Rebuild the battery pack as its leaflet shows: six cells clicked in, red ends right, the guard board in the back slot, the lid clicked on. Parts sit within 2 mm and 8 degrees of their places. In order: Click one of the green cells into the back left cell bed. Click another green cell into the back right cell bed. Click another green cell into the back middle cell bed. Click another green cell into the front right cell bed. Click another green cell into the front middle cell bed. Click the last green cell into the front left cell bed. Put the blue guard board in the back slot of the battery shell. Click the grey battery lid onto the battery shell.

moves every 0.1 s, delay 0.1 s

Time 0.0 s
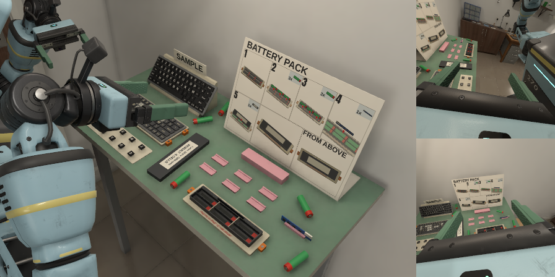C543 R481604386575536555564483425110e454639304 L409643483557529423420496440110e333689517

hold
L502501504500498500500
L506502512501495501500
L512504525503489502500
L519505538505483504500
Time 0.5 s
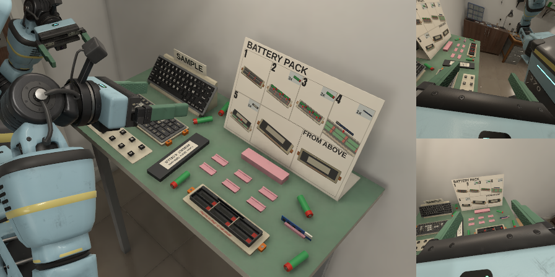C543 R481604386575536555564483425110e454639304 L412644489563531429426496433110e332688519

L524507548505479505500
L527508553505476506500
L528509556505475507500
L528509556505475507500e503484506
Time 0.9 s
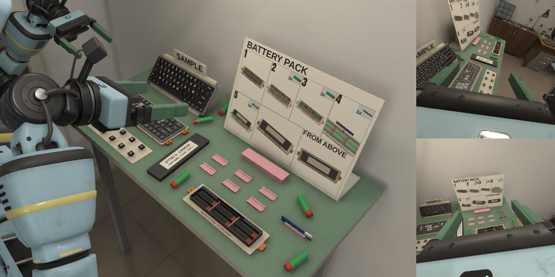C543 R481603386575536555564483425110e454639304 L423647510579542455452497413110e329681523

L528509557504474508500e508483504
L529508556504474508500
L528508555503475508500
L528509555502474508500
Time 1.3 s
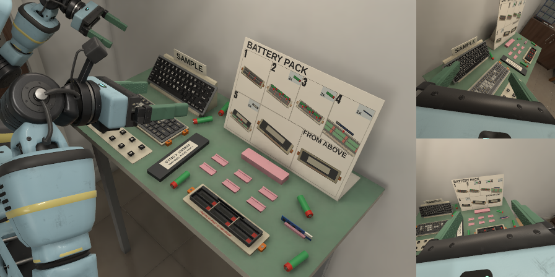C543 R481604386575536555563483425110e454639304 L434651535584553488487498401110e334673524

L528509555501474508500
L529509555500475509500
L527508551500476508500
L524507544500479507500
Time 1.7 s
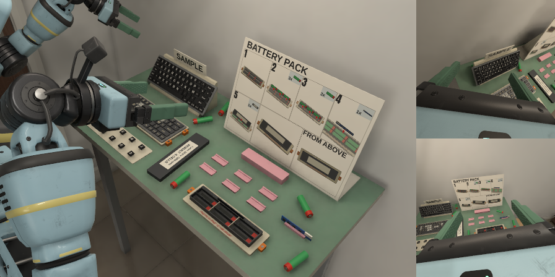C543 R481604386575536555563483425110e454639304 L446655558576563517523499403110e345660522

L519506538499482506500
L515504529499486504500
L510503518500490503500
L505502508
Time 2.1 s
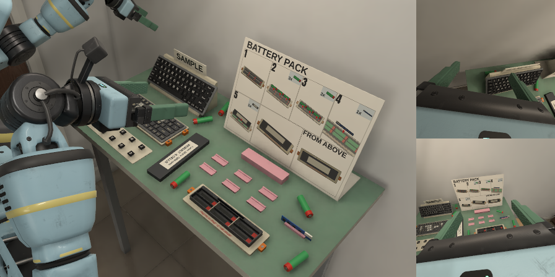C543 R481604386575536555563483425110e454639304 L452657571566568531542500409110e356648515

L502500502
hold
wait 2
L500500500
L498500501
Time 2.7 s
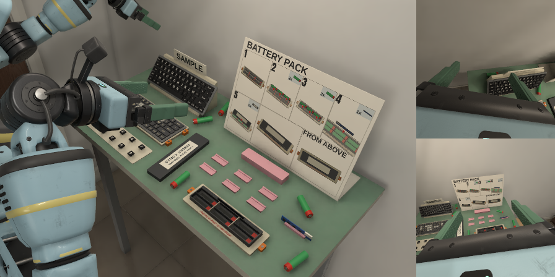C543 R481604386575536555564483425110e454639304 L453657571566568532543500410110e357647514

L495500502500499500500 B501499498
L491500503 B503498495
L487500505500498500500 B504498492
L483500506500498500500 B505497490
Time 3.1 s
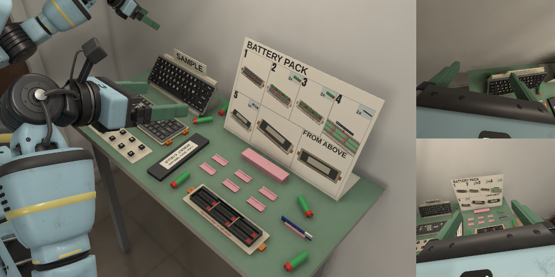C543 R482603385576536554563483424110e454639303 L452657572566568532544500410110e356649517

L478500507500498500500 B506496489
L475500508500497500500e481515512 B507495487
L472500509499497500500 B508495484
L469501510499497500500 B509494482
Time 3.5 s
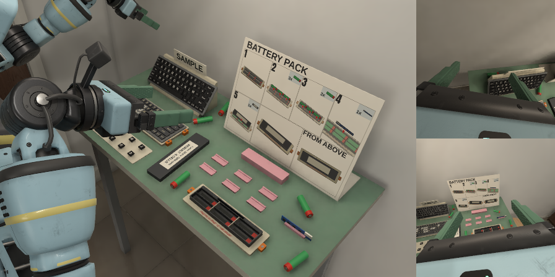C543 R484603381578536552560483422110e454639299 L452657571566568532544500410110e356655523

L465500511500496500500 B510494481
L462500512500496500500 B511493480
L461501512500496500500 B511493479
L459501513500496500500 B512493478
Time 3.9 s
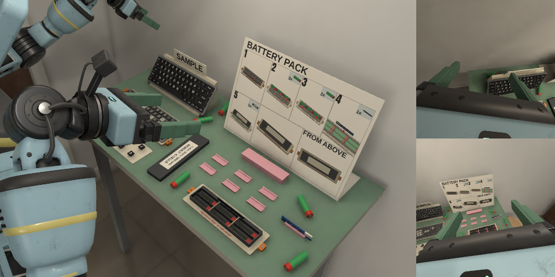C543 R488603374580536547555483419110e453639294 L452657572566568532544500410110e356661530

L458500513500495501500 B512492477
L456500514500495501500 B512492476
L457500513500495500500 B512492476
L456500513500495500500e467510508 B513492476
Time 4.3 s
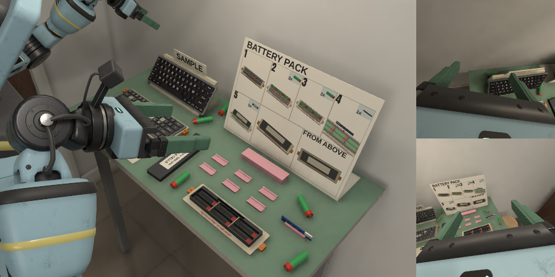C543 R493604365584536541550483415110e452639288 L452657571566568533544501410110e357665536

L456501514499496500500 B513492476
L458501513499496500500 B512492477
L458500513500495500500 B512492477
L460499511500496501500 B511493478
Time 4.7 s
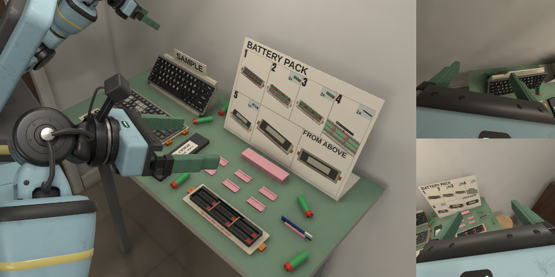C543 R497604357586536535544483412110e450639282 L452657571566568532544500410110e358668540

L462500512500496501500 B511493479
L465501511500496500500 B510494481
L467500510500496500500 B510494482
L471500509499497500500 B509494484
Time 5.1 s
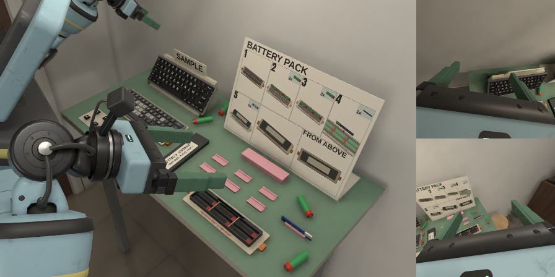C543 R499604349588536530538483409110e448639277 L452657571566568532544500410110e358669542

L475500508500498500500 B507495486
L478500507500498500500 B506496488
L481500506500498500500 B505497490
L486500505500498500500 B504498492
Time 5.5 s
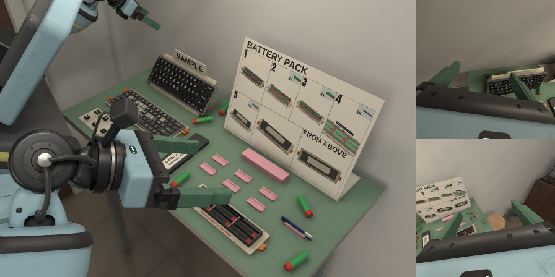C543 R501603343589536526534483408110e447639274 L453657571566568532543500410110e358668543

L491501503 B503498494
L494499502
hold
L499500500
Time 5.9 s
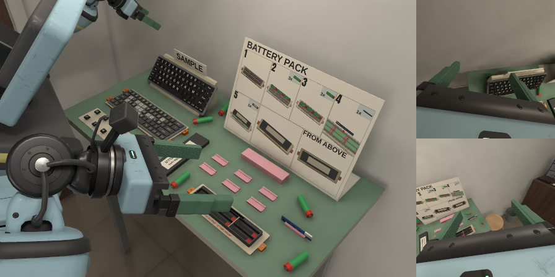C543 R501604341590536525533483407110e447639274 L453657571566568532543500410110e358668544

hold
hold
hold
hold
hold
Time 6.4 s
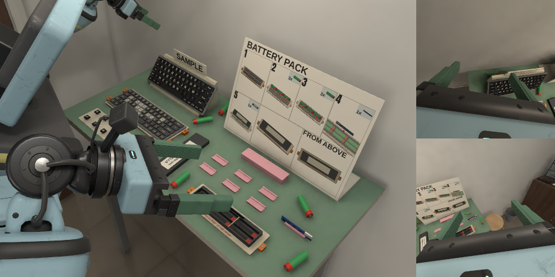C543 R501604341590536525533483407110e447639274 L453657571566568532543500410110e358668544

hold
Le492490502
L500499500e486482503
Le487480503
L500499500e489482502
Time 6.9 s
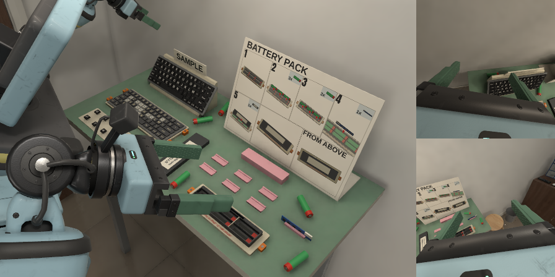C543 R501603341590536525533483407110e447639274 L453657571566568532543500410110e354662544

Le489484501
Le489486500
Le490487500
Le491487500
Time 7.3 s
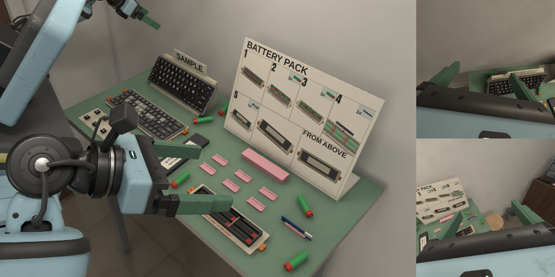C543 R501603341590536525533483407110e447639274 L453657571566568532543500410110e349656545

Le493487500
L500499500
hold
hold
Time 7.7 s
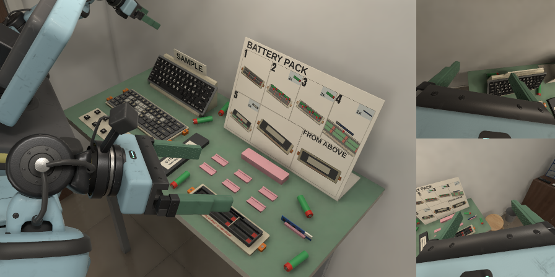C543 R501604341590536525533483407110e447639274 L453657571566568532543500410110e348652545

L497508502501501500481
L495517504501504499460
L495532507501512497460
L498543507502520495460
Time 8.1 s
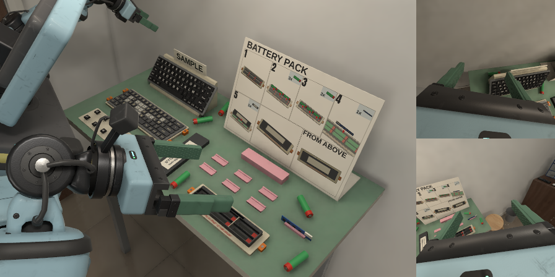C543 R501604341590536525533483407110e447639274 L452662572568567529539500408085e345653544

L502544507502524493460
L505539505501525493462
L508535503500524493500
L511535502500524492500
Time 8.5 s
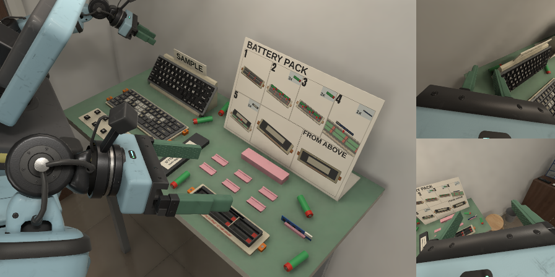C543 R501603341590536525533483407110e447639274 L452680574580560504506500400027e338656543

L512536501500524492500e525529501
L513535499500523493500e533534499
L514534496499521494500
L514529495499517495500
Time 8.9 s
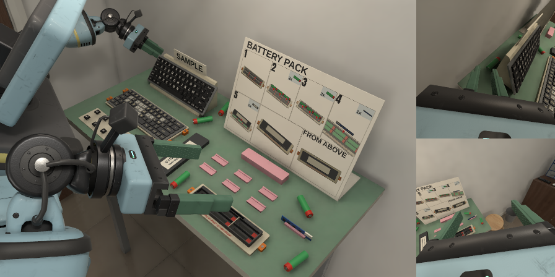C543 R501603341590536525533483407110e447639274 L458696575582551473468500405025e352671543

L512525494499512497500
L510519493500507498500
L507514494500504499500
L504507497
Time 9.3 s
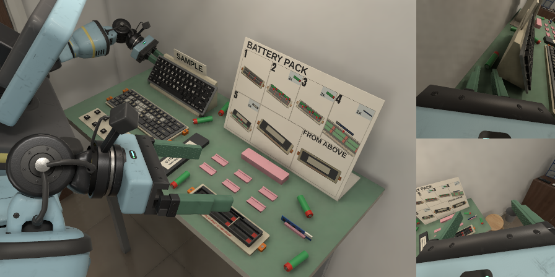C543 R501604341590536525533483407110e447639274 L462705572579548462457500410025e361676541

hold
L500500500
hold
L501501500500501500500
L505503498500503499500
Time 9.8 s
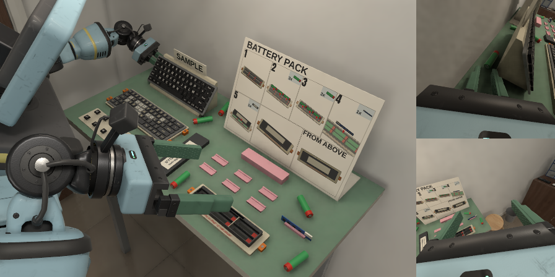C543 R501604341590536525533483407110e447639274 L463706572579548462456500410025e363677541

L509505495499504498500
L510505494499504498500
L509503494
L508501495500501499500
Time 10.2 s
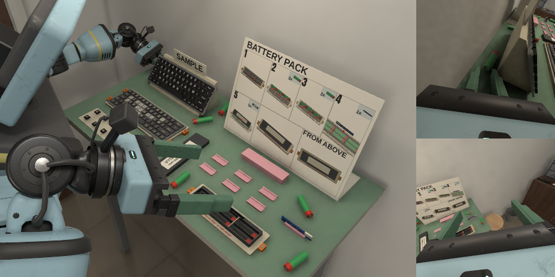C543 R501604341590536525533483407110e447639274 L466707570578545457452500412025e368678540

L507500496
L506500497
L505500497
hold
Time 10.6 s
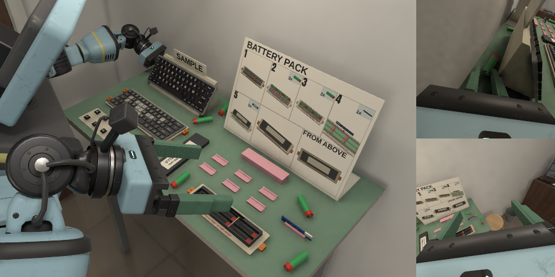C543 R501604341590536525533483407110e447639274 L469708568578545457451501413025e370679540

hold
L500501500500500500475
hold
hold
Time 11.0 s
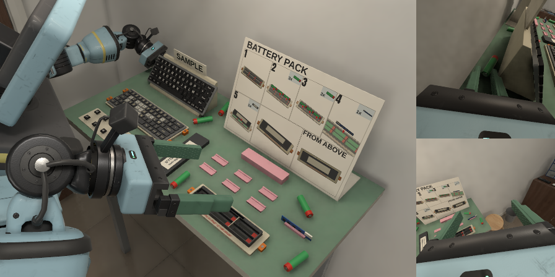C543 R501604341590536525533483407110e447639274 L470708568578545457451501413018e371679540

L500501500
hold
L497501502
L494501504
L488500507500498501500
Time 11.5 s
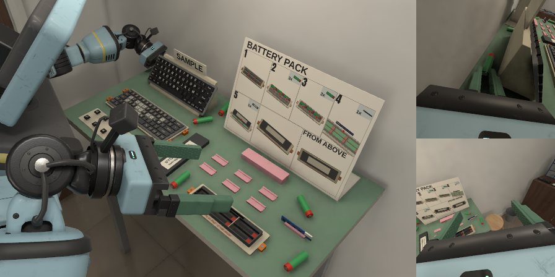C543 R501604341590536525533483407110e447639274 L469708569578545457451501413017e370678540

L484500509500495501500
L480501510500491500500
L479501509500488500500
L482501506500489500500
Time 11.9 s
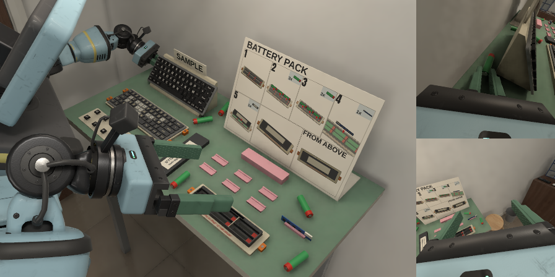C543 R501604341590536525533483407110e447639274 L462708572582545464459501409017e362678540

L486501504500491500500
L492501502500494500500
hold
hold
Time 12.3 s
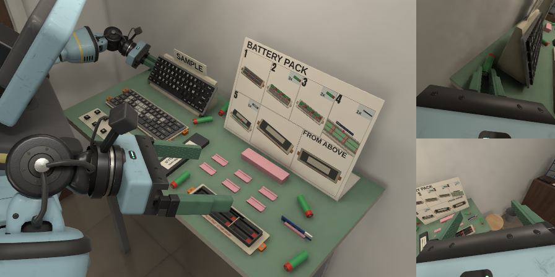C543 R501604341590536525533483407110e447639274 L457708573586544474470501404017e349677541

hold
L500501500500500501514
L500501500500500500510
hold
hold
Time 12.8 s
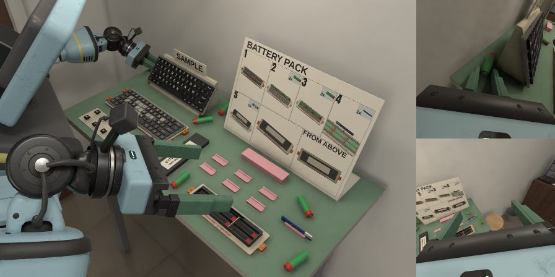C543 R501604341590536525533483407110e447639274 L457708573586545474470501405027e349677541

L501499500500502501500
L504499498501505504500
L507499496502508507500
L510500494502510508500
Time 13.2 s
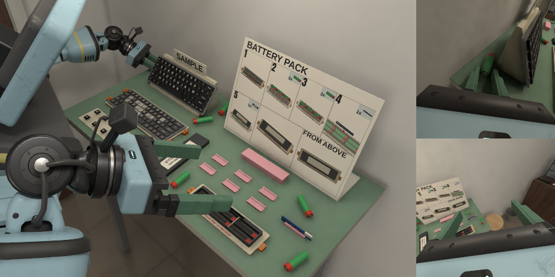C543 R501603341590536525533483407110e447639274 L458708573583548470466501406027e354676541

L510500494502510507500
L509500495502508505500
L506500496502505504500
L503500498
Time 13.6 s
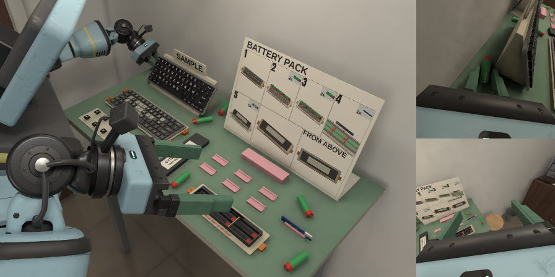C543 R501604341590536525533483407110e447639274 L462708571573556462454500411027e364675541

hold
hold
L500500500500500500473
hold
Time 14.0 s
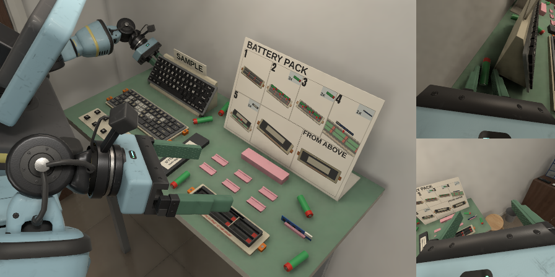C543 R501604341590536525533483407110e447639274 L462708570572557461453500412022e364675542

hold
hold
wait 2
L496494503
L491486506
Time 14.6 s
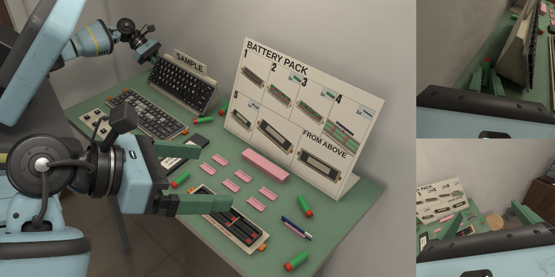C543 R501604341590536525533483407110e447639274 L462707571572557461453500412017e364675542

L487474510500501499500
L485463512
L484451511499502500500
L484443505499504500500
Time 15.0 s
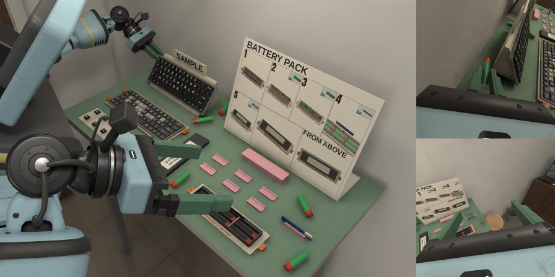C543 R501603341590536525533483407110e447639274 L456692575572557460452500412017e362668543

L490446487498507499500
L499456466497510498500
L509471450497511498500
L516483442497510498500
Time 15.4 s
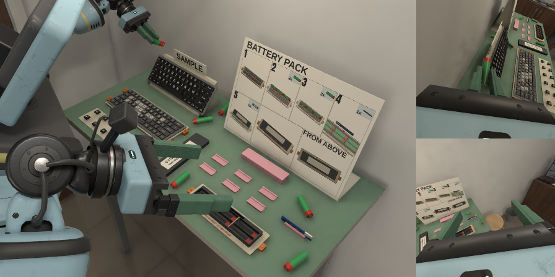C543 R501604341590536525533483407110e447639274 L455673563568554450441498419017e360663544

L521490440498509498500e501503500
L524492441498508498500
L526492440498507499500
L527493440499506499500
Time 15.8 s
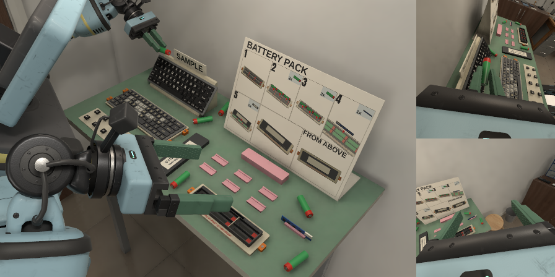C543 R501603341590536525533483407110e448639274 L465669537562551440432497427017e363665544

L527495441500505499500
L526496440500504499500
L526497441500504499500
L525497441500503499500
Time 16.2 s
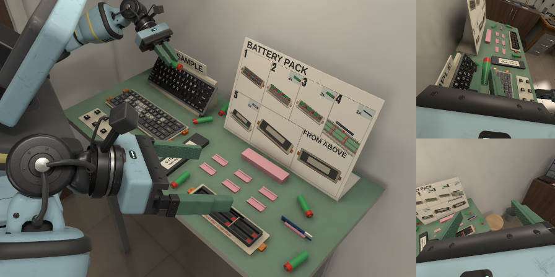C543 R501604341590536525533483407110e448639274 L476667512558550436427498432011e373668542

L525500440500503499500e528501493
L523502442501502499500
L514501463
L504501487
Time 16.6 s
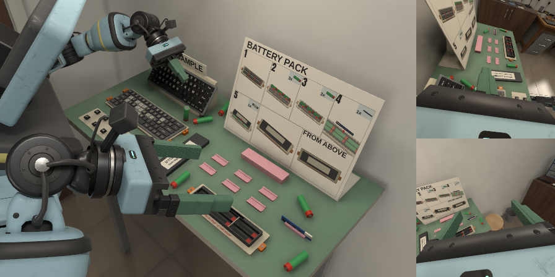C543 R501604341590536525533483407110e447639274 L485668489557550435425499434000e384668539

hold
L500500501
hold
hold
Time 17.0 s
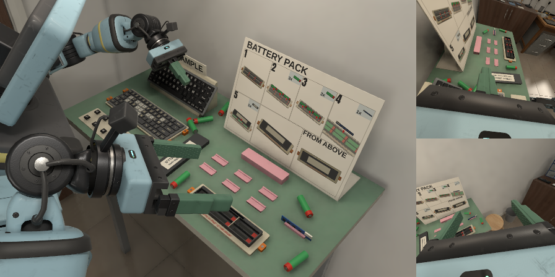C543 R501604341590536525533483407110e448639274 L485668489557550435425499434000e384668539

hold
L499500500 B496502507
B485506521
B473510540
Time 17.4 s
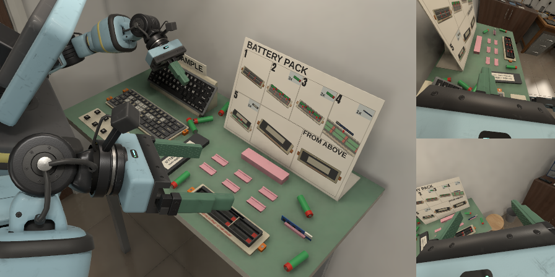C543 R501604343589536526534483408110e448639274 L483668491558550436426499433000e383668539

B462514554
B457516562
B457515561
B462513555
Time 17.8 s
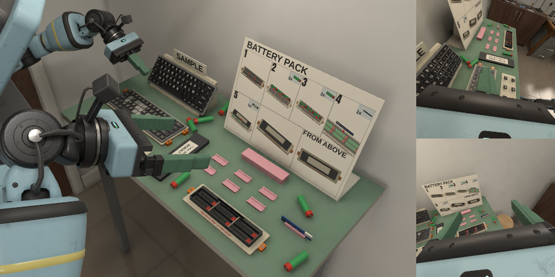C543 R489603364583536542550482415110e450639287 L444667506569550448440500420000e335668535

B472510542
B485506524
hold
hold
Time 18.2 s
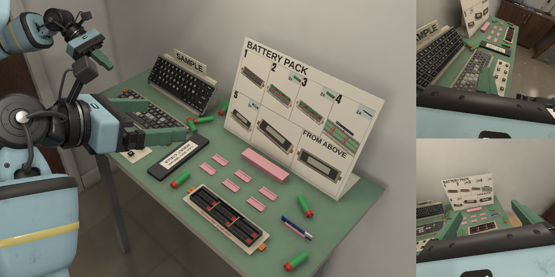C543 R482603372579536549557482420110e450639292 L426667510573550454447500415000e315668530

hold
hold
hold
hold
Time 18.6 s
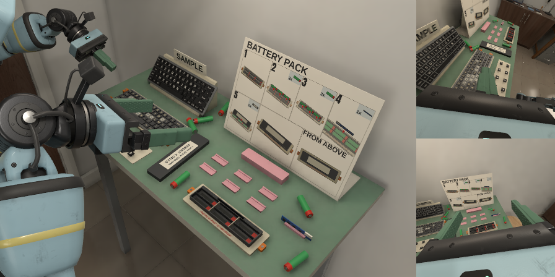C543 R483603372579536549557483420110e451639292 L428667510573550453446499416000e317668530

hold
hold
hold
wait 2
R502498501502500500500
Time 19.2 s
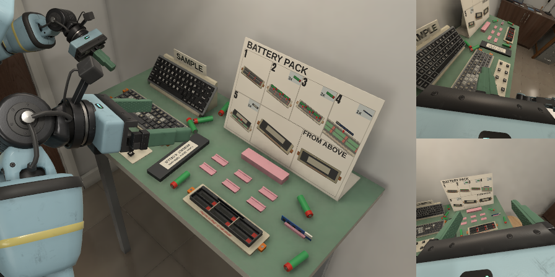C543 R484604372579536549557483420110e451639292 L427668510573550453446499416000e316668530

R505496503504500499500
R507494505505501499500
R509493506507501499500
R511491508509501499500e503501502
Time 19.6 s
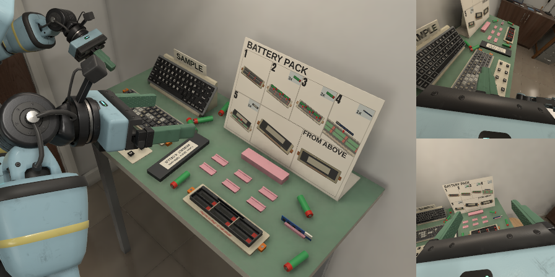C543 R486601374580532551556488418110e453640294 L427668510573550453446499416000e316668530

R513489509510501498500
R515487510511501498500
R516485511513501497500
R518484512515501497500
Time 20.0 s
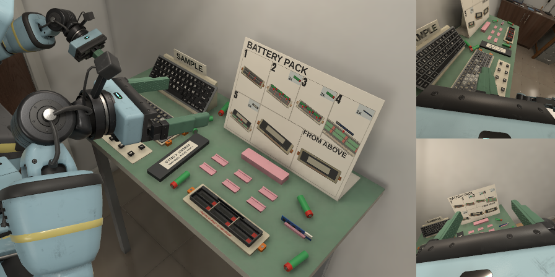C543 R493596378582520554555500416110e455641296 L427668510573550453446499416000e316668530

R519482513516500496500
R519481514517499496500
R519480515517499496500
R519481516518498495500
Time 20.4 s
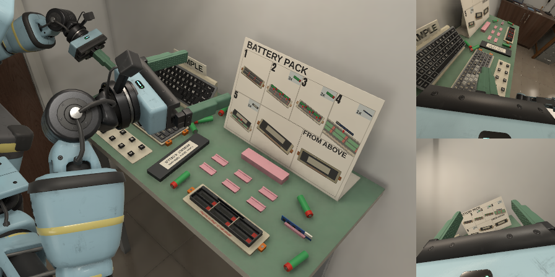C543 R501588384582503557556518419110e460643300 L427668510573550453446500416000e316668530

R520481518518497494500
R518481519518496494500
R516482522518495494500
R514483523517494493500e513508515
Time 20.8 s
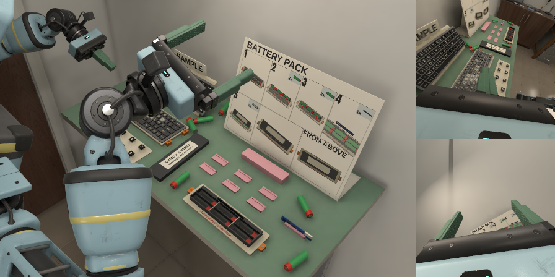C543 R509580392578480560563534430110e465646305 L427668510573550453446499416000e316668530

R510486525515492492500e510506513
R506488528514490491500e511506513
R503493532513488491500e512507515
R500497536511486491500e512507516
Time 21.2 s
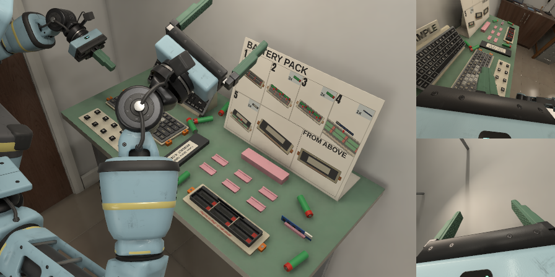C543 R512575402567461563574539445110e469648310 L427667510573550453446500416000e316668530

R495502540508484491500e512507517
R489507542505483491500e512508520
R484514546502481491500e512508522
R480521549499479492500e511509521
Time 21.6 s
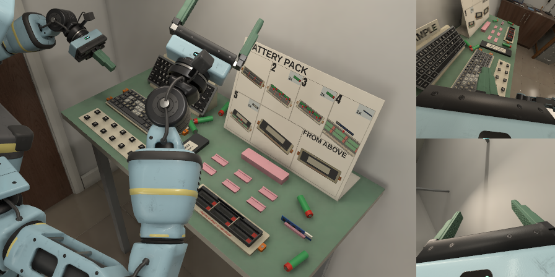C543 R508577422542446573591531472110e475652320 L427668510573550453446499416000e316668530

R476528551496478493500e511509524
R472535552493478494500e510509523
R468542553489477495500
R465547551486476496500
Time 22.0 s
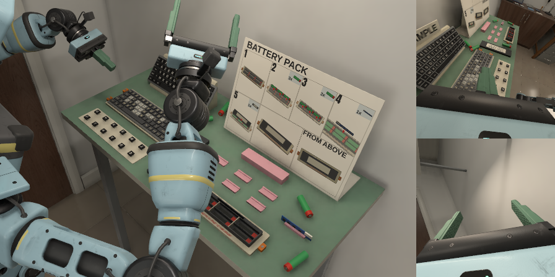C543 R497592444510451587598522501110e480655330 L428668510573550453446499416000e316668530

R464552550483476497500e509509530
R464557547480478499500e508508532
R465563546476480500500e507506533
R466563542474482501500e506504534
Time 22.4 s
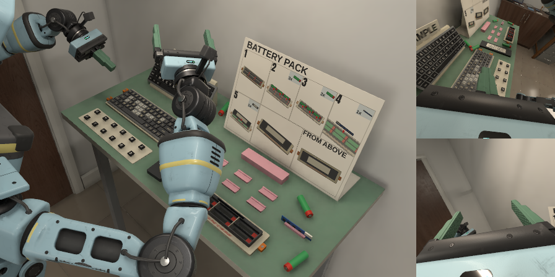C543 R481615465479477595593524527110e483659343 L428667510573550453446500416000e316668530

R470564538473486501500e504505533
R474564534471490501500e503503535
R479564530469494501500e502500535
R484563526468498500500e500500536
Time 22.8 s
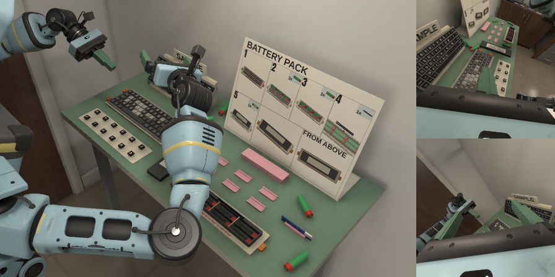C543 R470643480463516591588538529110e485661358 L428668510573550453446499416000e316668530

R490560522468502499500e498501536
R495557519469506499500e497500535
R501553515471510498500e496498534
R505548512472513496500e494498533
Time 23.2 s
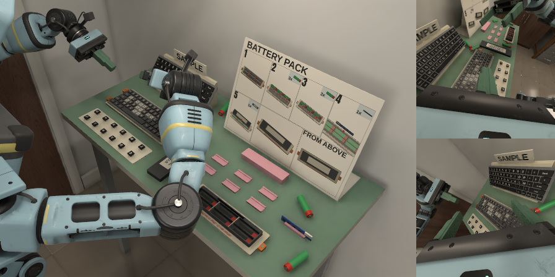C543 R467668489469555577589545503110e483661373 L428668510573550453446499416000e316668530

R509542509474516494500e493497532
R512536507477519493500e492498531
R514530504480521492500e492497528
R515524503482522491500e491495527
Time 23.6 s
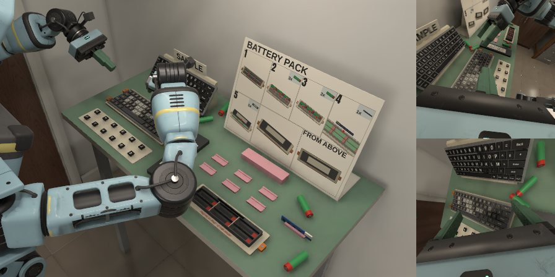C543 R472684492493581558588532466110e480660386 L428668510573550453446499416000e316668530

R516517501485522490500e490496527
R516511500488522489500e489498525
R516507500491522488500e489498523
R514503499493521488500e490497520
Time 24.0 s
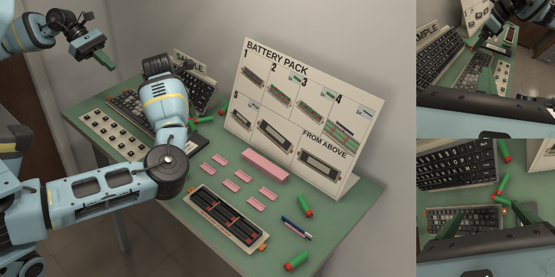C543 R479690492523589539575510434110e476659397 L427667510573550453446500416000e316668530

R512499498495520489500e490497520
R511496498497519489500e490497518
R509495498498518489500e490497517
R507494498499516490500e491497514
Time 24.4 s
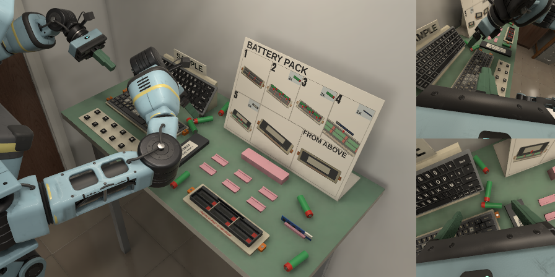C543 R484689491546586524553495415110e471658404 L428667510573550453446500416000e316668530

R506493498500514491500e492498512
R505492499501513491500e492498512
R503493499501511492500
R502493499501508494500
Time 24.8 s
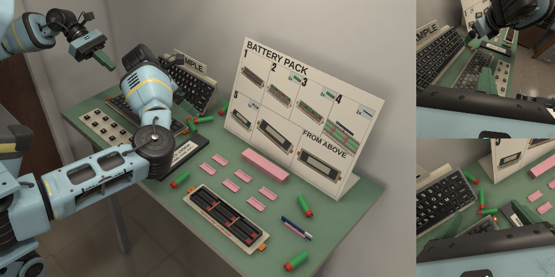C543 R486686491560579514535490407110e468657409 L427668510573550453446499416000e316668530

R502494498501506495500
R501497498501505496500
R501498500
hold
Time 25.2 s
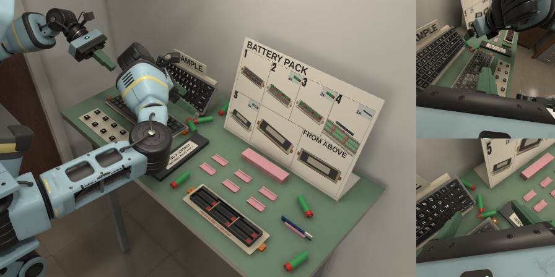C543 R486684490565575511528490404110e467656411 L427668510573550453446499416000e316668530

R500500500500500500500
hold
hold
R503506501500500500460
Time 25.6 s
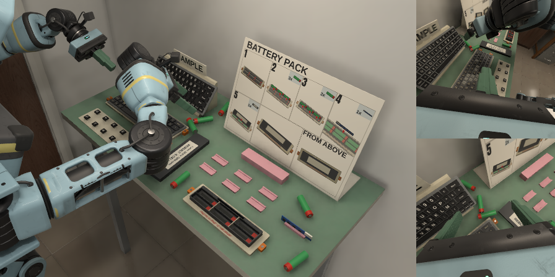C543 R486684490565575511527490404110e467656411 L427668510573550453446499416000e316668530

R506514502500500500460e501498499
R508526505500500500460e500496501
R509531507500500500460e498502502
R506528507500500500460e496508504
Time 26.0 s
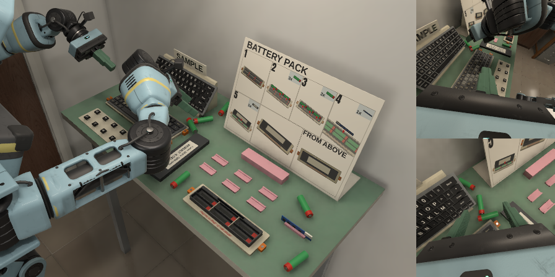C543 R489694492565575510527490404060e467656411 L427668510573550453446499416000e316668530

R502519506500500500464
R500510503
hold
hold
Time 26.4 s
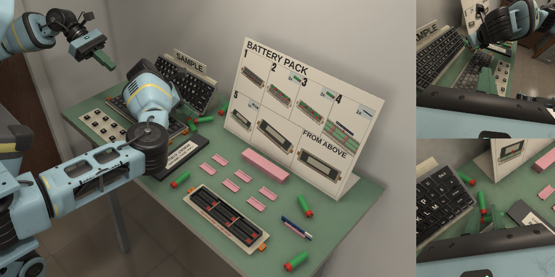C543 R490699494565575510527489404024e465658412 L427668510573550453446499416000e316668530

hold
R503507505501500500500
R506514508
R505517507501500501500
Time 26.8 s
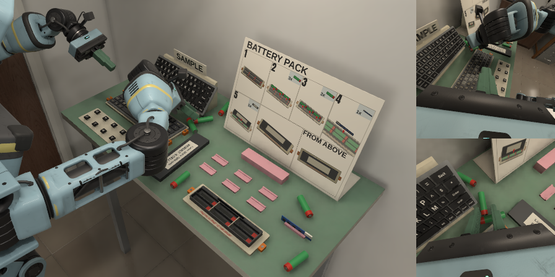C543 R491702495565575511527490404024e464660413 L427668510573550453446499416000e316668530

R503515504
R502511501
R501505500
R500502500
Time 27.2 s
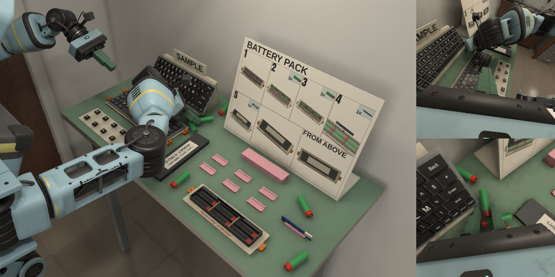C543 R492707496564576511527491404024e464662414 L427668510573550453446499416000e316668530

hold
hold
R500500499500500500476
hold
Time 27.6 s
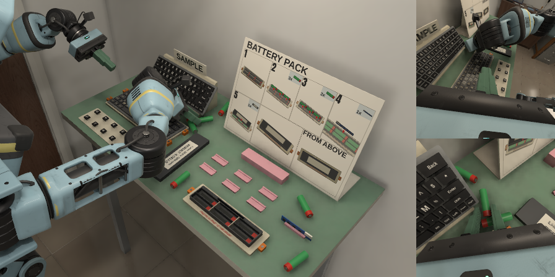C543 R492707496565576511527491404018e464662414 L427668510573550453446499416000e316668530

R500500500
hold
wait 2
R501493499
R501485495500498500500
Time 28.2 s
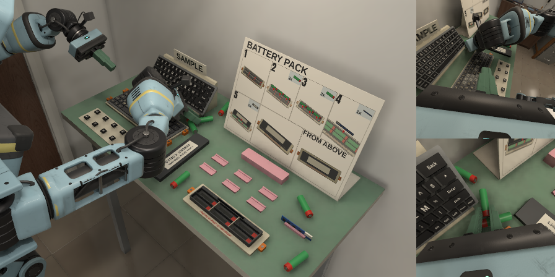C543 R492707496564576511527491404017e464662414 L427668510573550453446499416000e316668530

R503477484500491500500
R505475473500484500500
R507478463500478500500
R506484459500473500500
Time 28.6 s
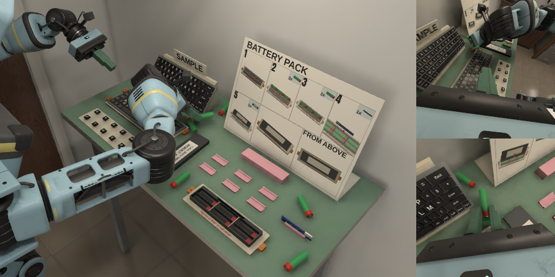C543 R494697488562575522542491410017e476658397 L427668510573550453446499416000e316668530

R505489458499471501500
R505492459499471501500
R505494460500471501500
R505496460500471501500e506495431
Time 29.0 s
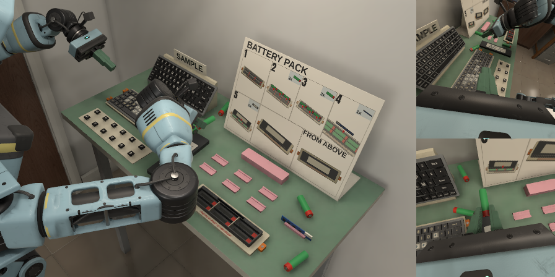C543 R496692471548575545575491435017e485657367 L427668510573550453446499416000e316668530

R505497460500471500500e500494434
R505497461500471500500e495495438
R505499461500471501500
R505500461500471501500
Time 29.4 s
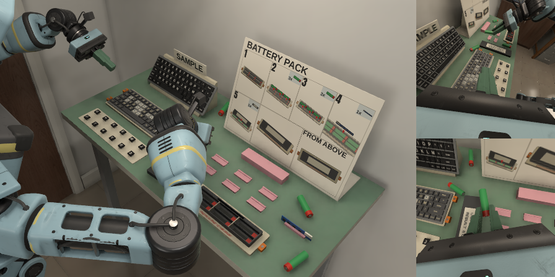C543 R498691454526575561595490472017e483654341 L427667510573550453446499416000e316668530

R505500461500472501500
R505501462500473501500
R505502463500472501500
R505502462500471501500
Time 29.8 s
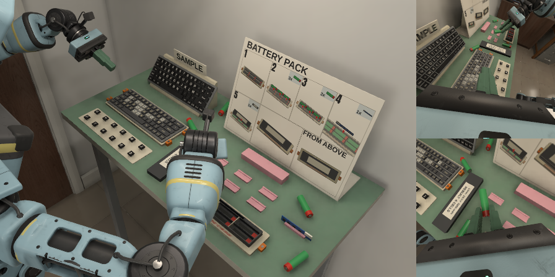C543 R500691437499575566599491511017e478654326 L427668510573550453446499416000e316668530

R504503461500471501500
R504505461500471500500
R504508464500473500500
R504511467500475500500
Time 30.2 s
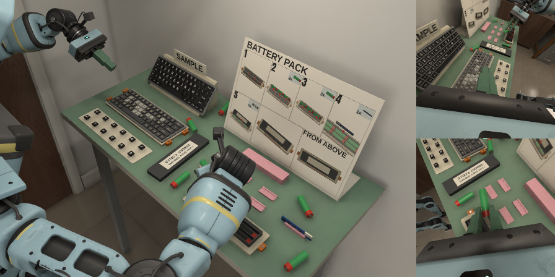C543 R502692421473575560586490551017e477655322 L427668510573550453446499416000e316668530

R503513476500481500500
R502514486499489500500
R501509494499495500500
R500503498
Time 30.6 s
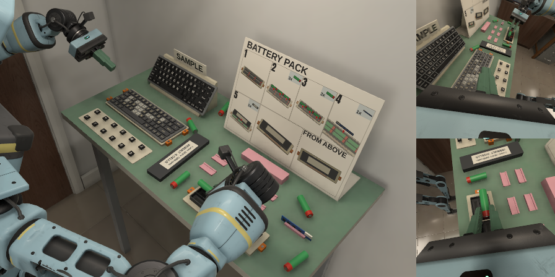C543 R503698412459575552572490569017e477657324 L428668510573550453446499416000e316668530

hold
hold
R501503499498500498500
R501506498496499497500
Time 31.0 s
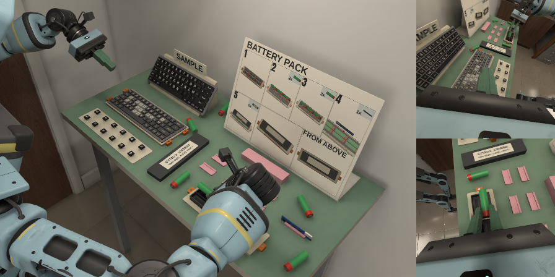C543 R503698412460576551571490570017e477657324 L428668510573550453446499416000e316668530

R500506499496499497500
R500505500
R499502501499500499500
R498501502
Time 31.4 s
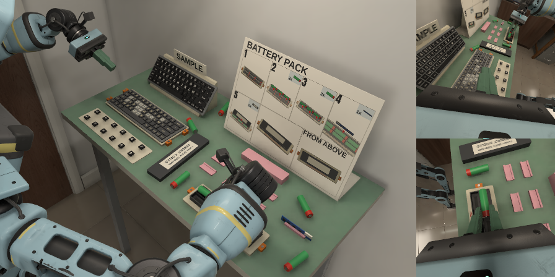C543 R503700411462579548570491571017e477657324 L428668510573550453446499416000e316668530

R499502502502500501500
R500503501504500504500
R500503500505500505500
R500503500504500504500
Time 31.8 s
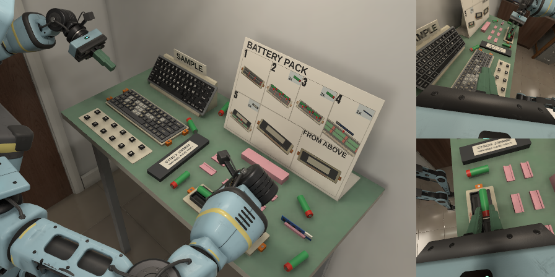C543 R503701412458575551570491570017e477658324 L428668510573550453446499416000e316668530

hold
R500501500501500500515
R500501500500500500505
hold
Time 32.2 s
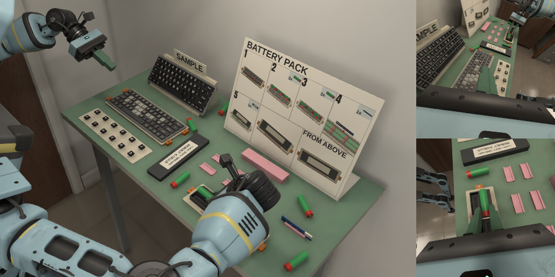C543 R503702412457573553571491570024e477658324 L427668510573550453446499416000e316668530

R500500500
R499499502
R492493508e501495501
R486488514
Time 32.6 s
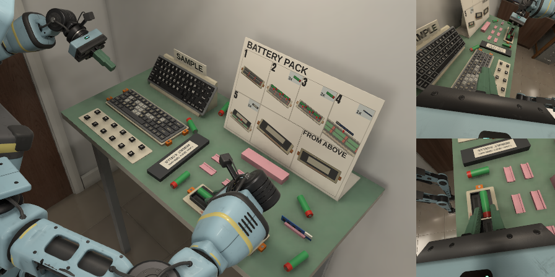C543 R502702412457574552571491570022e477658324 L428668510573550453446499416000e316668530

R489491511
R495497504
hold
R500500499500500500486
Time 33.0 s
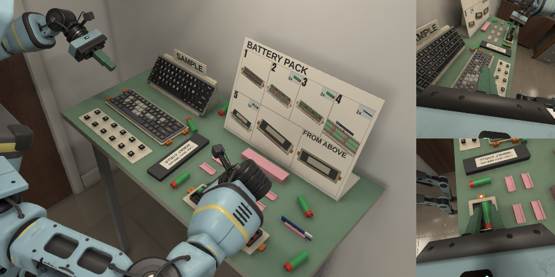C543 R499699416457574552571491570022e477657324 L428668510573550453446499416000e316668530

R500500500
hold
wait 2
R500501500
R500502500
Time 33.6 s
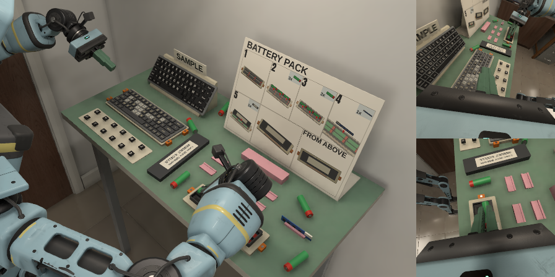C543 R499699416457574552571491570006e477657324 L427668510573550453446499416000e316668530

R500505500
R500506500
R500506500
R500505500
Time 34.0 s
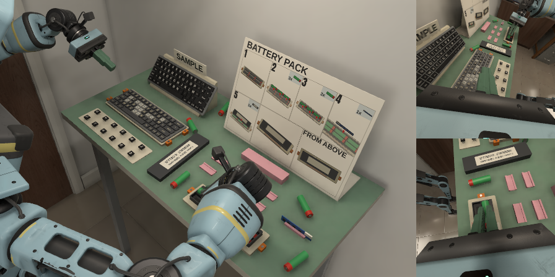C543 R499700416457573553571491570006e477657325 L427668510573550453446499416000e316668530

hold
hold
R500499499
R500493499499500500525
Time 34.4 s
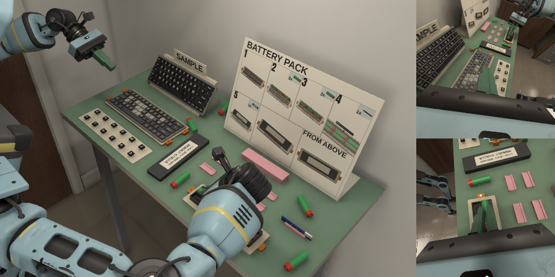C543 R499700416457573553571491570006e477657325 L427668510573550453446499416000e316668530

R504486496
R508483492
R506488494
hold
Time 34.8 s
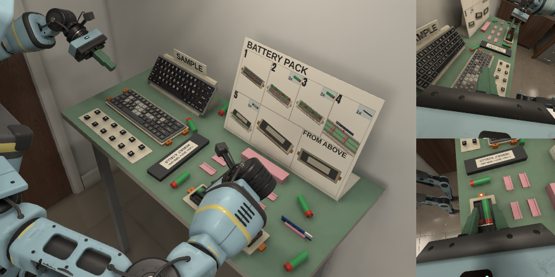C543 R501694413457574552571491570031e477656324 L427667510573550453446499416000e316668530

R500500500
hold
R500499501
R499495506500501500500
R498491514500502501497
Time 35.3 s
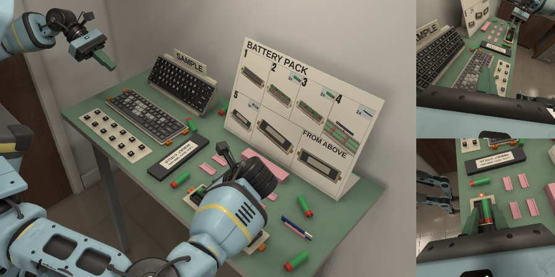C543 R501693414457574553571491570031e478656325 L428668510573550453446499416000e316668530

R495490530499505502500
R492491546498507503500
R490492557498508504500e513499538
R490495560498509504497e511499540
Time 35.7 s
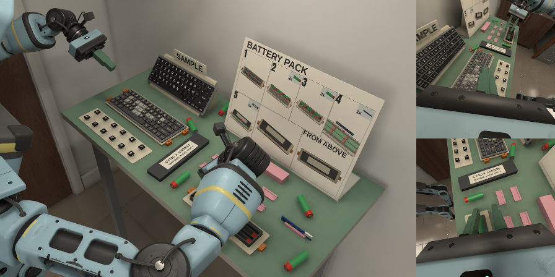C543 R498690432459573555577496564028e482656336 L427668510573550453446499416000e316668530

R489498562498510504500e509500542
R489500561499510504500e507501544
R489502561499509504500e504502546
R489503562499509504500e501501548
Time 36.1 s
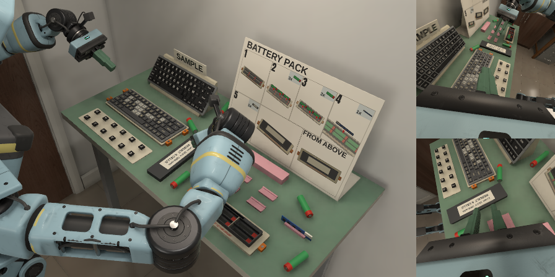C543 R493689458461572558585503553025e485656356 L428667510573550453446499416000e316668530

R489506562499510504500
R490508560499510503500
R491512557500509503500
R491515550500508503500
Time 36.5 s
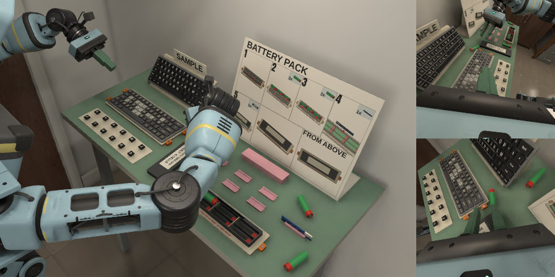C543 R488692484465570562591510541025e483657377 L427668510573550453446499416000e316668530

R494517534500506502500
R498516518500504501500
R500511506
hold
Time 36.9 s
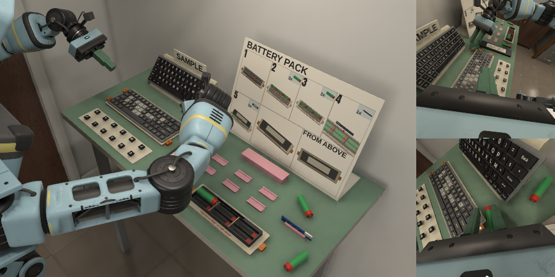C543 R486699494467570563593512535025e480660386 L428668510573550453446499416000e316668530

hold
hold
R499507505500499500500
R498513509
R497515509
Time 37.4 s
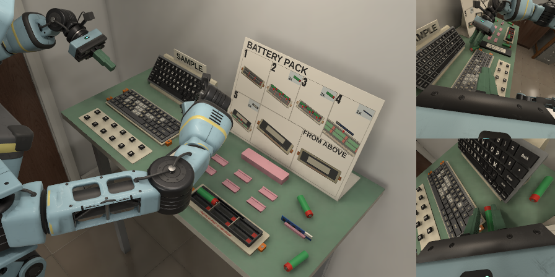C543 R486700495466570563593512536025e479662389 L427667510573550453446500416000e316668530

R498513505
R498509502
R499505500
hold
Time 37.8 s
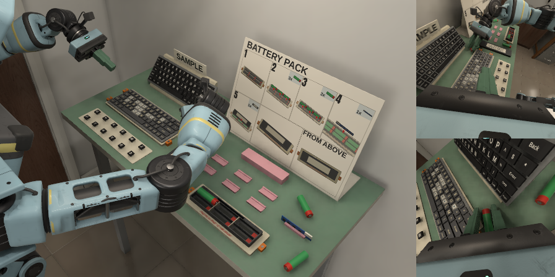C543 R485705497466570563593512536025e478664390 L428668510573550453446499416000e316668530

R500501500
R500500500500500500475
hold
R500500500
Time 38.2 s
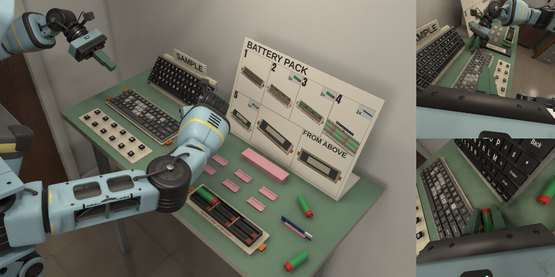C543 R485705497466570563593512536023e478664390 L427668510573550453446499416000e316668530

hold
hold
hold
R500492499
R502484497500502500500
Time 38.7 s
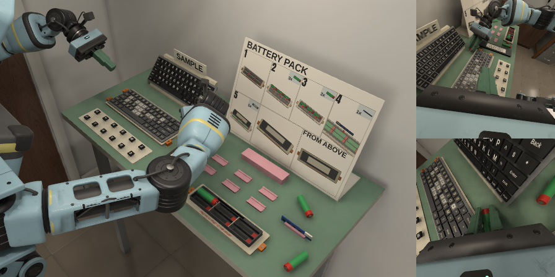C543 R485704497466570563593512536017e478663390 L428668510573550453446499416000e316668530

R507478485500511500500
R512477472500520500500
R516480461500526500500e515474442
R517485458500529500500
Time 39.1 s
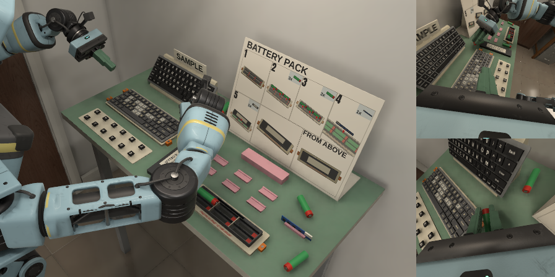C543 R490695487484570570599512511017e484655373 L428667510573550453446499416000e316668530

R516490458501530500500
R515493458500530500500
R516493458500530500500
R517494458500530500500
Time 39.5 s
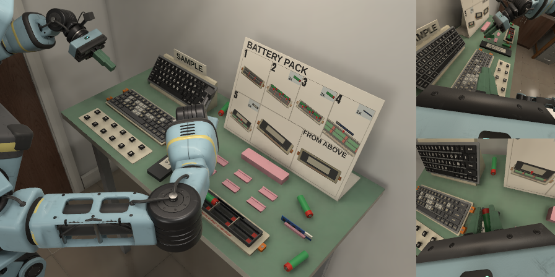C543 R496692468515570570594512468017e485648353 L427668510573550453446499416000e316668530

R518496458500531500500
R518497457500531500500
R518497457500531500500
R518498457499531500500e497498487
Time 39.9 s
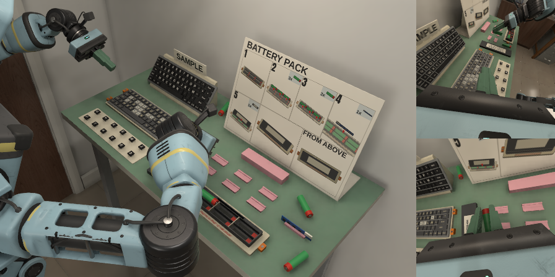C543 R504690450544569557571512431017e483648342 L427668510573550453446499416000e316668530

R517499457499531500500e498497489
R518499457499532500500e498499492
R518500456499532500500e499501495
R518499457499531500500e499498497
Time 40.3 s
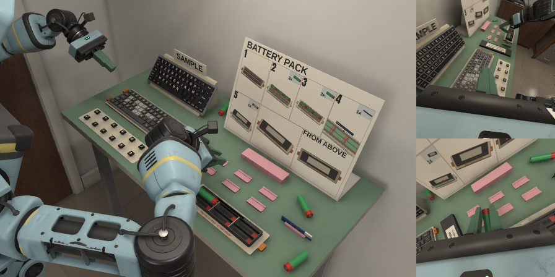C543 R511689432564569532533512407017e482647338 L428666510573550453446500416000e316667530

R516505456498531501500e500502498
R517500457499531501500e500499500
R517504455499532501500e500501501
R518503456499531500500
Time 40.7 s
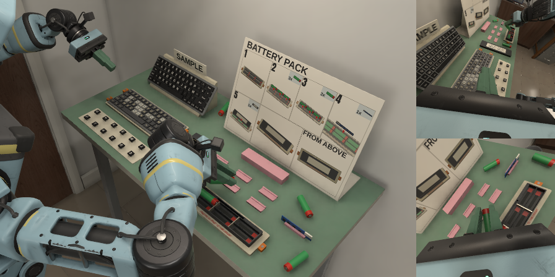C543 R518691413571571500489511401017e482648336 L427668510573550453446499416000e317669530

R517504456499531500500
R517506456499531501500
R516507458499530501500
R515510461499528501500
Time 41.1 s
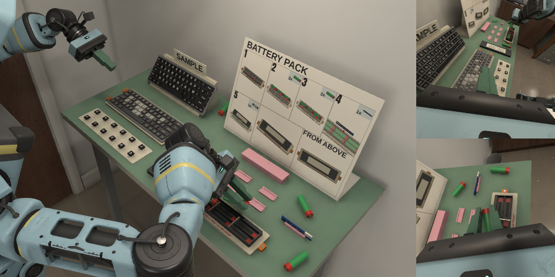C543 R525693394563571469447510416017e482649335 L428668510573550453446499416000e317669530

R511512470499522500500
R507512482499513500500e500501501
R503508491499506500500
R501503498500502500500
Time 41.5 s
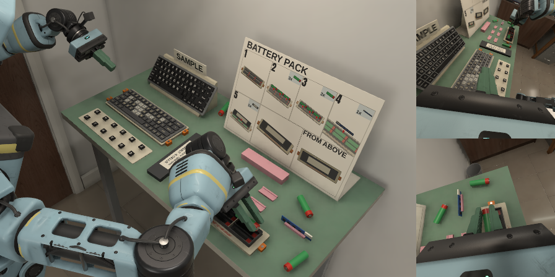C543 R529697385554571455429509430017e482650336 L428667510573550453446500416000e316668530

hold
R500499500
hold
R499503501503500503500
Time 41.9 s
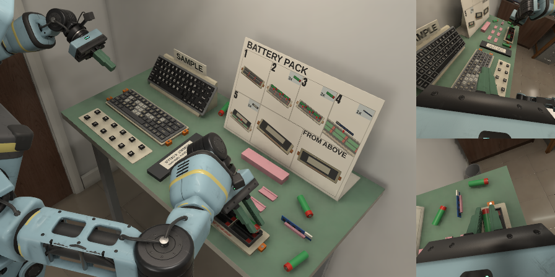C543 R529698385554571455429509430017e482650336 L427668510573550453446499416000e316668530

R498507502506500506500
R498508501505500506500
R499507500503500503500
R501505499
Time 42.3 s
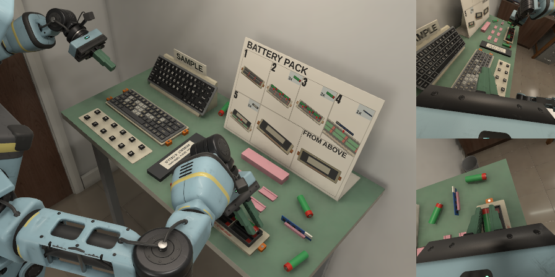C543 R528701386549577459428509431017e481651334 L427668510573550453446499416000e316668530

R502502498
R501501499499500499500
R500501500497500497500
R500502500496500496500
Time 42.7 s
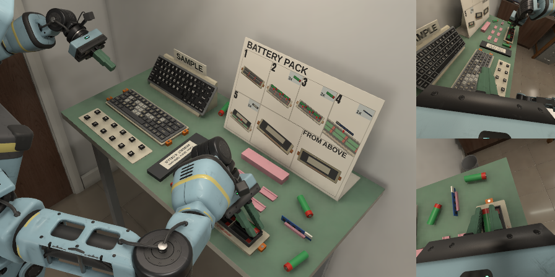C543 R529702385550576458429509431017e481651335 L427668510573550453446499416000e316668530

R500502501496500496500
hold
R499500500499500499515
R500500499500500500505
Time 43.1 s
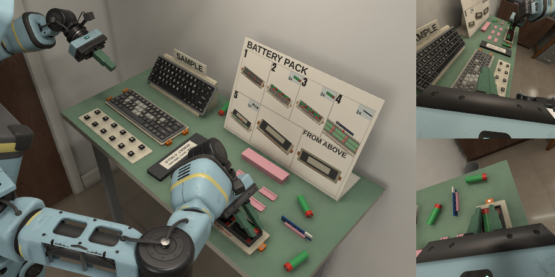C543 R529702385553572455429509430025e482652336 L428668510573550453446499416000e316668530

R500500500
R493495506
R485489513500500500486
R487489512
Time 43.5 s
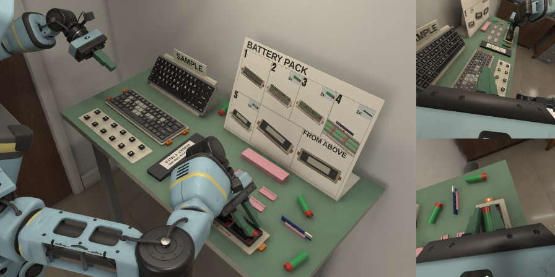C543 R526700388553572455429509430008e482652337 L428668510573550453446499416000e316668530

R495495506
hold
hold
hold
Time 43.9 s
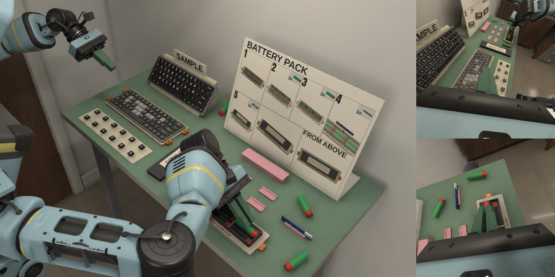C543 R525699389553572455429509430005e483651338 L428668510573550453446499416000e316668530

R500502500
R500504500
R500506500
R500506500
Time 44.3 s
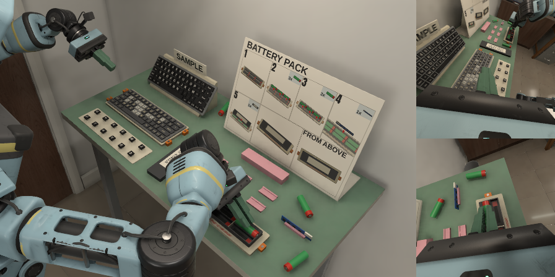C543 R525700389553572455429509430005e483652339 L427668510573550453446499416000e316668530

R500505500
hold
hold
R500499500
R500493500500499500525
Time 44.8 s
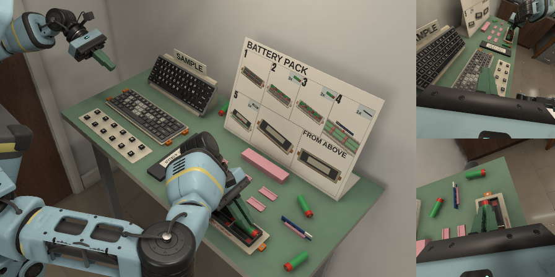C543 R524701389553572455429509430006e483652339 L427668510573550453446499416000e316668530

R497486503500500500500
R492482507e502491507
R493487508
hold
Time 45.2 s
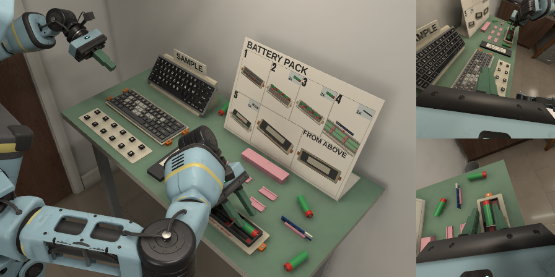C543 R522695391553572455429509430031e483650340 L427668510573550453446499416000e317669530

hold
hold
R498497506499496500500
R495493514499492500497
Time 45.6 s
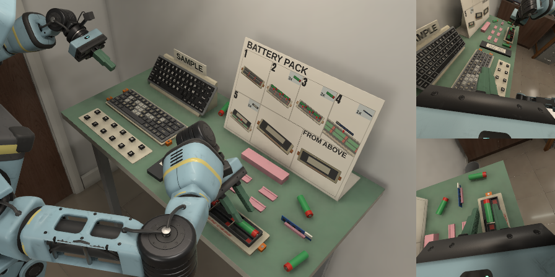C543 R522695392553572455429509430031e483649341 L428667510573550453446499416000e317669530

R491492527498485499500
R487493538497478499500
R485496547497473498500
R485497550497472498500
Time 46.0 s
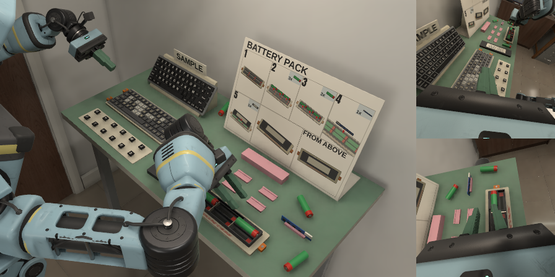C543 R518691405564570468450507414028e484648347 L428668510573550453446499416000e317669530

R485499551497471498500e502496520
R485500551497471497500e501495520
R486500553498471496497e501498520
R487502554498471497496e501499518
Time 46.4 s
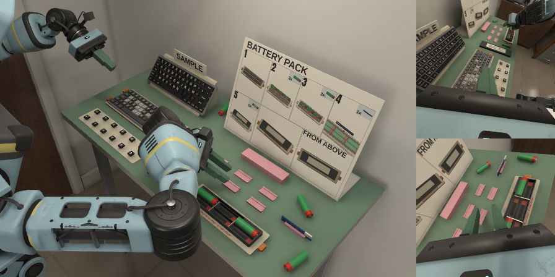C543 R511691427575566495491504401028e485647356 L428667510573550453446500416000e316668530

R488503554498471497500e500500518
R489500555499471496500e500499516
R490503556500471496500e500501515
R492504557500470496500e499502517
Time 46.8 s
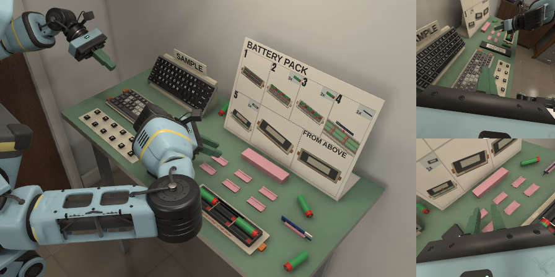C543 R506692450574562526533501405024e485647363 L427668510573550453446499416000e316668530

R494502560500470496500
R496505560501471496500
R500506559501474497500
R503506554501477497500e496503525
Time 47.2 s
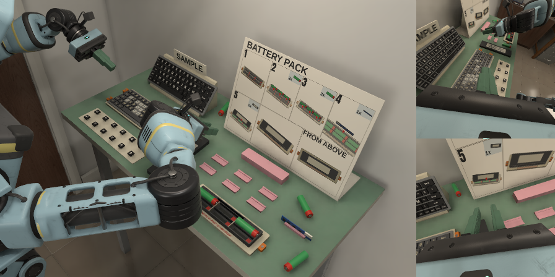C543 R503693472563558552565498424024e484648370 L427668510573550453446499416000e316668530

R506505547502481498500
R508505538502486498500
R512506533501489499500
R515506530501492499500
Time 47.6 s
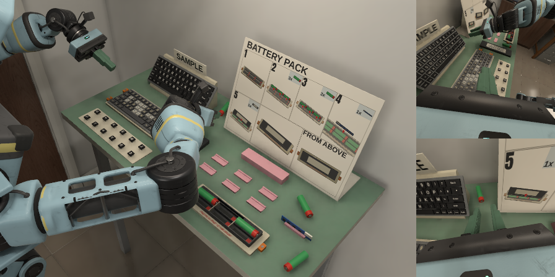C543 R506696495546555570585496447024e482650382 L427668510573550453446499416000e316668530

R515505524501495500500e493501522
R513504516e494499517
R509501508
hold
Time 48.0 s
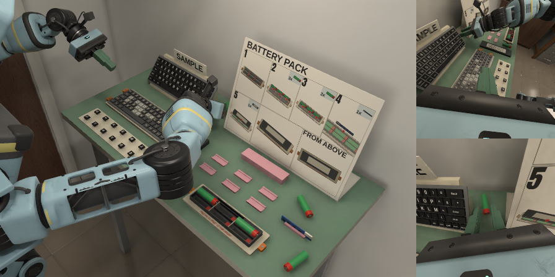C543 R511698504542554573588496453024e479651390 L427668510573550453446499416000e316668530

hold
hold
hold
hold
R502507507500499500500
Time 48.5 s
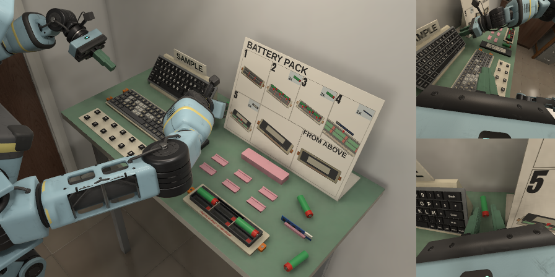C543 R512698504542554573588496452024e479651390 L427668510573550453446499416000e316668530

R503515513
R502518513
R502515508
R501509503
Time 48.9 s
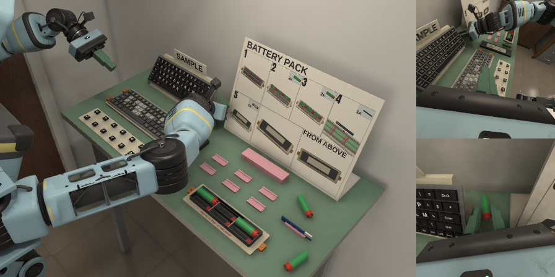C543 R513704509541554573588496453024e477655395 L428668510573550453446499416000e316668530

R501506500
hold
hold
R500500500500499500476
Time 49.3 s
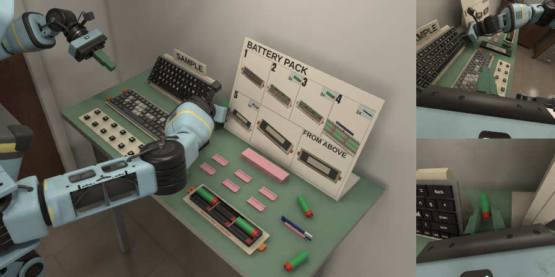C543 R513706509541554573588496453024e476656396 L427668510573550453446499416000e316668530

hold
hold
hold
hold
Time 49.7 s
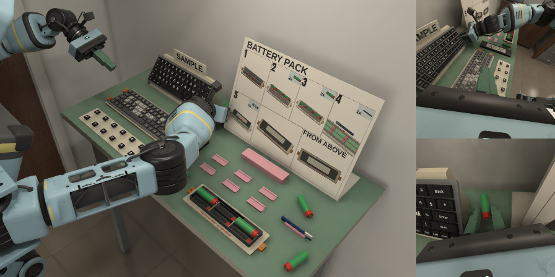C543 R513706509541554574589496454023e477656396 L427668510573550453446499416000e316668530

hold
hold
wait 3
R498494497
R495488492
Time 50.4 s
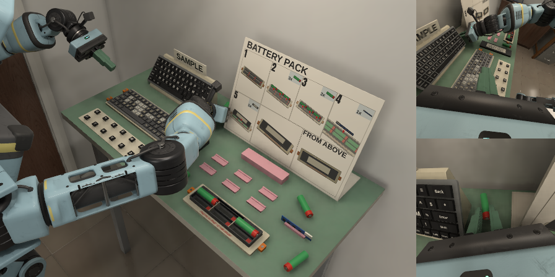C543 R513706509541554574589496454017e477656395 L427668510573550453446499416000e316668530

R489484480499499500500e511487477
R483484468498497500500e514483465
R482484456496493501500e515479453
R485485449494488502500e512473447
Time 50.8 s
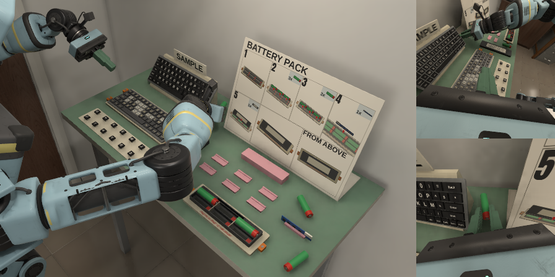C543 R507699499539555574590495457017e482649381 L427667510573550453446499416000e316668530

R490488443493485503500
R494489443493483503500
R497494446494483502500
R500494452495484501500
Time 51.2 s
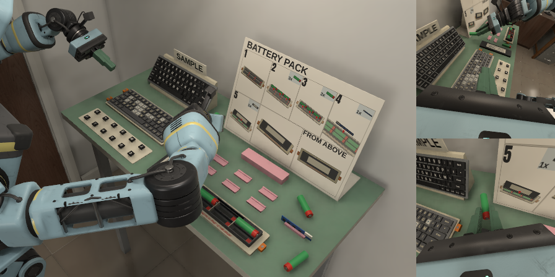C543 R504694475521563575597494478017e484639357 L427668510573550453446499416000e316668530

R501496455496484501500
R501496455497483500500e496521456 Le500500501
R503496453498482500500e493528456
R506498449499480500500
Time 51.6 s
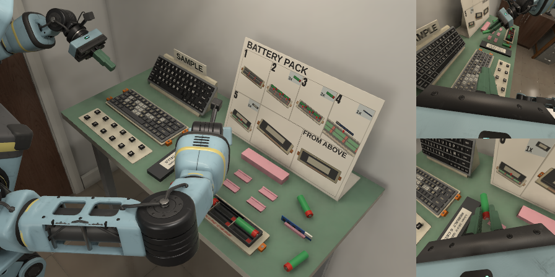C543 R504692455504567574600493501017e482645339 L427668510573550453446499416000e316668530

R507497446500479500500
R508500443501477500500
R510499442503476501500
R511502442505476502500
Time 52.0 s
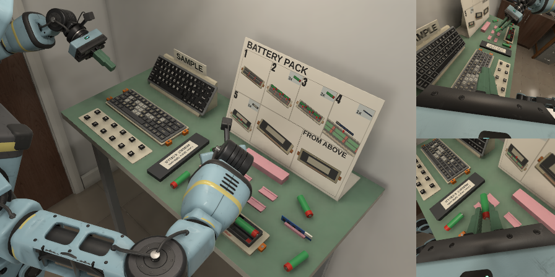C543 R507691432481567572595492532017e478650325 L427668510573550453446499416000e316667530

R512504442507476503500
R512507446508476504500
R511509451508478505500
R508512464506484504500
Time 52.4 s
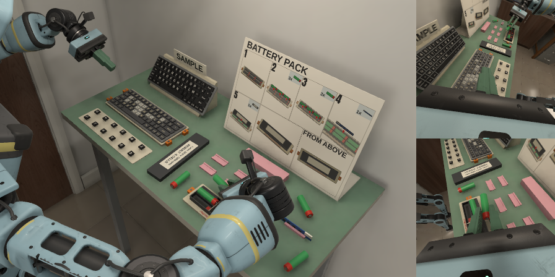C543 R512693408455558567579491561017e478654325 L427668510573550453446499416000e316667530

R505512480503491503500
R502508492501496501500
hold
hold
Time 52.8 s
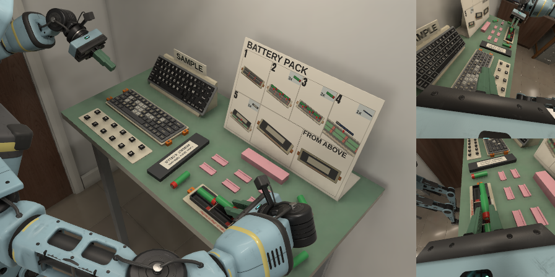C543 R514697400445554564572491569017e479655327 L428668510573550453446499416000e316667530

R501505499497500498500
R502508498495500496500
R501508499496500496500
R500505500497500497500
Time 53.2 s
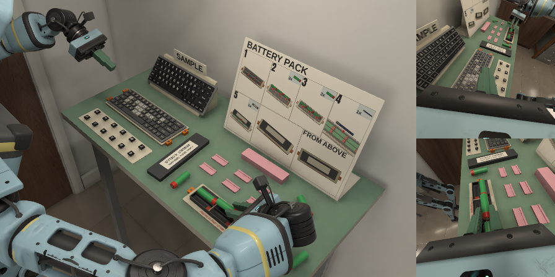C543 R515699400447558562571491570017e479655327 L428668510573550453446499416000e316667530

R499503501
R498501502500500500500
R499502501502500502500
R500503500504500504500
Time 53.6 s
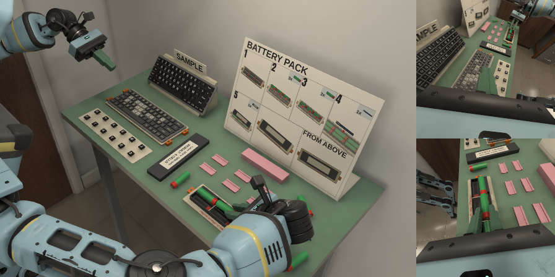C543 R514700401448560560571491570017e479655327 L427668510573550453446499416000e316667530

R500503500505500504500
R500503500504500503500e502500503
R500502500502500502500
R500501500500500501514
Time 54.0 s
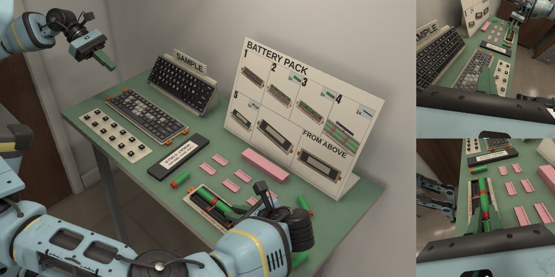C543 R514702400445554564571491569017e479656328 L428668510573550453446499416000e316668530

R500501500500500500505
hold
hold
R500499501
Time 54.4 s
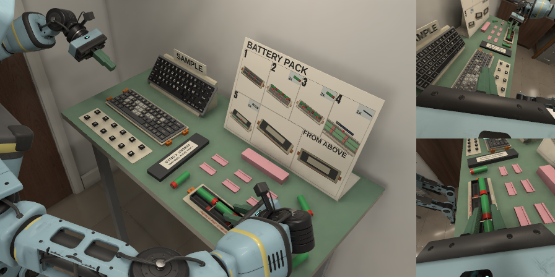C543 R514702400445554564571491569022e479656328 L427667510573550453446500416000e316668530

R495493506
R489488511
R491491508
hold
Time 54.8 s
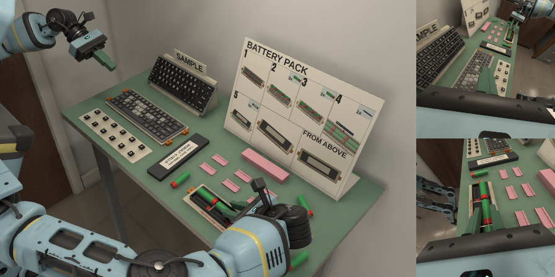C543 R511699403445554564571491569022e478655326 L427668510573550453446499416000e316668530

R500500500
R500500500500500500486
hold
R500499500
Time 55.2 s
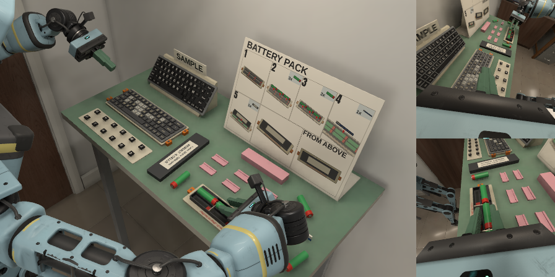C543 R511698403445554564571491569007e478655326 L428668510573550453446499416000e316668530

hold
hold
R500501500
R500503500
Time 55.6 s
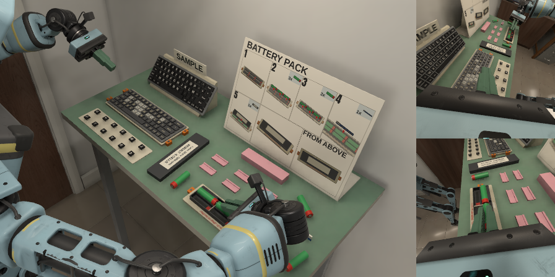C543 R511698403445554564571491569006e478655326 L427668510573550453446499416000e316668530

R500505500
R500506500
R500506500
R500505500
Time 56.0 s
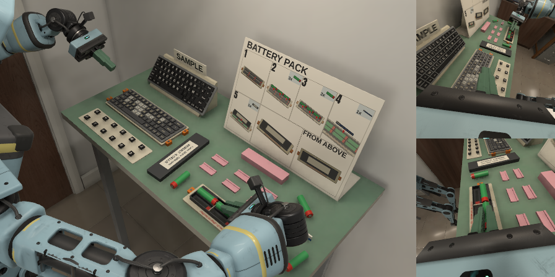C543 R511700403445553564571490569006e478656327 L427667510573550453446499416000e316668530

hold
R500504500
R500499500
R501492499499500500525
R505481495
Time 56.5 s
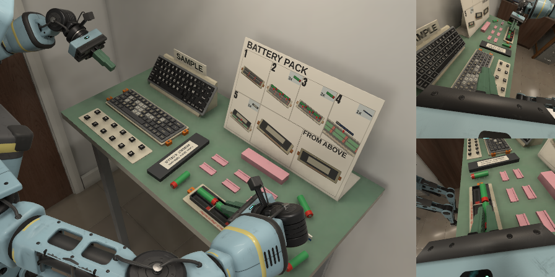C543 R511699403445554564571491569007e478655326 L427668510573550453446499416000e316668530

R509475491
R507482493
R503493497
hold
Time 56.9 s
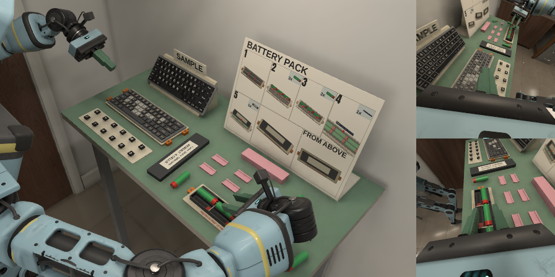C543 R514691401445554564571491569031e478654326 L427667510573550453446499416000e316668530

hold
hold
B500496500
B500489500
B500482500
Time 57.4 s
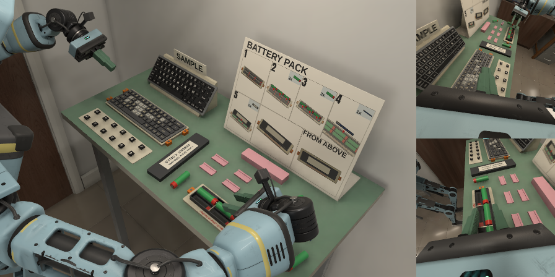C543 R514691400445554564571491569031e480654325 L428668509573550453446499416000e317668529

B501475499
B501470499
B501468500
B500468500
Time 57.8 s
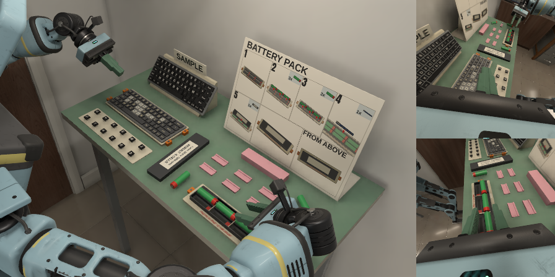C543 R524692391445554564571491569031e488654316 L438668500573550453446499416000e326668521

B500468500
B500471499
B500476499
B500482500
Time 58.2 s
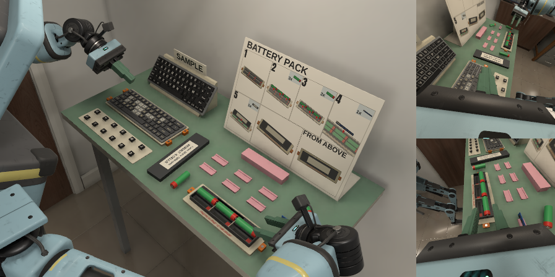C543 R533692381445553564572491569031e497654307 L447668491573550453446499416000e335668512

B500489500
hold
hold
hold
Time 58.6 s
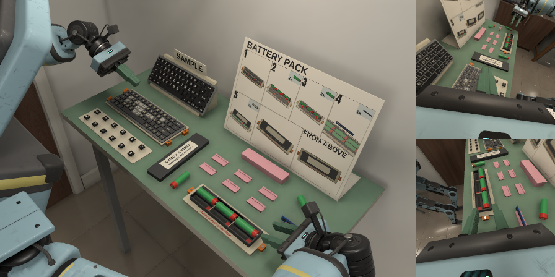C543 R534692379445554564572491569031e499654305 L449668489573550453446499416000e337668510

hold
hold
hold
hold
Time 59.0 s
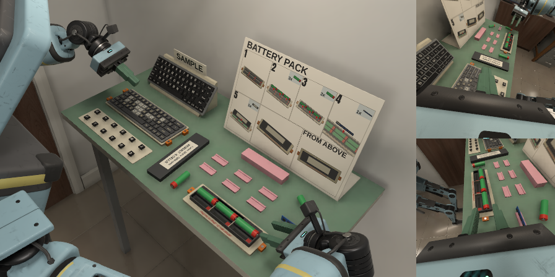C543 R534692379445554564572491569031e499654305 L449668489573550453446499416000e337668510

R505498505499503500500
R512496511499506500500
R523496521498512501500
R534498531497518501500
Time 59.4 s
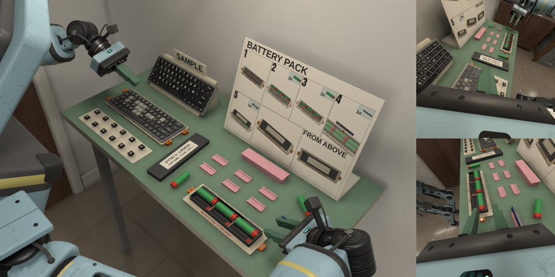C543 R539690384451554568578492562031e500654309 L448668489573550453446499416000e337668510

R541501538496522501500
R543504540496523502500
R542510538497522502500
R537515533497520501500
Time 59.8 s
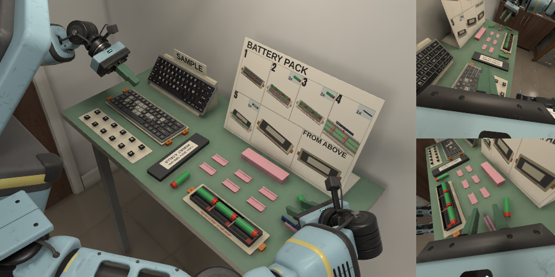C543 R557692400472557577593498536031e504655323 L448668489573550453446499416000e337668510

R525517522498514501500
R514515512499507500500
R506509504500503500500
hold
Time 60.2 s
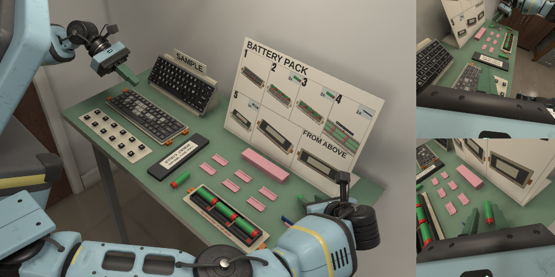C543 R564698406481558579597500523031e505657331 L449668489573550453446499416000e337668510

hold
hold
R499508505e499499503
R497515510
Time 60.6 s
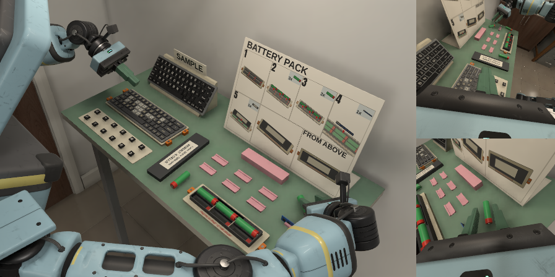C543 R564699407482558579597500523031e505657331 L448667489573550453446499416000e337668510

R497517511
R498515507
R500510503
R500505500
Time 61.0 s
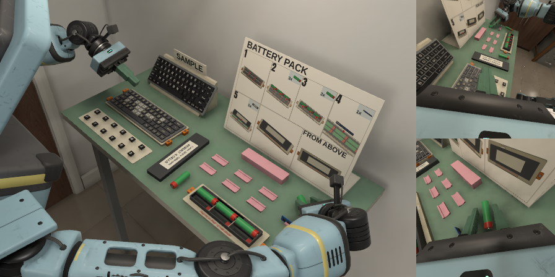C543 R563705410482558579597500523031e505660334 L449668489573550453446499416000e337668510

R500502500
hold
hold
R500500500500501500469
hold
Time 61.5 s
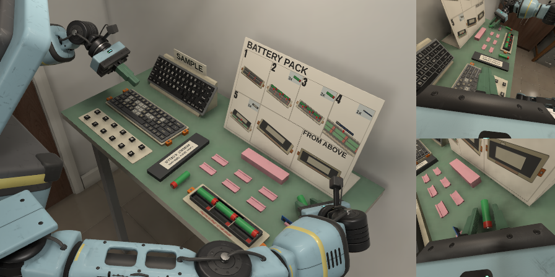C543 R563706410482558579597500523029e505660334 L449668489573550453446499416000e337668510

hold
hold
hold
hold
R500492500
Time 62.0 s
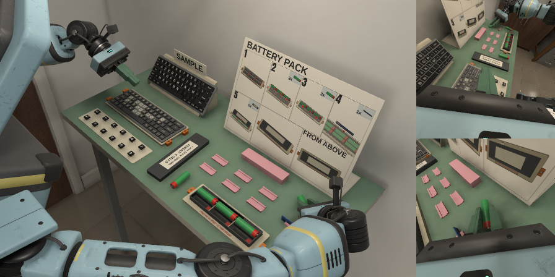C543 R563706410482558579598500522017e505660333 L449668489573550453446499416000e337668510

R497483499500499499500
R485473492500494498500
R471469484501489496500
R457473477502485494500
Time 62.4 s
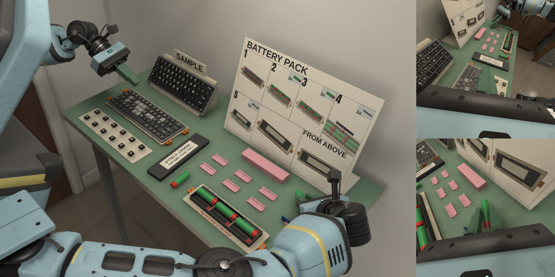C543 R557696407478559578596496529017e504655324 L449668489573550453446499416000e337668510

R448482473503481493500
R444491471504479494500
R444498472505479494500
R446505473505480494500
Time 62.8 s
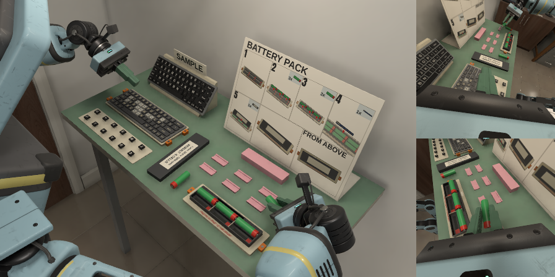C543 R534691396464558573583484554017e498653304 L449668489573550453446499416000e337668510

R450511475504482495500
R465514482503487497500
R481514490502492499500
R493509496
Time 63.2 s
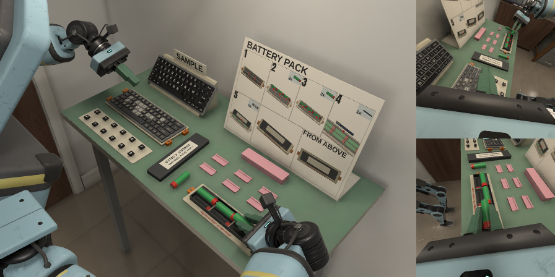C543 R519696388453557568570477567017e493654295 L448668489573550453446499416000e337668510

hold
R500501500
hold
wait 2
R499504501503500502500
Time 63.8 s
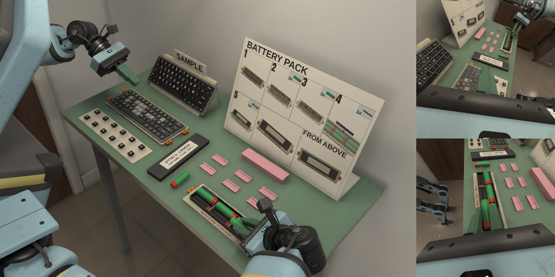C543 R519697388453557567570477568017e493654295 L449668489573550453446499416000e337668510

R498507501505500504500
R499508501505500504500
R500506500503500502500
R501503499
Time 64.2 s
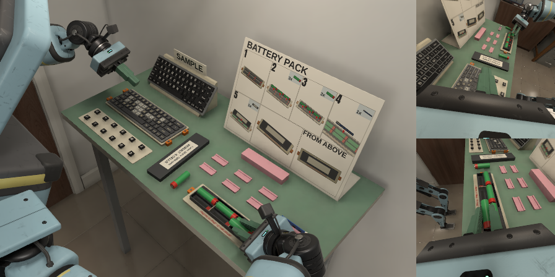C543 R518700388450551571571476567017e494656295 L449668489573550453446499416000e337668510

R501501498
R501501498498500498500
R501501499496500496500
R500500500496500496500
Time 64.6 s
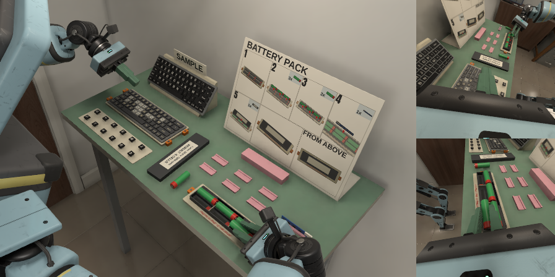C543 R519701387451552570570476567017e493655295 L449668489573550453446499416000e337668510

R500500500497500497500
R500500500498500498500
R500500500499500499514
R500500500500500500505
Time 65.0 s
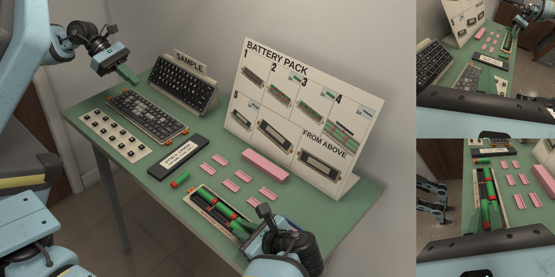C543 R519701388453557568569476568018e493655295 L449668489573550453446499416000e337668510

hold
R499496499
R499492498500500500486
R499493498
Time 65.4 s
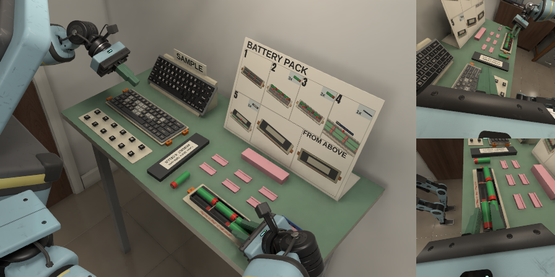C543 R518699387453557568569476568015e493655294 L449668489573550453446499416000e337668510

hold
R500499500
hold
R500501500
R500503500
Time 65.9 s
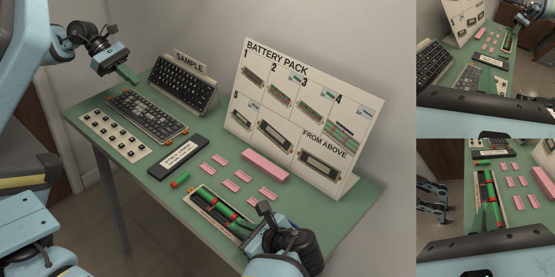C543 R518698387453557568569476568006e493654294 L449668489573550453446499416000e337668510

R500505500
R500506500
R500506500e501498501
R500505500e501497501
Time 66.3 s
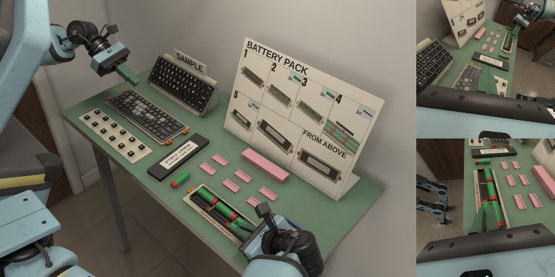C543 R518700387453556568569476568006e493654294 L448668489573550453446499416000e337668510

hold
R501504500
R501499500
R501493499498501500525
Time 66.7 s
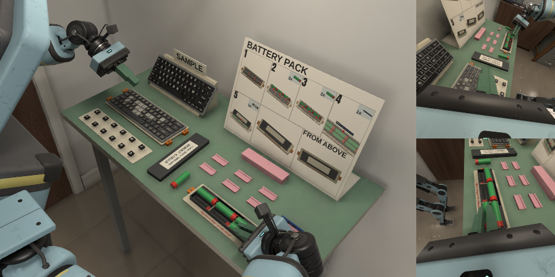C543 R518700387453556568569476568006e493654294 L448668489573550453446499416000e337668510

R505485495
R509483491500500500500
R507489493
R503496497
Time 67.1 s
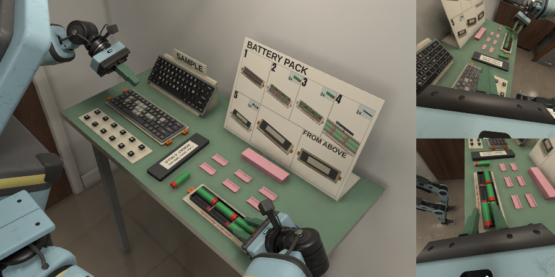C543 R521694384453557568570476568031e493653293 L448667489573550453446499416000e337668510

hold
hold
hold
hold
R497496504500503500500
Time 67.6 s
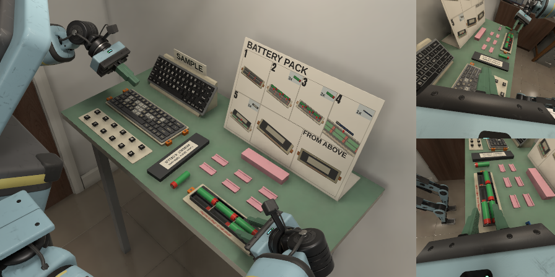C543 R521694384453557568570476568031e493653293 L448668489573550453446499416000e337668510

R493492508499507500500
R486490515498514501500
R480492522497521502500
R476494526497525503500
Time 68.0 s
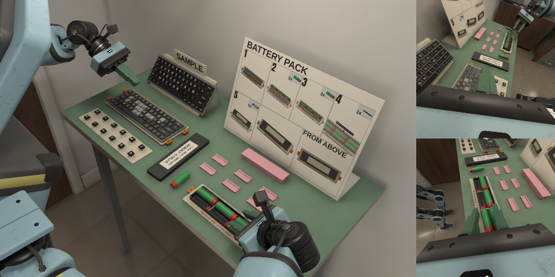C543 R516691390466558574582480554031e489652288 L449668489573550453446499416000e337668510

R475495528498526503500
R478497525498523503500
R482499521499520503500
R484500518499518503500
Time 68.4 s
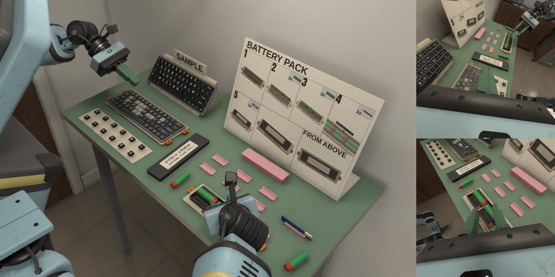C543 R506689401490560580596485524031e486651285 L448668489573550453446499416000e337668510

R484500517499517503500
R485500517499516503500
R485500517500516502500
R485501517500516502500
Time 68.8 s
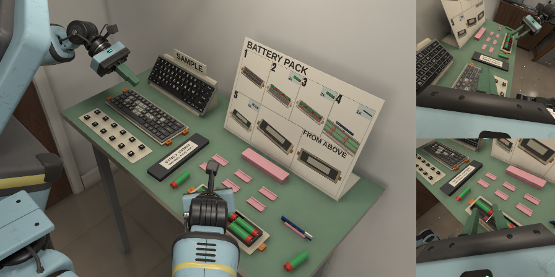C543 R499689408506561579599489501031e489652288 L449668489573550453446499416000e337668510

R485501518500517503500
R485502519500518503500
R484502519500519503500
R480504523500522503500e525507552
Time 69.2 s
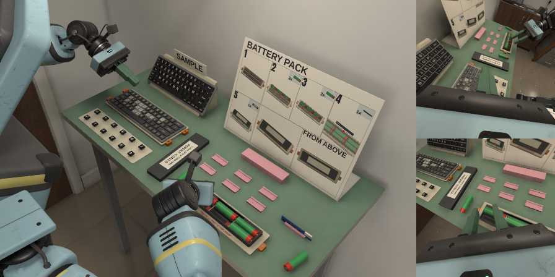C543 R492690416523562575597493476031e496654300 L449668489573550453446499416000e337668510

R477507528501526504500e527510573
R476510529501527503500
R476513526501525503500
R483514518501518502500
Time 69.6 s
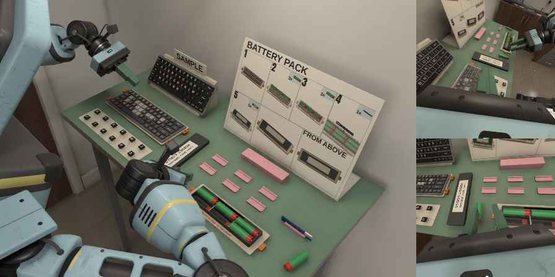C543 R482695428545563563582499443031e505660333 L449668489573550453446499416000e337668510

R490514510501510502500
R496510503500505501500
hold
R500501500500500500500
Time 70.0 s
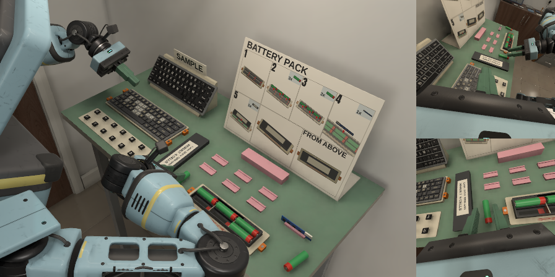C543 R479698430551563559576500435031e504664342 L449668489573550453446499416000e337668510

hold
R500501500
R503507504
R506514508
R506516508
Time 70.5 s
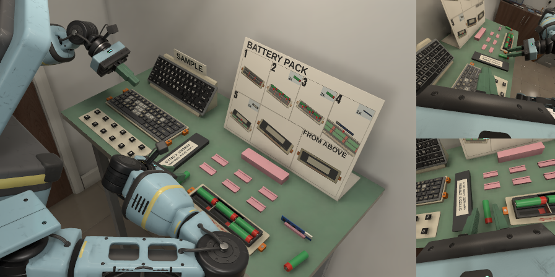C543 R480701431550563559576501435031e504666342 L448668489573550453446499416000e337668510

R504515505e499504501
R502510502
R501505501
R500503500
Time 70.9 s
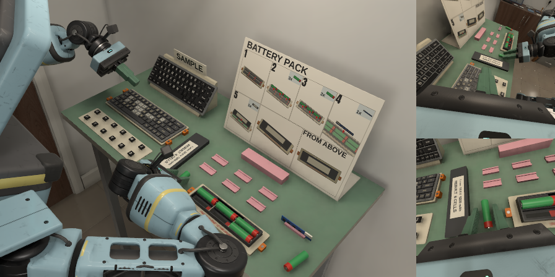C543 R482706433550563559576501435031e504667342 L449668489573550453446499416000e337668510

hold
hold
R500500500500500500469
hold
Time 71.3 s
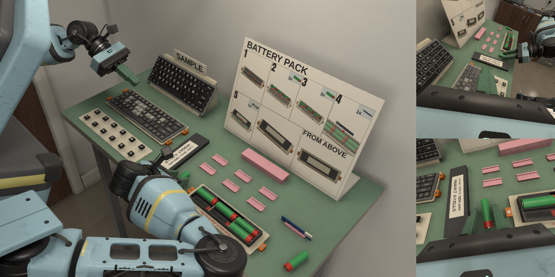C543 R482706433550563559576501435031e504668342 L449668489573550453446499416000e337668510

hold
hold
hold
hold
R500492500
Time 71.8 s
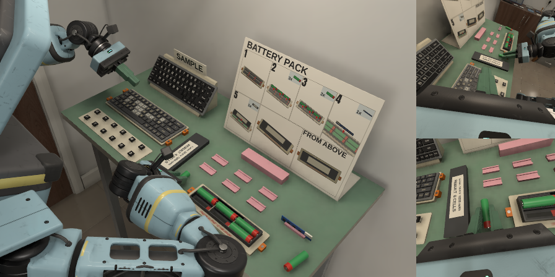C543 R482706433550563559576501435017e504668342 L448668489573550453446499416000e337668510

R501484499500498500500
R506477493499490499500
R512475485498481498500
R516478480498475497500
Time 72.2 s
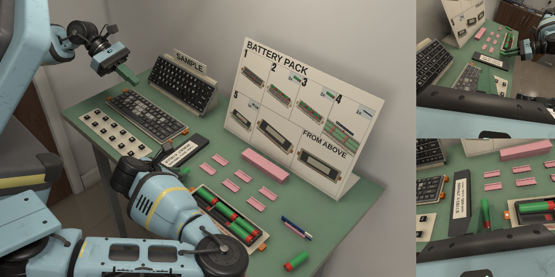C543 R483699431545563563582499443017e505661332 L448668489573550453446499416000e337668510

R515485478498473496500
R515490479499473496500
R515494480499474497500e482483449
R513496482500477497500e484484460
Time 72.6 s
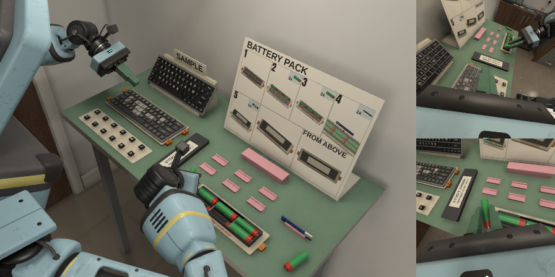C543 R490693422522563575597492478017e499653306 L448668489573550453446499416000e337668510

R512497484500480497500e486491471
R511498485500482498500
R510499486500482498500
R510500486500481497500
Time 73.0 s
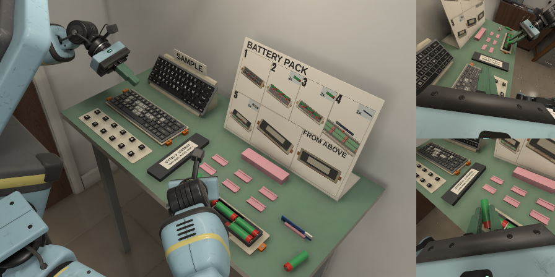C543 R495692415502562578599489506017e494651295 L448667489573550453446500416000e337668510

R510500486500481497500
R510501486501481497500
R511502485501479497500
R511503484501478497500
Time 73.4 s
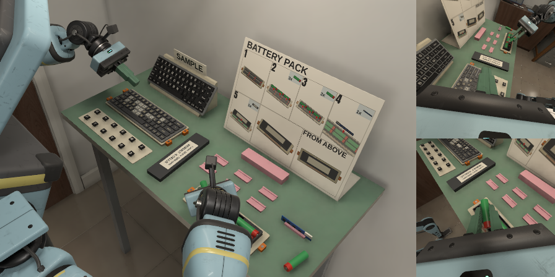C543 R500692409484562577593484533017e492651293 L448668489573550453446499416000e337668510

R512504483502476497500
R513507481502475497500
R511509484503479498500
R507510490502486499500
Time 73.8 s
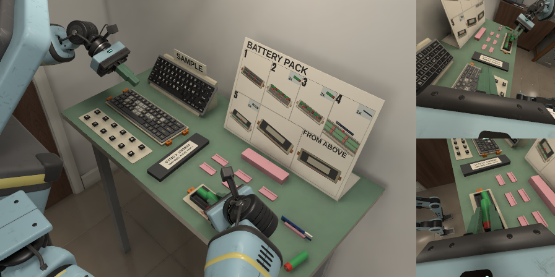C543 R505694402461561569576479561017e494653296 L449668489573550453446499416000e337668510

R503508495501493499500
R501504498
hold
hold
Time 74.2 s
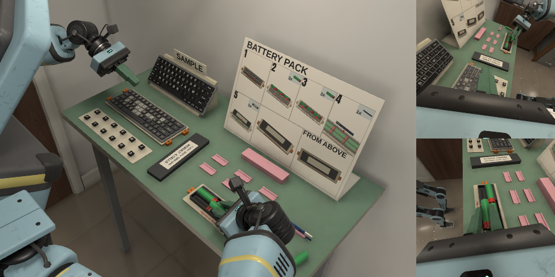C543 R507697400456560566570477568017e495653297 L448668489573550453446499416000e337668510

R500501500499500499500
R501504499497500496500
R501508499495500494500
R501508499495500495500
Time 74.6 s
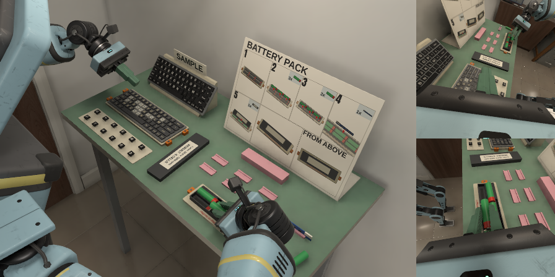C543 R507698400458564564569476569017e495653297 L449668489573550453446499416000e337668510

R500506500
R499503501499500499500
R498502502500500500500
R499501501502500502500
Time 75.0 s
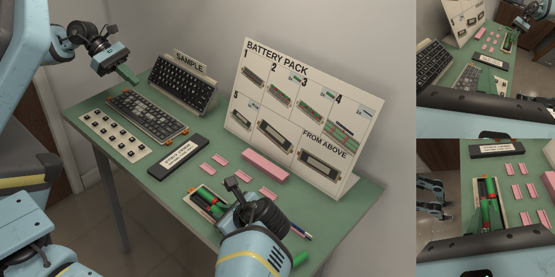C543 R507701400460568562568476569017e495653298 L449668489573550453446499416000e337668510

R500500500504500504500
R501500500504500504500
R500500500503500503500
R500500500502500502500
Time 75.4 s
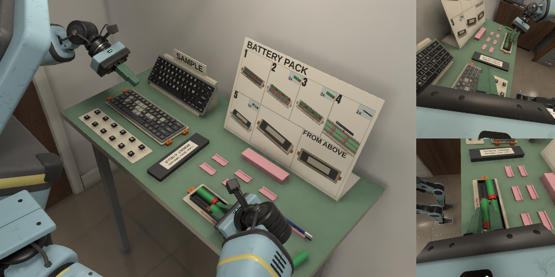C543 R507701400457563565569477568017e495654297 L449668489573550453446499416000e337668510

R500500500501500501515
R500500500500500500505
R500501500500500500500
hold
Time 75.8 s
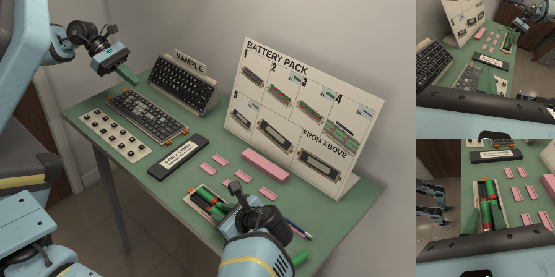C543 R507701400456562566569476568022e495654297 L449668489573550453446499416000e337668510

R500500499
R499496498
R499492498
R499493499
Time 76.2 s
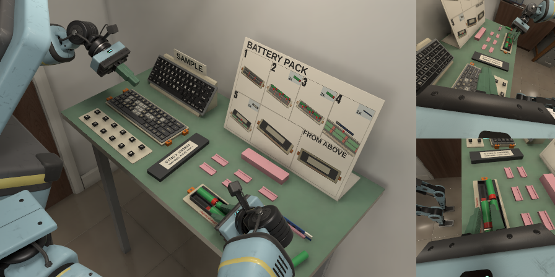C543 R507700399456561566569476568022e494654296 L449668489573550453446499416000e337668510

hold
hold
R500500500500500500486
hold
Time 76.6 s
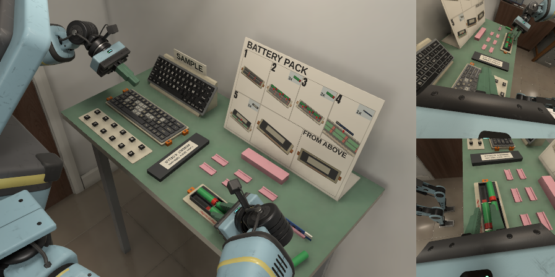C543 R506699399456561566569476568022e494654296 L449668489573550453446499416000e337668510

R500499500
hold
hold
R500501500
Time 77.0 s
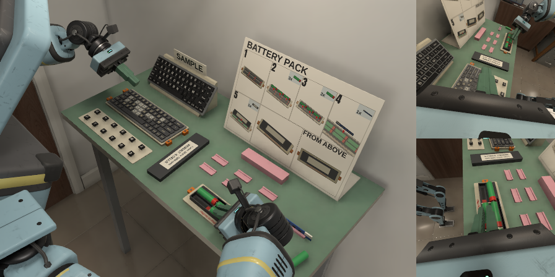C543 R506698399456561566569476568006e494654296 L449668489573550453446499416000e337668510

R500502500
R500505500
R500507500
R500506500
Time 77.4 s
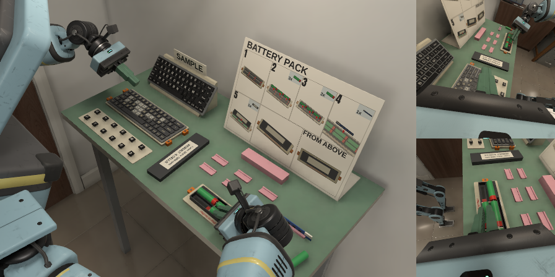C543 R506700399456561566569476568006e494654296 L448668489573550453446499416000e337668510

R500505500
hold
R500504499
R500499499
R501493499499500500525
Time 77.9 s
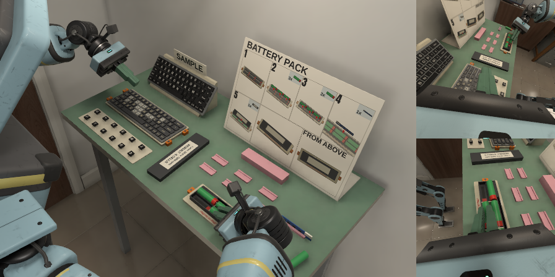C543 R506700399456561566569476568006e494654296 L448668489573550453446499416000e337668510

R506486495
R509483491
R507488493
hold
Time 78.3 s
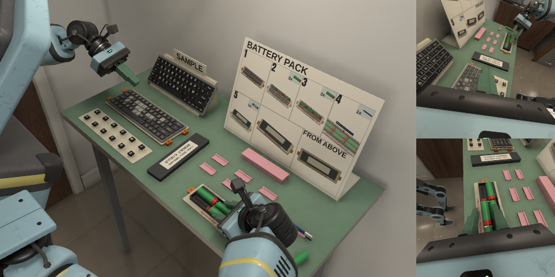C543 R509694397457561566570476568031e493653295 L448668489573550453446499416000e337668510

R500500500
hold
hold
R502497498500503501500
R506493496500507501500
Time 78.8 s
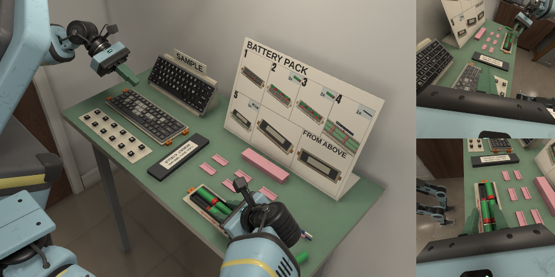C543 R509694396457561566571477567031e493653294 L449668489573550453446499416000e337668510

R512492492499515502500
R517493488499521503500
R521494485499526503500
R522496484499527503500
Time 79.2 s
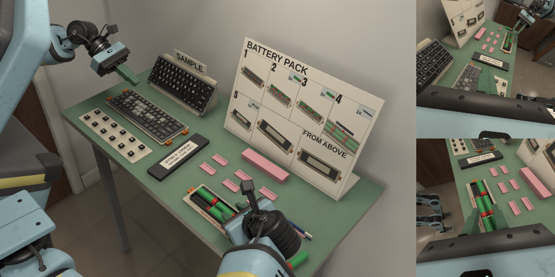C543 R516691392475561575587481545031e488651286 L449668489573550453446499416000e337668510

R522498483500528504500
R522499484500528504500
R522499484500528504500e483501483 Le500501500
R523500484501528504500
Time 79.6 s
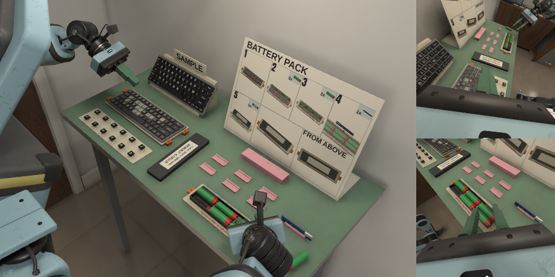C543 R525690384504561579599487506031e480650278 L448668489573550453446499416000e337668510

R523501484502528503500
R522503484501528503500
R522502485502528503500
R521503485502527503500
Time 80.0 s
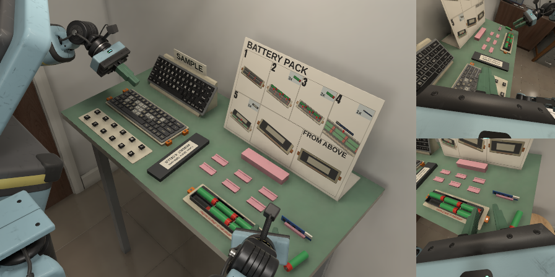C543 R535691378533559574593492465031e475649274 L448668489573550453446499416000e337668510

R521504485502526503500e497501497
R521505485502526503500e500505500 Le501502500
R521507485503526502500
R521509486503526501500
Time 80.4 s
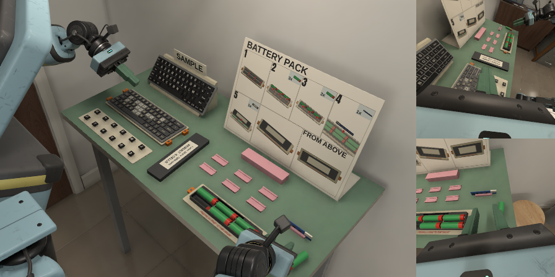C543 R544693371555559559574498433031e475650273 L449667489573550453446499416000e338668510

R516512488502520501500
R511512492502513500500
R505510495501507500500
hold
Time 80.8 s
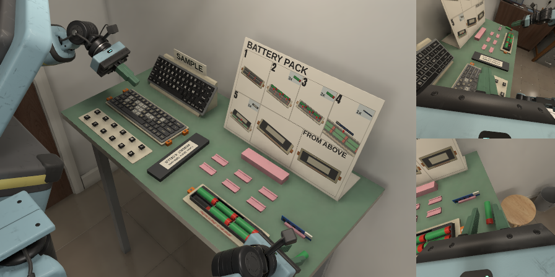C543 R549698368566558548559500419031e477651275 L449668489573550453446499416000e338668510

R500501500
hold
hold
R503505502
R507512506500501500500
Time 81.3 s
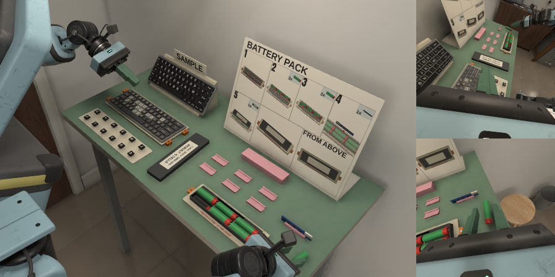C543 R549699368566558548558500419031e477651276 L448668489573550453446499416000e338668510

R508516507
R507515505
R504512502
R501507501
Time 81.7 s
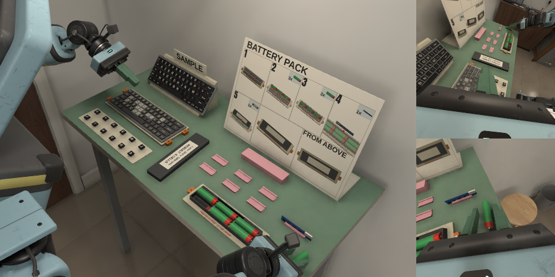C543 R552705370566558547558500418031e481652279 L449668489573550453446499416000e338668510

R500503500
hold
hold
R500501500500500500469
hold
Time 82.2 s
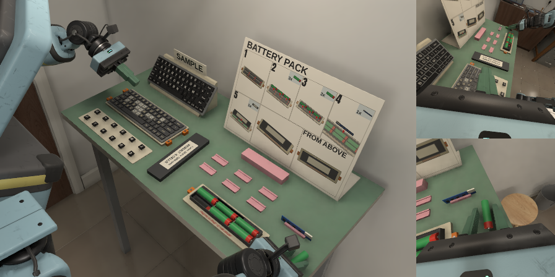C543 R552706370566558547558500418030e481652279 L449668489573550453446499416000e338668510

hold
hold
hold
hold
R499492500
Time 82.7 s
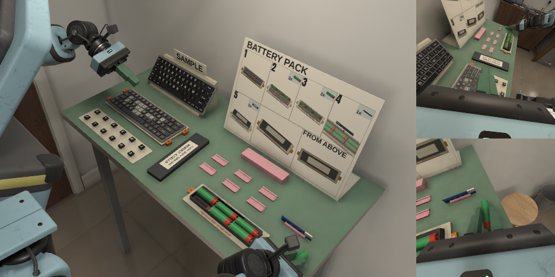C543 R552706370566558547558500418017e481652279 L449668489573550453446499416000e338668510

R498483501500498500500
R489475508499490499500
R478472516498481499500
R471477521498475498500
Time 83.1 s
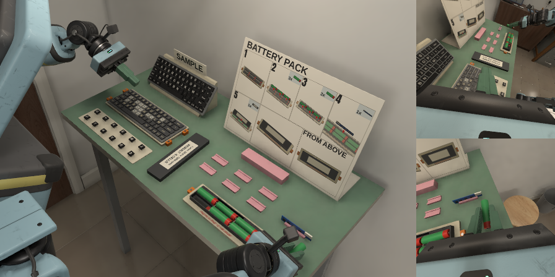C543 R547696374560559555569498427017e479651277 L449668489573550453446499416000e338668510

R468484524498472497500
R467489525498470497500
R466492525498469497500
R466495525499470497500
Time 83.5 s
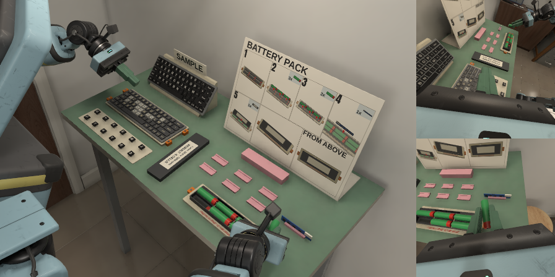C543 R533691384535558573592493462017e478650276 L449668489573550453446499416000e338668510

R466497525499470496500
R466498525500470496500
R466498525500470496500
R466500525500470496500
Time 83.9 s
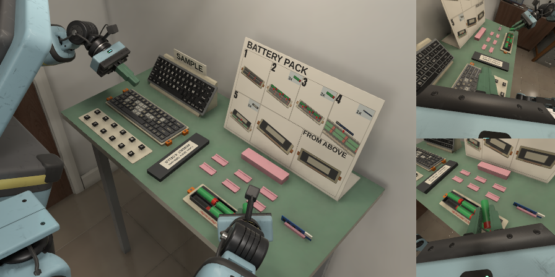C543 R519690394504558582599487504017e483651281 L449668489573550453446499416000e338668510

R466502525501470496500
R466504524501470497500e521502525
R467505524501470497500e522500528
R468507524502472497500e521501531
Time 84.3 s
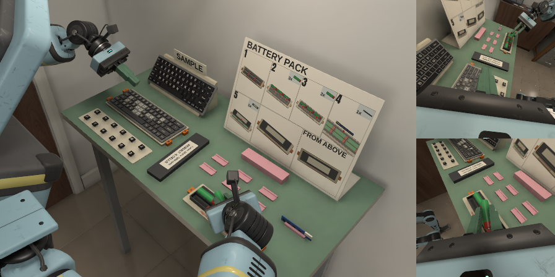C543 R505691405472557577587481545017e491652292 L449667489573550453446500416000e337668510

R471511521502475497500
R479513515502482498500
R488513508501489499500
R495508503
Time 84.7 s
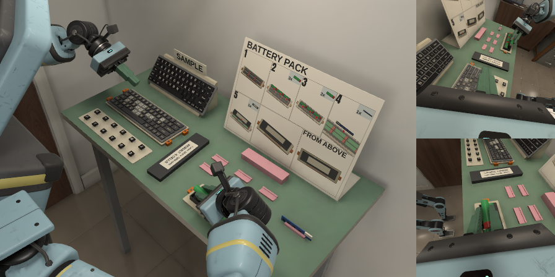C543 R495696412453557568570477567017e497654302 L449668489573550453446499416000e337668510

hold
hold
R500504500497500497500
R500508500495500494500
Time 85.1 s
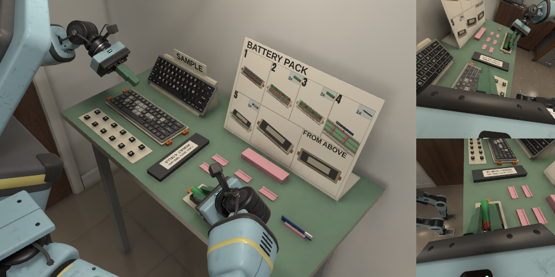C543 R495698412454559567569477568017e498654303 L449668489573550453446499416000e337668510

R500509500496500495500
R500507500497500497500
hold
R498501502500500500500
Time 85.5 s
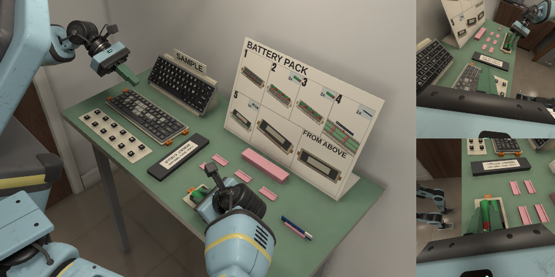C543 R495700412457564564568477569017e498654304 L449668489573550453446499416000e337668510

R498500502502500502500
R499500501504500504500
R500500500505500504500
R500500499504500503500
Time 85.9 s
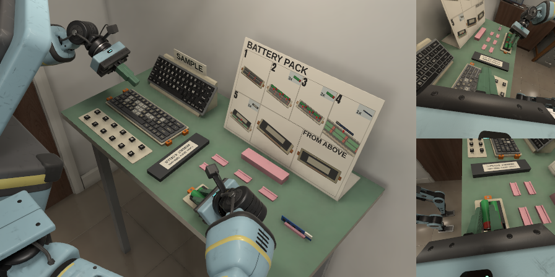C543 R494701412454559567569476568017e498655303 L449668489573550453446499416000e338668510

R500500499502500502500
R500501500501500501514
R500501500500500500505
hold
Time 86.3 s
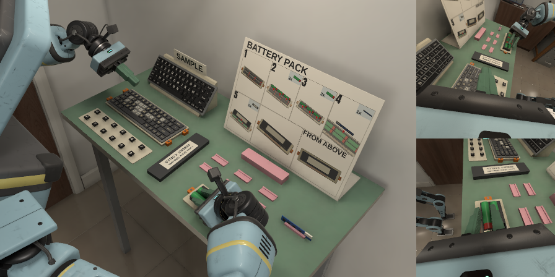C543 R494701412453557568569476568025e498656303 L448668489573550453446499416000e337668510

hold
R501499501
R501495499
R501491497
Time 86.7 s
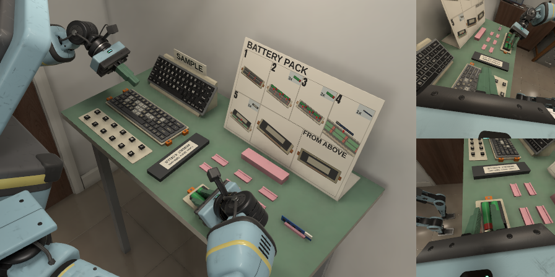C543 R494700412453557567569476568022e498655303 L449668489573550453446499416000e337668510

hold
hold
hold
R500500500500500500486
R500499500
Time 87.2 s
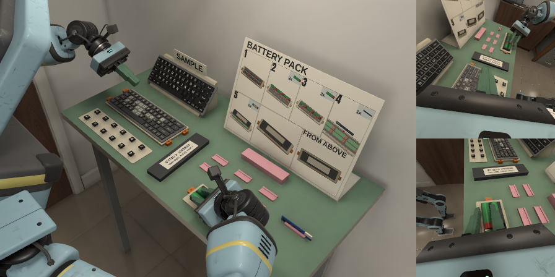C543 R494699411453557568569476568022e497655302 L449668489573550453446499416000e337668510

hold
hold
hold
R500501500
R500504500
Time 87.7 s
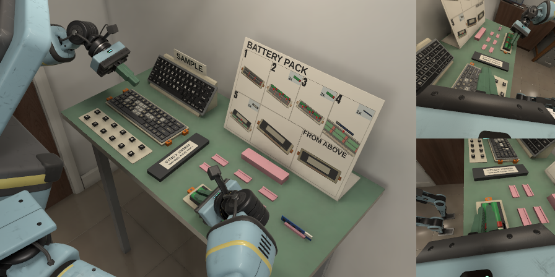C543 R494698411454557568570476568006e497655302 L449668489573550453446499416000e337668510

R500506500
R500506500
R500505500
R500506500
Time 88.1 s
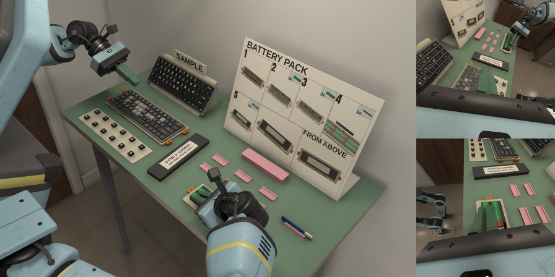C543 R494700411453557568569476568006e497655302 L448667489573550453446500416000e337668510

hold
R500502500
R500497500
R503490497499500500516
R508483492
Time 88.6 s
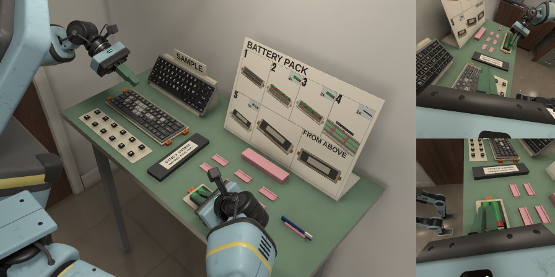C543 R495699411453557568570476568006e497655302 L449668489573550453446499416000e337668510

R508485491
R504492495
hold
hold
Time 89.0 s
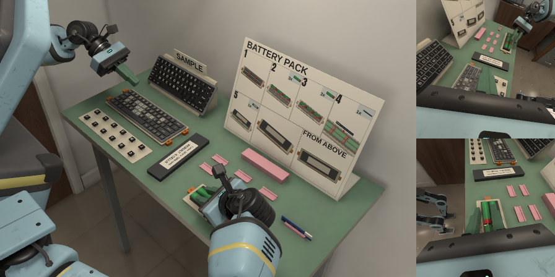C543 R497694408453557568570476568022e496654300 L449668489573550453446499416000e337668510

hold
hold
R503497500500504501500
R506494499500508501500
R510493497499516501500
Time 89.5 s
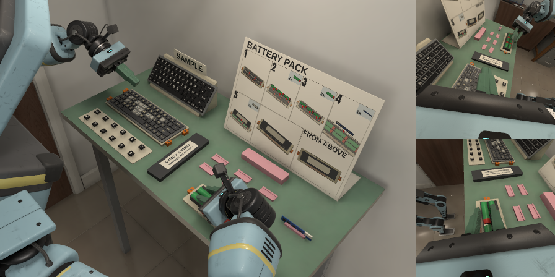C543 R498693408457557570573477564022e495654298 L449668489573550453446499416000e337668510

R514494496499523501500
R516495496499527502500
R517496495499528502500
R518497495499528502500
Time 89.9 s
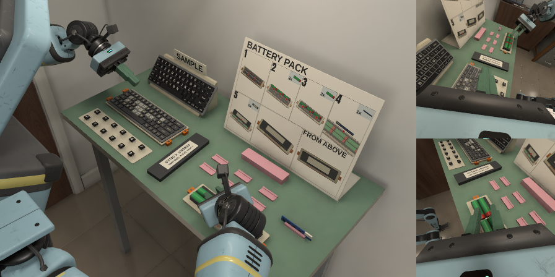C543 R505691406484558580592480533022e490652290 L449668489573550453446499416000e337668510

R517498496500526502500
R516498496500525502500
R516498496500525502500
R515498496500525501500
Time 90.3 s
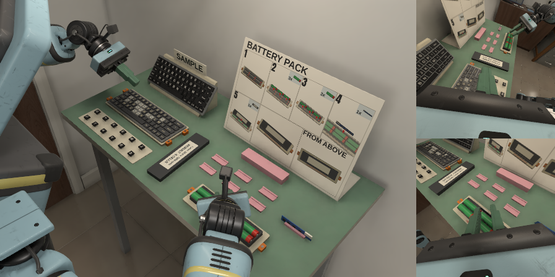C543 R511690405512558581599483497022e487652286 L449668489573550453446499416000e337668510

R515499496500525502500
R516499496500525502500
R518499496501527502500
R519499496502529501500
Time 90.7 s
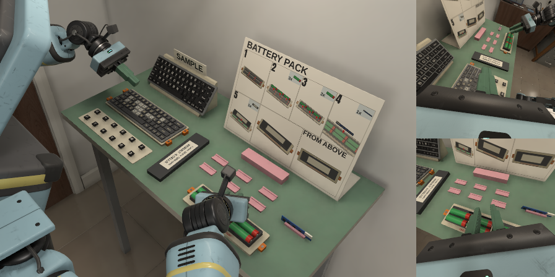C543 R518690403539558571591486462022e488652288 L449668489573550453446499416000e337668510

R519499495502530501500e514499518
R518499495501530502500e516499524
R519499495501530502500e518498529
R518501495501530501500
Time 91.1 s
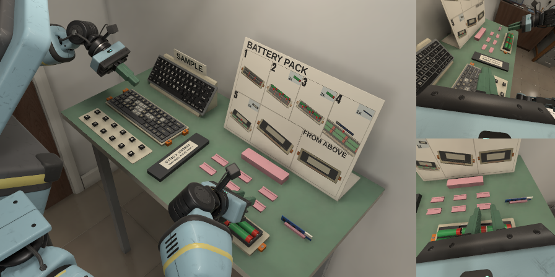C543 R526690401564559550567490426022e495652297 L448668489573550453446499416000e337668510

R519500495502530500500
R518501495502530501500
R518502495502530501500
R518502495501530501500
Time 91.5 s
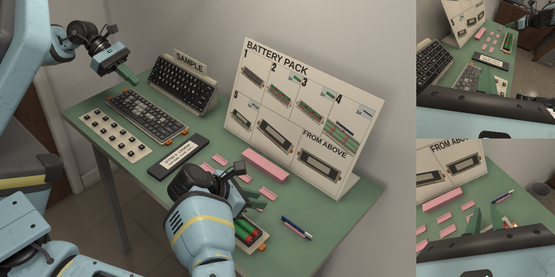C543 R534690399579558520529493405022e501653312 L449668489573550453446499416000e338668510

R518502495501530501500
R517502496502530500500e508502539
R517503496502529500500e506498538
R518504495502529500500e505491536
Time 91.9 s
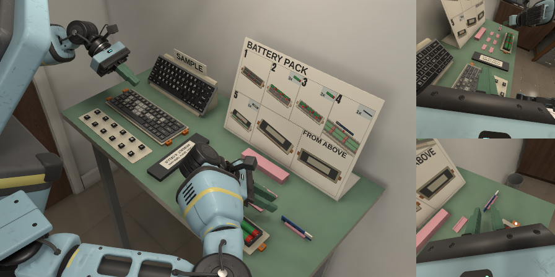C543 R542691397579559486486496401022e505653328 L449667489573550453446500416000e337668510

R518505494501529499500e503484537
R518503495501529499500e501481538
R517504496502528498500e498484537 Le499497500
R515508495502526499500e497490533
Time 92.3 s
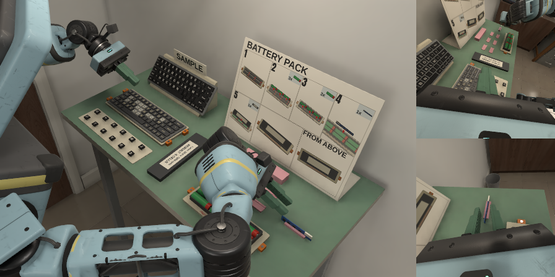C543 R549694395567559456446498416022e505647344 L448668489572550453446499416000e338669510

R513507497502520499500e497496528
R508510498500513499500e498505519
R504506499500506499500e499505509
Re500502503
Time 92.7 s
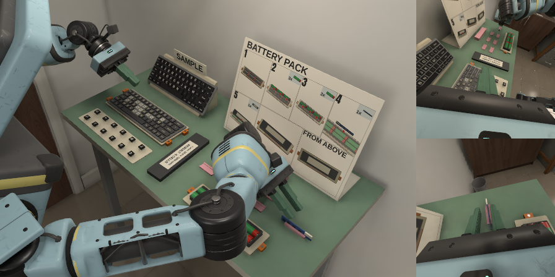C543 R553697394557559442429500430022e504647352 L449668489573550453446499416000e337668510

hold
hold
R503508496e500498498
R507516492e500498497
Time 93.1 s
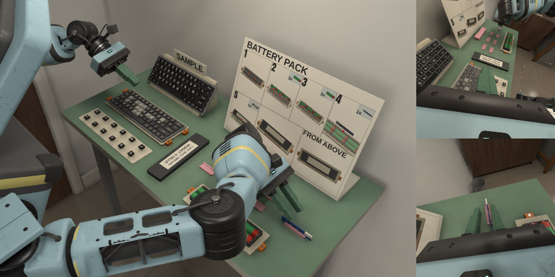C543 R553698393557559443429500430022e504647352 L448668489573550453446499416000e337668510

R507518492e500501497
R504515496
R501510498
R500506500
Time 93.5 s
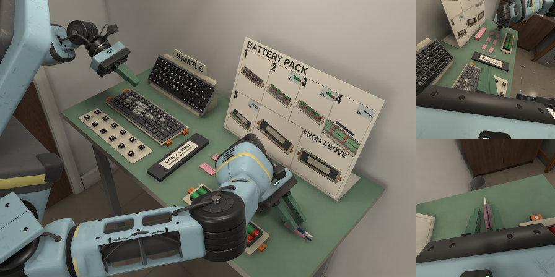C543 R555704391557559443429500430022e505648352 L449668489573550453446499416000e337668510

R500503500
hold
hold
R500499500500500500478
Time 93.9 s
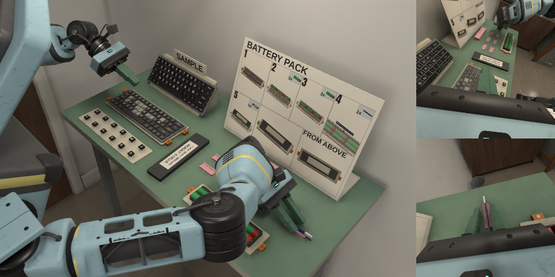C543 R555705391557559443429500430022e505648352 L449668489573550453446499416000e337668510

hold
hold
hold
hold
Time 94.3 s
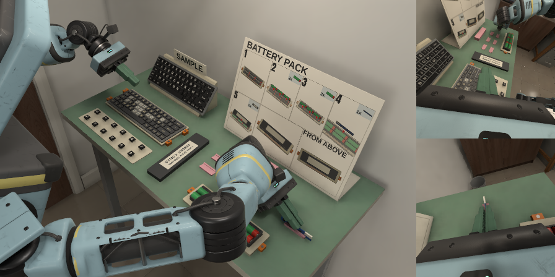C543 R555705391557559443429500430002e505648352 L449668489573550453446499416000e337668510

hold
R500492500500499500500
R499484501500497500500
R495481502500489500500
R490483503500479500500
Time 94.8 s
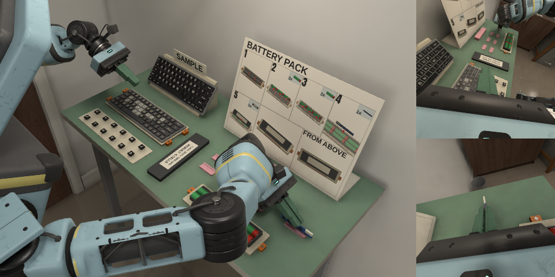C543 R555701391559559445432501427002e505645348 L449668489573550453446499416000e337668510

R487486504500473501500
R486490504500471501500
R487493505500471500500
R487494505500471500500e496496461
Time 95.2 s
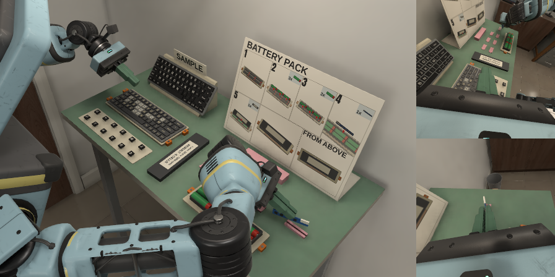C543 R549695393576559473466501406002e505641332 L448668489573550453446499416000e337668510

R486496505500471500500e494497460
R486496505500470500500e492501458
R486497505500470500500e490506456
R487497505500470501500e486506456
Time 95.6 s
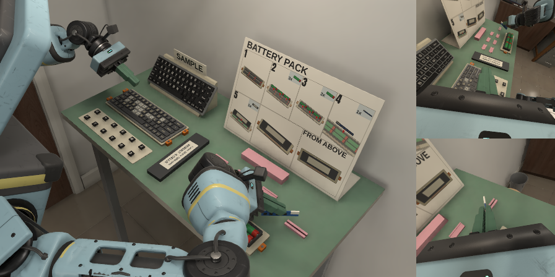C543 R543693395581559508509501400002e502641314 L448667489573550453446499416000e337667510

R487499505500470501500e485510458
R486499505500470500500e483513460
R487497505501470500500e481511462
R487500505500470501500
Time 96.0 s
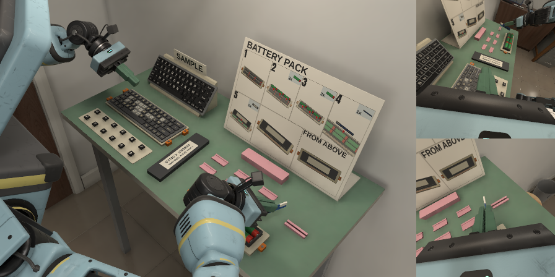C543 R537692397570559541551500414002e495646297 L448667489573550453446500416000e337668510

R486500505500469501500
R486500505500470500500
R488499505500473500500
R490500504500476501500
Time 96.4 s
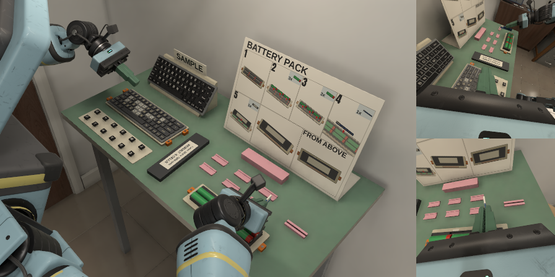C543 R531691399546558567583500444002e489649288 L448668489573550453446499416000e337668510

R490500504500478501500
R490500504500478500500
R490500503500478500500
R490500504500478500500
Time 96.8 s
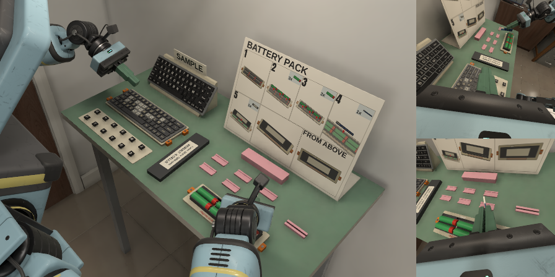C543 R528691401525559577595501469002e488650287 L448668489573550453446499416000e337668510

R489500504500477500500
R488501504500476500500
R487501505500474500500
R486501506501471500500
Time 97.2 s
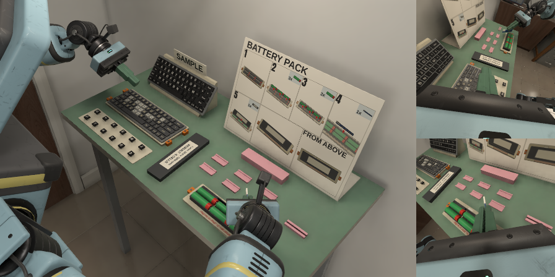C543 R523691403495559581600500506002e491648292 L449668489573550453446499416000e337668510

R485501506501469500500
R485502505501470500500
R486502505500471500500
R487503505500473500500
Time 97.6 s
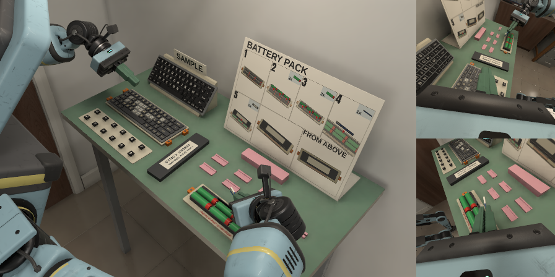C543 R517692405465558573590500544002e496648300 L449668489573550453446499416000e337668510

R491505504500480500500
R494506502500487500500
R497504500500494500500
hold
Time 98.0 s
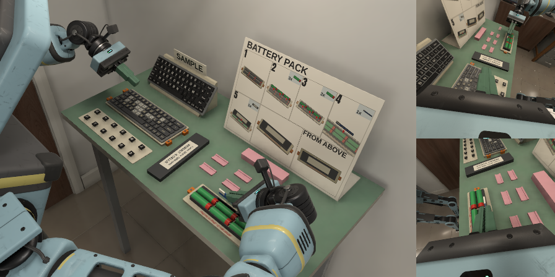C543 R513694406443558559572499570002e501648312 L449668489573550453446499416000e337668510

hold
hold
R501505500498500497500
R501510499496500495500
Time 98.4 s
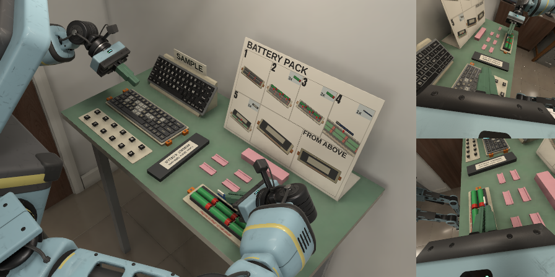C543 R513695406444559558572499570002e501648312 L449668489573550453446499416000e337668510

R501510499
R501507499
R500505500
R500504500
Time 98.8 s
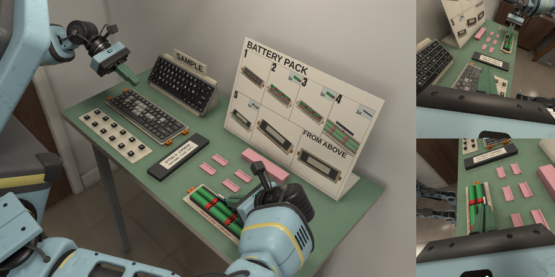C543 R513698406446562556571499570002e501648312 L449668489573550453446499416000e337668510

R499502501499500500500
R498501502
R498501502501500501500
R500502500503500503500
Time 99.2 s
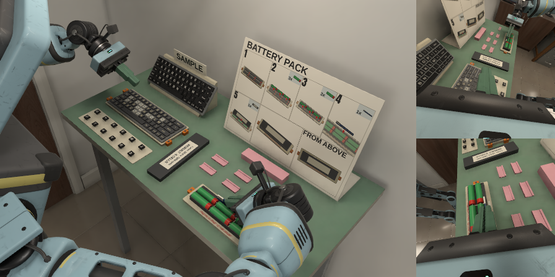C543 R513699407446562556572499570002e502649313 L448668489573550453446499416000e337668510

R501502499503500503500
R500502500502500502500
R500501500
hold
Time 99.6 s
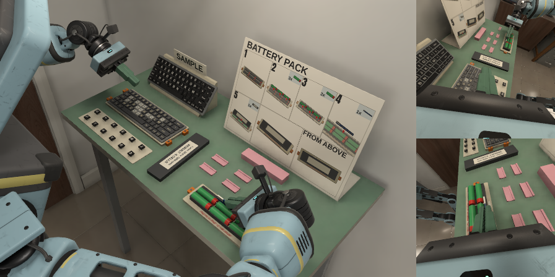C543 R513700406444559558572499570002e502650313 L449668489573550453446499416000e337668510

R500500500
hold
R500500500500500500514
R500500500500500500507
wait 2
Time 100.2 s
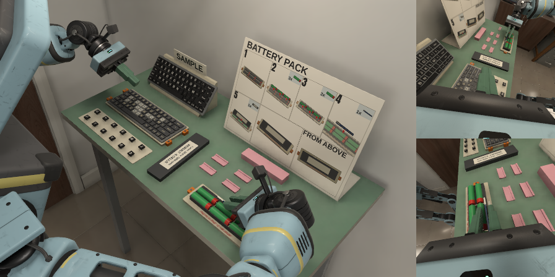C543 R513700406444558558572499570008e502650313 L449668489573550453446499416000e337668510

hold
R501497500
R502495500
R504496502
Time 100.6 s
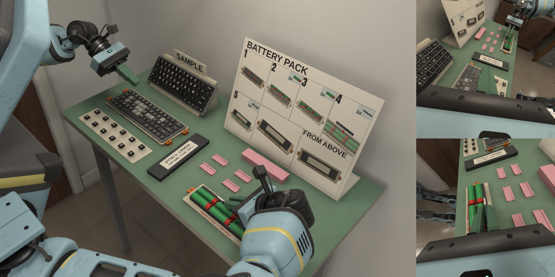C543 R513699406444558558572499570009e502650313 L449668489573550453446499416000e337668510

R505500504
R504503504
R501506502
R500506500
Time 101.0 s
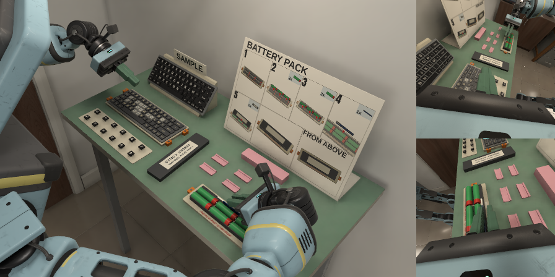C543 R515700408444559558571499570009e502650315 L449668489573550453446499416000e337668510

R500504500
hold
hold
R500498499
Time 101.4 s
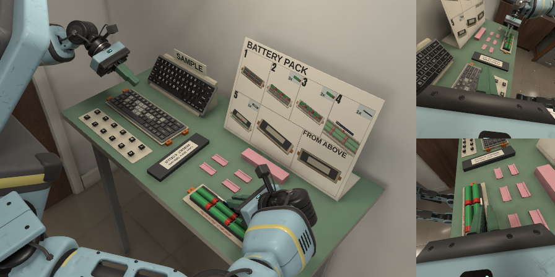C543 R515700408443558559572499570009e502650315 L448668489573550453446499416000e337668510

R500493498500500500540
R503486493500500500540
R506484488500500500540e497493491
R505489490500500500540e498494494
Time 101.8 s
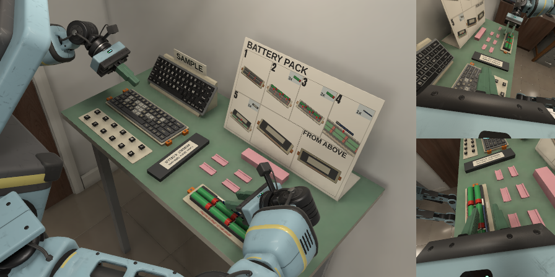C543 R516696406443558558572499570038e502650314 L449668489573550453446499416000e337668510

R501496496500500500527e499498497
Re500498500
hold
hold
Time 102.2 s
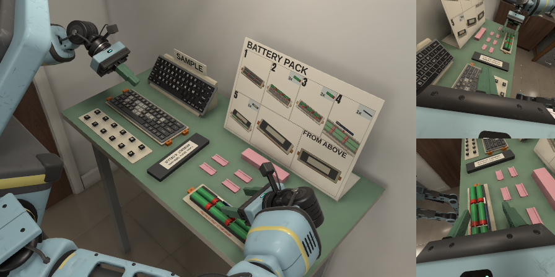C543 R516694404444558559572499570073e501648312 L449667489573550453446500416000e337668510

R496495500500502500500
R489490501500506500500
R476487502499513499500
R465488504499519499500
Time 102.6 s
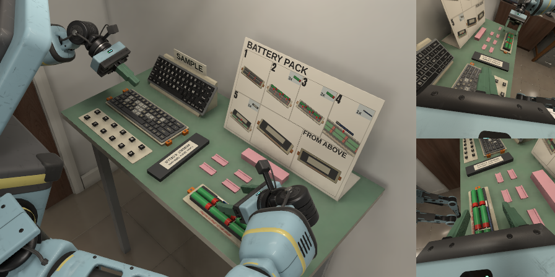C543 R511691405450559563578500563073e499647305 L449668489573550453446499416000e337668510

R460490507499522500500
R463494510499523500500
R467496512500522500500
R474497513500518500500
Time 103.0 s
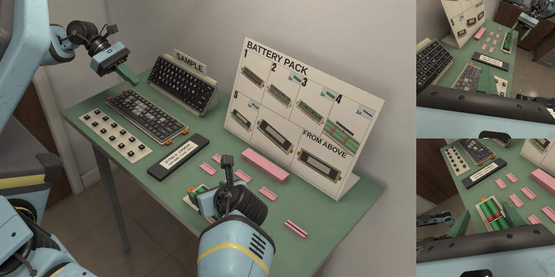C543 R496688408473560575594499534073e492648293 L448668489573550453446499416000e337668510

R480499513500516500500
R483500513499515500500
R484500513499514500500
R486500515499514500500
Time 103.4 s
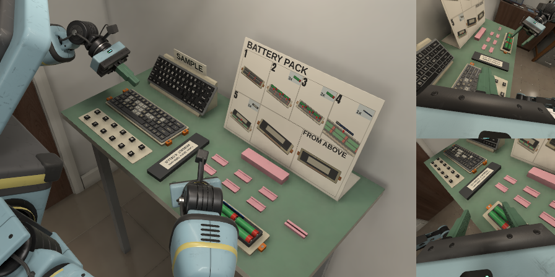C543 R487687414490561579599500513073e493647294 L449668489573550453446499416000e337668510

R487501516500515500500
R488501517500515500500
R489501519500516500500
R490501525500518500500
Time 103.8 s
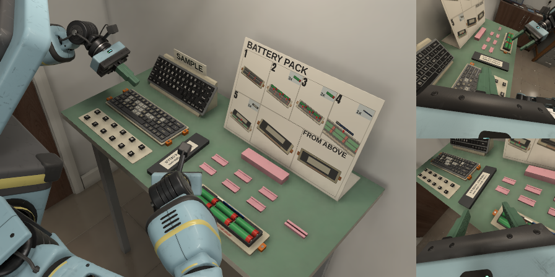C543 R482688421507561579600500492073e498645304 L449668489573550453446499416000e337668510

R489502530500520500500
R490504536500522500500
R493507542500525501500
R495510547500525501500
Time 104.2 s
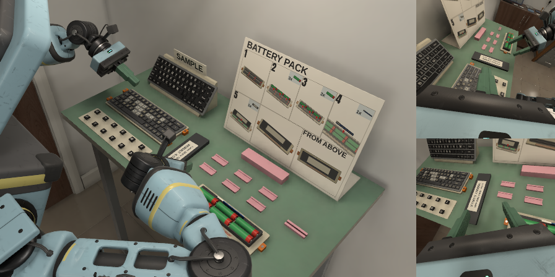C543 R478690436530562572592501461073e505645335 L449668489573550453446499416000e337668510

R498514548500524500500
R500518542499521500500e487509573
R501518527499513500500
R501515513500506500500
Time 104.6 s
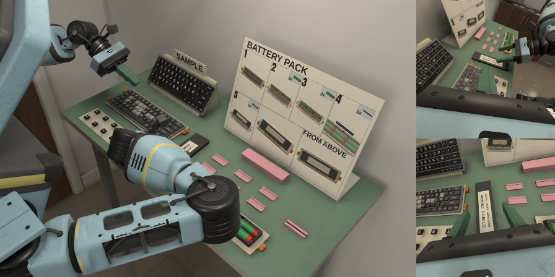C543 R477697453549563560577501436073e501649365 L448668489573550453446499416000e337668510

R502508503
R501503500500501500500
hold
hold
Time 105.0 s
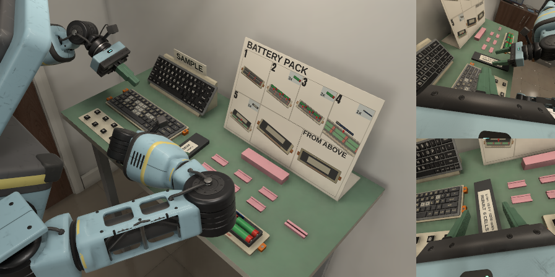C543 R477699454550563559576501434073e501650366 L449668489573550453446499416000e337668510

R504507504
R507513508
R506515508
R504513505
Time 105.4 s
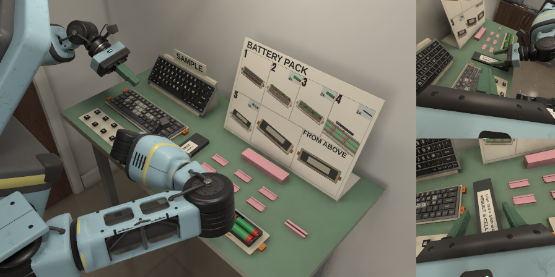C543 R479703457550563559576501434073e500653367 L449668489573550453446499416000e337668510

R502510502
R500506500
hold
hold
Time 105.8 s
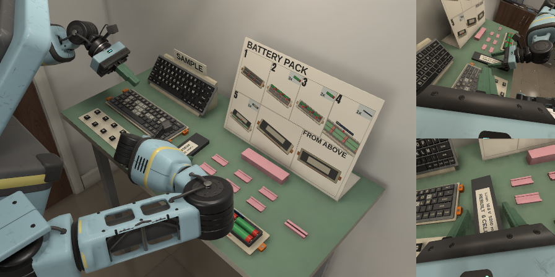C543 R480706457550563559576501434073e500655367 L449668489573550453446499416000e337668510

R500500500500500500460
R500500500499500500460
R500500500499500500460
R500500501500500500460
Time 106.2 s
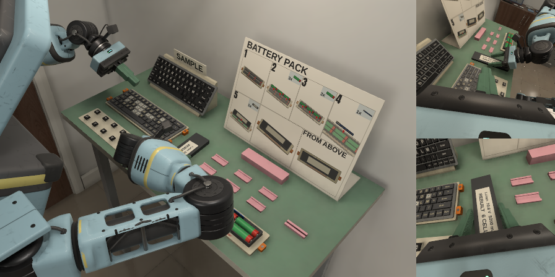C543 R480706457550564558576500435055e500655368 L449668489573550453446499416000e337668510

R500500500501500500490
R500500500500500500490
R500500500500500500490
hold
hold
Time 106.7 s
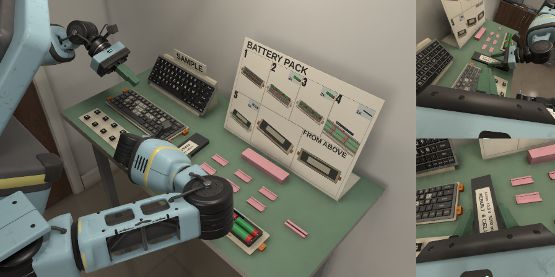C543 R480706457550564559576501434054e500655368 L449668489573550453446499416000e337668510

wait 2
R500492500e501492499
R502483498500498500500e502485495
R508475489500491500500
R515472479500483500500
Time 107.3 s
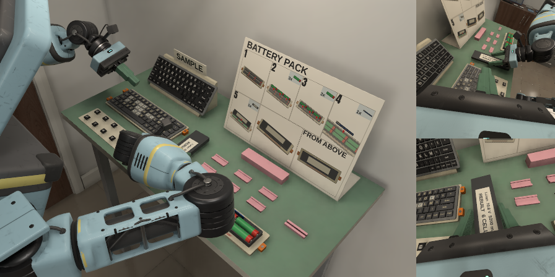C543 R480702457549563560577501437054e502650363 L448668489573550453446499416000e337668510

R521475472500476501500
R523483468499472501500
R522490469500473500500e499489428
R519494472500476500500e494485442 Le500498500
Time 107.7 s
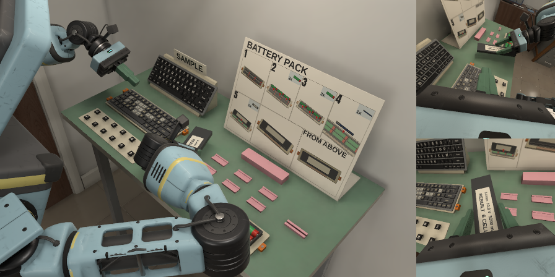C543 R489692445525564573595500467054e505644332 L449668489573550453446499416000e337668510

R518496476500479501500e492485456 Le500500500
R514497481500483501500
R512497484500485500500
R511499484500486500500
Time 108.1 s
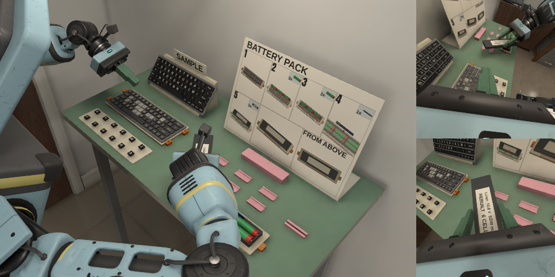C543 R496690435503563578600501495054e502639317 L448668489573550453446499416000e337668510

R512499484500486500500
R512500484500485500500e497515484
R511500484500484500500e498519487
R511501483500484500500e498519489 Le499501500
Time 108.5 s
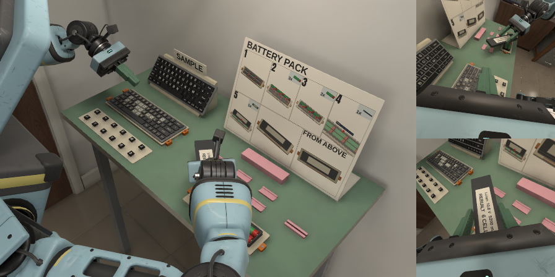C543 R501690428487563577599501516054e500644310 L448668489573550453446499416000e337668510

R513500480500482500500e498518493
R517503474500477500500e499519497
R521505470500473500500e502514505
R522507469501472500500e504508511
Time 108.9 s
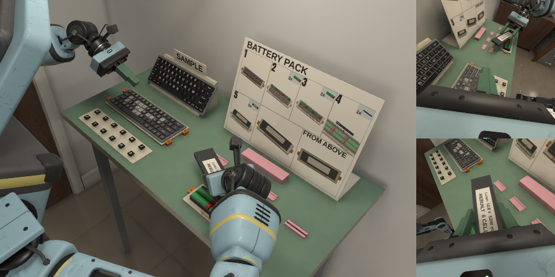C543 R508691419466563570590500544054e500651309 L448667489573550453446500416000e337668510

R518510474501476500500
R512511483500483500500
R506511491500490500500
R502506496
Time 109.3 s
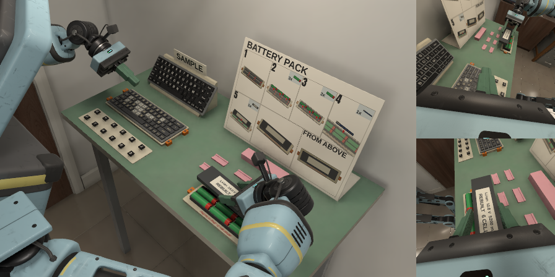C543 R515695409446562557573499569054e502654314 L449668489573550453446499416000e337668510

hold
hold
hold
R493502494497500501500
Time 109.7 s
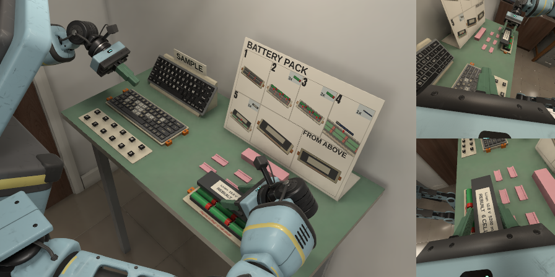C543 R515696408445562556571499570054e502654314 L448668489573550453446499416000e337668510

R486504488495500502500
R486505488495501503500
R491506490496500503500
R495507495
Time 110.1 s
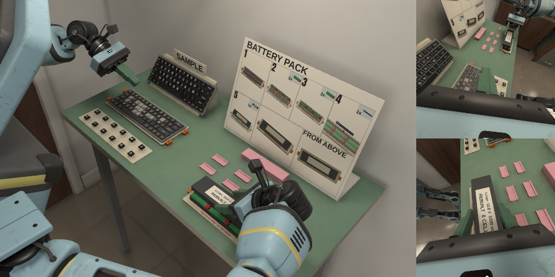C543 R510697404444564553572506569054e501654310 L448667489573550453446499416000e337668510

R498507498
R499506499
R500505499
R500503497
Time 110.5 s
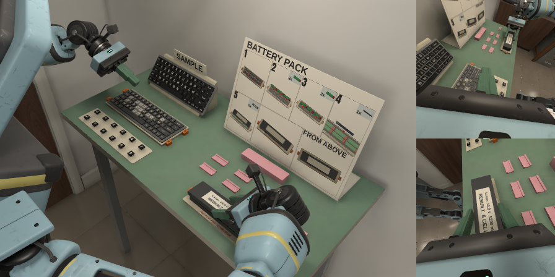C543 R509700403443564552571507570054e501655310 L449668489573550453446499416000e337668510

R501502495
R500501497502500500500
R500501497503500498500
R499501498503500497500
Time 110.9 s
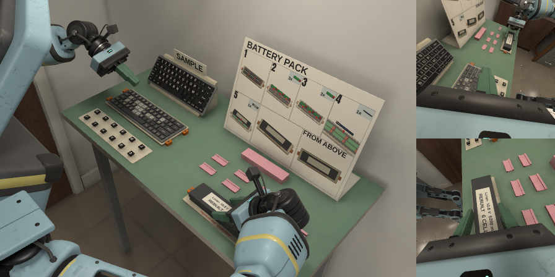C543 R509701402444563554572504570054e500655308 L449668489573550453446499416000e337668510

R500502499503500498500
R500503499
R500505500
R500505500
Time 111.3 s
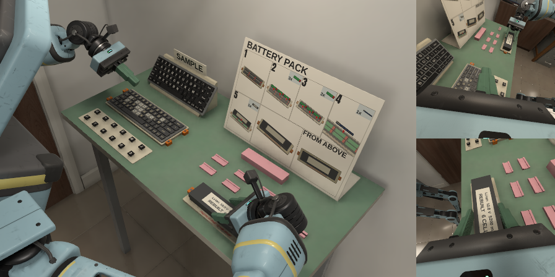C543 R509701402446562556572499570054e499655307 L448668489573550453446499416000e337668510

R500506500
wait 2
R500502500
R500499500
hold
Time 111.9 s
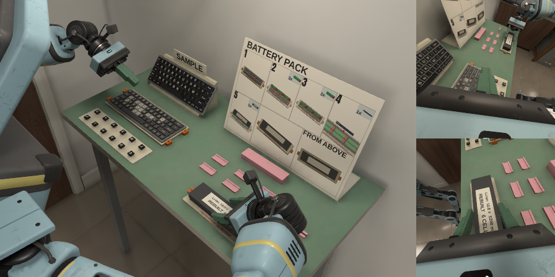C543 R509701402446562557572499570054e499655307 L448668489573550453446499416000e337668510

hold
hold
hold
R500498500499500501518
hold
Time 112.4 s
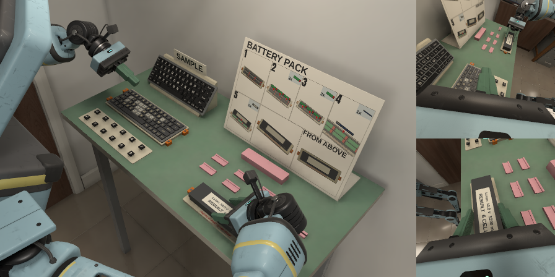C543 R509701402446562557572499570054e499655307 L449668489573550453446499416000e337668510

hold
hold
R500498500
R500493500
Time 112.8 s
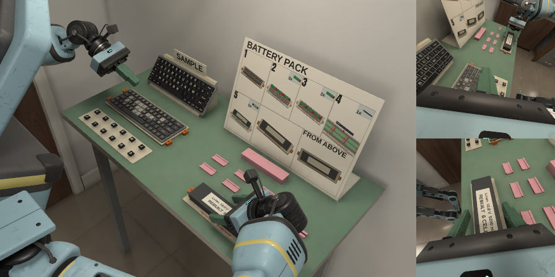C543 R509700402446562556572500570072e499655307 L449668489573550453446499416000e337668510

R500483498
R500471496e499489496
R500462492
R500458485
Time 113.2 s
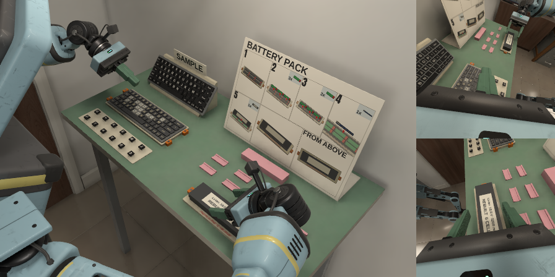C543 R509689401445562556572500570072e499651305 L449668489573550453446499416000e337668510

R500460479
R500466475
R499477477
R499486482
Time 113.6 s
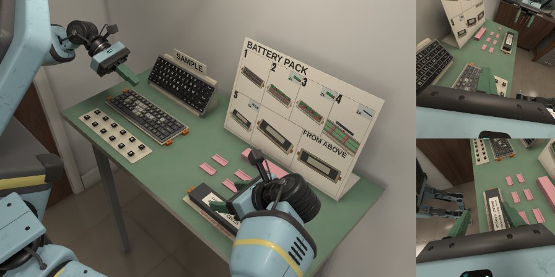C543 R509675391446562556572500570072e495649298 L448668489573550453446499416000e337668510

R500494489
hold
hold
hold
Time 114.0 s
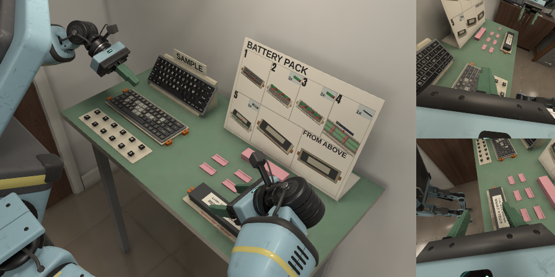C543 R509673388445562556572500570072e494649296 L449668489573550453446499416000e337668510

R500500500 L500500500500500500540
L500500500500500500540
L500500500500500500540
L500500500500500500540
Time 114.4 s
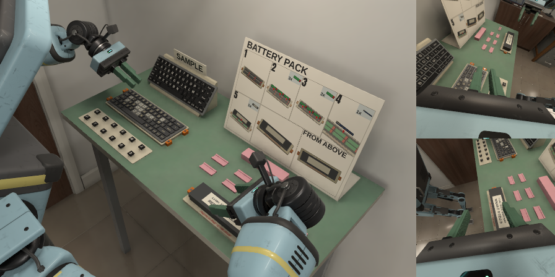C543 R509673388445562556572500570072e494649296 L449668489573550453446499416030e337668510

L500500500500500500540
L500500500500500500527
hold
hold
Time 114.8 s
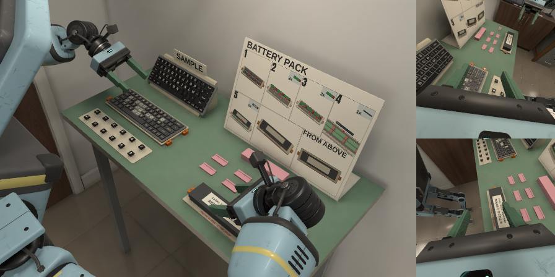C543 R509673388445562556572500570072e494649296 L449668489573550453446499416072e337668510

hold
hold
hold
hold
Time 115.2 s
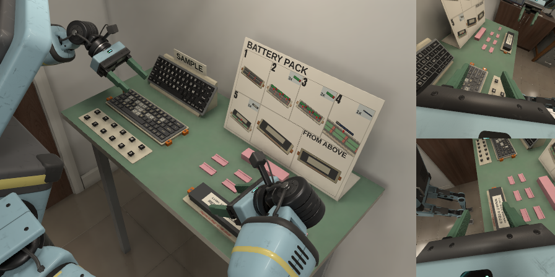C543 R509673388445562556572500570072e494649296 L449668489573550453446499416072e337668510

hold
hold
hold
hold
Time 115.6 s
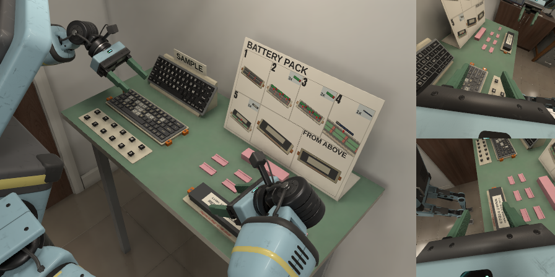C543 R509673388445562556572500570072e494649296 L449668489573550453446499416072e337668510

done
